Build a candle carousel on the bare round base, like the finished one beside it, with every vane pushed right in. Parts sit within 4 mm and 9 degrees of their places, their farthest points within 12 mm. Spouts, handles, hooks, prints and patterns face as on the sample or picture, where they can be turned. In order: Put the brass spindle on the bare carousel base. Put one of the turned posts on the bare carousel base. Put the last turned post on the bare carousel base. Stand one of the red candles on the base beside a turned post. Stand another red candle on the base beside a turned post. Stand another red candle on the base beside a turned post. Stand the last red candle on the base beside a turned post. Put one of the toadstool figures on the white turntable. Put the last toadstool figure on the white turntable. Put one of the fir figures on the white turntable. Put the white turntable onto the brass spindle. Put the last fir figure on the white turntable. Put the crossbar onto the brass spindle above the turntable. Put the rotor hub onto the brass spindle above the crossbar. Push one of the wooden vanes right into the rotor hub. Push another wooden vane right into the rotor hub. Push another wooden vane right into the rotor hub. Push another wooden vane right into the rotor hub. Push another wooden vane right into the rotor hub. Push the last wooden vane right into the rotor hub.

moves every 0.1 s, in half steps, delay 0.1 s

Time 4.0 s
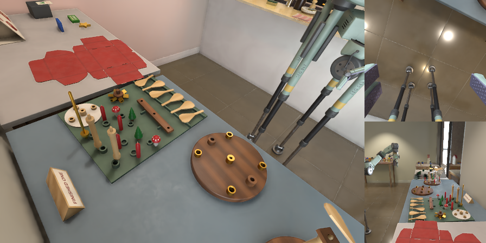C546 R649579363500600500409500541120e735547365

hold
B500499500
B502496499
B504492499
B505488498
B507484497
B508481497
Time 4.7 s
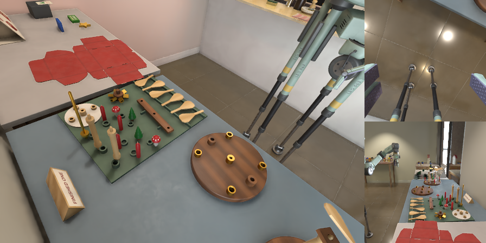C546 R646579364500600500409500542120e731547365

B510477496
B511474496
B513471495
B514467495
B516463494
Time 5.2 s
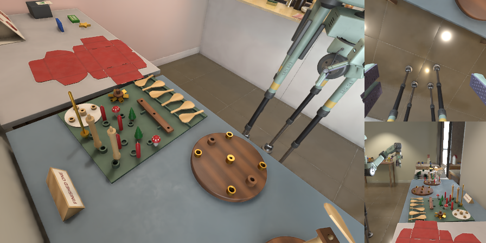C546 R629579365500600500410500543120e712547365

B517461494
B518459493
B518458493
B518456492
B519455492
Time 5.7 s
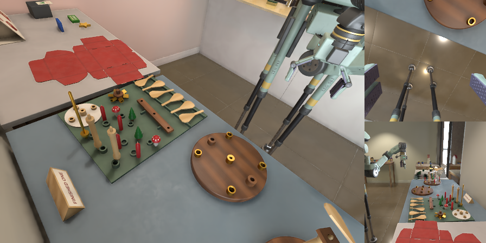C546 R603579368500600500411500545120e686547366

B520454492
B520454493
B520453493
B519454492
B519454492
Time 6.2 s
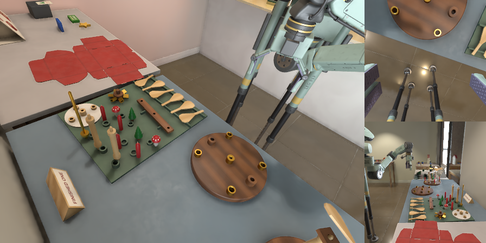C546 R576579372500600500412500547120e662547367

B520455493
B520455493
B518458493
B517459493
B516462494
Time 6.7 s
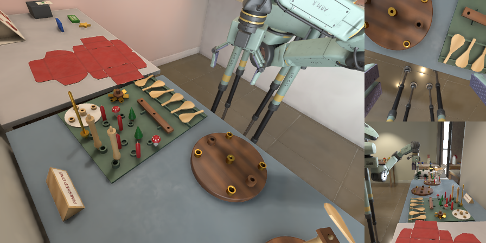C546 R548579376500600500413500550120e633547370

B515465494
B515466494
B513469495
B512473496
B510476496
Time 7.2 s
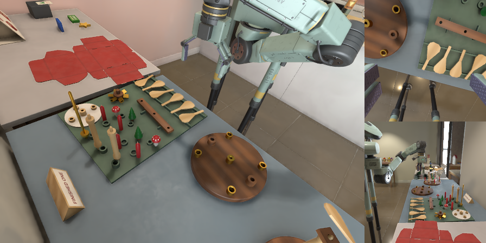C546 R525579381500600500414500552120e610547372

B509480496
B507483497
B506487498
B504491499
B502495499
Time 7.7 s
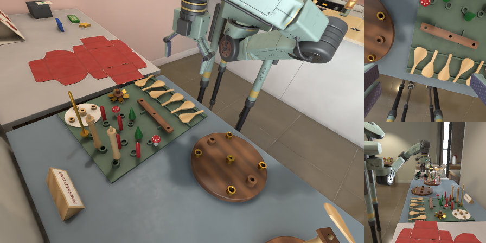C546 R513579383500600500415500553120e598547373

hold
hold
hold
hold
hold
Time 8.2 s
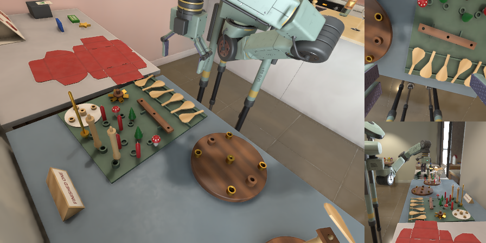C546 R512579383500600500415500553120e597547374

R488502496500500500460
R472502489498500500460
R443504480496498502460
R421504473492496504460
R403504467488496508460
R397502464484496511460e415506483
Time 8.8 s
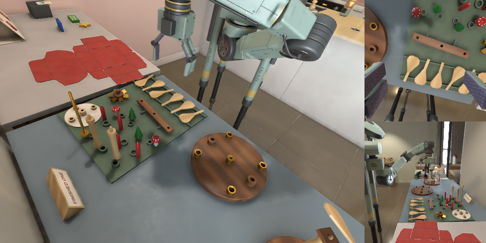C546 R499580379498600496414500551098e584545371

R391500462482494511460e409510485
R389500462480494511460e410502495
R391498462480494511460e416496503
R391498462480494511460e410514499
R389500460480494513467e408516503
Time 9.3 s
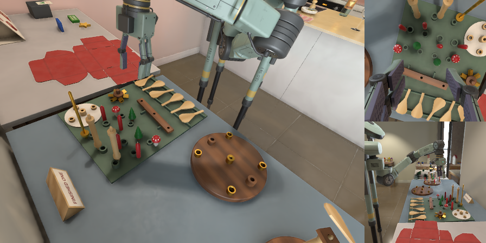C546 R473580370492598483412501548057e565546370

R389504462482494511500e414512511
R391506462480494511500
R393512462480494511500
R403524463482496511500
R417534471486496508500
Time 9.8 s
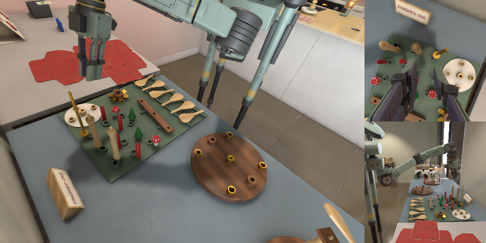C546 R442582359485593466409501542024e537550375

R447536482
R474532491
R492518496
hold
hold
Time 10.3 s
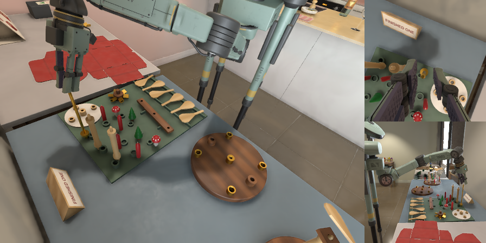C546 R433589356483591462409500541024e532553375

R502514494
R504530492
R502552492498500500500
R500562496
R500556500
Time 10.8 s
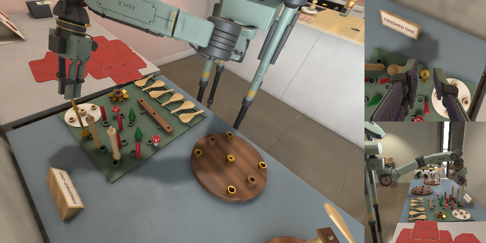C546 R433597355483590461409500541024e533557373

R502538500
R500518500
hold
hold
R500500500500500500476
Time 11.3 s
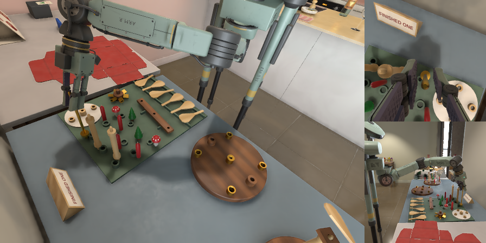C546 R433604355483590461409500541024e534559372

hold
hold
hold
hold
hold
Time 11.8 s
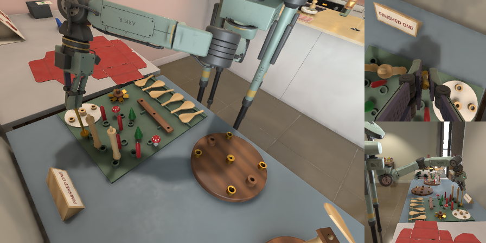C546 R433604355483590461409500541008e534559372

hold
hold
hold
hold
R500486500
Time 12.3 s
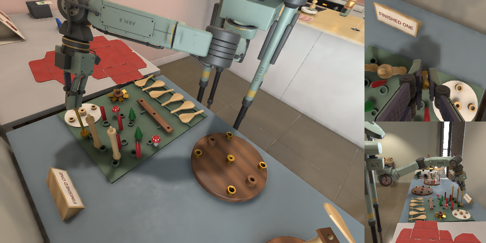C546 R433604355483590461409500541007e534559372

R502470500
R508446504
R520430507
R548430512e538482493
R579440519e563496478
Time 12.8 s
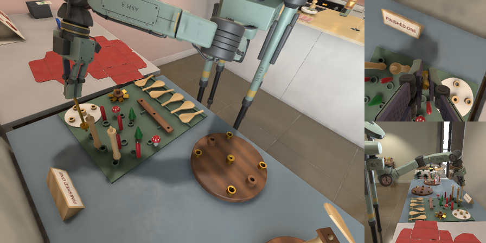C546 R436592356483590461409500541007e535554373

R599460519
R607470516
R610480512
R616486508
R614492504
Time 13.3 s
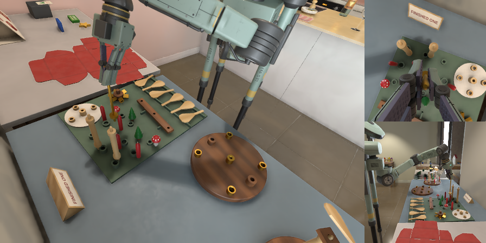C546 R465583360482590460409500541007e562552367

R614494502
R616496498e606518498
R616500494e610514508
R616502488e615512518
R614504486
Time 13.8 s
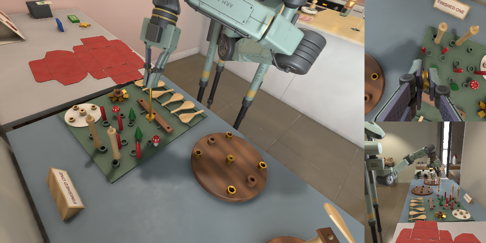C546 R495582359482590460409500541007e591554369

R613506482
R613508478
R613510474e606534542
R613510472e604530552
R609512468e602514568
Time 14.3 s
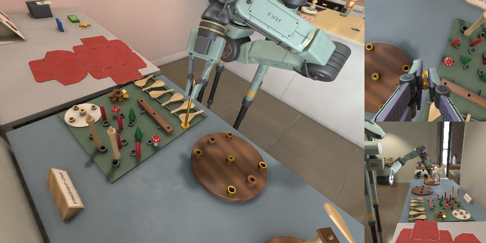C546 R524584353482590461409500541007e619563378

R607512464e592520569
R607516460e578538559
R601518458e564548550
R596522455e556550546
R581520459
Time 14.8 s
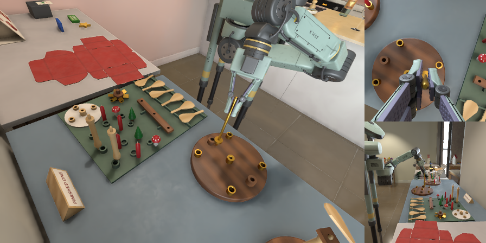C546 R551589342482590461409500541007e639573393

R557520468
R531518481
R514510492
hold
R500498500
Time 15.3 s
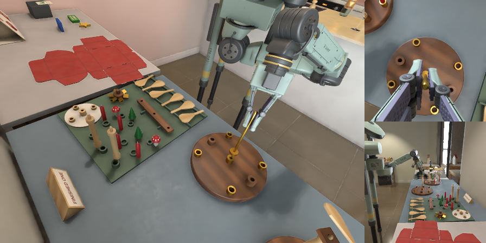C546 R560592338483590461409500541007e643578397

hold
R500500500
R500506502
R500512502
R500516502498498500500
R500516502
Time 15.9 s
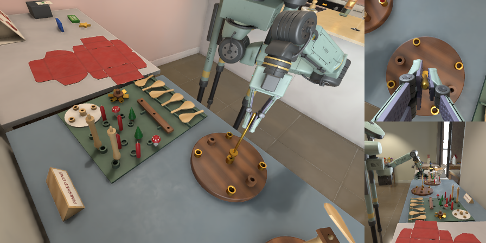C546 R560595338483590460409501541007e643579397

R500518502500500500500
R500522500
R500522500
R500516500
R500508500
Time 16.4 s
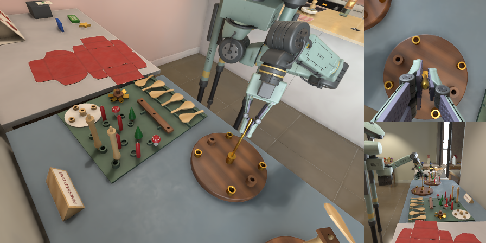C546 R560600338483590460409501541007e644582398

hold
hold
R500502500500500500516
hold
hold
hold
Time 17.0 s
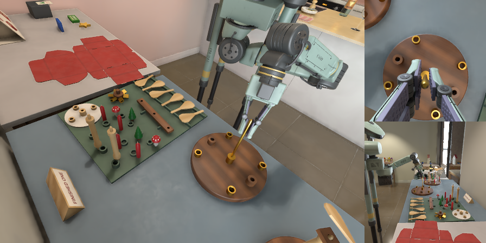C546 R560600338483590460409501541015e644583398

hold
hold
hold
hold
R500488500
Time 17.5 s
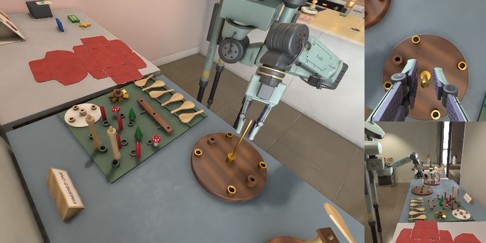C546 R560600338483590460409501541024e644583398

R500470500
R500444500
R498428500
R486428498
R468444497502500498500
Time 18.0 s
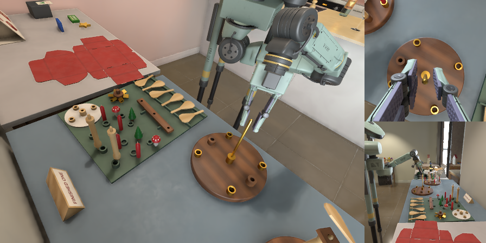C546 R560590338483590460409501541024e642577397

R438464496506500498500
R410478497510500496500
R394492496512500494500
R388502496514500494497
R386508494514500496500
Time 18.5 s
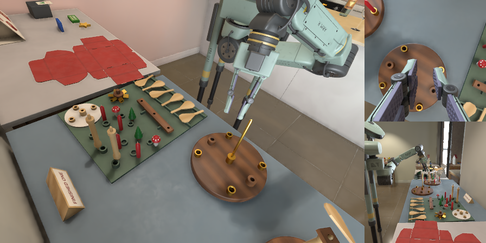C546 R539581337487594467409501541024e623561382

R386512494514500496500
R388514496514500494500
R390518496516500493500
R388520496516500495500
R392522496514500496500
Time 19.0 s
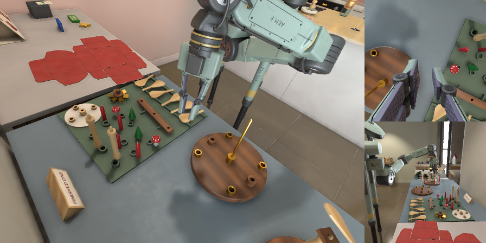C546 R510585336493598481409501541021e594555369

R390524496514502496500
R392526494514502494500
R392530494514500494500
R392532496514500496500
R402534495510500498500
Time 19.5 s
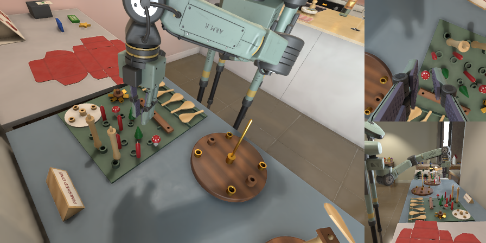C546 R484590335498600494409501541021e567556365

R414536495506500498500
R440534494
R464528497502500500500
R486516496
hold
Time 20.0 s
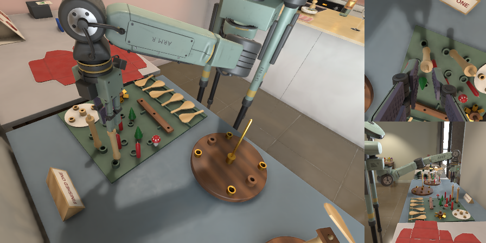C546 R464599334501600500409500541021e545561367

hold
hold
hold
hold
R502514498
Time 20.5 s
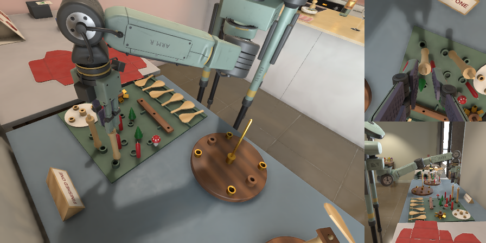C546 R464599334500600500409500541021e545561367

R502526498
R502534498500500502500
R500528500
R500518500
hold
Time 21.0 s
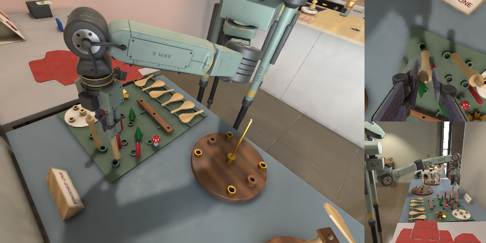C546 R465605334499600500409499541021e547564365

hold
R500498500500500500479
hold
hold
hold
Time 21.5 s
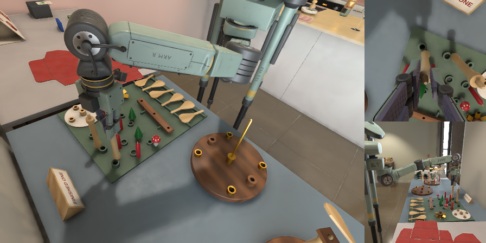C546 R465606334499600500409499541008e548565365

hold
hold
hold
hold
hold
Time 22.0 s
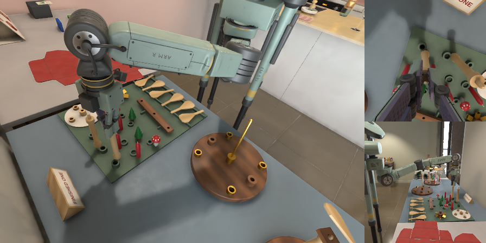C546 R465606334499600500409499541007e548565365

hold
R502488500
R502472500
R504446502
R510426504
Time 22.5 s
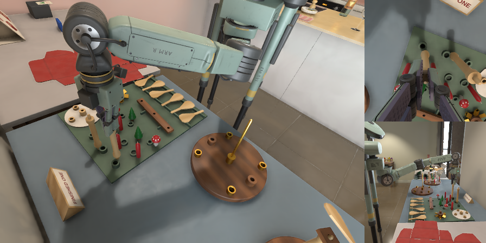C546 R465602334499600500409499541007e547563365

R528414509
R551416516
R575432521
R591452525
R601472526
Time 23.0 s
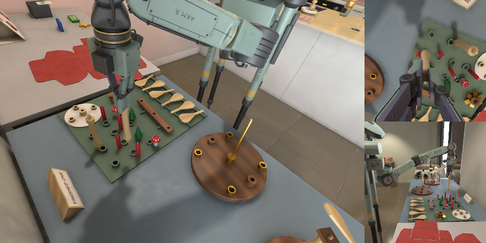C546 R477582337499600499409499541007e554554367

R603484528
R607496528
R607504528
R605512528
R605516528
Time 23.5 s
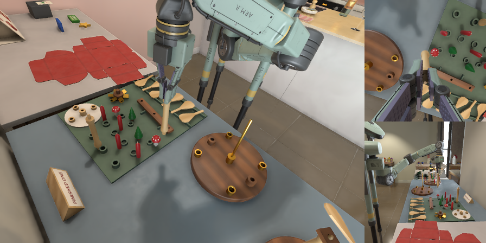C546 R507580345499600499409499541007e588553368

R603520528
R603524528e606500542
R601530526e604498550
R599534527
R591538525e586524545
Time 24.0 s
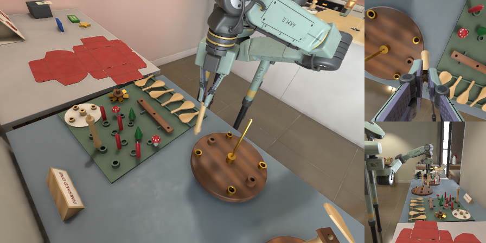C546 R531586352499600499409500541007e610555376

R577538521e574504553
R553532514e552500542
R528524509e529504523
R510516504
hold
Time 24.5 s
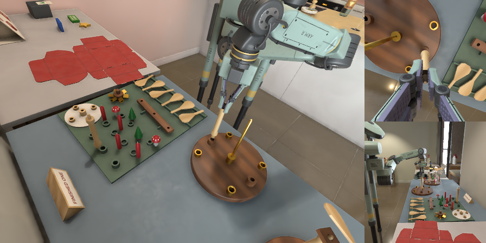C546 R545594356499600500409500541007e627558387

R500500500
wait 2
R500506500500498500500
R500514500498498500500
R500520500
R500524500
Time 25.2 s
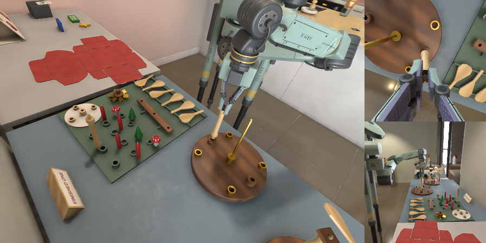C546 R545595356499600499408500540007e627558387

R502528500
R500534500
R500538500
R500538500
R500528500
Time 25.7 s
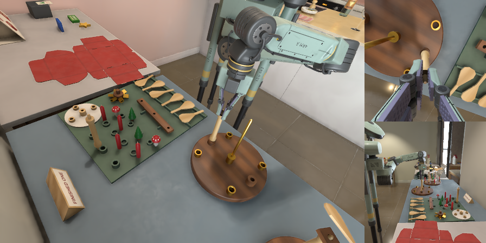C546 R545601356499600499408500540007e629562386

hold
hold
R500522498
R500514498
R500508498
R500502500500500500512
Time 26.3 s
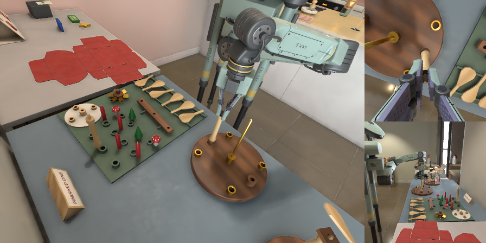C546 R545601356499600499408500540007e628562386

hold
hold
hold
hold
hold
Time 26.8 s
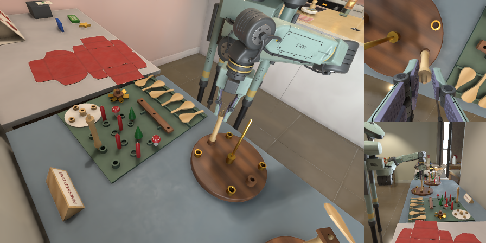C546 R545601356499600499408500540019e629562386

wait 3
R500486498
R498472498
R484458499
R464452497500498500500
R434458492500496500500
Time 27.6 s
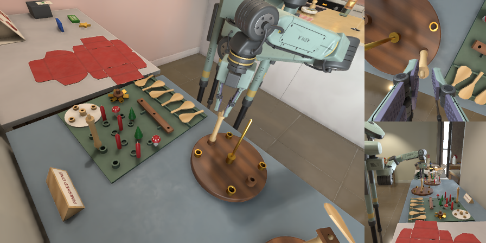C546 R542594356499600499408500540019e625557385

R407470487500494500500e419458461
R391484486500492500500e407460459
R387490486500492500500
R388496488500492500500
R385500486500490500500
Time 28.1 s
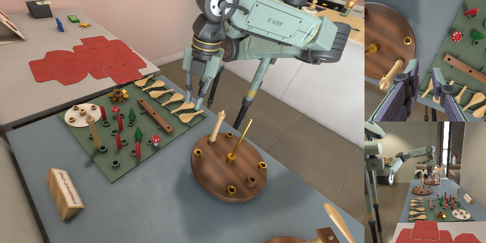C546 R516589352500600500406500534019e601549375

R383502486498490500500
R385504484498490502500e391518466
R387508486498490502500e391526470
R385514484500490502500
R387512486498492500500
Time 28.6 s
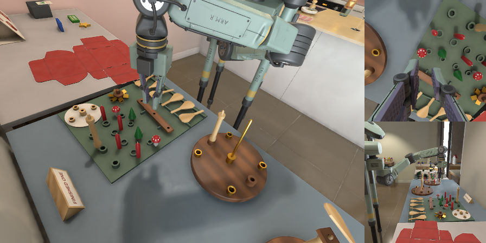C546 R486590349500600500403500525019e571551367

R385514486498490500500
R385518486498490500500
R387522486498492502500
R395524486498494502500
R409526487498494502500
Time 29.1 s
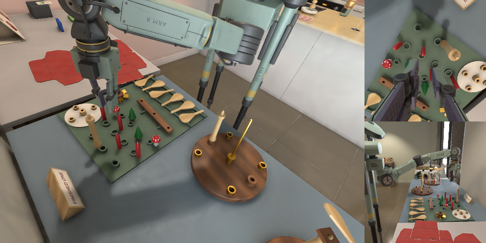C546 R457594346501600500402501518019e540555371

R436526490
R462522493
R484514495
hold
hold
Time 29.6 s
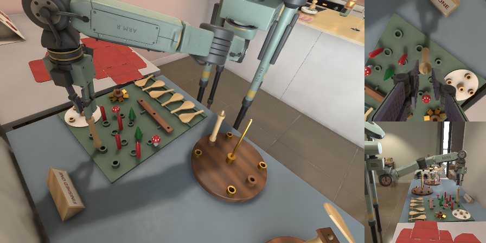C546 R447599344500600500401500516019e530559374

hold
R502514500
R502528500
R502534498502500500500
R500530498
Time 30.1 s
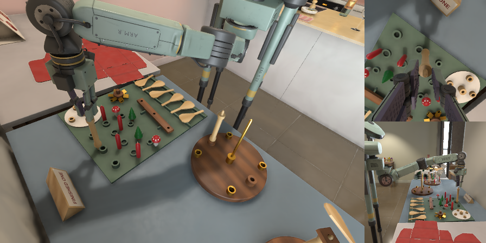C546 R447602344500600499401500516019e531560373

R500520500
hold
hold
R500498500500500500481
hold
R500500500
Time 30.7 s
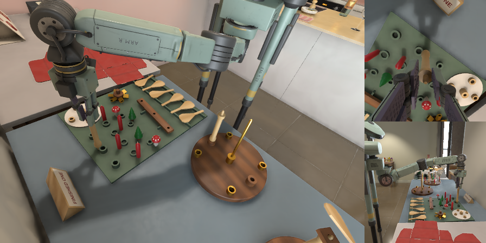C546 R447606344500600500401500516016e531562372

hold
hold
hold
hold
hold
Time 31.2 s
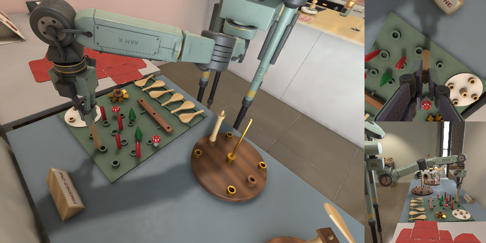C546 R447606344500600500401500516007e531562372

hold
hold
R500488500
R500470500
R506440500
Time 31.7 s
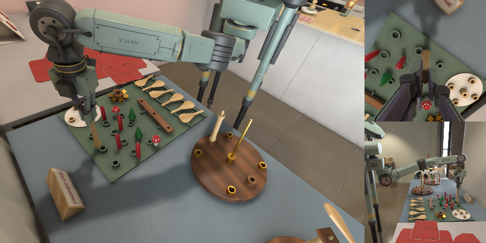C546 R447604344500600500401500516007e531561373

R518418497
R546414490
R572422485
R593444481
R601460478
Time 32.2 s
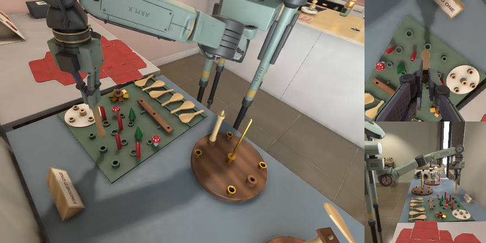C546 R458585342500600500401500516007e541551372

R607474478
R611482476
R613488476
R615494476
R613498478e602494502
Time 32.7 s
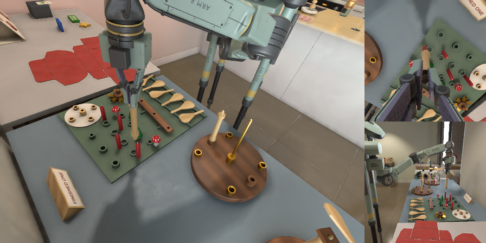C546 R487579336500600499401500516007e568548369

R611502478e598496509
R611506476
R613510476
R611510476
R609512478
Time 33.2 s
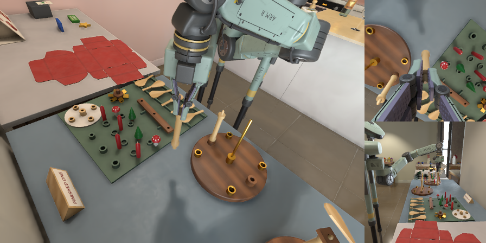C546 R516580330500600500401500516007e593549372

R611514478
R613516476
R611518476
R609522478
R607524478
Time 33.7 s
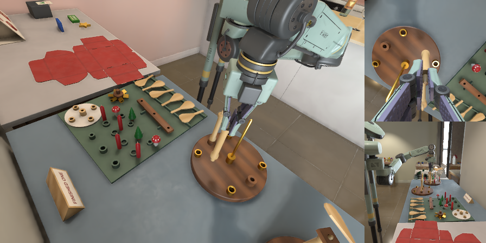C546 R545584324500600500401500516007e613554378

R607526478
R603528478e553518532
R589530483
R564528488
R538522493
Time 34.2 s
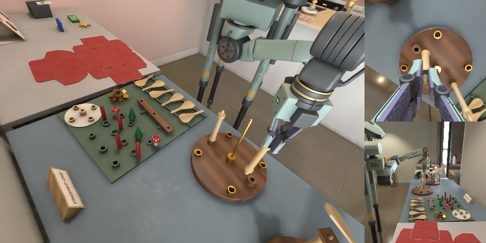C546 R571592319500600500401500516007e626560385

R514512496
hold
hold
R500500500
R500502500
R498508500500498500500
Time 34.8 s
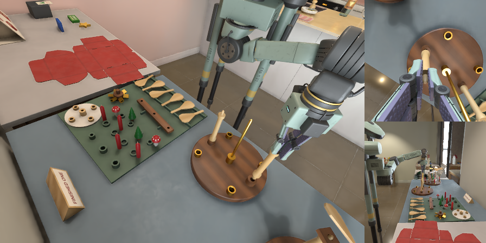C546 R574594318500600500401500516007e627561385

R496514502
R498520502
R500524500
R502530500
R500534500
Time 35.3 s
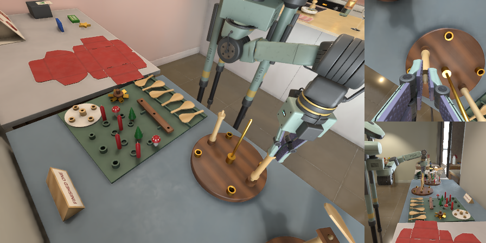C546 R574598318501600500401501515007e628563385

R500540498
R500542498
R500532498
R500528500
hold
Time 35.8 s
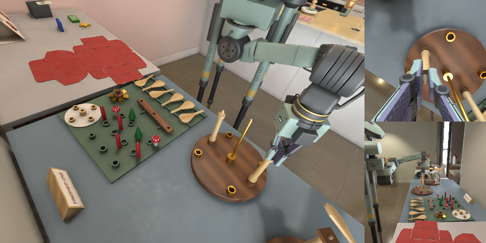C546 R574601318500600500401500515007e629565385

hold
R500522500
R500516500
R500508500
R500502500500500500512
hold
R500500500
hold
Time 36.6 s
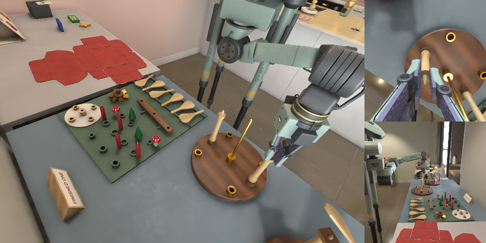C546 R574602318501600499401501515015e629565386

hold
hold
R500486500
R496472500
R484460503
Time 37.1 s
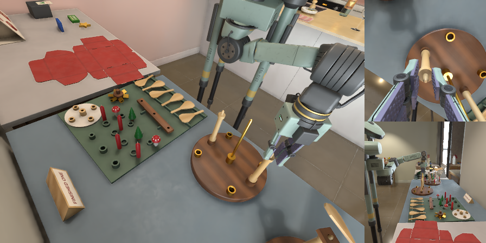C546 R574600318500600500401500515019e629564386

R466458507
R437468516
R407482521
R391498526
R389508526500500500508
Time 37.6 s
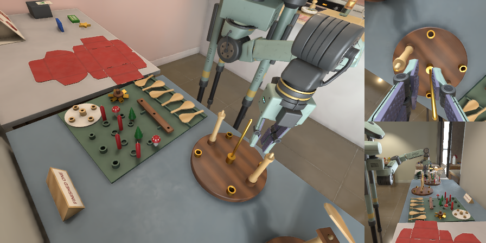C546 R556592322501600499401501515019e619558380

R387514528
R389518526
R389522526e437494468
R391526526
R393528526
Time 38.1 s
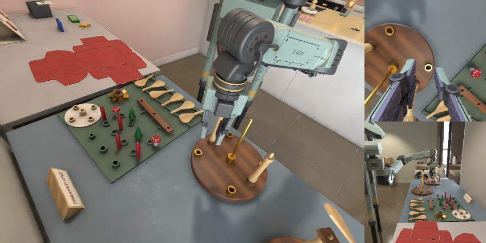C546 R526597329501600499401501515027e603557372

R395530524
R395534524500502502500
R395536526
R395542526
R397546524
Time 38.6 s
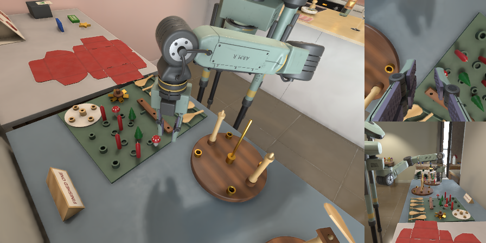C546 R499606336501600500401501516027e583560365

R409552521
R423554517
R450546512
R474534505
R494518502
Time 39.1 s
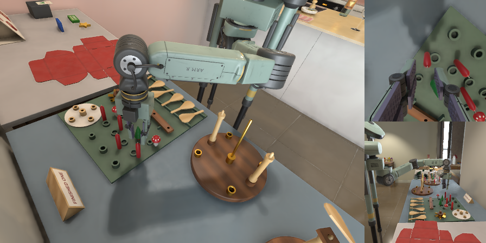C546 R482618340501600500401501516027e569565362

hold
hold
hold
hold
R500514498
R500530498500500502500
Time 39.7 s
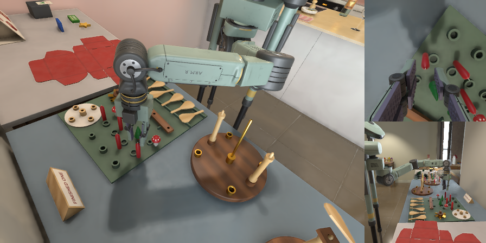C546 R482620340500600500401500516027e569566362

R500552498
R500562500
R500556500
R500536500
R500516502
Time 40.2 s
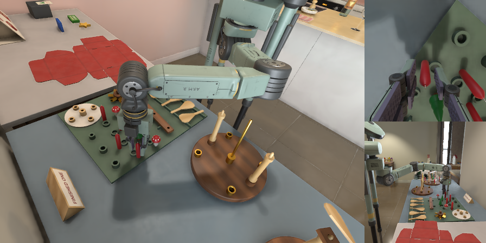C546 R482632340499600500401499516027e570572360

hold
hold
R500500500500500500473
hold
hold
hold
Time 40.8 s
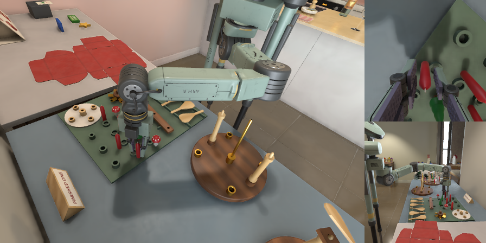C546 R482633340499600500401499516019e570573360

hold
hold
hold
hold
hold
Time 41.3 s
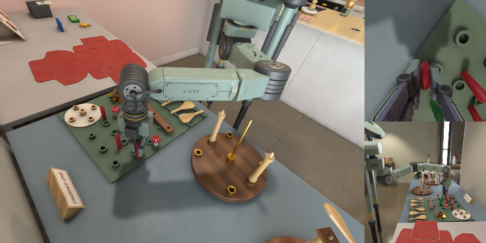C546 R482633340499600500401499516013e570573360

hold
R500486498
R502470500
R512448502
R530436503
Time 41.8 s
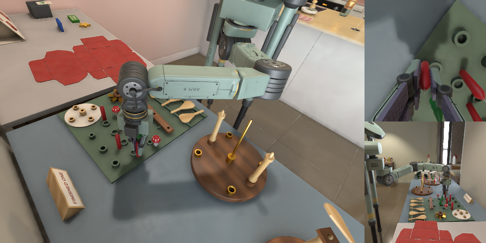C546 R482630340499600500401499516012e570571360

R560438504
R590452505
R608472506
R614486508
R616498508
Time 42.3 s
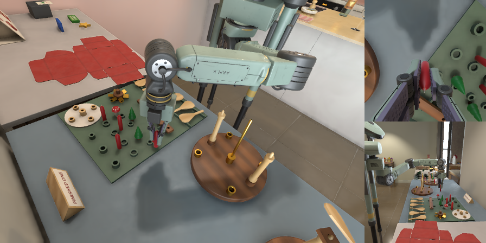C546 R499617341499600499401499516012e587565364

R616506508e601496538
R606516506e591504539
R594524507
R566526504
R538524503
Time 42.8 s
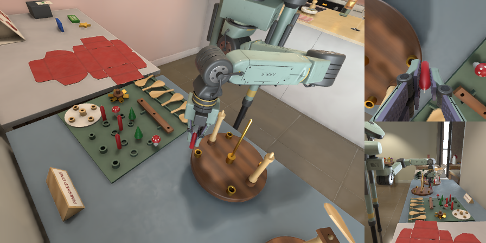C546 R529620343499600499401499516012e616567375

R514516502
R504506500
hold
hold
R498508500500498498500
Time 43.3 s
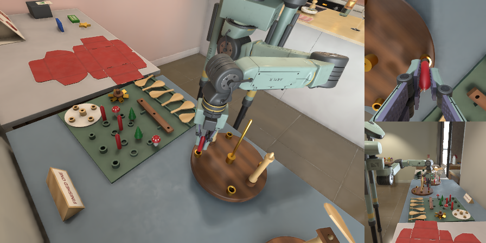C546 R532623343499600500401499516012e617568375

R498516498
R500520498
R500522500
R500526500
R500530500
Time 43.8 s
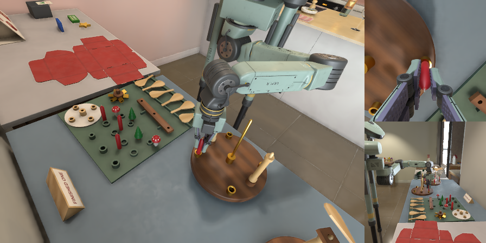C546 R532627343500600499401500515012e617569375

R500532500
R500530500
R500524500
hold
hold
R500518498
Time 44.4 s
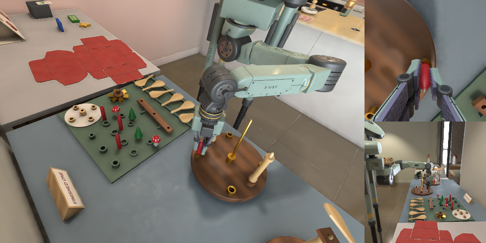C546 R532630343500600499401500515012e617571374

R500512498
R500508498
R500502500500500500514
hold
hold
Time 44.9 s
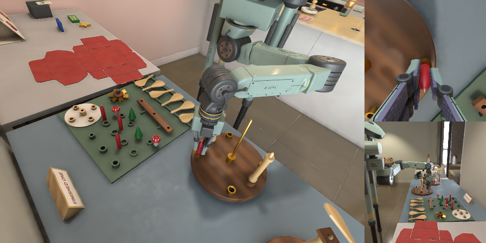C546 R532630343501600500401501515019e617571374

hold
hold
hold
R500486498
R500468498
R500442500
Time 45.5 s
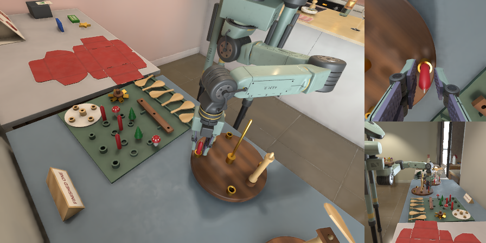C546 R532629343500600500401500515026e617570374

R494426502
R472426503
R444440504
R414462505
R394478508
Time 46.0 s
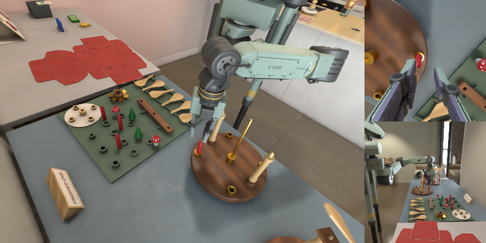C546 R524611343500600500401500515027e607561372

R382492508
R382500508
R384506506
R384510508
R384518508
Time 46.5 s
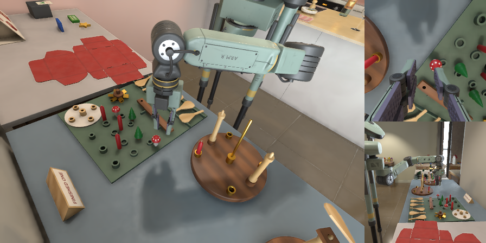C546 R494610345501600500401501515027e579560364

R388522506498502502500
R394526506
R406532505
R432532504
R462526501
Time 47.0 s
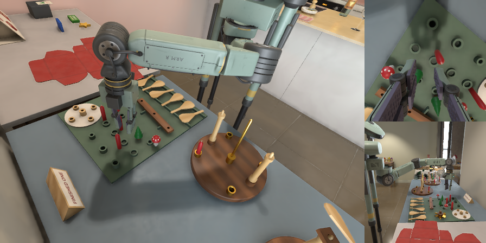C546 R467616348501600500401501516026e554564364

R486516498
hold
hold
hold
R500514500
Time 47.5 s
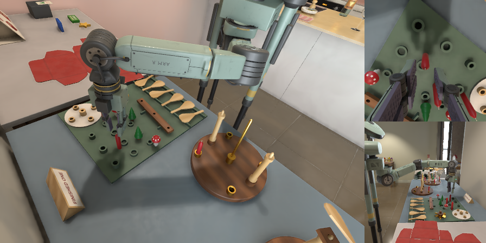C546 R464619348500600499401500516027e553565364

R500530500
R500552500502500502500
R500560500
R502554500
R500536500
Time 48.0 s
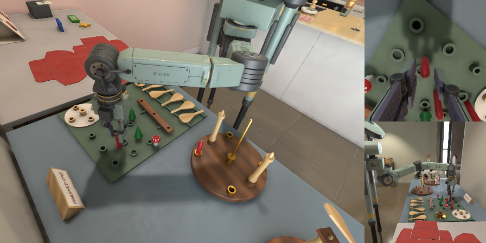C546 R464630348499600500401499516027e554571362

R500518500
hold
hold
R500500500500500500474
hold
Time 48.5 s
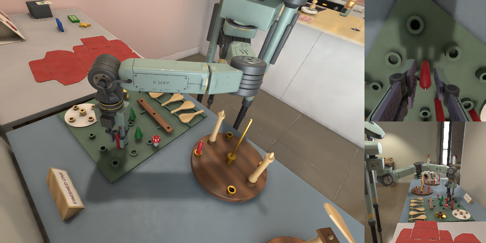C546 R464633348499600500401499516026e554572362

hold
hold
hold
hold
hold
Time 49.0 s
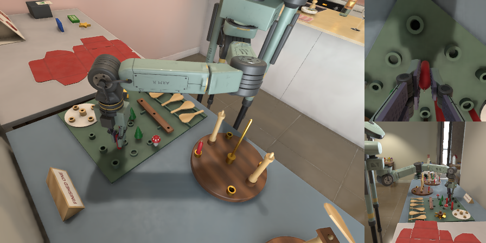C546 R464633348499600500401499516013e554572362

hold
hold
hold
R500486500
R502470500
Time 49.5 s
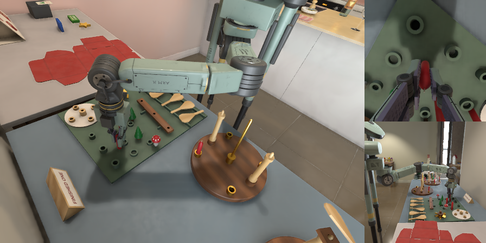C546 R464633348499600500401499516012e554572362

R512452496
R528442489
R557444476
R585452465
R599466460
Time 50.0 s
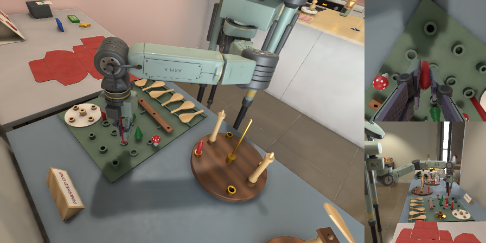C546 R475619343499600500401499516012e564565362

R605474458
R607482458e586486509
R609486456
R609488456
R609490456
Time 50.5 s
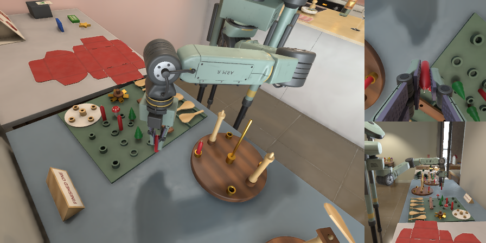C546 R500615333499600500401499516012e583563364

R609496458
R607498458
R611502456
R609504456
R607510456
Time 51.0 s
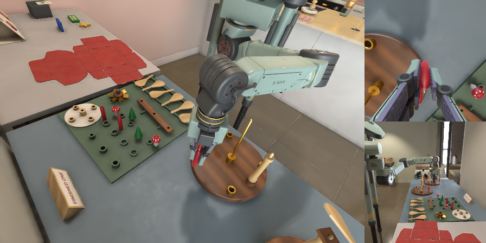C546 R532614321499600500401499516012e607565370

R605516458
R599526460
R587532465
R557534476
R528528489
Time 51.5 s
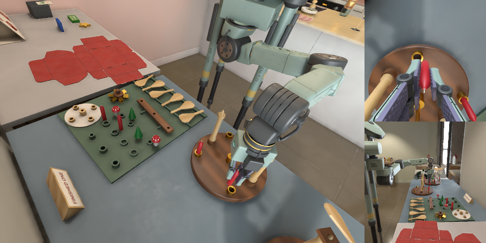C546 R555620311499600500401499516012e618570375

R510518496
hold
hold
hold
R498506502500498498500
R498514502500498496500
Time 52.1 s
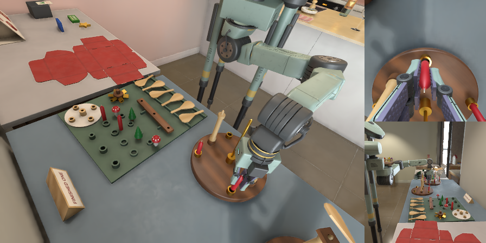C546 R556623311499600500401499516012e619571375

R500520500
R500522500
R500526500
R500530500
R500534500
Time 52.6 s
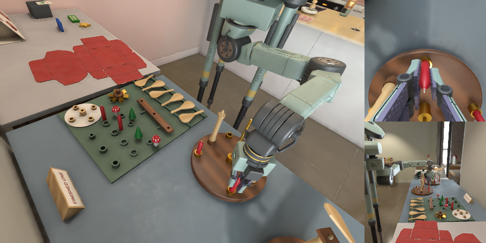C546 R556627311501600500401501515012e619572375

R500534500
R502526500500500500500
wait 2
R500518500
R500514500
R500506500
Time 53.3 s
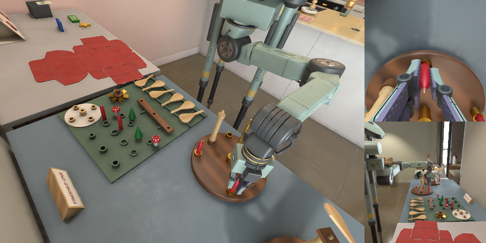C546 R556629311501600499401501515012e619574375

R502502500500500500514
R502500500
hold
hold
hold
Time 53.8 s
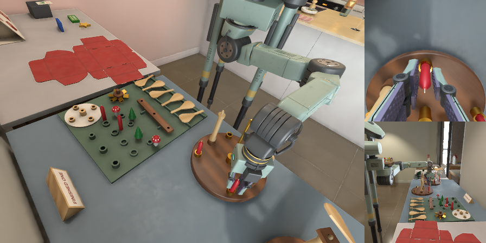C546 R556630311501600499401501515024e619574375

hold
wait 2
R500488500
R498470500
R498446500
R496434502
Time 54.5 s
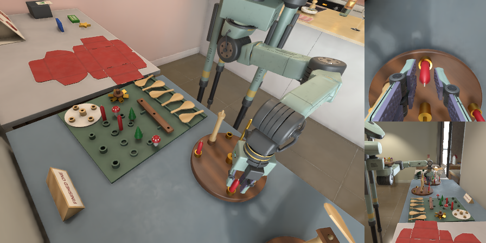C546 R556625311501600499401501515027e619572375

R484436509
R465448521
R437462538
R416472551
R404482557
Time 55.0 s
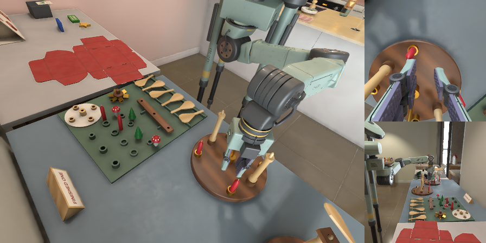C546 R544611318501600499401501515027e613564374

R404490559e455478484
R402496559
R402498559
R404500557
R406502557
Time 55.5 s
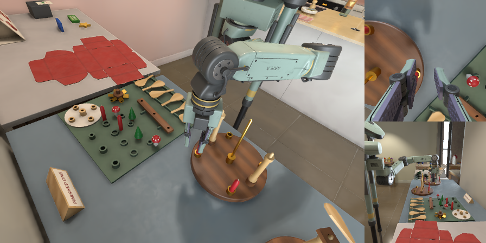C546 R519610333501600499401501515027e600559370

R404504559
R406506557
R404506559
R404508557500502502500
R402510559
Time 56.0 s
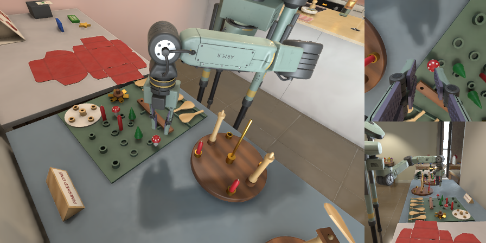C546 R494611349501600499401501516027e582558365

R402514559
R404516557
R408516555e416498503
R412520553500500502500
R420522549
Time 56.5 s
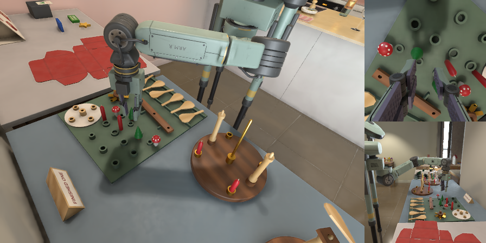C546 R469615364501600499401501516027e559558365

R445522534
R469520519
R488512506
R496504502
hold
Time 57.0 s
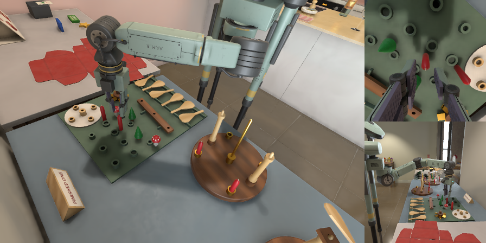C546 R461619369500600499401500516027e551560366

hold
R500512500
R500528500502500502500
R500550500
R500560500
R500556502
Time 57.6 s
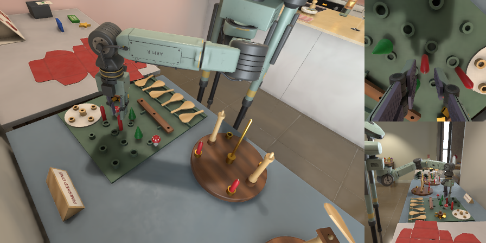C546 R461624369499600500401499516027e552563364

R500536500
R502518500
hold
hold
R498498500500500500473
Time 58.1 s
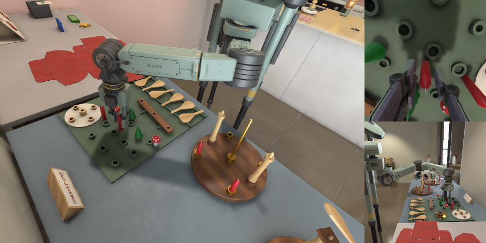C546 R461633369499600500401499516027e552567363

hold
R500500500
hold
hold
hold
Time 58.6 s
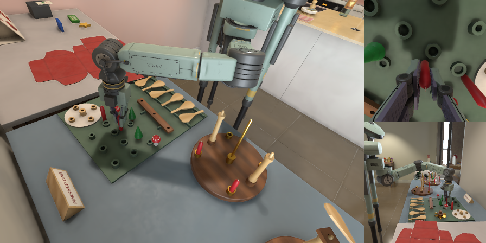C546 R461633369499600500401499516013e551567363

hold
hold
hold
hold
R500486500
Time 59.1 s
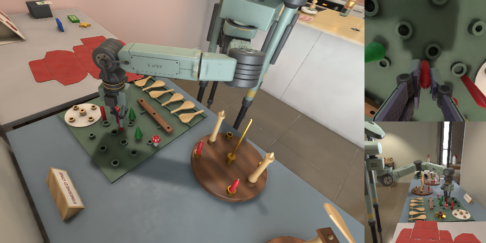C546 R461633369499600500401499516013e552567363

R502470500
R510446506
R524430513
R551430524
R579442531e572480497
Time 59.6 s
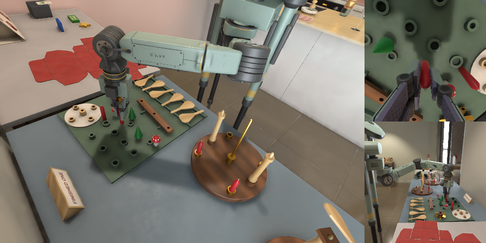C546 R464621371499600500401499516013e557560365

R597456533e588500493
R605468528
R609478524
R613482522
R615488516
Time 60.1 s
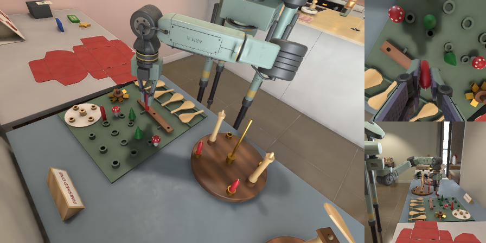C546 R490611379499600499401499516013e583558365

R616494510
R616498502
R614502496e614510544
R618506490e618512556
R614508486
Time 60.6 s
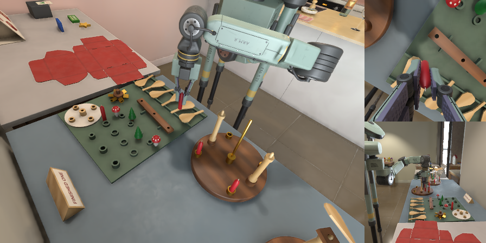C546 R520610380499600500401499516013e613561375

R613512480
R613514474e599536571
R609520470e589526579
R605526464e579508587
R597534461e567504584
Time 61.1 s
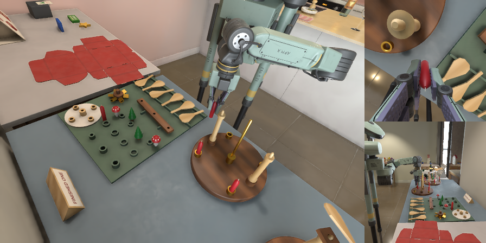C546 R549614374499600500401499516013e639569394

R583538463e550514566
R555536472
R527530483
R510518494
hold
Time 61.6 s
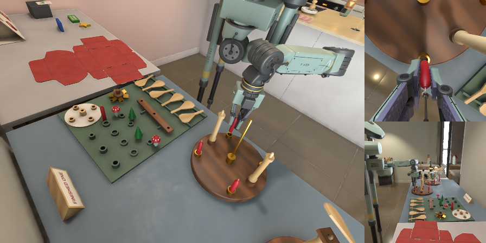C546 R564622366499600500401499516013e646573404

hold
hold
R498506500500498500500
R498514500
R498520500
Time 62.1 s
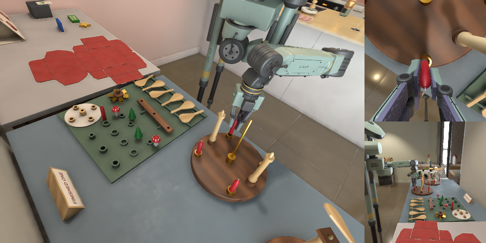C546 R564624366500600500401500515013e646574404

R500520500
R500524500
R500528500
R500532500
R500530500
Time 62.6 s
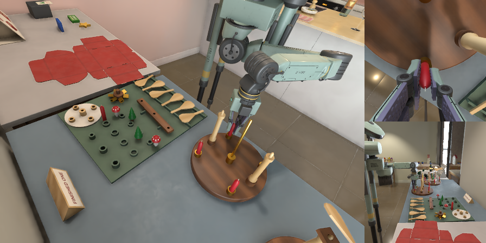C546 R564629367500600500401500515013e647576404

R500524500
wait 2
R500520500
R500514500
R500506500
R500502500500500500513
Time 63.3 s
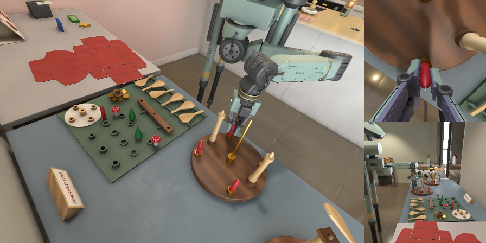C546 R564629367499600500401499515013e647577404

R500500500
hold
hold
hold
hold
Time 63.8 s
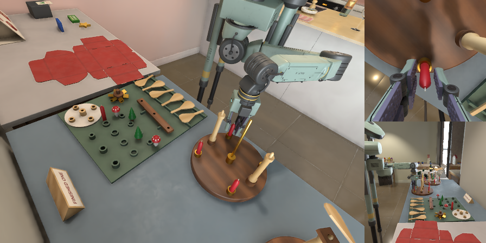C546 R564629367499600500401499515026e647577404

R500486500
R500470500
R500448500
R496434502
R480436511
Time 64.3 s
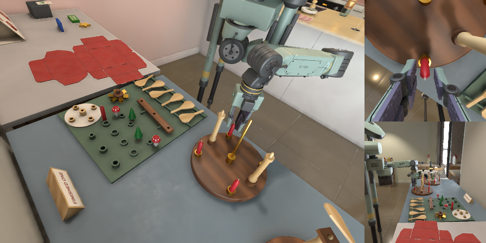C546 R564619367499600500401499515026e646572404

R459448521500502500500
R431462534500506500500
R411472543500510500500
R397478544500512500500e428450435
R393484540502514500500e418450433
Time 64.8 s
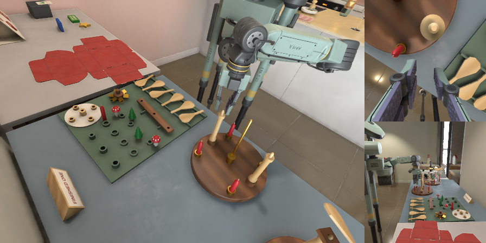C546 R546609375500600499402500521026e634561392

R389488536502516500500
R387492532500516500500
R387494528500516502500e389500424
R385496524500516502500e381510426
R385500518500516502500e378502442
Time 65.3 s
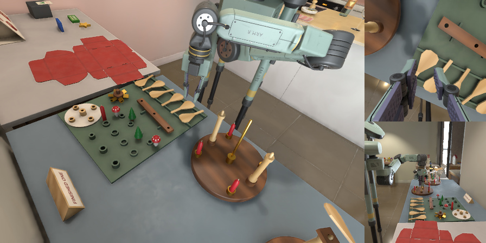C546 R520607383500600500406500534026e612554378

R384500514500516500500e376504452
R384502510500518500500e372522456
R384506506500516502500e379522468
R384508502498516502500e383508484
R386508496498516502500
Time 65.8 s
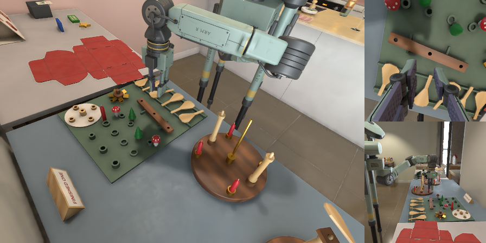C546 R489607386501600500412500547026e579558365

R384512492498516502500
R387516486498516502500
R387518482498516500500
R387522478500514500500
R395530474500512502500
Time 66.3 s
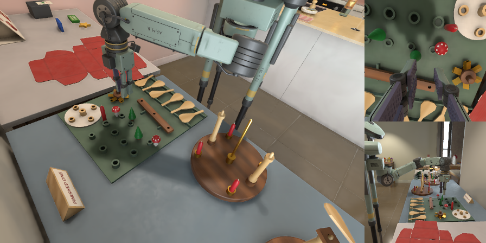C546 R457611383502600500420501560026e544561367

R413536473498508502500
R441534478
R468528487
R490518492
hold
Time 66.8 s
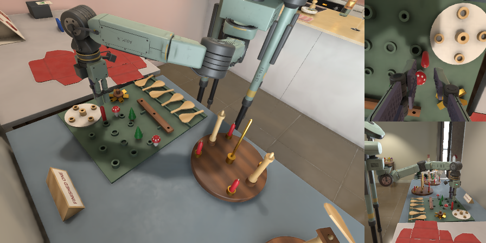C546 R443619380501600499422501563026e532566370

hold
R500500498
R500502498
R500514498502502502500
R500528498
R500548498
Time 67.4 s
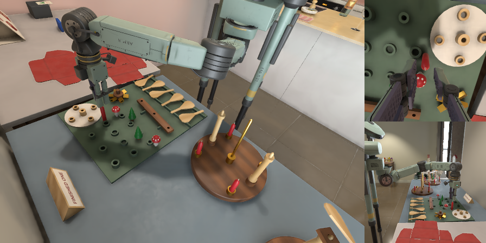C546 R443620379500600499423501563026e532567370

R500560498
R500554498
R500538500
R500520502500500502500
hold
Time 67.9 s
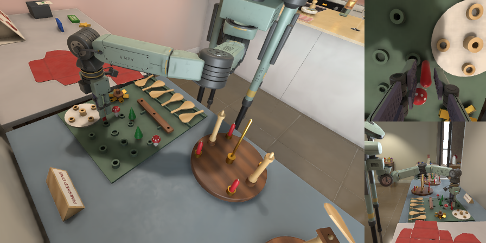C546 R443633379500600500423500564026e533573368

hold
R500498500500500500474
hold
hold
hold
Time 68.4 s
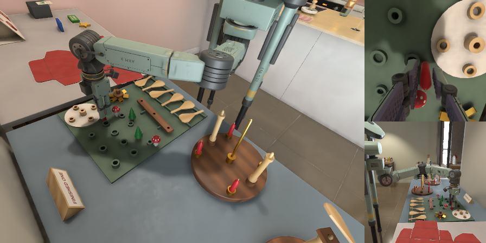C546 R443633379499600500423499564015e533573368

hold
hold
hold
hold
hold
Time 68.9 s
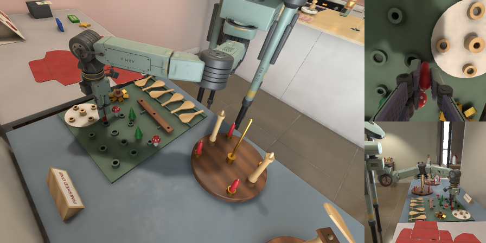C546 R443633379499600500423499564013e533573368

hold
R500486500
R502470500
R510442504
R524422509500498500500
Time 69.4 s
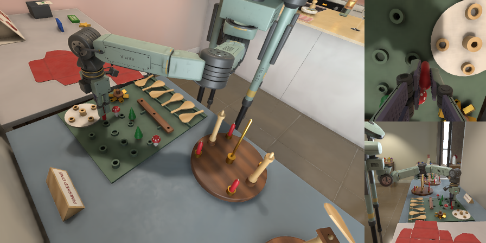C546 R443629379499600500423499564013e534571368

R551416518500496500500
R575428525500494498500
R593444529502492498500
R603454526502490498500
R611462522502490498500
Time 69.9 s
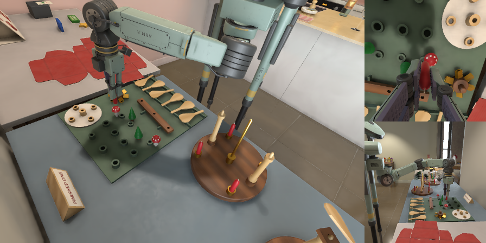C546 R457612384499600499420499560013e546562366

R613470518502490498500
R614476512502488498500
R614480506502488498500
R616484500502488498500e614492510
R616488496502488498500
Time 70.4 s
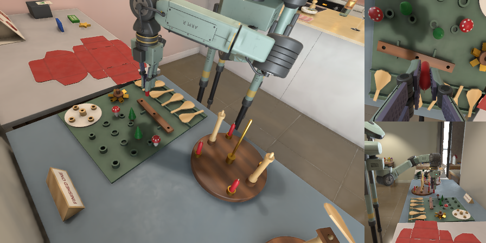C546 R486604388499600499415499552013e573557365

R616492490500488498500
R614494484500488498500
R615496476502488498500
R615498472502488498500
R611502466502488498500e614514558
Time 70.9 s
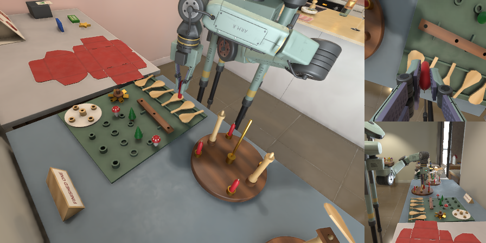C546 R519601384499600499409499542013e610562373

R609506460500488498500e613500574
R606508454500488500500e603494584
R604508450500490500500e591500583
R600510444500490498500e573508573
R596514441500488498500e561498574
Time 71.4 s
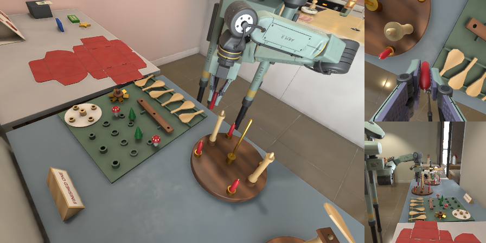C546 R545603374499600500406499533013e632562390

R594518435500488498500e550502564
R594518429498488500500e540516549
R587524425498488500500e529528531
R583528421500488500500e519508527
R577532421500490498500e509492520
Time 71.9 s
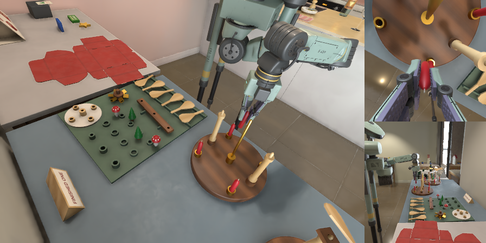C546 R571608355498600500403498522013e645566405

R569536420498492498500e504502506
R561546422496494498500
R548552432498496500500
R528546455
R511536476498498498500
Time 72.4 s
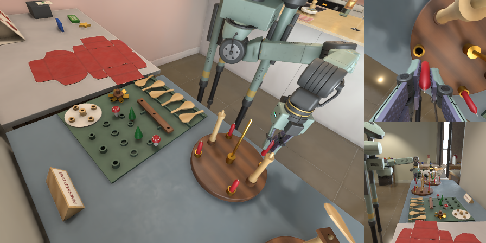C546 R587619336499600500401499516013e646570404

R502520490
R498508498
hold
hold
R498506500
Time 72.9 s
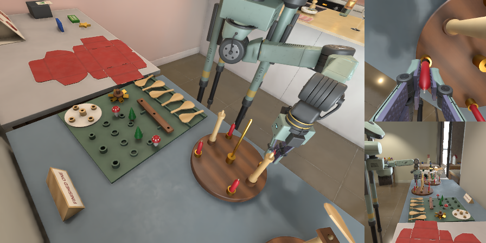C546 R588623334500600499401500516013e646571404

R496514500500502498500
R496520500
R498522500
R500526500
R498532500
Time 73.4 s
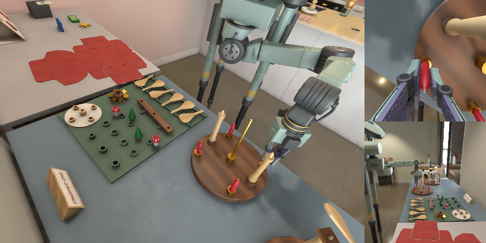C546 R588626334501600499401501517013e646573403

R498532500
R498530500
R498524502
hold
hold
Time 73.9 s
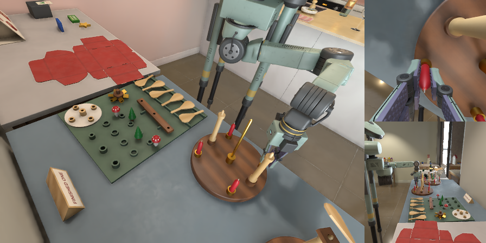C546 R588629334501600499401501516013e646574403

R498518500
R498514500
R498508500
R498502502500500502513
hold
hold
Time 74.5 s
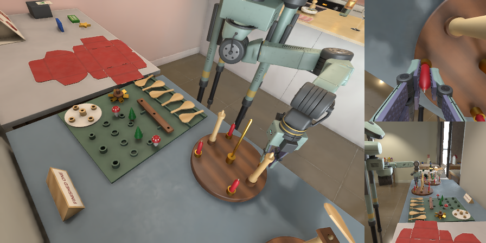C546 R587629334500600499401501516016e646575403

R500500500
hold
hold
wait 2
R500486500
R500470500
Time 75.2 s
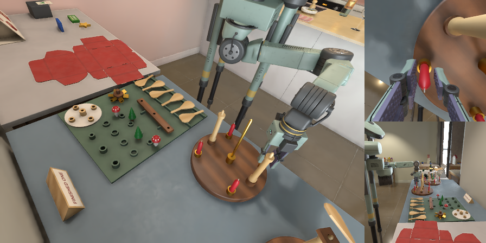C546 R587629334500600499401500516026e646574403

R500442500
R496424506
R487422526
R474432551500498500500
R457450572
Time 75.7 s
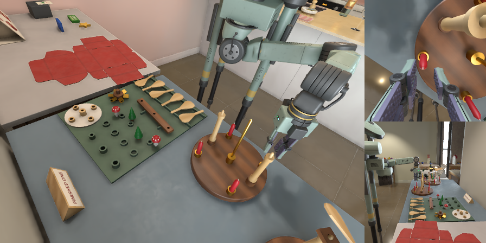C546 R586615336500600499401500516026e645567405

R443466584502496500500
R431478588502496500500e494466512
R423486585502496500518
R413494577502496500500
R406502565502496502500
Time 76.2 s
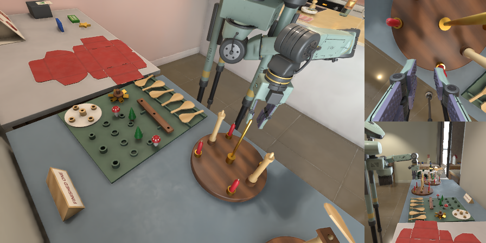C546 R571605357501600498401501514026e644559409

R400508554502496502500e458486445
R395512544502496502500e445498426
R389516528502496502500e429498414
R384518516502496502500e417512403
R388522500500496500500e409512409
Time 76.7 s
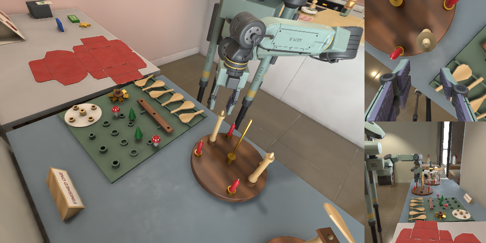C546 R542608371501600500400501509044e627555388

R390526488500496502500
R393528474500496502500e403516429
R395530464500496502500e401536429
R398536454500496502500e406534441
R404538447498496502500e408524455
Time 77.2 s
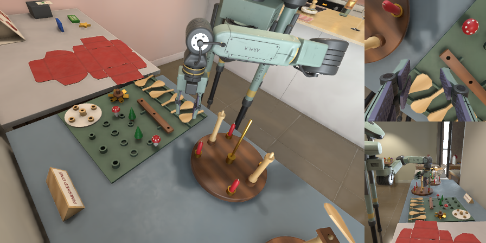C546 R514615366501600501400501506044e601561369

R418540445
R432544446498498502500
R452540458
R475530475
R492516488
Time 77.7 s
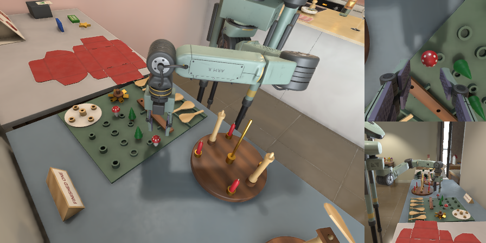C546 R496624354501600501400501504044e586566363

hold
hold
hold
hold
R500510498
R502520498
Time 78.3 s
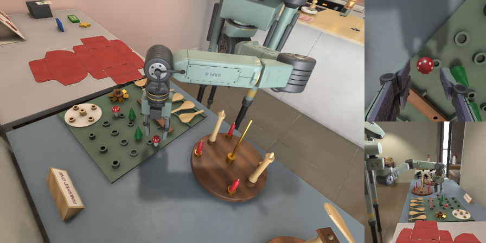C546 R495626353500600500400500504044e585567363

R502534500
R500540500
R500536500
R500526500
hold
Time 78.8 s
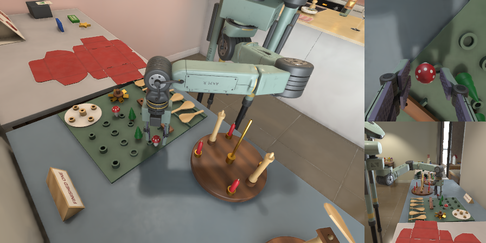C546 R495634353500600500400500504044e585570362

hold
hold
R500500500500500500460
R500500500500500500460
R500500500500500500460
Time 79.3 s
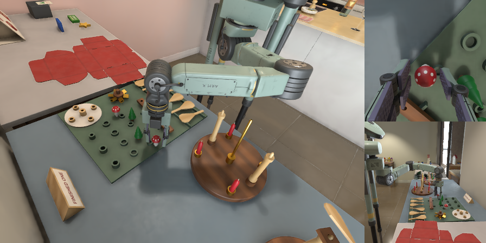C546 R495636353500600500400500504042e585571362

R500500500500500500461
hold
hold
hold
hold
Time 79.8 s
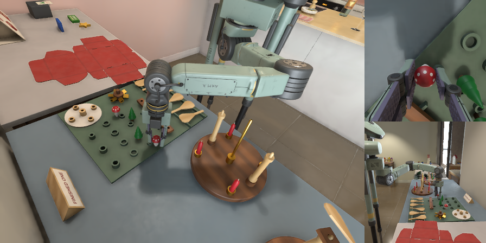C546 R495636353500600500400500504030e585571362

hold
hold
hold
hold
R500486500
R498468500
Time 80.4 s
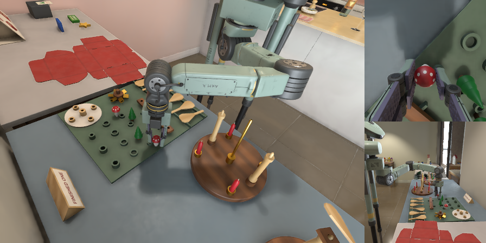C546 R495636353500600500400500504029e585571362

R492440502
R482420507500498498500
R459412515500494498500
R435424524500492500500
R413448531500492500500
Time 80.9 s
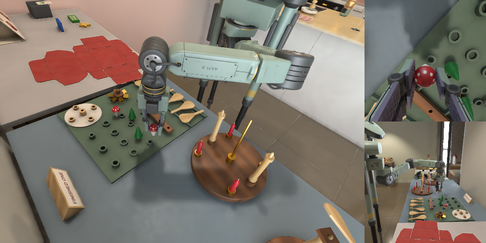C546 R491620354500600500400500502029e581563363

R399472536500492500500
R393494540500492500500
R393506540498490502500
R391518540498490502500
R395526538500492502500
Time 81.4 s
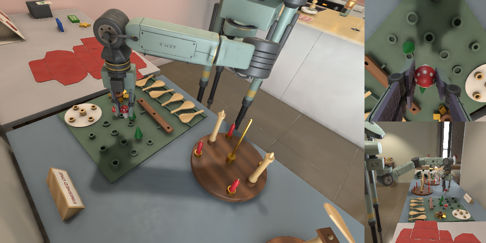C546 R463613365501600500400501493029e550560366

R395536538500492502500
R399542536498492502500
R409548531498492502500
R421548529500494502500
R447544518500496502500
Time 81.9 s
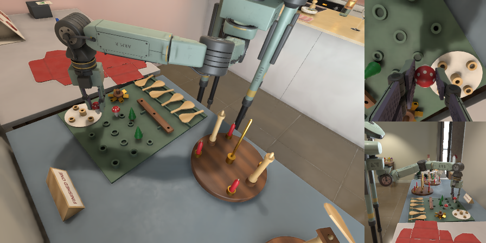C546 R439622374501600500401501487029e529566372

R470532509
R488518502
hold
hold
hold
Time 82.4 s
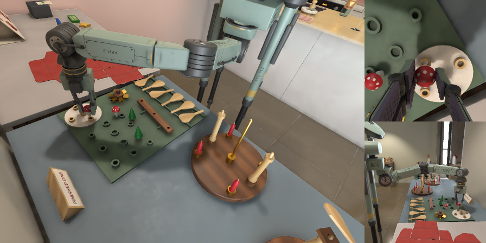C546 R431629376500600500401500485029e522570375

R500510500
R500518500498500498500
R500520500
R500518500
R500520500
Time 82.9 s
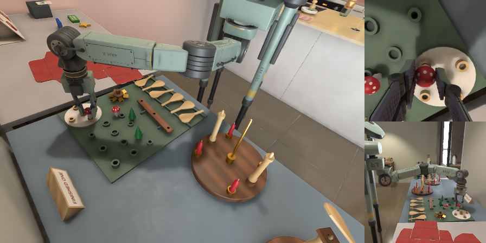C546 R431632376501600499401500485029e521571375

R500524500
R500532500
R500534498
R500532498
hold
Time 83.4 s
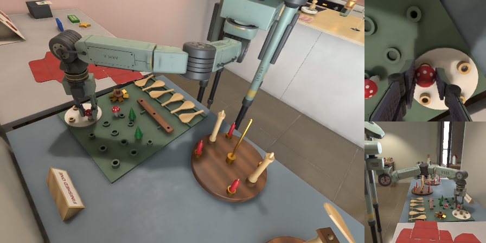C546 R431634376500600499401500485029e521572374

hold
R500520500
R500514500
R500508500
R500504500500500500514
R500502500
hold
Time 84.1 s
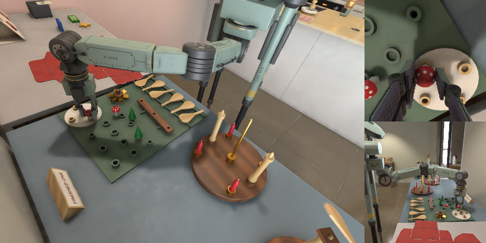C546 R431634376500600499401500485032e522572374

hold
hold
hold
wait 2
R500488498
R500474500500498500500
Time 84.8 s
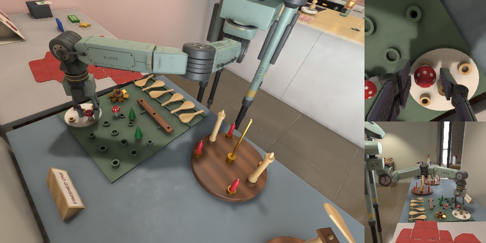C546 R431634376500600499401500485043e522572374

R502454502
R510444506500494500500
R526448513502484500500
R547462520502476500500
R565484528500468500500
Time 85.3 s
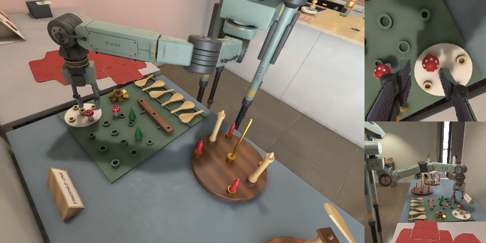C546 R436622379500600500403500474043e527565373

R575500533500464500500
R569514532502468500500e561478480
R557520526502474500500e548484486
R535524517502484498500e528498491
R520522511502490498500
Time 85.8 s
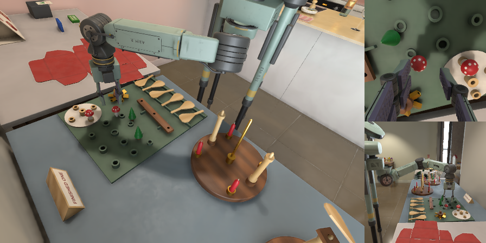C546 R451624385499600499412499452043e540560369

R510514506
R504506502
hold
hold
R498508500
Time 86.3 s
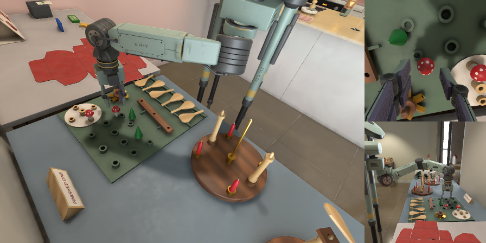C546 R453626386500600500414500450043e542561368

R498518500
R500532500
R500542500
R500538500
R500524500
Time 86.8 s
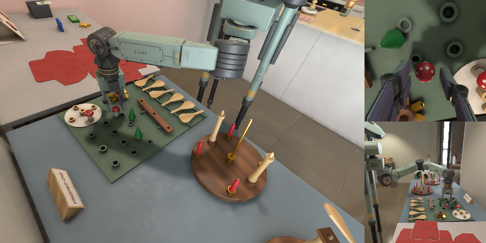C546 R453634386500600500414500450043e541565367

R500510500
R500504500
hold
R500500500498500500460
R500500500498500500460
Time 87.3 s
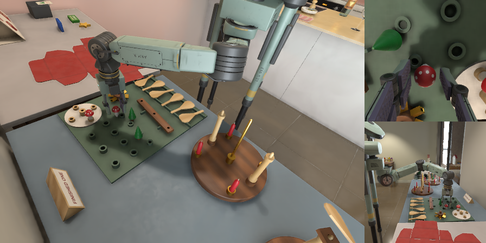C546 R453636386500600500414500450043e541565367

R500500500500500500460
R500500500500500500462
hold
hold
hold
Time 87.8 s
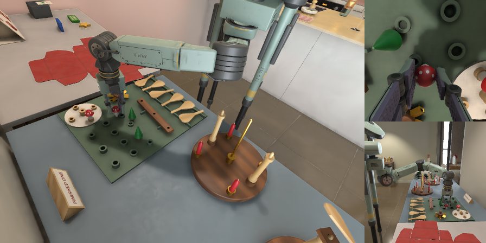C546 R453636386500600499413500450030e541565367

hold
hold
hold
R500488500
R498474500
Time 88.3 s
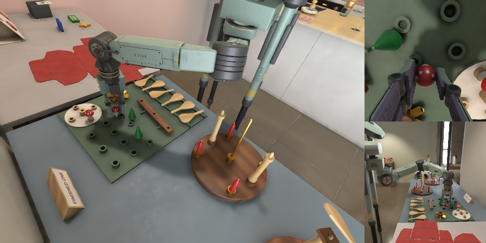C546 R453635386500600499413500450029e541565367

R488452500
R474440503500502500500
R446438506500506500500
R420450507500508500500
R402466509500508500500
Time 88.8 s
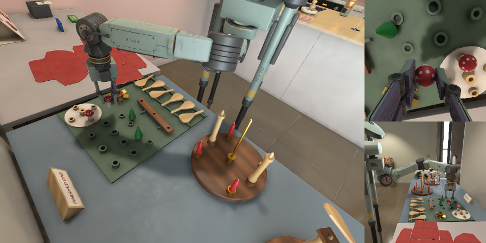C546 R442621387500600500412500453029e531561372

R398484510500506500500
R398502510498506502500
R400516510498508502500
R412534509498508502500
R434546504
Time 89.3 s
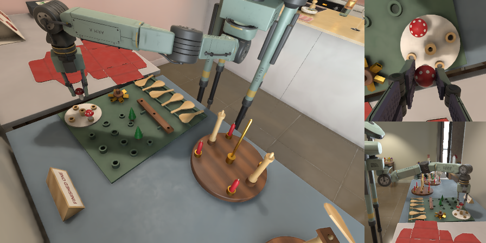C546 R417622390501600500409501458029e507567388

R462544501498502502500
R482534499
R494518500
hold
hold
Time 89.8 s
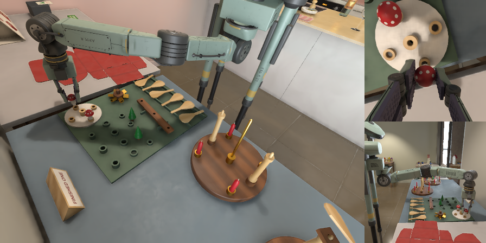C546 R412629390500600499409500459029e502572391

hold
R502508500
R502514502498502500500
R502518500
R500518500
R500520498
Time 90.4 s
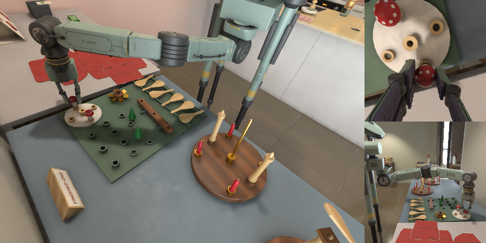C546 R412632390500600499408499460029e503573390

R500524500
R500532500
R500534500
R500532500
hold
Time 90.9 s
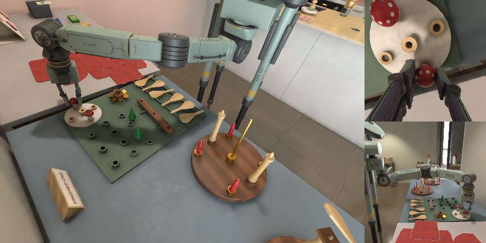C546 R412634390499600498408499460029e503574390

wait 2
R500520500
R500514500
R500508500
R500502500500500498514
hold
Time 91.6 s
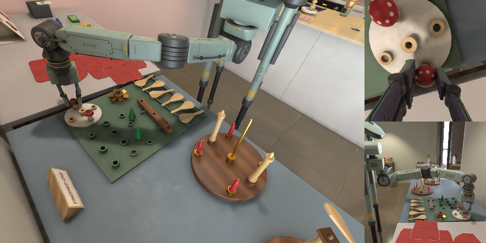C546 R412634390500600498408499460030e503574390

hold
hold
R500498500
hold
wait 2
R500488500
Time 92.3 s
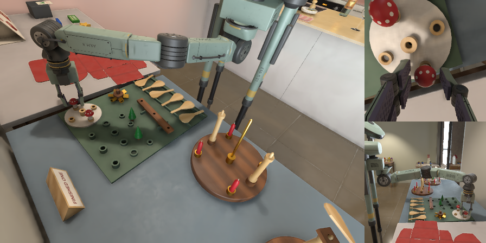C546 R412634390500600498408500460043e502574390

R502472500
R508450500
R520438497502502502500
R548438492502508500500
R578450487500512500493
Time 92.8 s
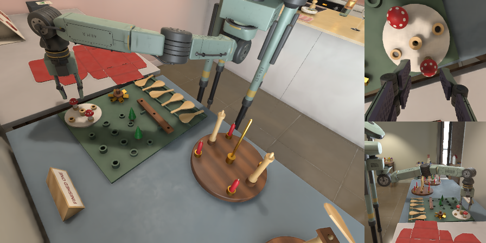C546 R417622390500600499407499462043e507567387

R596464485500516500500
R606476484502518500500
R608486484502518498500
R612494484502518498500
R612502484502520498500
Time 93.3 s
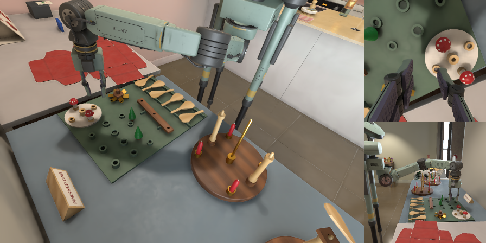C546 R441616386499600498403499475036e528561374

R610508484502518498500
R604516484502516498500
R586520487502514498500e581500481
R558524492
R534522497
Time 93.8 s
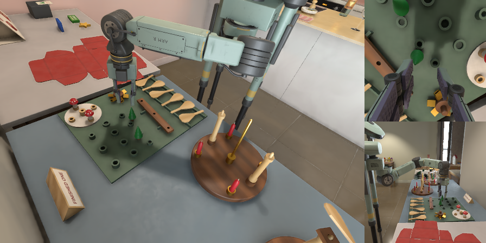C546 R467620382499600499401499490036e557559365

R516514499502500498500
hold
hold
hold
R500514498
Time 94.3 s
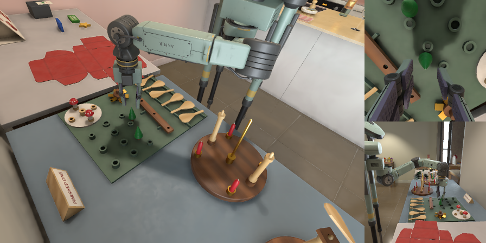C546 R469621382500600500401500490036e558560364

R498530498
R498548500500502500500
R500558500
R500552500
R500536500
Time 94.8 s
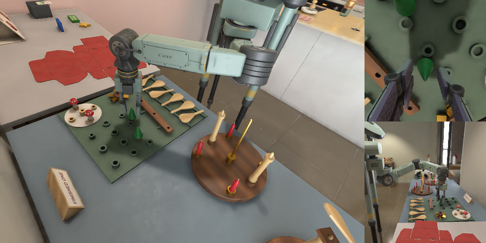C546 R469633382500600500400500490036e558565363

R500518502
hold
hold
R500498500500500500464
hold
hold
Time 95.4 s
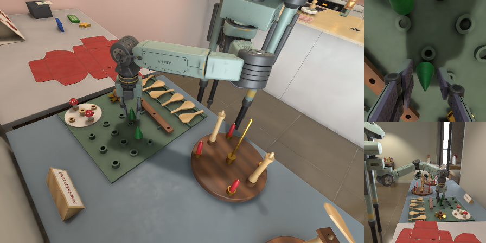C546 R469635382500600500400500490036e557567362

hold
hold
hold
hold
hold
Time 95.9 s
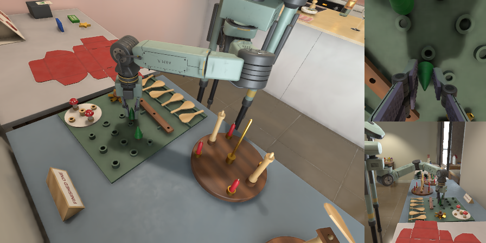C546 R469635382500600500400500490021e557566362

hold
hold
R500488500
R498470498
R490444496
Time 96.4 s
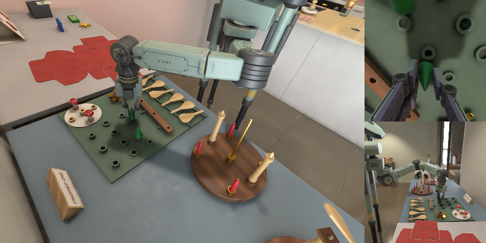C546 R469634382500600500400500490021e557566363

R476428497500504498500
R448424494500508498500
R422438489500510500500
R401458485500510500500
R391478484500512502500
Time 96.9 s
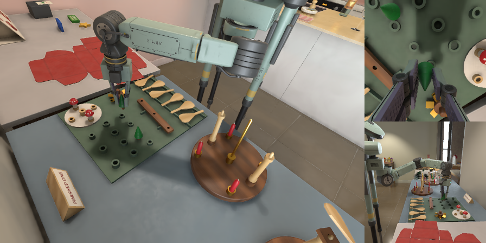C546 R459618380501600500400501495021e548560366

R389496484498512502500
R389508482498512502500
R389522482498512502500
R393534482498512502500
R405548485496510502500
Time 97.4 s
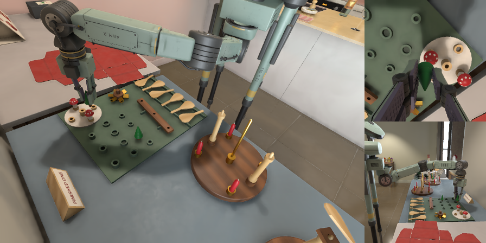C546 R431616376501600501400501506021e521565377

R428554489496506502500
R454550492498504502500
R476538493498502502500
R492522494
hold
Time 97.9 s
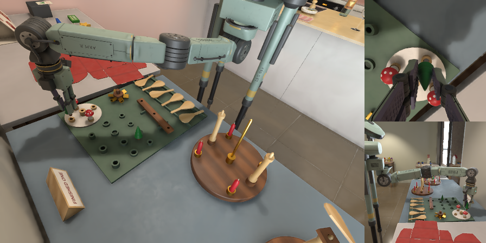C546 R415628374500600500401500511021e504574389

hold
hold
R500508502
R500514502502500500500
R500518500
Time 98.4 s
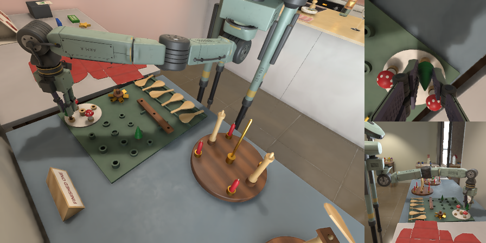C546 R415629374500600500401500511021e504574389

R500518498
R500520500
R500524500
R500532500
R500534500
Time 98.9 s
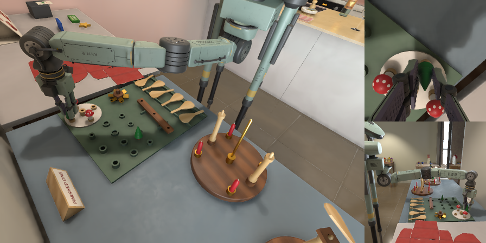C546 R415633374500600500401499511021e504576388

hold
R500526500
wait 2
R500520500
R500514500
R500508500
R500504500500500500514
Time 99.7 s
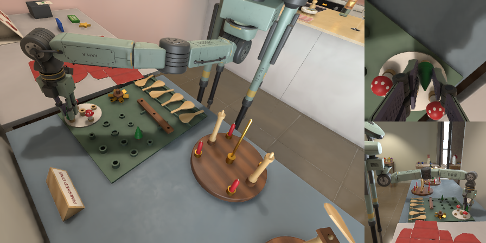C546 R415633374500600500401500511021e504577388

R500502500
hold
hold
hold
hold
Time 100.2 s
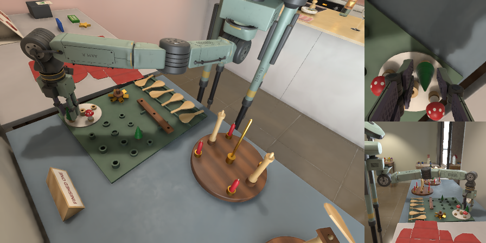C546 R415634374499600500401499511035e504577388

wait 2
R500490500
R500474500
R500448500
R502432504
R508430514500496500500
R519442527500492500497
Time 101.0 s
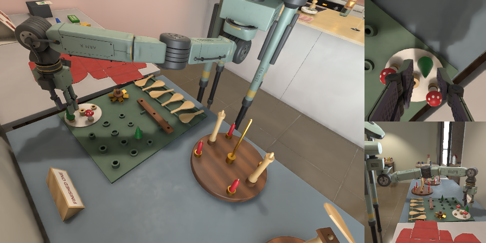C546 R415622374499600500401499511035e505570389

R536462549500486498500
R550480566500484498500
R553502570500484500500
R544516560500486500500
R529524541502490498500
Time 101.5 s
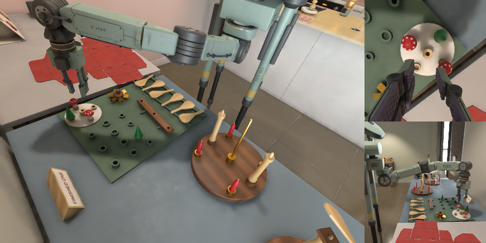C546 R426616388499600499400499498032e517564380

R515522523
R506514508
R502506502
hold
hold
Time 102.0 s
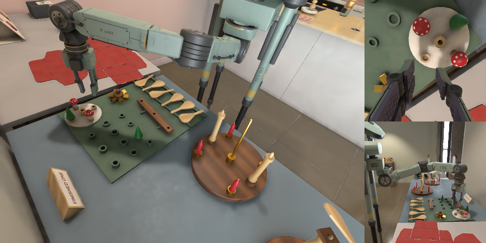C546 R429620393500600500400500495032e518565379

R500514500
R500530500500498500500
R500550500
R500560500
R500568500
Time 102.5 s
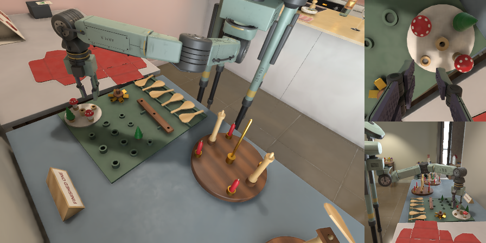C546 R429629393500600500400500494032e518569378

R500566498
R500552500
R500536500
R500516500
R500504500
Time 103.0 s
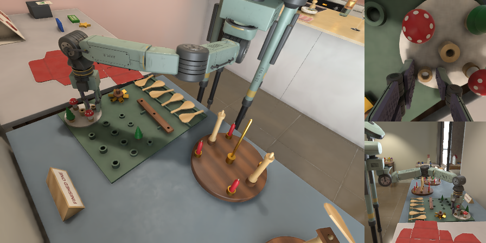C546 R429640393500600500400500495032e518575376

R500502500500500500468
hold
hold
hold
hold
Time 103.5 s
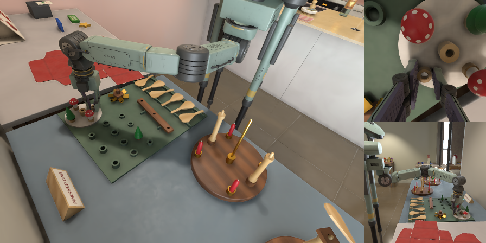C546 R429640393500600500400500495020e518575376

hold
hold
hold
hold
hold
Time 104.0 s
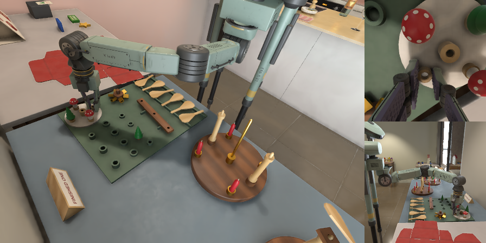C546 R429640393500600500400500494019e518575376

R500488500
R502472498
R514448494500496500500
R530430487500490500500
R551420478500480500500e555448480
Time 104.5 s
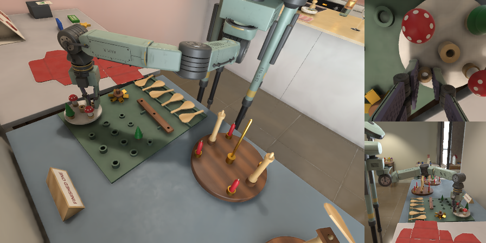C546 R431633392500600500400500492019e519572376

R567424472500470500500e569448476
R581430465500460500500e579446475
R585436463500452500500
R587442461500448498500e585472477
R591444461502448498500e585488475
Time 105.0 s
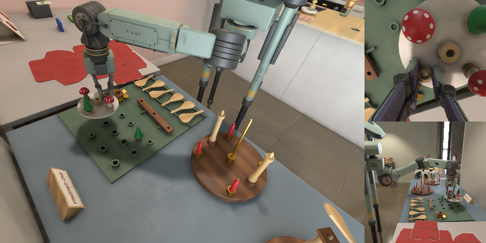C546 R449615384499600499408499461019e537559370

R593448459502448498500e589484481
R593450459500446500500
R593452461500446498500
R593456461500448498500e586496495
R595456457500448498500e588502497
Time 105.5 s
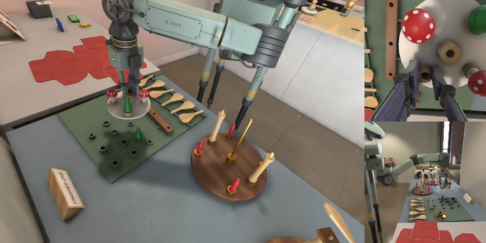C546 R473602373500600500436499423019e561553367

R595458457502448500500
R595458459500448500500
R597460459500448498500
R597464459500448498500
R597464457500448498500
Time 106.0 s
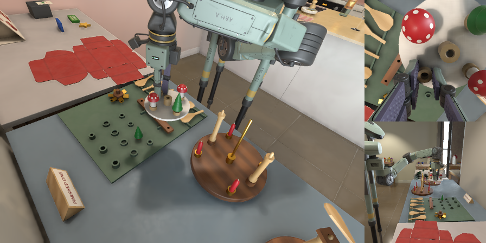C546 R501590361499600500483500401019e589549371

R597466457500448500500
R599468456500448500500
R599472456500448498500
R597472459500450498500
R595476459500456498500
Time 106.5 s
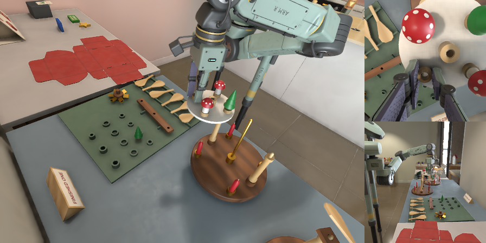C546 R526582350499600500529500404019e608545381

R597482459500462498500
R587494463500472500500e547518520
R575502467500482500500e540524513
R549512478500492498500
R528516487
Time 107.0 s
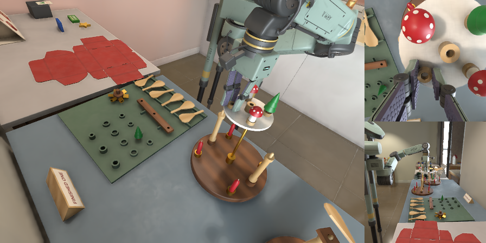C546 R546580342499600500550500413019e619548386

R510514496
hold
hold
hold
R502506498500498500500
R502514498
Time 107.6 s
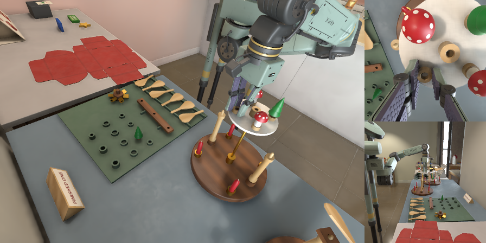C546 R548583341500600500550500414019e621549387

R502518498500498502500
R500522500
R502532500
R500544500
R500556500
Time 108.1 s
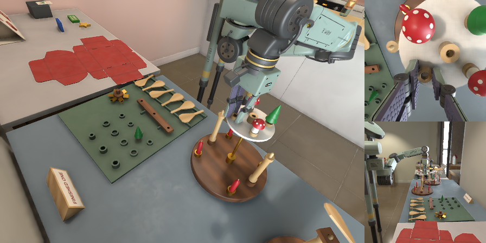C546 R549591340499600500552500414019e623553386

R500564500
R500570500
R500572500
R500574502
R500572500
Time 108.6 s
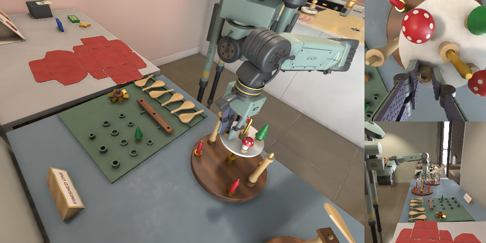C546 R548607340499600500551500414019e626560385

R500570500
R500572500
R500562500
R500550500
R500534500
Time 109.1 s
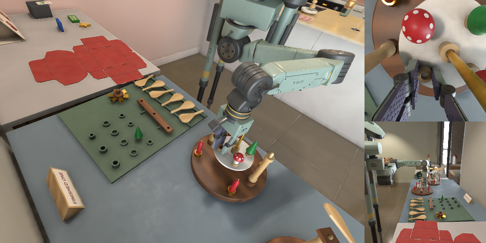C546 R548626340499600500552500414019e628569384

R500524500
R500510500
hold
R500502500
hold
R500502500500500500512
hold
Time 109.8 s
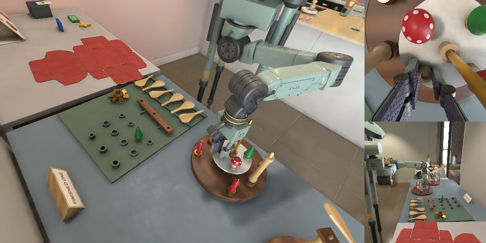C546 R548629340499600500551500414019e629570383

hold
hold
hold
hold
R500488500
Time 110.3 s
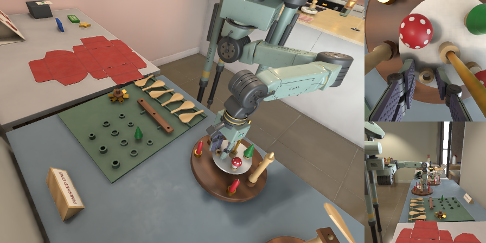C546 R548629340499600500551500414031e629571383

R498472502
R488446504
R470432507500502500500
R440434514500506500500
R415446521500508500505
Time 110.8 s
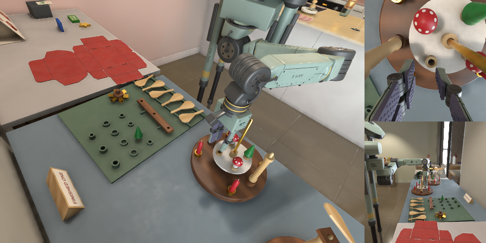C546 R544618341499600499551500414031e626566383

R399464528500508498500
R393480530500508500500
R393494530500508500500
R391500528500508500500
R391506528500508500500
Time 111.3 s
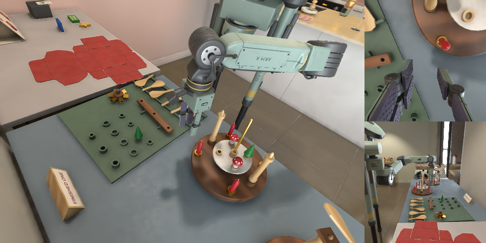C546 R515611349500600500543500410036e602558371

R393514528500508502500
R393518528500508502500
R395524528500508500500
R403528525500508500500
R415532523500506502500
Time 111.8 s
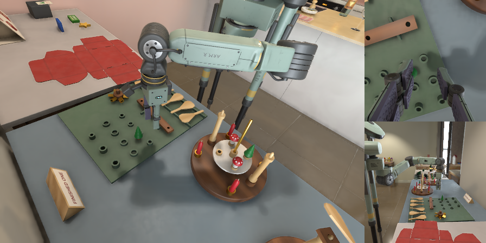C546 R487616357501600500537500407036e577559364

R443530516
R468524509
R488514502
hold
hold
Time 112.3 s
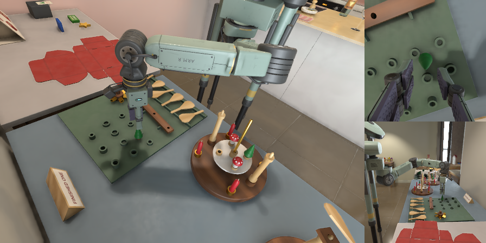C546 R479621359500600500536500407036e569562363

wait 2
R500512500
R500528498
R500548498
R500560500
R500552502498502500500
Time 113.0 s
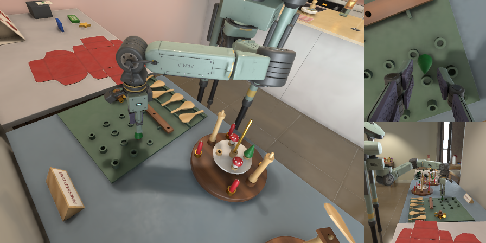C546 R479627359500600500536500407036e569564362

R502534500
R500516500
R500506500
hold
R500500500500500500464
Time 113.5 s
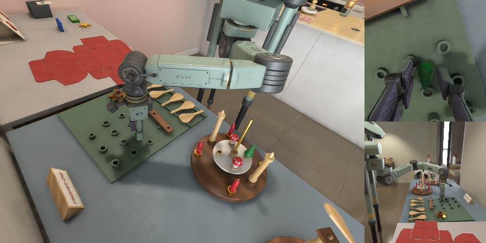C546 R479635359500600499535499406036e569568361

hold
R500500500
hold
hold
hold
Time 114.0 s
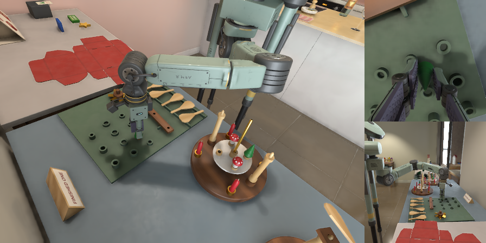C546 R479635359500600499535499406022e569568361

hold
hold
hold
hold
R500488500
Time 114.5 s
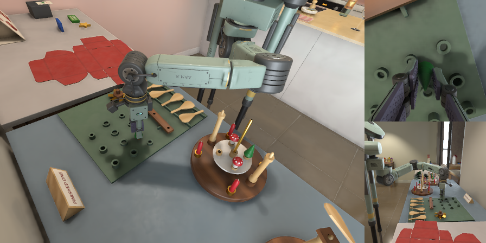C546 R479635359500600499535499406021e569568361

R502474500
R514452496
R528438491500498500500
R552432486
R573438479
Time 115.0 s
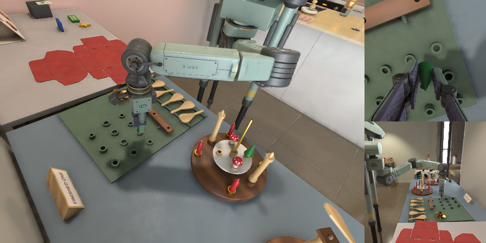C546 R483624358499600499536499407021e572563363

R587446477502498498500
R591452475502496498500e579488519
R595458473
R595466473500496500500
R599470472
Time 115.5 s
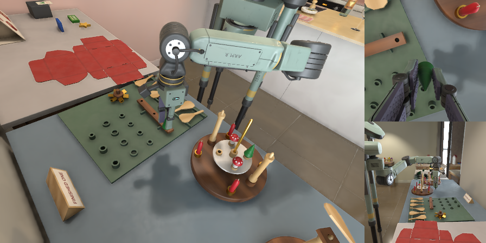C546 R508610350499600499538500408021e597558369

R599474472500496498500
R603482472
R601490472502498498500
R603502470502496498500
R597516473
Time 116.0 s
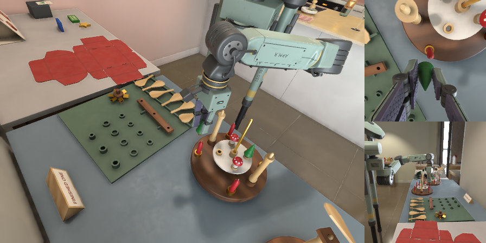C546 R535607343500600500541500409021e617559379

R579534479
R559548484
R536546491500498500500
R514534496
R504518498
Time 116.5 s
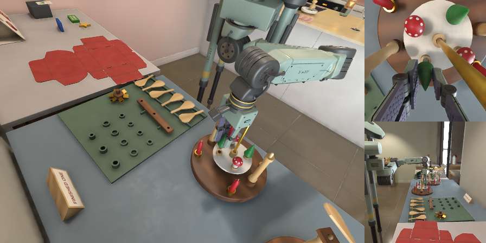C546 R548616340500600500542500409021e627565383

hold
R500500500
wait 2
R500506500498500500500
R500514502
R498518502498502500500
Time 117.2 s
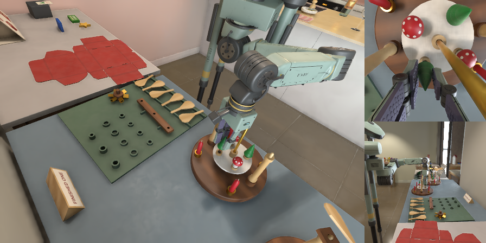C546 R548617339500600499542499409021e627566383

R498516500498502496500
R496514500498500492500
R494514500500498488500
R498522500
R502528500500500496500
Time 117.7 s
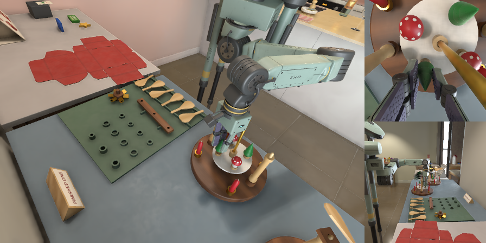C546 R547621340505600498541496409021e625565382

R502526500
hold
hold
R502526500
R502530500
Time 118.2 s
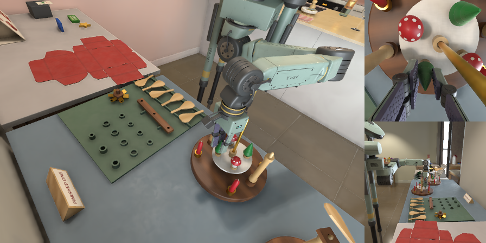C546 R547622340506600497541494409021e624565381

R502534500
R502534500
R502532500
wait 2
R504526500504502502500
R504520500504504504500
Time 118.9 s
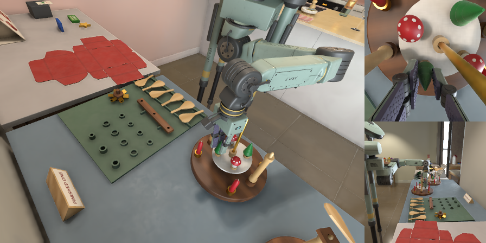C546 R547623340507600497541494409021e624566381

R506512502504508508500
R506504504502510510500
R506498504502508508500
R504496504502506504514
R504496502
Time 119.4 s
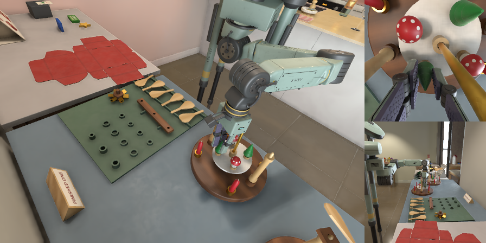C546 R548623340500600498536498407021e628568383

hold
hold
R498500500
hold
hold
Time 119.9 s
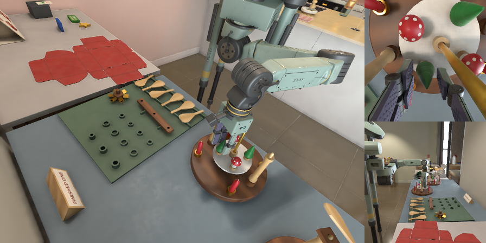C546 R548622341500600499535499406035e628568384

hold
R500486500
R500470500
R500448500
R494434500
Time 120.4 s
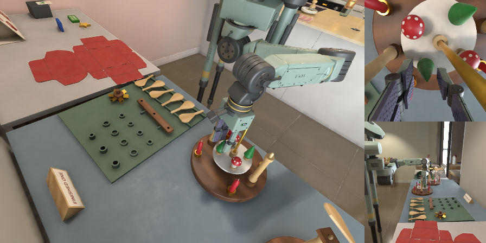C546 R548616341500600499535499406035e628565384

R474440501500504502500
R452456504500512500500
R428476511500524500500
R413490521500534500500
R403502531500544500500
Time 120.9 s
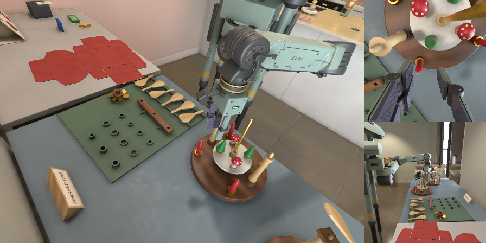C546 R534606343499600499520499402035e617560378

R399510542500550500505
R398518552500554500500
R402526561502556500500
R410530569502556500500
R419534575500554500500
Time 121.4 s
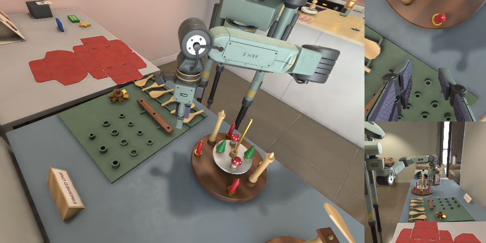C546 R509611357500600500473500404040e598562368

R427538583500554500500
R435542586500554500500
R447544584502550500500
R455546584502546500500
R468546571500536502500
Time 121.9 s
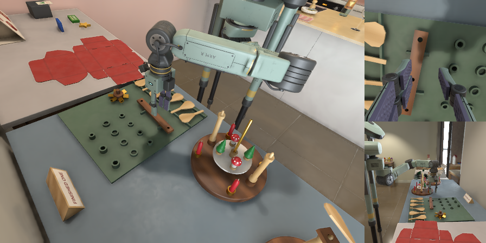C546 R493622379501600500433500426040e582567362

R478548561500526502500
R487542540502514500500
R495532522502506500500
R498518508
hold
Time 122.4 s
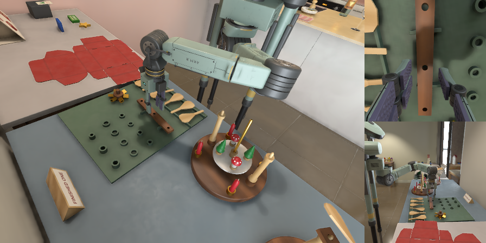C546 R490631388500600500423500436040e576571361

hold
hold
R500514500
R500530500
R500538500
R500534500
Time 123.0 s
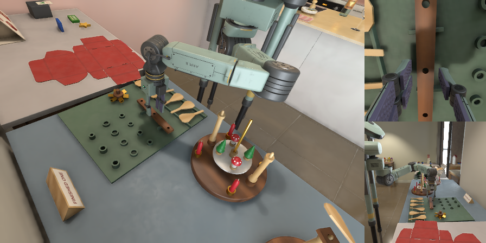C546 R490636388500600500424500436040e576574360

R500520500
hold
hold
R500500500500500500460
hold
hold
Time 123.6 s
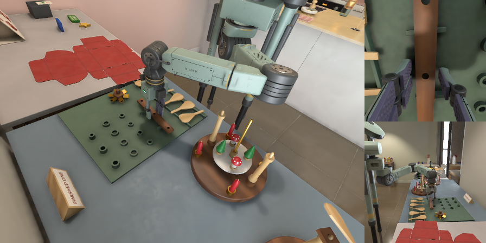C546 R490639388500600500423500436039e576575360

hold
hold
hold
hold
hold
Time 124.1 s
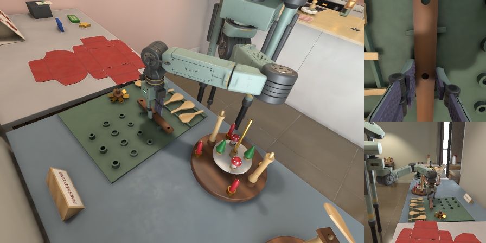C546 R490639388500600500423500436027e576575360

hold
hold
R500486500
R502472498
R506446496
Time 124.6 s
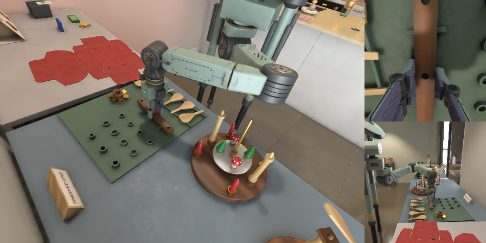C546 R490637388500600500423500436027e576574360

R512424490e516470507
R525410483e530472509
R539410473500502500500e544470512
R551412464
R557418458500502500500
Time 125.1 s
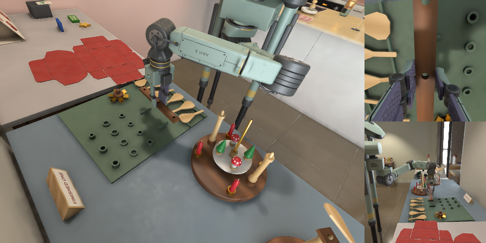C546 R497617384499600500423499436027e586566363

R562426456500502498500
R568430452500502498500
R572436449500502498500e569462538
R572442447500504498500e567462540
R576444445e563478536
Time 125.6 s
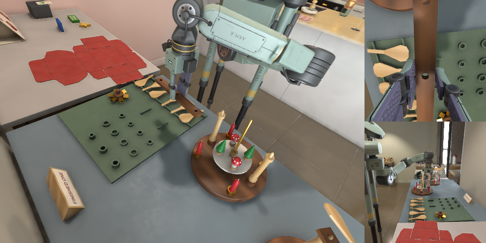C546 R514598371500600500422500438027e603559371

R576450445500502500500e557494530
R578456443500502500500e558476542
R582458443500502498500e554474544
R582462443500502498500e543490532
R584466441e541490535
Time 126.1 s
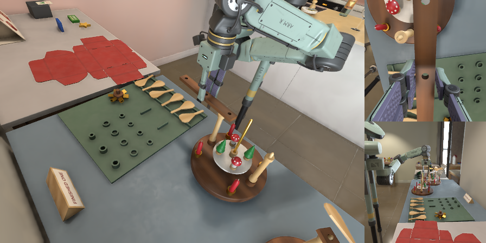C546 R532586358500600500420500439027e615555379

R584474439500502498500e537478541
R586480439498504498500e533488535
R576494445e529510519
R568508452e525506519
R545518466e519494521
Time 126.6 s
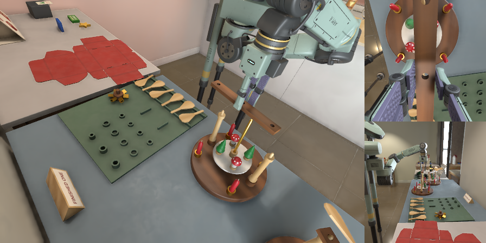C546 R556581342500600500419500442027e626554388

R521518483e511490516
R506514496e506494508
Re502498504
hold
hold
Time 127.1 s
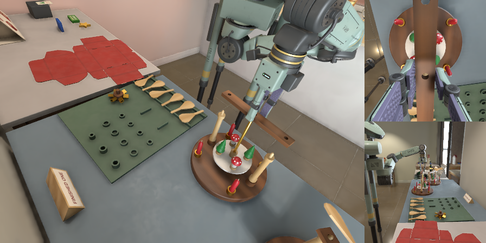C546 R560584338501600500419500442027e628553390

R500508500
R498518500
R498524500
R500526500
R500538502
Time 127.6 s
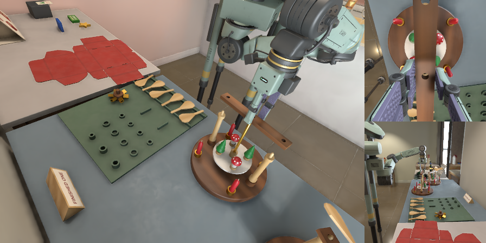C546 R560587339501600500419500441027e628555390

R500550502
R500548500502500502500
R500540500
R500536500500500500500
R500534500
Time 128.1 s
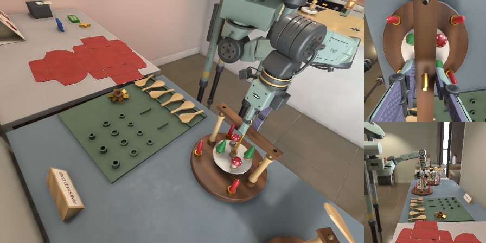C546 R560598339500600500419500441027e631561390

R500538500
R500534500
R500530500
hold
hold
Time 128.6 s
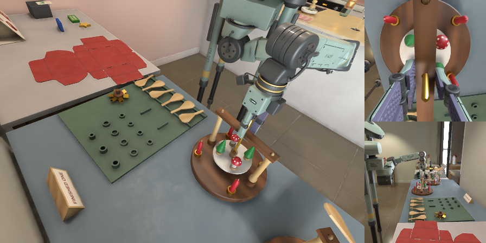C546 R560601339500600499419500441027e632562389

R500524500
R500516498
R500508498
R500502500502500500512
R500500500
hold
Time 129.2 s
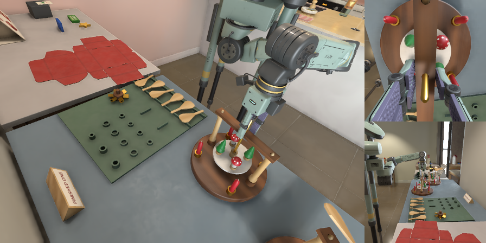C546 R560602339500600500419500441035e632562389

hold
hold
hold
R500488500
R498474504
R489456516
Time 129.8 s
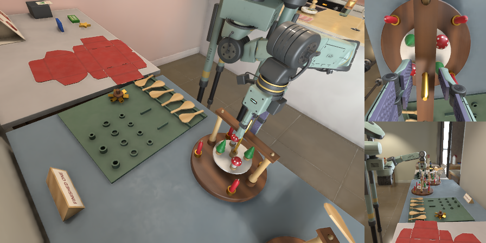C546 R560599339500600500419500441039e631561389

R475450535
R456458558500502500500
R441474576e486466504
R433492582
R427500587
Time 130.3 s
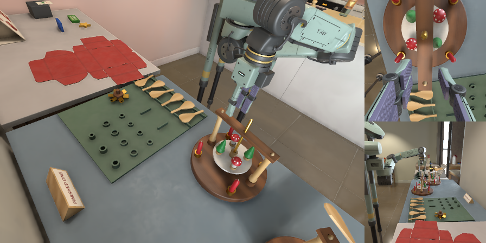C546 R548590354500600500419500442039e627553390

R423508581502502500500
R419512579502504500490
R419516575e450502458
R417518573500502502500e442504454
R416522567e432510448
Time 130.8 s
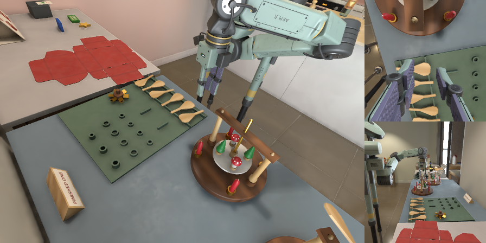C546 R527593375501600500417500444029e615549382

R414524565500502502500e420512447
R410526565e408522441
R412528561502502502500e402520449
R412528557e399506464
R410530555500502500500e393510468
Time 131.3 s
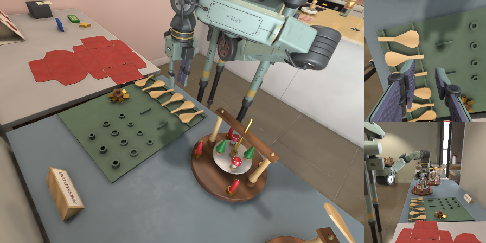C546 R507599390500600500417500445029e597552371

R406532553e385520470
R406534551500504502500e385518480
R406534545
R405536543500502502500e390522496
R403540539500502502500e386540498
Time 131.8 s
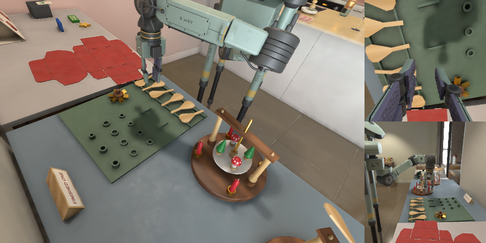C546 R480609404501600500415501447029e561556366

R401542538e390538506
R405544531500502502500
R407546529
R413550523
R425550517
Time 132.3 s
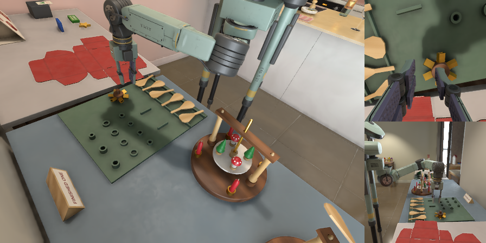C546 R456621413501600500415501448029e535563370

R450544508
R472532501
R490516496
R498506498
hold
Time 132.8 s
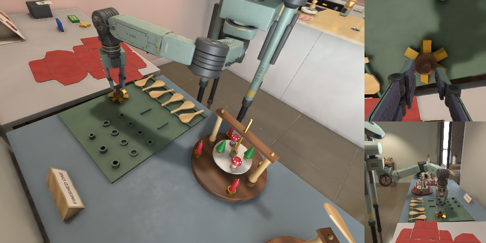C546 R449628415500600500415500448029e528567372

hold
R500514500
R498528500
R498534498
R500530498
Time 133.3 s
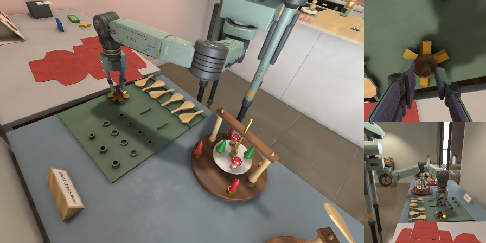C546 R449631414500600500415500448029e528568371

R502518500
R500508500
hold
R500500500498500500471
hold
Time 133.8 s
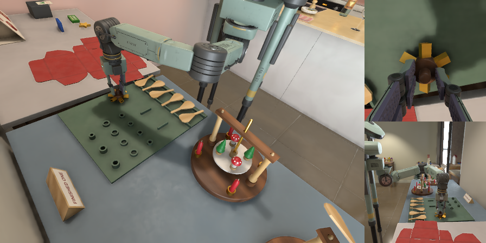C546 R449635414500600500415500448029e528570371

hold
hold
hold
hold
hold
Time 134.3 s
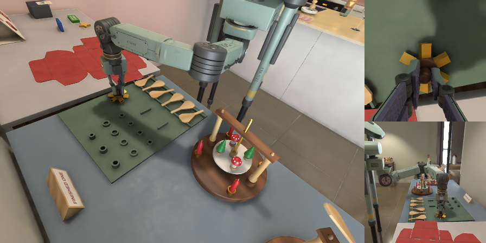C546 R449635414500600499415500448015e528570371

hold
hold
hold
R500488500
R504472498
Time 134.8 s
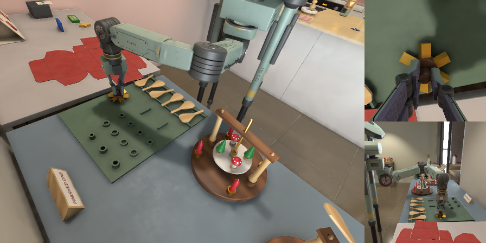C546 R449635414500600499415500448015e528570371

R518454487
R535442475
R557436460
R570438451
R580440447502498500500
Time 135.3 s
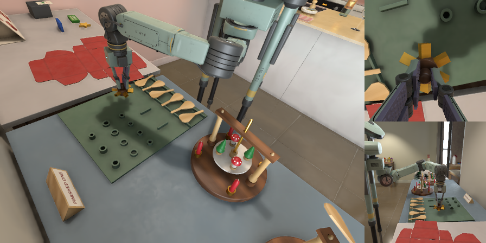C546 R459620407499600499415499448015e541563367

R580444447
R582446443500498498500
R580450445
R582452445500498498500
R584452443500498498500
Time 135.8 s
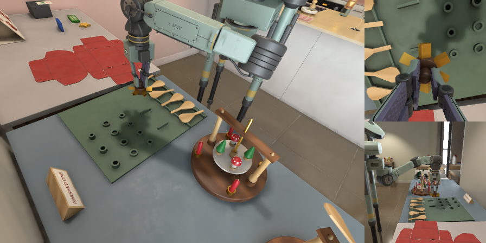C546 R478607394499600500415499447015e561559364

R586452441500496498500
R586454441
R586454441500498498500
R586456441
R586458441500498498500e583490525
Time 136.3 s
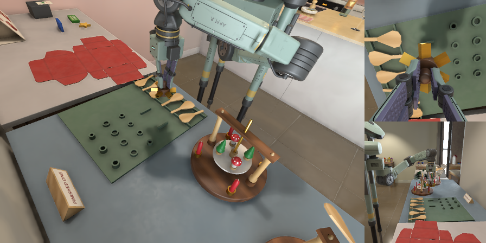C546 R503594378499600500417499445015e589558366

R588460441e585478535
R588458441500498498500e577482535
R584460441e567492532
R586464441500498500500e566482542
R588464441500496500500e562482542
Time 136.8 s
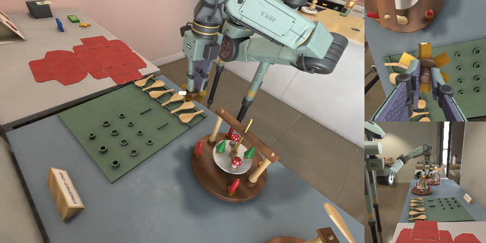C546 R523584363500600500417500444015e605556373

R588466441e549494532
R588468439498498498500e545488536
R590472439e544480542
R588474441e535486535
R584484443500498500500e531502523
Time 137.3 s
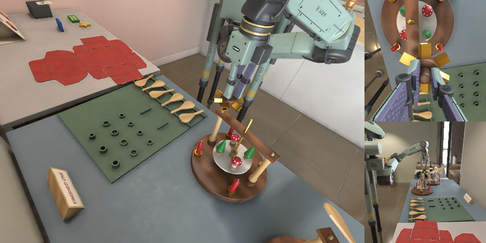C546 R549575346500600499419499442015e621551386

R572496449e525500521
R549508466e519492521
R527514481e513490520
R508512494498500498500
hold
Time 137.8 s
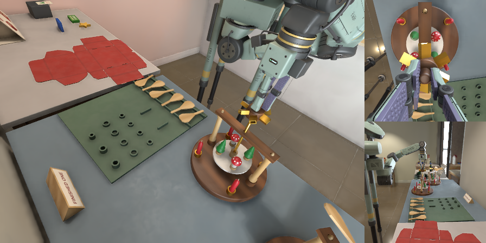C546 R560577339500600500419500441015e626551390

hold
hold
R500508500500502500500
R500516500498502500500
R500518498
R500518500
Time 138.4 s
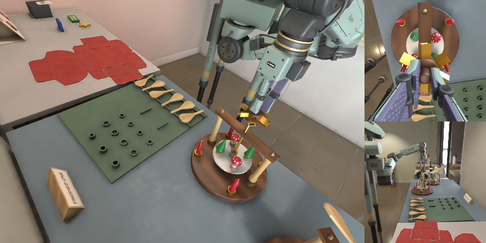C546 R560579338500600498419499442015e627552390

R500520500
R500522500
R500522500
R500518500
R500510500
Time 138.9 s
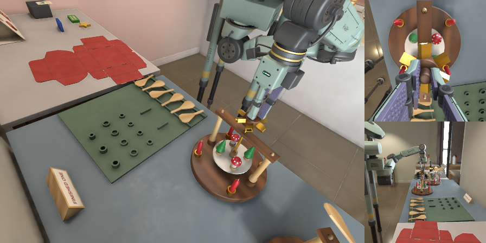C546 R560584338500600498419499442015e628554390

hold
hold
R500502500500502500513
hold
hold
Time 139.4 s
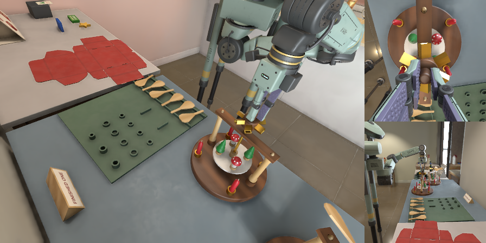C546 R560585339500600498418499443016e628555390

hold
hold
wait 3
R500492500
R500480500
R500464500
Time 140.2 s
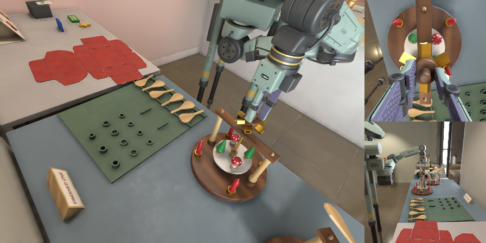C546 R560584338500600498418499443028e628555390

R500456500
R500460500
R500472500
hold
R500496500
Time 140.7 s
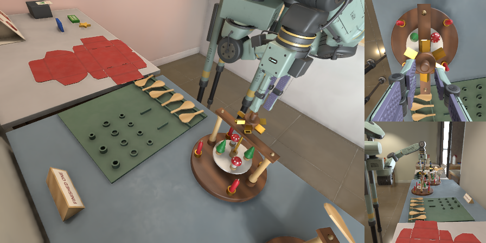C546 R560575338500600498418499443028e625550390

hold
hold
Re500508494
Re497522484
Re497532478
hold
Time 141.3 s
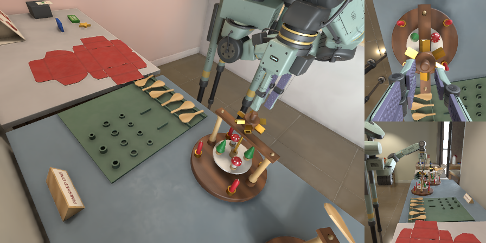C546 R560575339500600498418499443028e625554387

hold
hold
B498501497
B491503486
B481507469
B470510452
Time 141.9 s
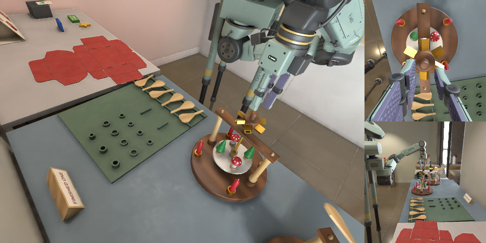C546 R558575341500600499417499445028e623555388

B463513441
B460514437
B463514440
B469512450
B478508464
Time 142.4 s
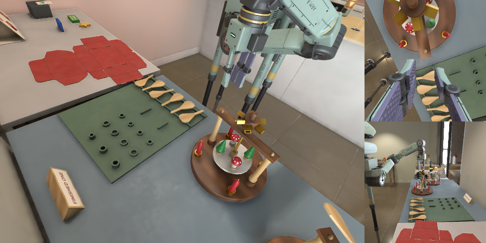C546 R543575365500600498407499463028e617555397

B489504481
hold
hold
hold
hold
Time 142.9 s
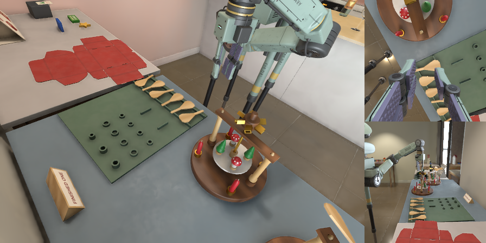C546 R540575370500600498405499468028e616555398

hold
hold
R496508508500502500500e506490508
R491518516500504500500e511480516
R483530529500510500500e510492510
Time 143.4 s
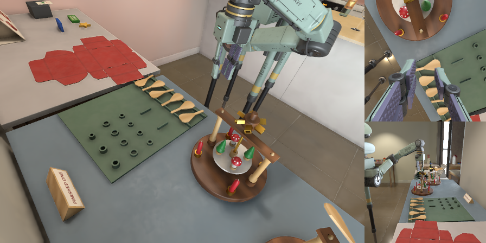C546 R539576371500600498405499468028e616554399

R477540539500520500500e504512496
R474548547500532500500e500526486
R470552553502544500500e498528486
R464558561502554500500e498510494
R460564567502562500530e490512490
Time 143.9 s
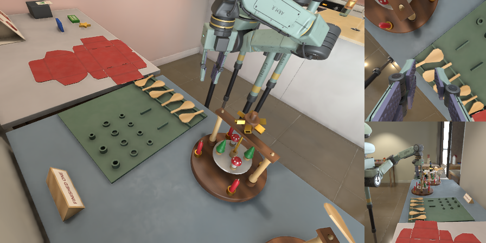C546 R532589384500600499400500500028e617557398

R459566574502566500500
R457572576502568500500
R457572576502568500500
R459570574502568500500
R460572571502568500500
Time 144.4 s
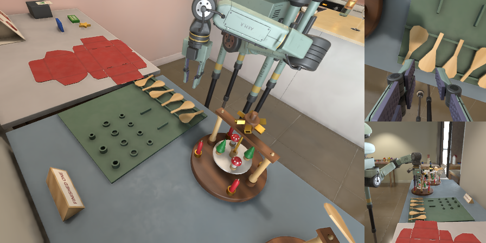C546 R521607404500600500418500557037e608566391

R462572567500566500500
R468568559500558500500
R472562549502550500500e459532483
R477560539502538500500
R483558531500526500500
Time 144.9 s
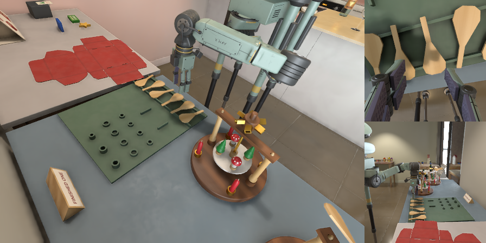C546 R513625418501600500455500589058e596576386

R491548518500514502500
R496534508500506502500
R498518502
hold
hold
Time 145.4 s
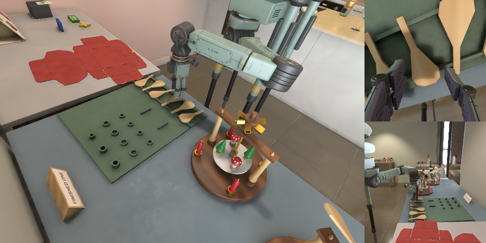C546 R511633421500600500461500592058e594580385

hold
hold
hold
R500500498
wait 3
R500512500
R500526500502500500500
R500532500
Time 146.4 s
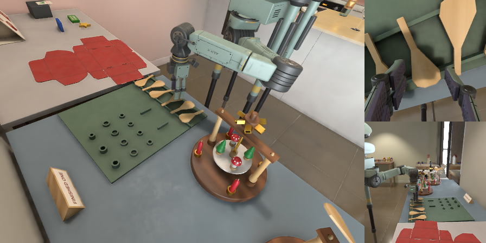C546 R511635420500600500461500592058e594581385

R500528500
R500516500
hold
hold
R500500500500500500460
R500500500500500498460
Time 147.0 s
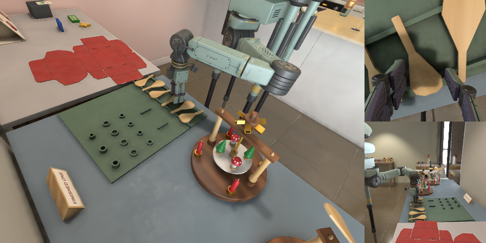C546 R511639420500600501461499592058e594583384

R500500500500500498460
R500500500500500500460
R500500500500500500490
R500500500500500500490
R500500500500500500490
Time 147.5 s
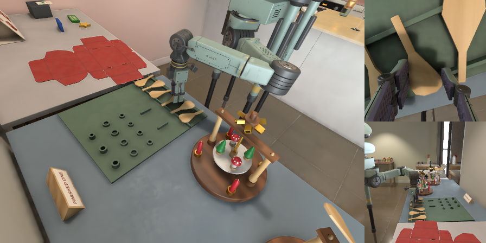C546 R511639420501600501461500592048e594583384

hold
hold
hold
R500488498
R500472496
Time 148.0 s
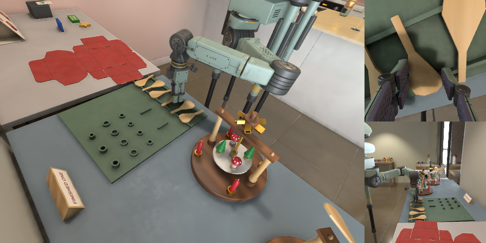C546 R511639420501600501461500592047e594583384

R506452490502492502500
R511438482504484504500
R517432469506472508500
R521432459508462512500
R528430449511450516500
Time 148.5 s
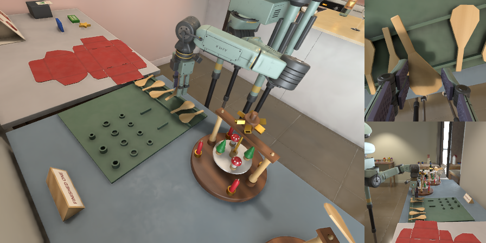C546 R514624415496600504448495585047e600579386

R534424441511442520500
R536424433507438522500
R537426427505436524500
R541428422503434524500
R543432422501436524500
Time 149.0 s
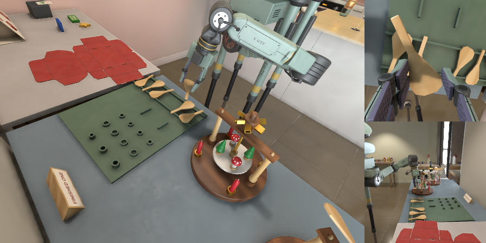C546 R524603397472596502413474541047e625577396

R543440420497438522500
R545444418495438522500
R543454426493446520500
R540464431493452516500
R536478437492464512500
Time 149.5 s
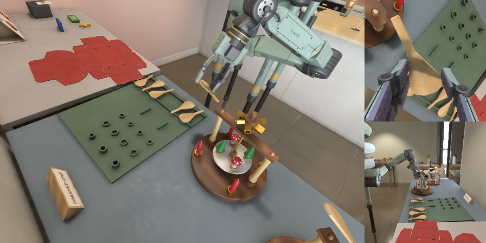C546 R535590377459589480410458496047e639576407

R534488441494474508500
R528498455496484504500
R519504471
R509504486498498500500
R504502494
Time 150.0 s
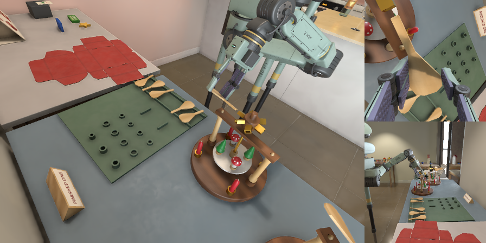C546 R541589367459587472412454486047e642577410

hold
hold
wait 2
R504500498
R508500494500498502500
R510500488
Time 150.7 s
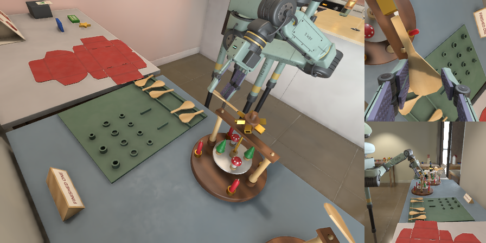C546 R542589366459587472413454486047e643578410

R509500486
R511500484
R515500479
R515500479
R511500482
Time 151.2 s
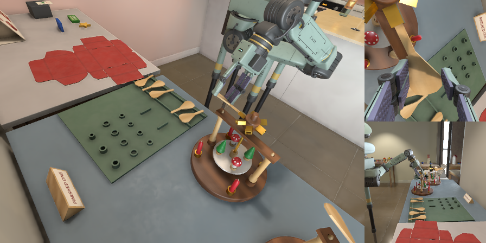C546 R545589362458586472413453485047e644579411

R508500490
hold
hold
R504500496502500498500
R504500494
R504500492
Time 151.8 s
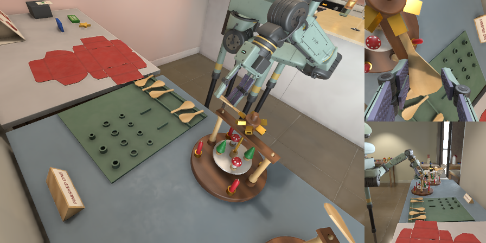C546 R546589360458587473413453485047e643579410

R504502494
hold
hold
R496500506
R492502512500500500511
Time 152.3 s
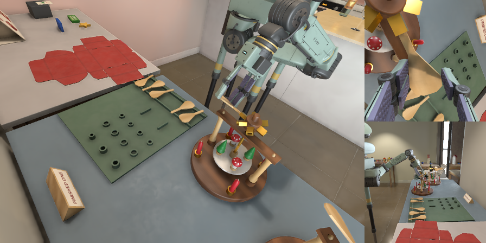C546 R546589360458587472413454485047e643579410

R492500512
hold
R498500500
hold
hold
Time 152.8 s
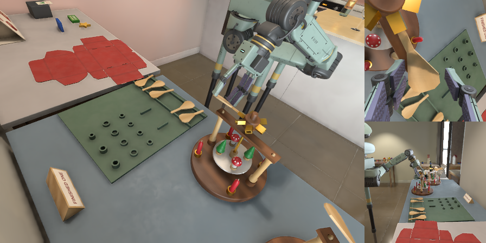C546 R545589361459587472413454485058e643579410

hold
R504488504
R508476510500498500500
R505464522500496500500
R493464536502492498500
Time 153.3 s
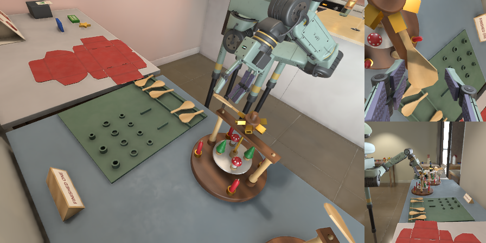C546 R546585363459587472413453484058e644577411

R476476549504482494500
R460496559506474492500e480434501
R446516568508464490500
R442530568512456490500
R438540570514450490500e429436468
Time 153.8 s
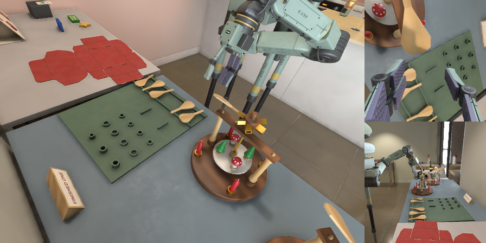C546 R536585379473591468417461459058e636559410

R434546570516448491500e410452455
R432550570518448491500e400472445
R434552566518448493500e394482448
R434556566518448495500e392500448
R434558566520448497500e392512452
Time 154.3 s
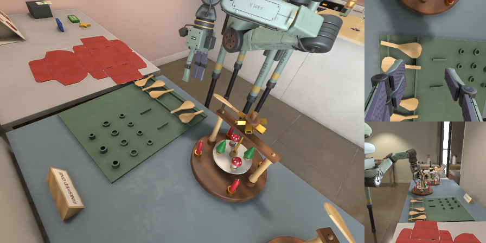C546 R518598397494597475444476421058e610552398

R434562564520448499500
R434562562518448499500e405518467
R436564560518446501500e411538467
R438568558518448505500e425544473
R444566552516454505500e439530484
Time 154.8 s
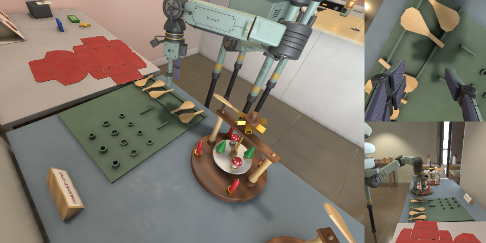C546 R502615413503600491487491401058e585558389

R450564548514460506500
R457560538512468506500
R467558529508478506500
R479546519
R488534512502496502500
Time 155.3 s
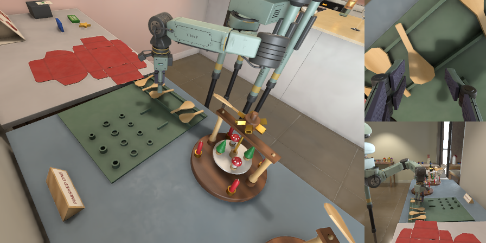C546 R492629422501600500512500401058e576563387

R496516504500498502500
R498506500
hold
hold
R500512500
R500526500
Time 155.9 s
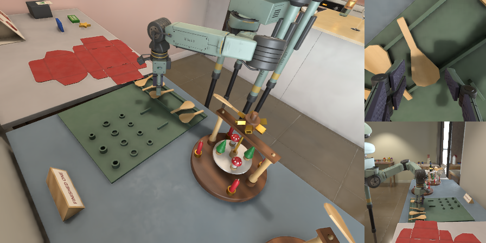C546 R491633423500600500513500401058e574565387

R500532500
R500528500
R500518500
R500506500
hold
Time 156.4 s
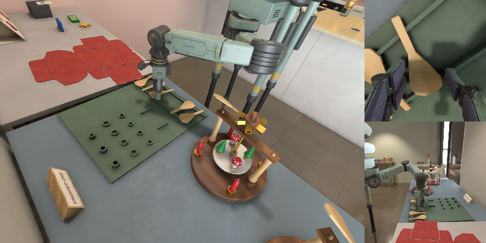C546 R491639423500600500513500401058e573568386

R500498500500502500460
R500500500500502500460
R500500500500500500460
R500500500500500500460
R500500500500500500490
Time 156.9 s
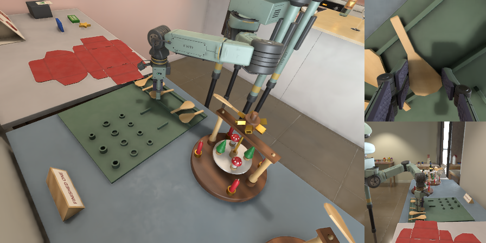C546 R491639423500600500512500401048e573568386

R500500500500500500490
R500500500500500500490
hold
hold
hold
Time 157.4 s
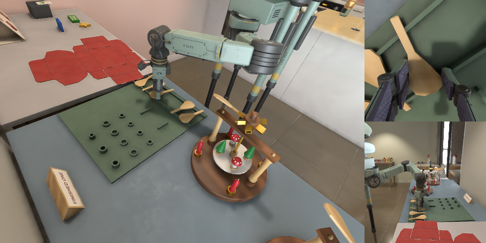C546 R491639423500600500512500401047e573568386

R500488498
R502470494
R507448476498502500500
R512434454496504498500
R520428429490508494500
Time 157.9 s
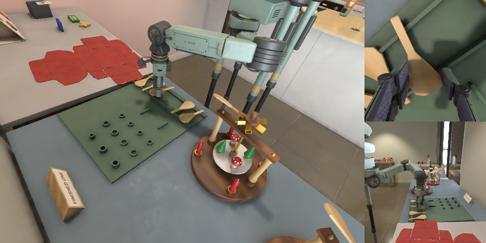C546 R492631420500600499511499401047e577564387

R523432417486512491500
R527438409484514491500
R529440403482514489500
R529444403482514491500
R531446403482516491500
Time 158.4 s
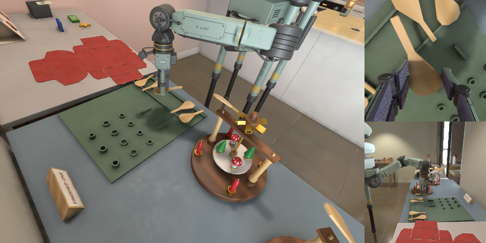C546 R498616399506599488501488401047e583556390

R533450403482516493500
R533450401480516493500
R534450397480516493500
R534452399480516493500
R537456401480514495500
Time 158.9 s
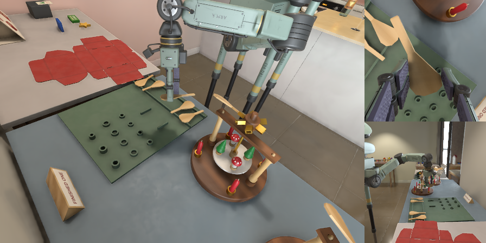C546 R507601371510595469484471406047e592550393

R539458401480514497500e532510501
R542460398480516497500e536526495
R547466400480514497500e538522499
R551472410484512497500e538508505
R551482424488508498500
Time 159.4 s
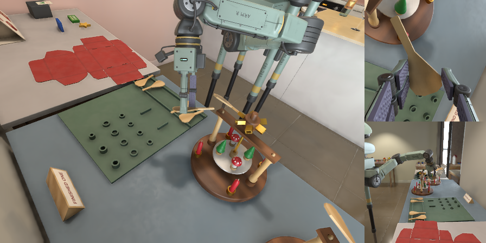C546 R518591345508588453471457415047e601553394

R544496452
R533504475496502500500
R516504493
hold
R500500500
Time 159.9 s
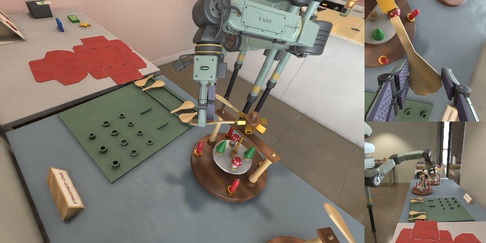C546 R526590336506586449468453418047e607554395

hold
hold
R506502502498500498500
R512502502
R516500501
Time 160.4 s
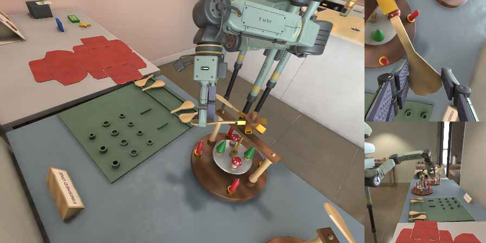C546 R527590336507585448468453418047e607554395

R518498501
R520498503502500502500
R524498503
R526496501502500504500
R522498501502500504500
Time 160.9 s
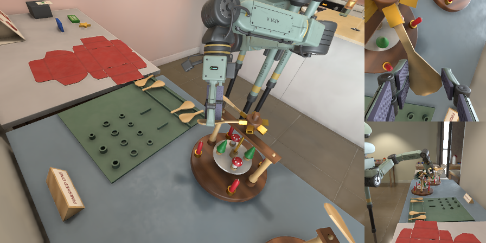C546 R533589337506586449468453418047e613554398

hold
R504500500502500500500
hold
hold
R494500502
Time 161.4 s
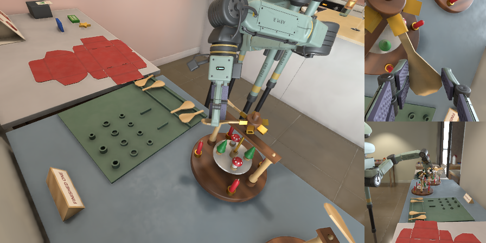C546 R535589337505586450469454417047e615554398

R488500502500500500511
hold
hold
hold
hold
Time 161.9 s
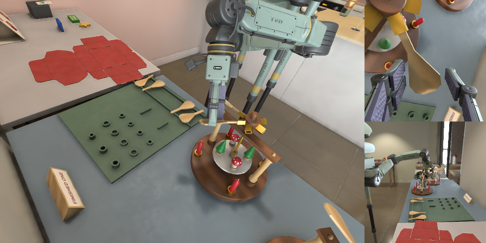C546 R533589337505586450469454417059e614554398

hold
R498490506
R495480516500498500500
R483476531502494500500
R470482543504490500500
R460496553508480502500
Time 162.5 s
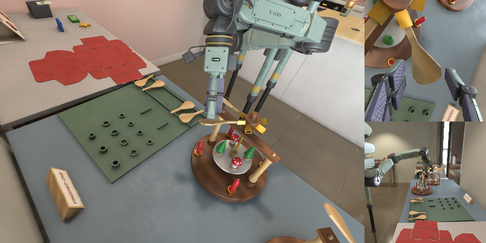C546 R530585343507587451472455415059e611551398

R458512564512470502500
R458528572514460504500
R457538582518452505500
R463546587518446509500
R469554593518444511500
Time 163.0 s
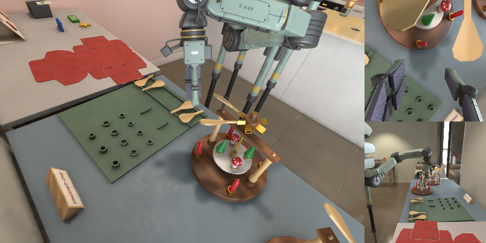C546 R519592362518593468507466406059e597549395

R481560591518444513500
R489562590518444513500
R497564588517444515500
R505568588515444517500
R513568582511446520500e546536496
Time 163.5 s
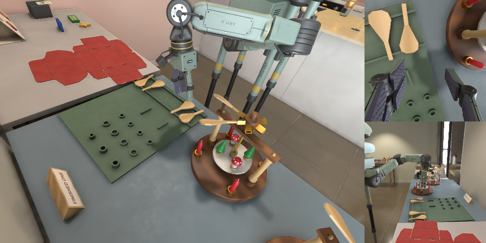C546 R517607383517598488551481416059e596553392

R519568579509446520500
R523566571509450520500
R524560559507458518500
R524560549504468514500
R521554537502478508500
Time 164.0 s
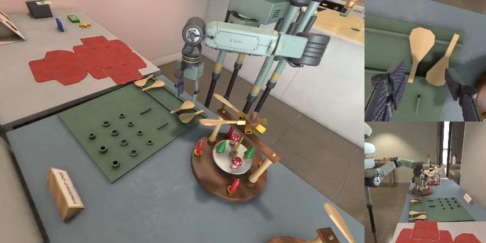C546 R522625403502600499585498447059e611562393

R515544523502488504500
R508530512502494502500
R504518506
hold
hold
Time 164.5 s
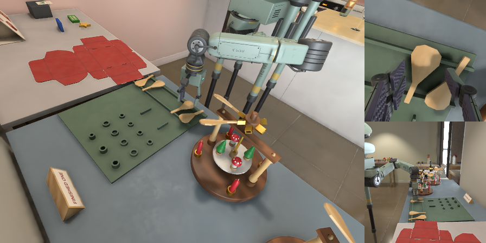C546 R525633407500600500588500452059e614565394

hold
R500512498498500502500
R500526498
R500532498
R500528500
R500518502
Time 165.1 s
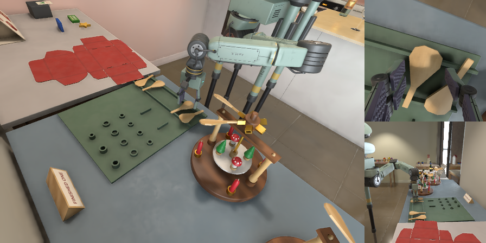C546 R525637406500600500588500452059e614568393

hold
hold
R500500500500502500460
R500500500500500500460
R500500500500500500460
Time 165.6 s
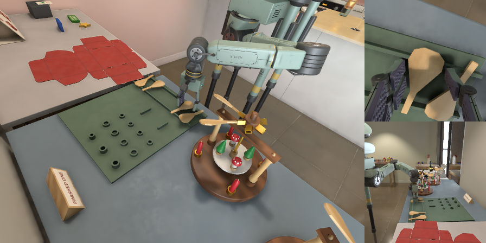C546 R525639406500600500588500452053e614568393

R500500500500500500460
R500500500500500500490
R500500500500500500490
R500500500500500500490
hold
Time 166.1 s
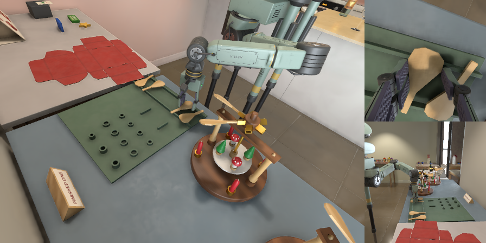C546 R525639406500600500588500452047e614568393

hold
hold
R500488498
R504472498
R518450493502498502500
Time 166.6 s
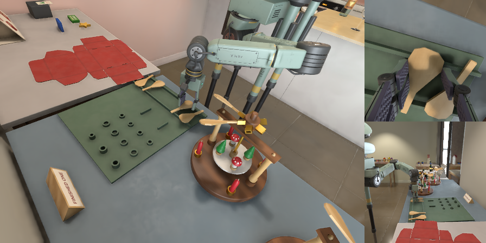C546 R525636406500600499588500452047e614567393

R532434489504494504500
R549422482508490508500e576494541
R563420478512486512500e588510551
R573424471514482513500
R579426469516480513500
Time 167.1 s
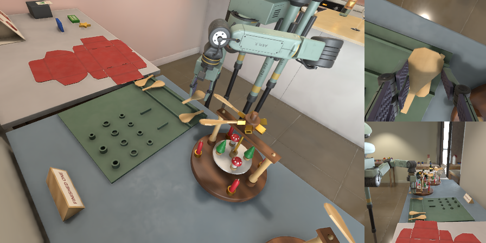C546 R538617401491599507591511461047e634566405

R579432467514482513500
R581432465515482515500
R579438461515482515500
R581438457513482516500
R580442453513482516500
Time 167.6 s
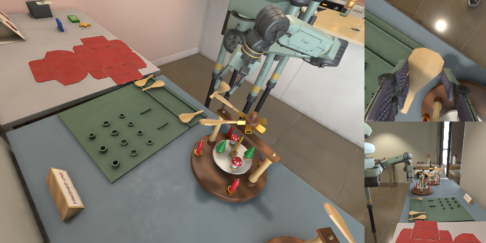C546 R559600392475595516594528479047e650572420

R578448449511482516500e530500543
R578452437511482516500e523486541
R570462431509482516500e511488522
R547480428506486512500
R528496429504490508500
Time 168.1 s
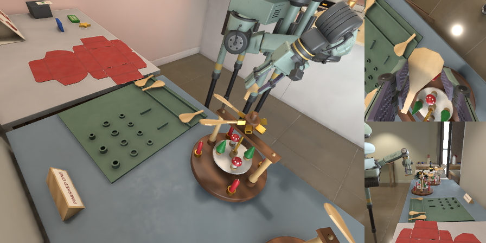C546 R576589378460590519591542495047e655571428

R508510444502496504500
R499512462500498502500
R495508482
R496504494
R498502500
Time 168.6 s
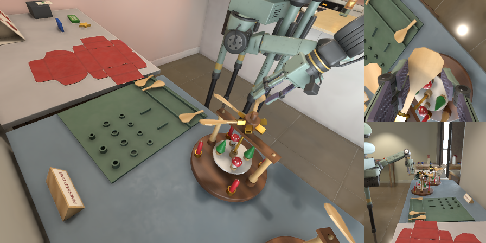C546 R578590367456588519589545499047e652573423

hold
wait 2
R498500496
R494500492500498500500
R492500488
R492500486
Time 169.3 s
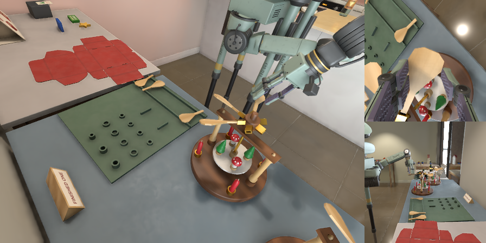C546 R577591366456588519590545499047e652573422

R491500480
R489500476502500502500
R489500478504500504500
R491500482
R496500488
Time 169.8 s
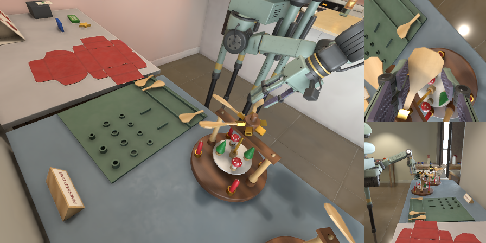C546 R575590361455587521589546500047e648573417

hold
hold
hold
hold
R498500498
R498500496
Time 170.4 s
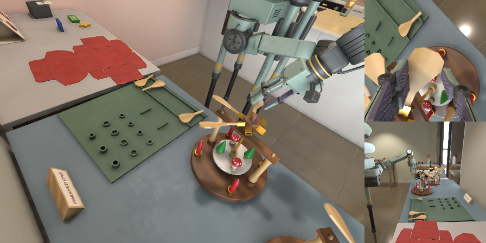C546 R574590360455587521589546500047e648573417

R498500496
hold
hold
R500500508
R502500514500500500511
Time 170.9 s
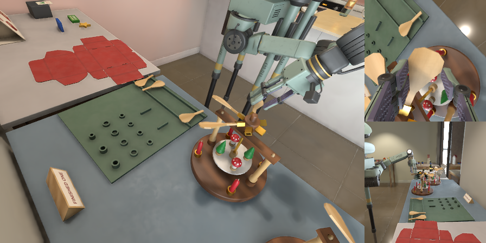C546 R574590360455587521589546500047e648572416

R502500512
hold
hold
hold
hold
R506488498
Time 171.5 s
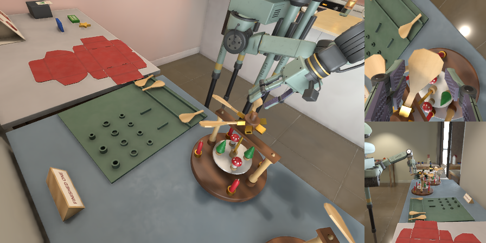C546 R574590362455587521589546500058e649573418

R510476500e498470508
R505464518500504498500e501450520
R495458540498510496500e503456522
R478462561496520494500e498466514
R463476573494532490500
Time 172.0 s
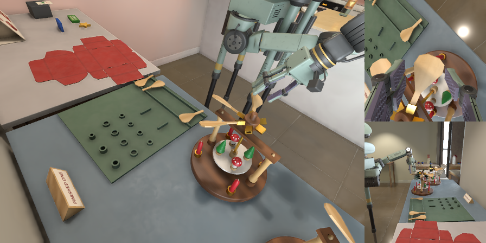C546 R575584365457587522589545497058e649565421

R443492578492542486500
R429504577489548484500
R418520565488550486500
R412534551486550489500
R411548537486550489500
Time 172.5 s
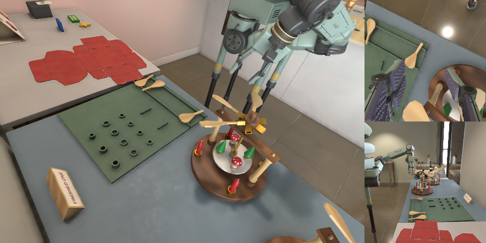C546 R560582384476594526586532460058e643559417

R413560525484552491500
R414572515482552493500
R420582507482552495500
R434588498480550497500
R442596494480550499500
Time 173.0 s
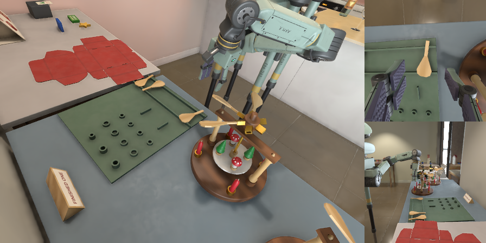C546 R536601391497599516557515419058e622562399

R456596492480546501500
R468594491482542501500
R480588493486532502500
R486580496490522502500
R494560498494512502500
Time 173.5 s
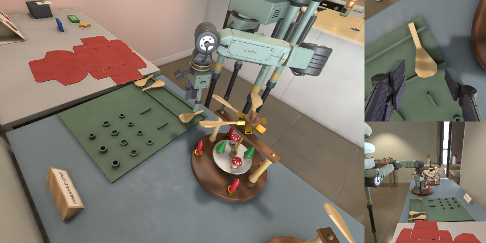C546 R526625389501600502524502403058e616572393

R498538498498506502500
R500518498
R500506500500500500500
hold
hold
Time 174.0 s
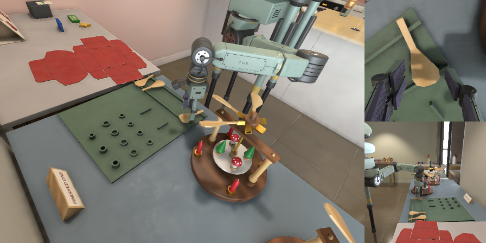C546 R526633389500600500519500402058e616574392

R500514500
R498526500498498500500
R498532500
R500528500
R502518500
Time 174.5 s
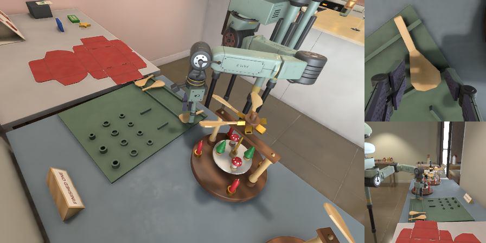C546 R525637389500600499520499402058e616577392

R500506500
hold
R500500500500500500460
R500500500500500500460
R500500500500500500460
R500500500500500500460
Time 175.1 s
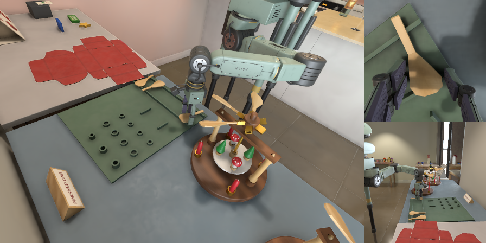C546 R525639389500600499520499402050e616577392

R500500500500500500490
R500500500500500500490
R500500500500500500490
hold
hold
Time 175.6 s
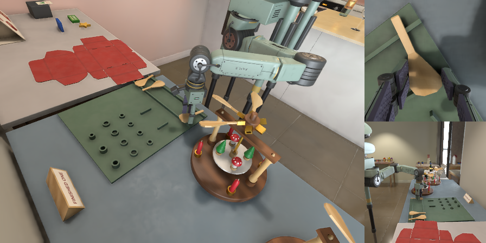C546 R525639389500600499520499402047e616577392

hold
R500488500
R500470498
R498440494500498500500
R498418490498496498500
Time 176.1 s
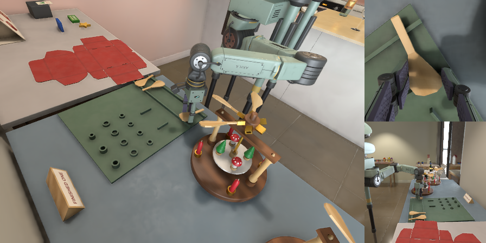C546 R525635388500600499520499402047e616574392

R493402482494492494500
R489396470490488492500
R487398458488486490500
R484402447488484488500
R484406433488482488500
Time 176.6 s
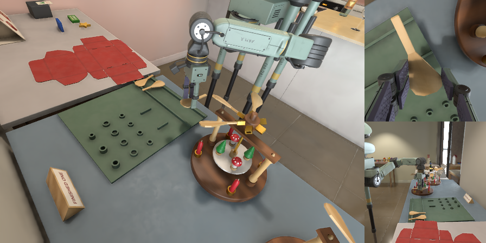C546 R523609381506600492529491405047e607557394

R483418425488484488500
R487426414488484488500
R489436410488484488500
R492444400486484487500
R498454396486484487500
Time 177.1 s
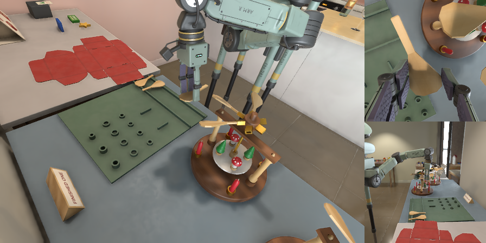C546 R519588360518597485542478412047e591547395

R504462392488484486500
R510470390488484486500
R518478385488484486500
R528486385487484484500
R538496389487484484500
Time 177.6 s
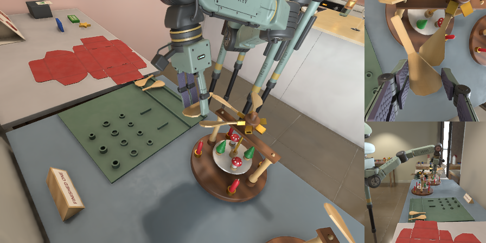C546 R522580332532593480551466421047e571547394

R546506392487484484500
R555516404489486484500
R561522416492486486500
R568530440492490488500
R573538465494494490500
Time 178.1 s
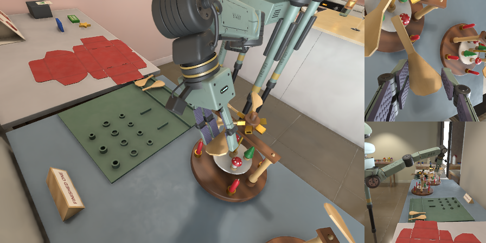C546 R535582308545587479557454432047e554556393

R564538490
R538530509500498498500
R514516513
hold
hold
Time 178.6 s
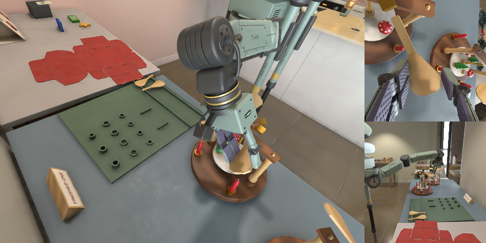C546 R545589307549584478556450434047e570555391

R500502500
hold
hold
R502500504
R506500510500498502500
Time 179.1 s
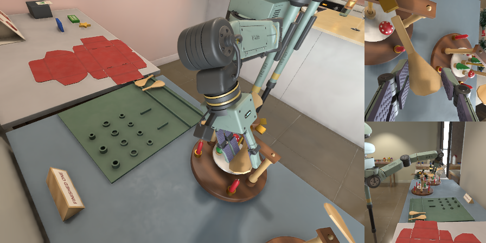C546 R546589307549584478556450434047e570555391

R509500516
R511500518
R509500522500500502500
R511500526502500504500
R511500526502500504500
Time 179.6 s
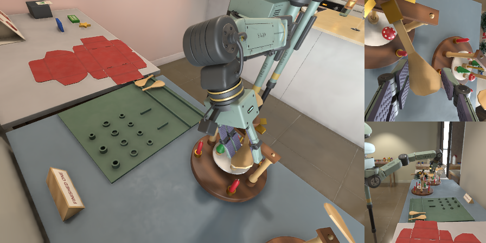C546 R548589312548585478558451435047e579552391

R511500522504500504500
R507502516
hold
hold
hold
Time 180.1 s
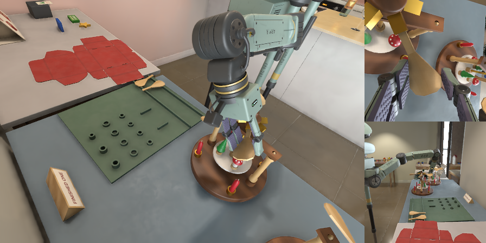C546 R550589316546586480558453433047e584551392

R502500504
R502500506
hold
hold
R496502496500500502500
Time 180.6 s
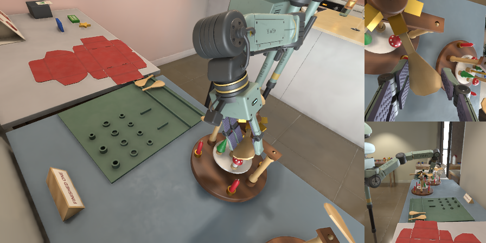C546 R550589316546586479558453434047e584550392

R492502492500502502500
R486502496500510500500
R480500503500520500500
R472500513500532500500
R469500521500542500500
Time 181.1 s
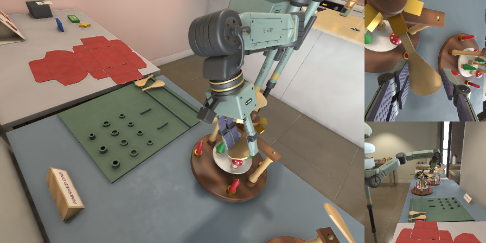C546 R546589317543587474549454426047e586549393

R463500531500552500500
R461500541500560502500e564500510
R462500549502566502500e572516505
R468502555502570500500e576530503
R474500557502570500500e576536505
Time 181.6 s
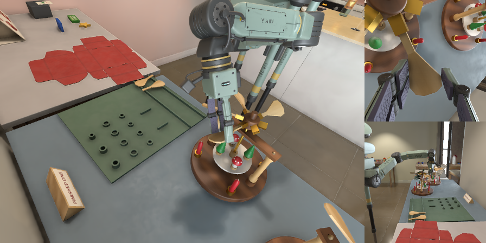C546 R537589326525586456508453412047e598549395

R482500561502570500500e576534511
R492500562502570500500
R498500564502568500500
R506502564502570500500
R514502562502570500500
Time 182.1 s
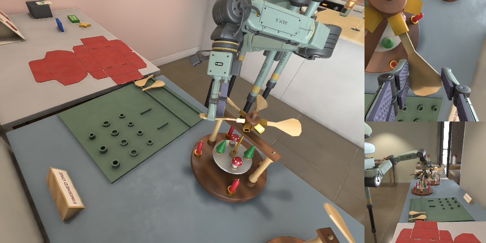C546 R534589344492586450450453428047e623558401

R524500559502570500500
R530500555502568500500e571550536
R532502547502564500500e561550534
R531502539502556498500e547544528
R529500529502546498500e533542519
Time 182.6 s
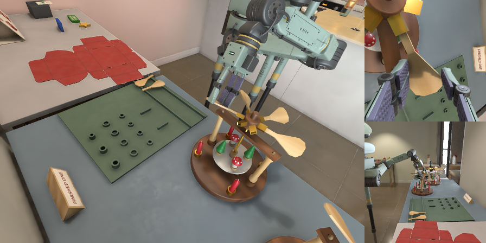C546 R541589358466586462418453468047e641571410

R525500521502534498500
R516502513502524500500
R510502508502514500500
R504500504502506500500
hold
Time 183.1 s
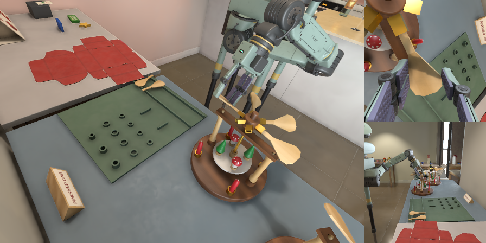C546 R545589361459586471413453484047e644577411

R500502500
hold
hold
R500500500
R500500500500500500511
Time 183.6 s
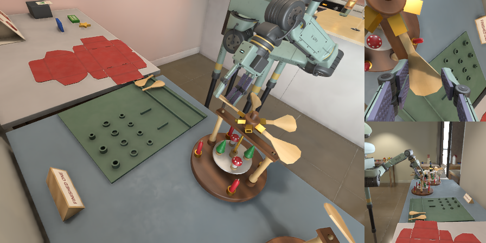C546 R545589361459586471413454484047e644577411

hold
hold
hold
hold
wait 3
R504488504
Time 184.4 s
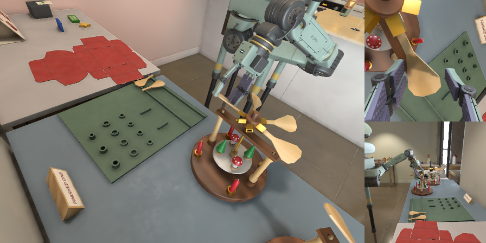C546 R545589361459586471413454484058e644577411

R506478512
R495474532500504498500
R478478553502510496500
R458492572504520494500
R447506582506530490500
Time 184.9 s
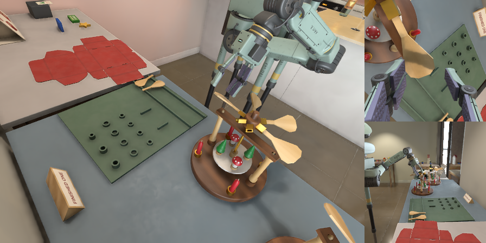C546 R542584371459588475411456490058e643573411

R439520588508540488500
R433526592507548484500
R431532594505550484500
R433536590505548484500
R433540590503550482500e424482455
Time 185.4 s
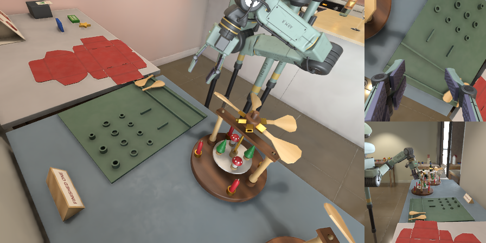C546 R527590393465593492408467521058e632571403

R435542588501550482500
R435544586499550484500
R437546584499550484500
R437550584497550482500
R437552582495548484500
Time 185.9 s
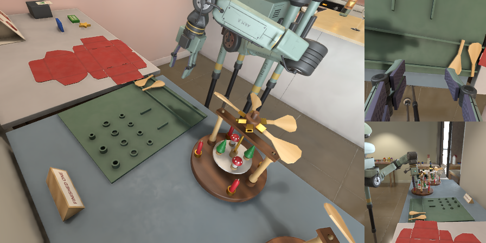C546 R510602415480598505423481560058e609567391

R437556580494548486500
R441560574492548486500
R443566572492548486500
R448568564492542488500e386502504
R458572554494532492500
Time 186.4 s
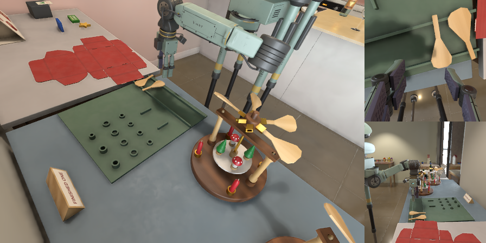C546 R493620437498600503457497590058e570566387

R467570539494522496500
R481556523498512500500
R490540510
R498520502
R500506500500500500500
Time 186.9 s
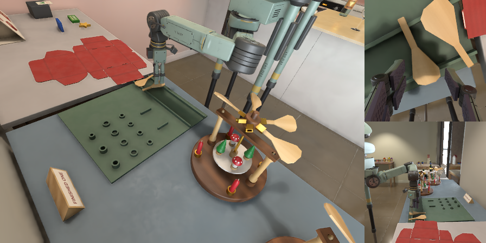C546 R488632443500600500467500594058e560570387

hold
hold
R498512500500498500500
R498526502
R498532502
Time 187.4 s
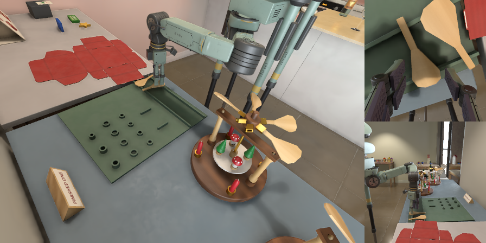C546 R488635443500600500466500594058e559571387

R500528500
R500516500
hold
hold
R500500500500500500460
R500500500500500500460
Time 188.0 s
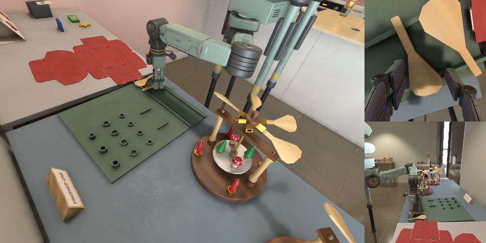C546 R488639443500600500466500594058e559573387

R500500500500500500460
R500500500500500500460
R502500500500500500460
R500500500500500500490
R500500500500500500490
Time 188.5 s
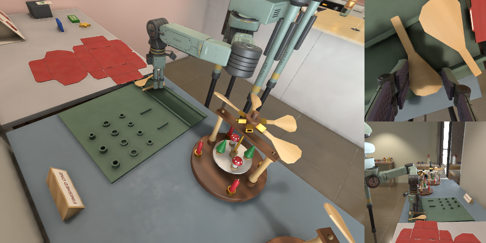C546 R488639443500600500466500594048e559573387

R500500500500500500490
hold
hold
hold
hold
R500486498
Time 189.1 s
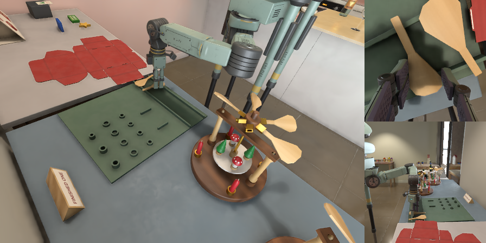C546 R488639443500600500466500594047e559573387

R500470494500498500500
R505456480500494500500
R511446462502486502500
R514444441504472504500
R518446431506460506500
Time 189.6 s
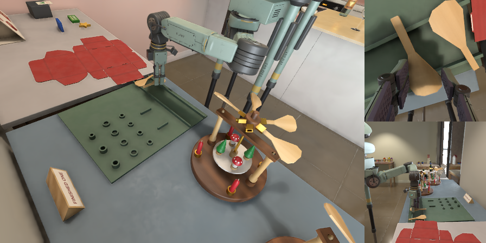C546 R489629438499600501460499592047e567568386

R519450423508448508500
R521448417508436512500
R523450413506432514500
R525452411504430514500
R525456409502430514500
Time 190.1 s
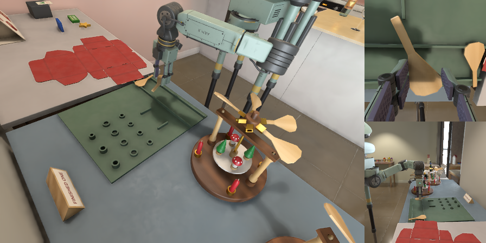C546 R495616416487599505420487558047e590566387

R525456409501430516500
R525456407499430516500
R527458405497428516500
R529460403495428516500
R531460403492428514500
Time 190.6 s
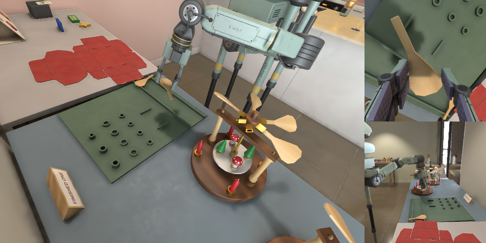C546 R501604392474596492404474499047e608561393

R529462405490430512500e531476521
R531462407490430512500e518492511
R535464403488428510500e510488510
R535464405486430510500e500496502
R537466405484430507500e490490500
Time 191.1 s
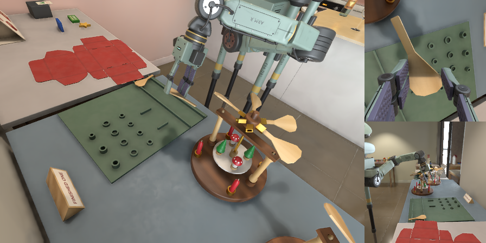C546 R509595370475592470422463450047e612557396

R537470409484432505500e482494495
R539472413484438503500e478500491
R539478421486448502500
R542486428490460500500
R542490436492472498500
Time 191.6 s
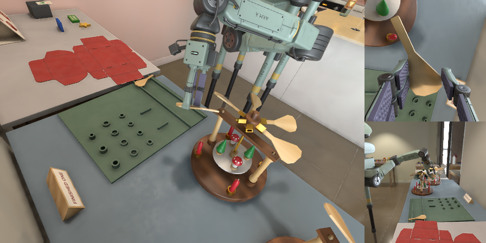C546 R520587344496586449465451420047e608556395

R537500459496486498500
R529506477
R518506491
R506502498500500500500
hold
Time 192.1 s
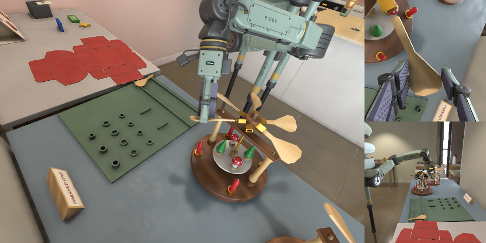C546 R527587337501584446472449419047e611556396

hold
R506500502
R514500504500500502500
R518500505
R518502503500502500500
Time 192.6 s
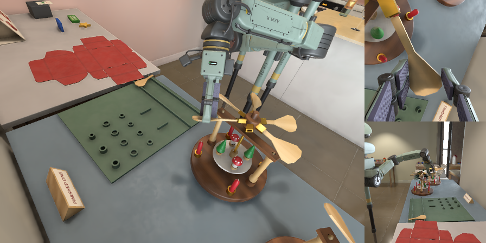C546 R530587337500584446473448419047e613556397

R520506501504502496500
R524508501506500494500
R524508501506498494500
R520506501504500494500
R510504500504500496500
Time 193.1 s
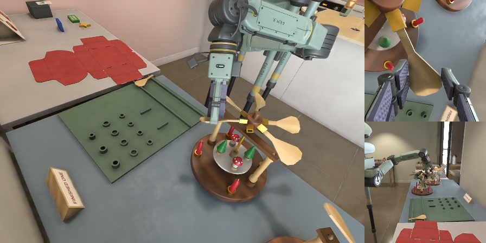C546 R535589338504586449470452417047e616556398

hold
hold
hold
R494500498
R488500496498500500511
R488500498
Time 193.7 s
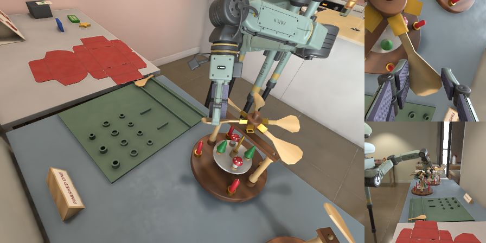C546 R534589337505587450470454417047e614556397

R494500500500500500500
hold
hold
hold
hold
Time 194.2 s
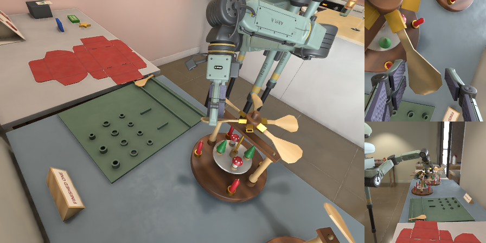C546 R533589337505586450470453417058e614556397

R498490506
R496478514
R487464534500504500500
R474462557502508500500
R461476577506516500500
R449492588510526500500e488502494
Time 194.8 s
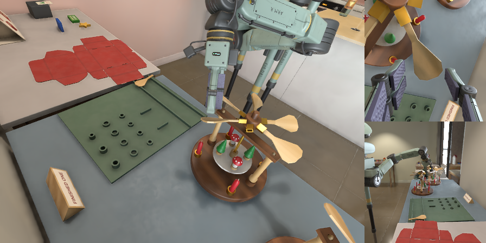C546 R530582346503587450467454418058e613552398

R443508592514534500500
R441520592516538499496
R441526592516540497500
R441530592516540497500
R441534592514540496500
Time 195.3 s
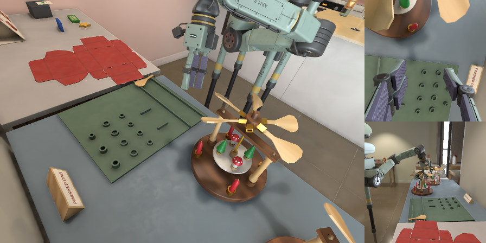C546 R515585370490592462441464428054e607555395

R443538588514540496500
R443540588514540494500
R443542588514540494500
R445542586514540492500
R445544586514540492500
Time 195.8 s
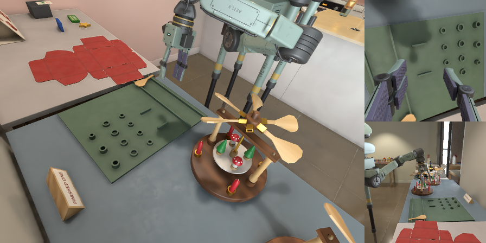C546 R500596393484596478417475450054e594559390

R445546582512538490500
R445548584510540490500
R445550584510540490500
R447552582510540490500
R449552578508538488500
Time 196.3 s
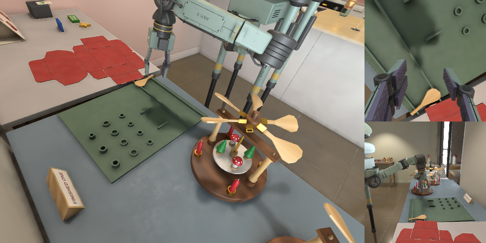C546 R486608415489599492403488481054e573564387

R449556580508540488500
R449560578506538488500
R451562574506534490500
R456562566504524494500
R466558551502514496500
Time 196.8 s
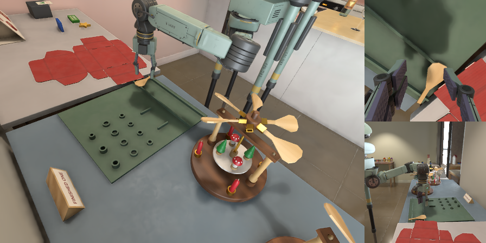C546 R473623435499600500401499513054e549571390

R479546533500508498500
R489532516
R496516506
hold
hold
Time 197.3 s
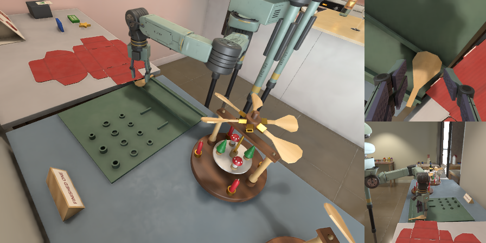C546 R469632442500600500402500518054e544574392

hold
R500512498
R500526498502498500500
R500534500
R500530500
R500518500
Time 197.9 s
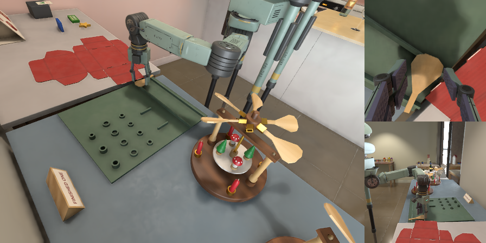C546 R469638442500600501401500517054e544578391

hold
hold
R502502500500500500460
R502502500500500500460
R502502500500500500460
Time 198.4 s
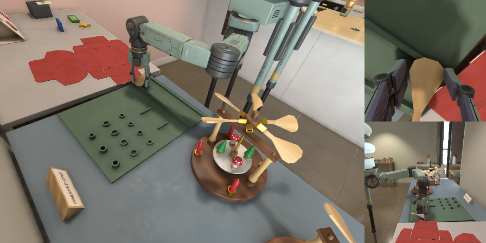C546 R469639442499600501401499517051e544578391

R500500502500500498460
R500500500500500498490
R500502500500500500490
R500502500500500500490
hold
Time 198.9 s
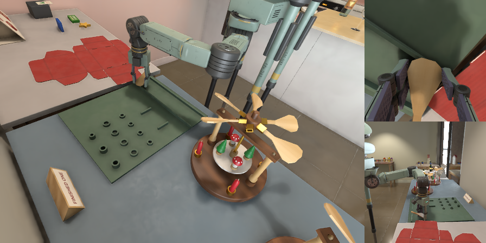C546 R469639442499600500401499517047e544578391

hold
hold
R500488500
R500472498
R504444490e504480502
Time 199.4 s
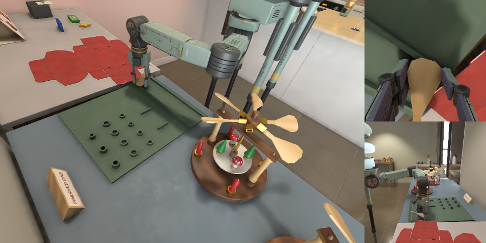C546 R469638442500600501401500517046e544577391

R507422480498500498500
R515410463
R520412447496498496500
R526416431496498492500
R529426425494498490500
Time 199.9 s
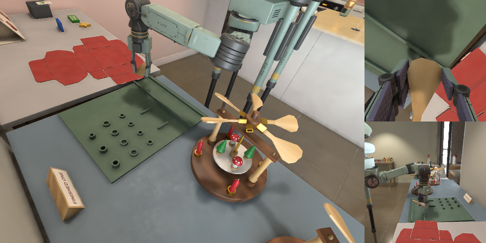C546 R472617432502600498401502516046e551567391

R533434417492496492500
R535440413492496492500
R537446409494496490500
R539450405494498490500
R539456405492498490500e540454509
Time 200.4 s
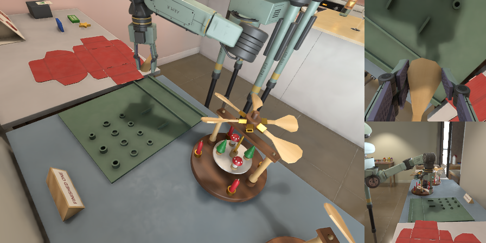C546 R480602413509599494401509514046e559560390

R539460405492498490500e538450513
R541460401492496490500
R543464400494496492500
R542468398494496492500
R543472400492498490500
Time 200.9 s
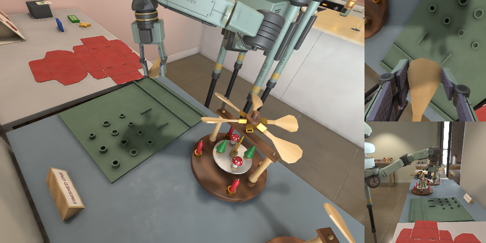C546 R492590384517598488402519510046e569551392

R545474400492498490500
R545474400492498490500
R545476400492496490500
R545480400492496490500e500486508
R547482400492498492500e498488506
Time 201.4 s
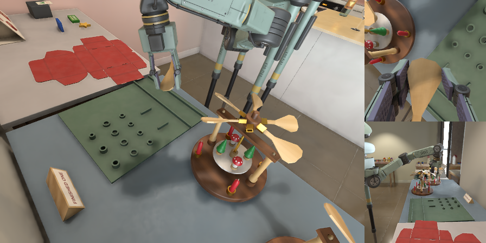C546 R503583358526595484404527506046e571549393

R548482398492498492500e492494504
R550486398492498490500
R549488400492498490500
R551492402492498490500
R555494400492498490500
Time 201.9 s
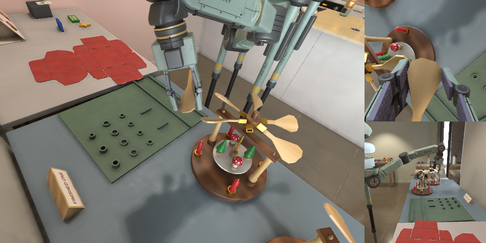C546 R515579335533592480406534502046e568548394

R557500402492498490500
R557504406492498492500
R565512410494498492500
R569518422494498492500
R566530454494500494500
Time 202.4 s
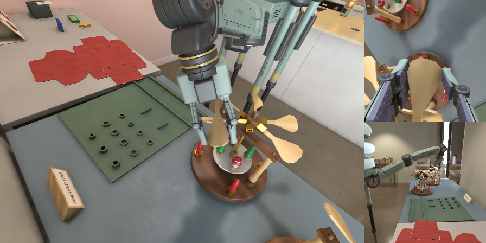C546 R533580308540588477409541498046e555555394

R559538482
R544536506
R521524517500500500500
R507514516
hold
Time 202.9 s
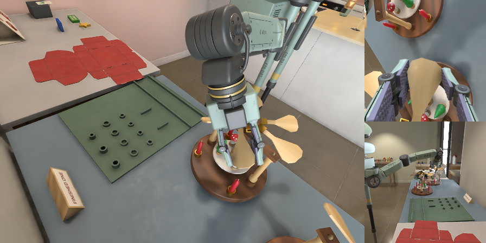C546 R544587307543587474410544497046e574554391

hold
hold
R500502498496504502500
R502504496492508506500
R504504494484516513500
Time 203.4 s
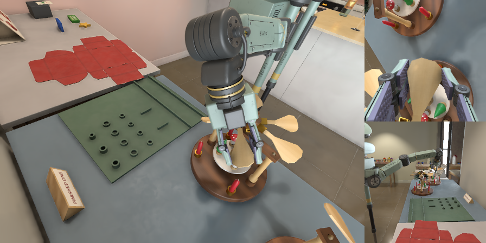C546 R544588307542587473410543497046e575554391

R504506492479522519500
R504510496473530525500e629508513
R504510500469536529500e643532517
R504508502469534529500
R502506504475528527500
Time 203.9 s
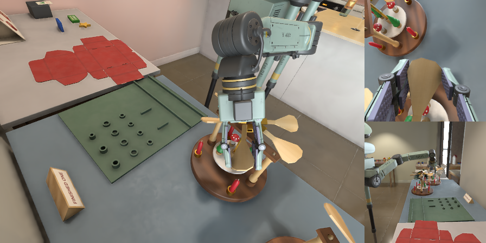C546 R545589306519584449405528510046e602555393

R500504504485520519500
R500504504490514512500
hold
hold
hold
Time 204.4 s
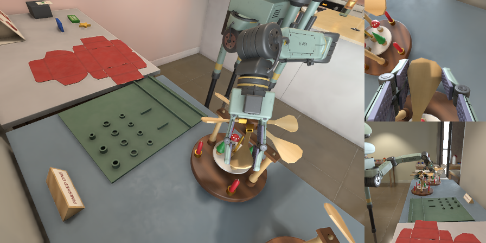C546 R545590307497577436404516523046e619560398

R500500500
R502500502
R504500508
R506500514
R507500516
R509502518502498500500
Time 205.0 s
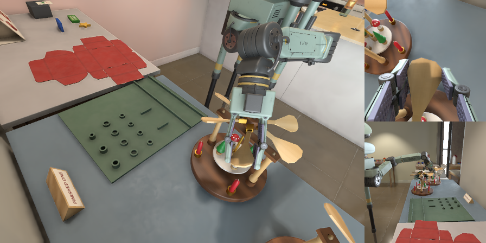C546 R546590308497577436404516523046e621560399

R511506520506498498500
R511508522508500498500
R509508520508500496500
R507508518506500496500
R504504510504500498500
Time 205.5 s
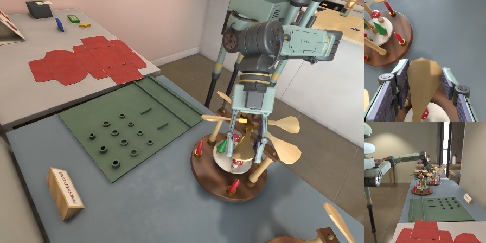C546 R548592313499580440404517523046e623559400

hold
hold
hold
R500500504
R502500506
hold
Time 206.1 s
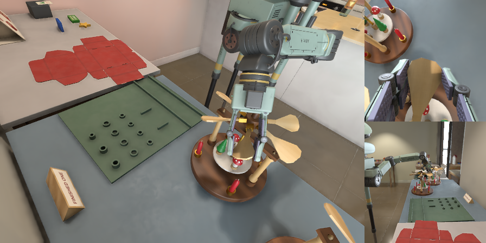C546 R549592314499580441404517524046e623559400

hold
hold
R494500496
R490500488
R490500490
R496500496
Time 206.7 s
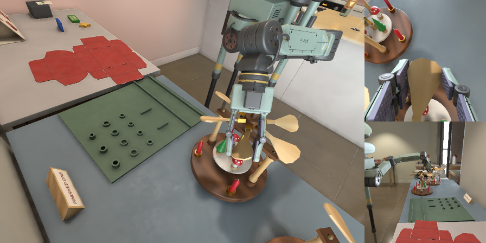C546 R548592313500581441404517524046e621559399

hold
hold
R502500498500498500500
R504500498500494500500
R506500496500494500500
R506500498500494500500
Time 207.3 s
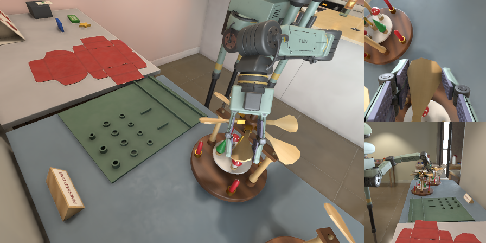C546 R548592313501581441404517521046e621559399

R504500498
hold
hold
hold
R500500500500500500512
hold
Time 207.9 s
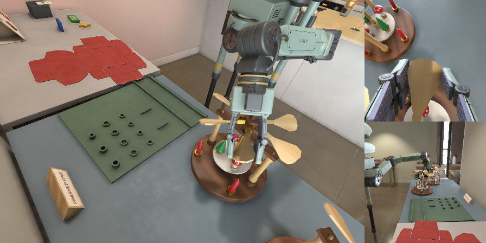C546 R549592312502581441403517519046e621559399

hold
hold
hold
hold
hold
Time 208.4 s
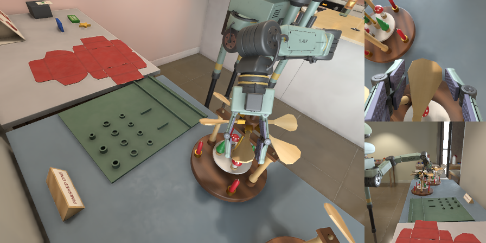C546 R549592312502581441403517519059e621559399

hold
R500490508
R499476516
R499462528e504492506
R499454532e506506500
R505448530502500502500e506504502
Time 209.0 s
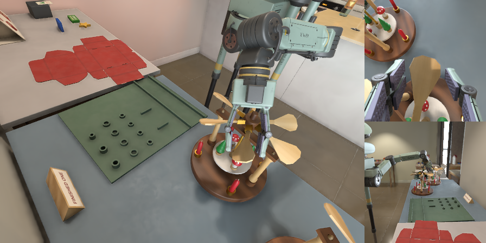C546 R549587316502580441403517519059e622558400

R515446521508498506500
R532452509516496513500
R550462494525496521500
R567480484531496531500
R579492481535496539500
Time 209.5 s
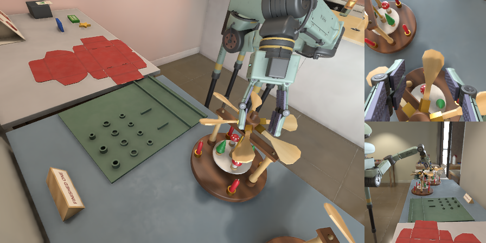C546 R555575320496586450402506519059e624557402

R592506485540494545500e526532503
R598518491542492549500
R598530503540492553500
R589540517536494553500
R577548529534494551500
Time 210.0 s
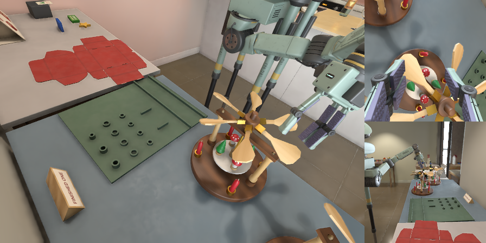C546 R580579317456588482410457506059e633571403

R559550536530494547500
R535550541521494537500
R515548539515496529500
R493546530511498520500
R477544517506500510500
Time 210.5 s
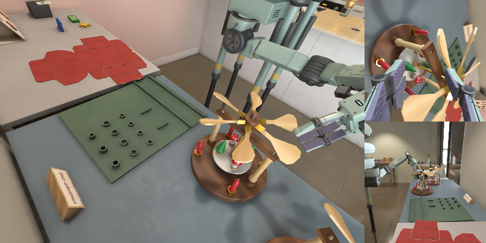C546 R591590326429571496430429491059e643588409

R464542509
R464538503
R468530499
R474524499
hold
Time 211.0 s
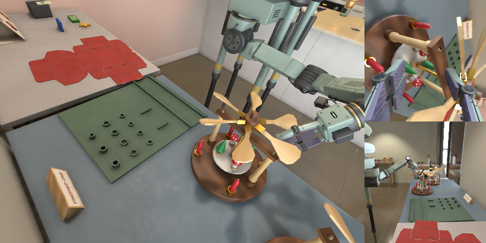C546 R584600328426568498433427489059e644597410

R496504500
hold
R500500500
R498500500
R494504498
R490510498
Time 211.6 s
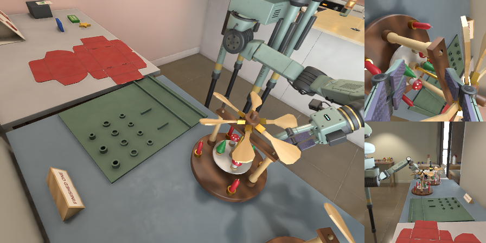C546 R582602328426568498433427489059e644598410

R488514500498500500500
R490516500
R494516500
R496514500
R496514500
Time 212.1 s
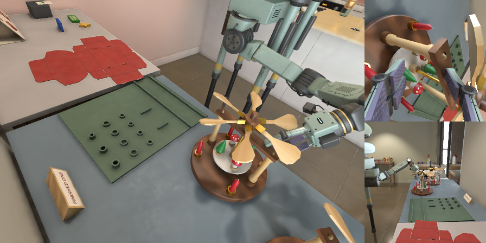C546 R579606328426567497433426489059e643601410

R496512500
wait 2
R498510498
hold
R500504500
R502498500
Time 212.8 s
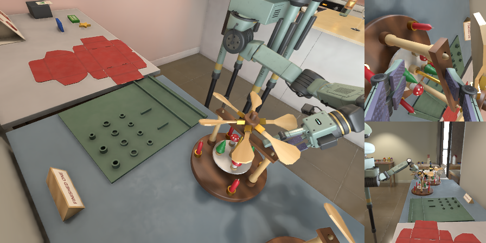C546 R579606328425567496434426490059e643602411

R508488500
R514478500
R528466501
R540458503
R550454502
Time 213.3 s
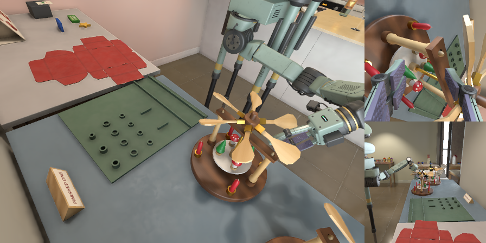C546 R583601328426568497433426489059e644597410

R550450504500500498500
R548446506502500492500
R544438512502500488500
R541428519501500480500
R539422523501500476500
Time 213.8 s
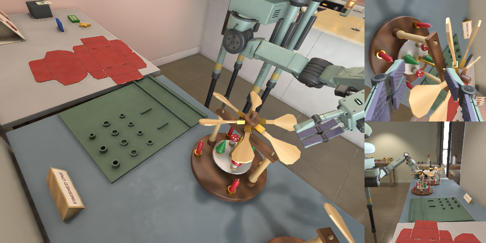C546 R596587330431572497429431489059e645584411

R533426523501500476500e494410510
R529440519501500480500e495414516
R520458513500500486500e494440510
R512476508500500492500e494468502
R504490502
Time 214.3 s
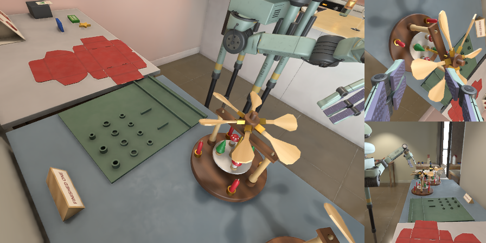C546 R603571335444583497418444489059e643566414

R502498500500500498500
R500500500
hold
hold
hold
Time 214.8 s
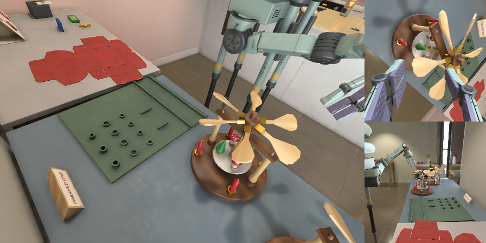C546 R603570335445584498417445489059e643566414

hold
hold
hold
hold
hold
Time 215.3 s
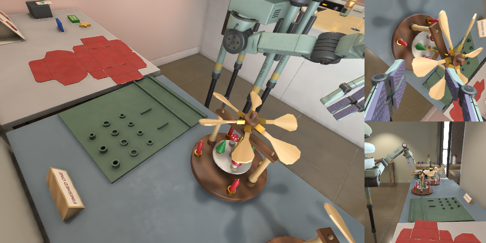C546 R603570335445584497417445489059e643566414

done
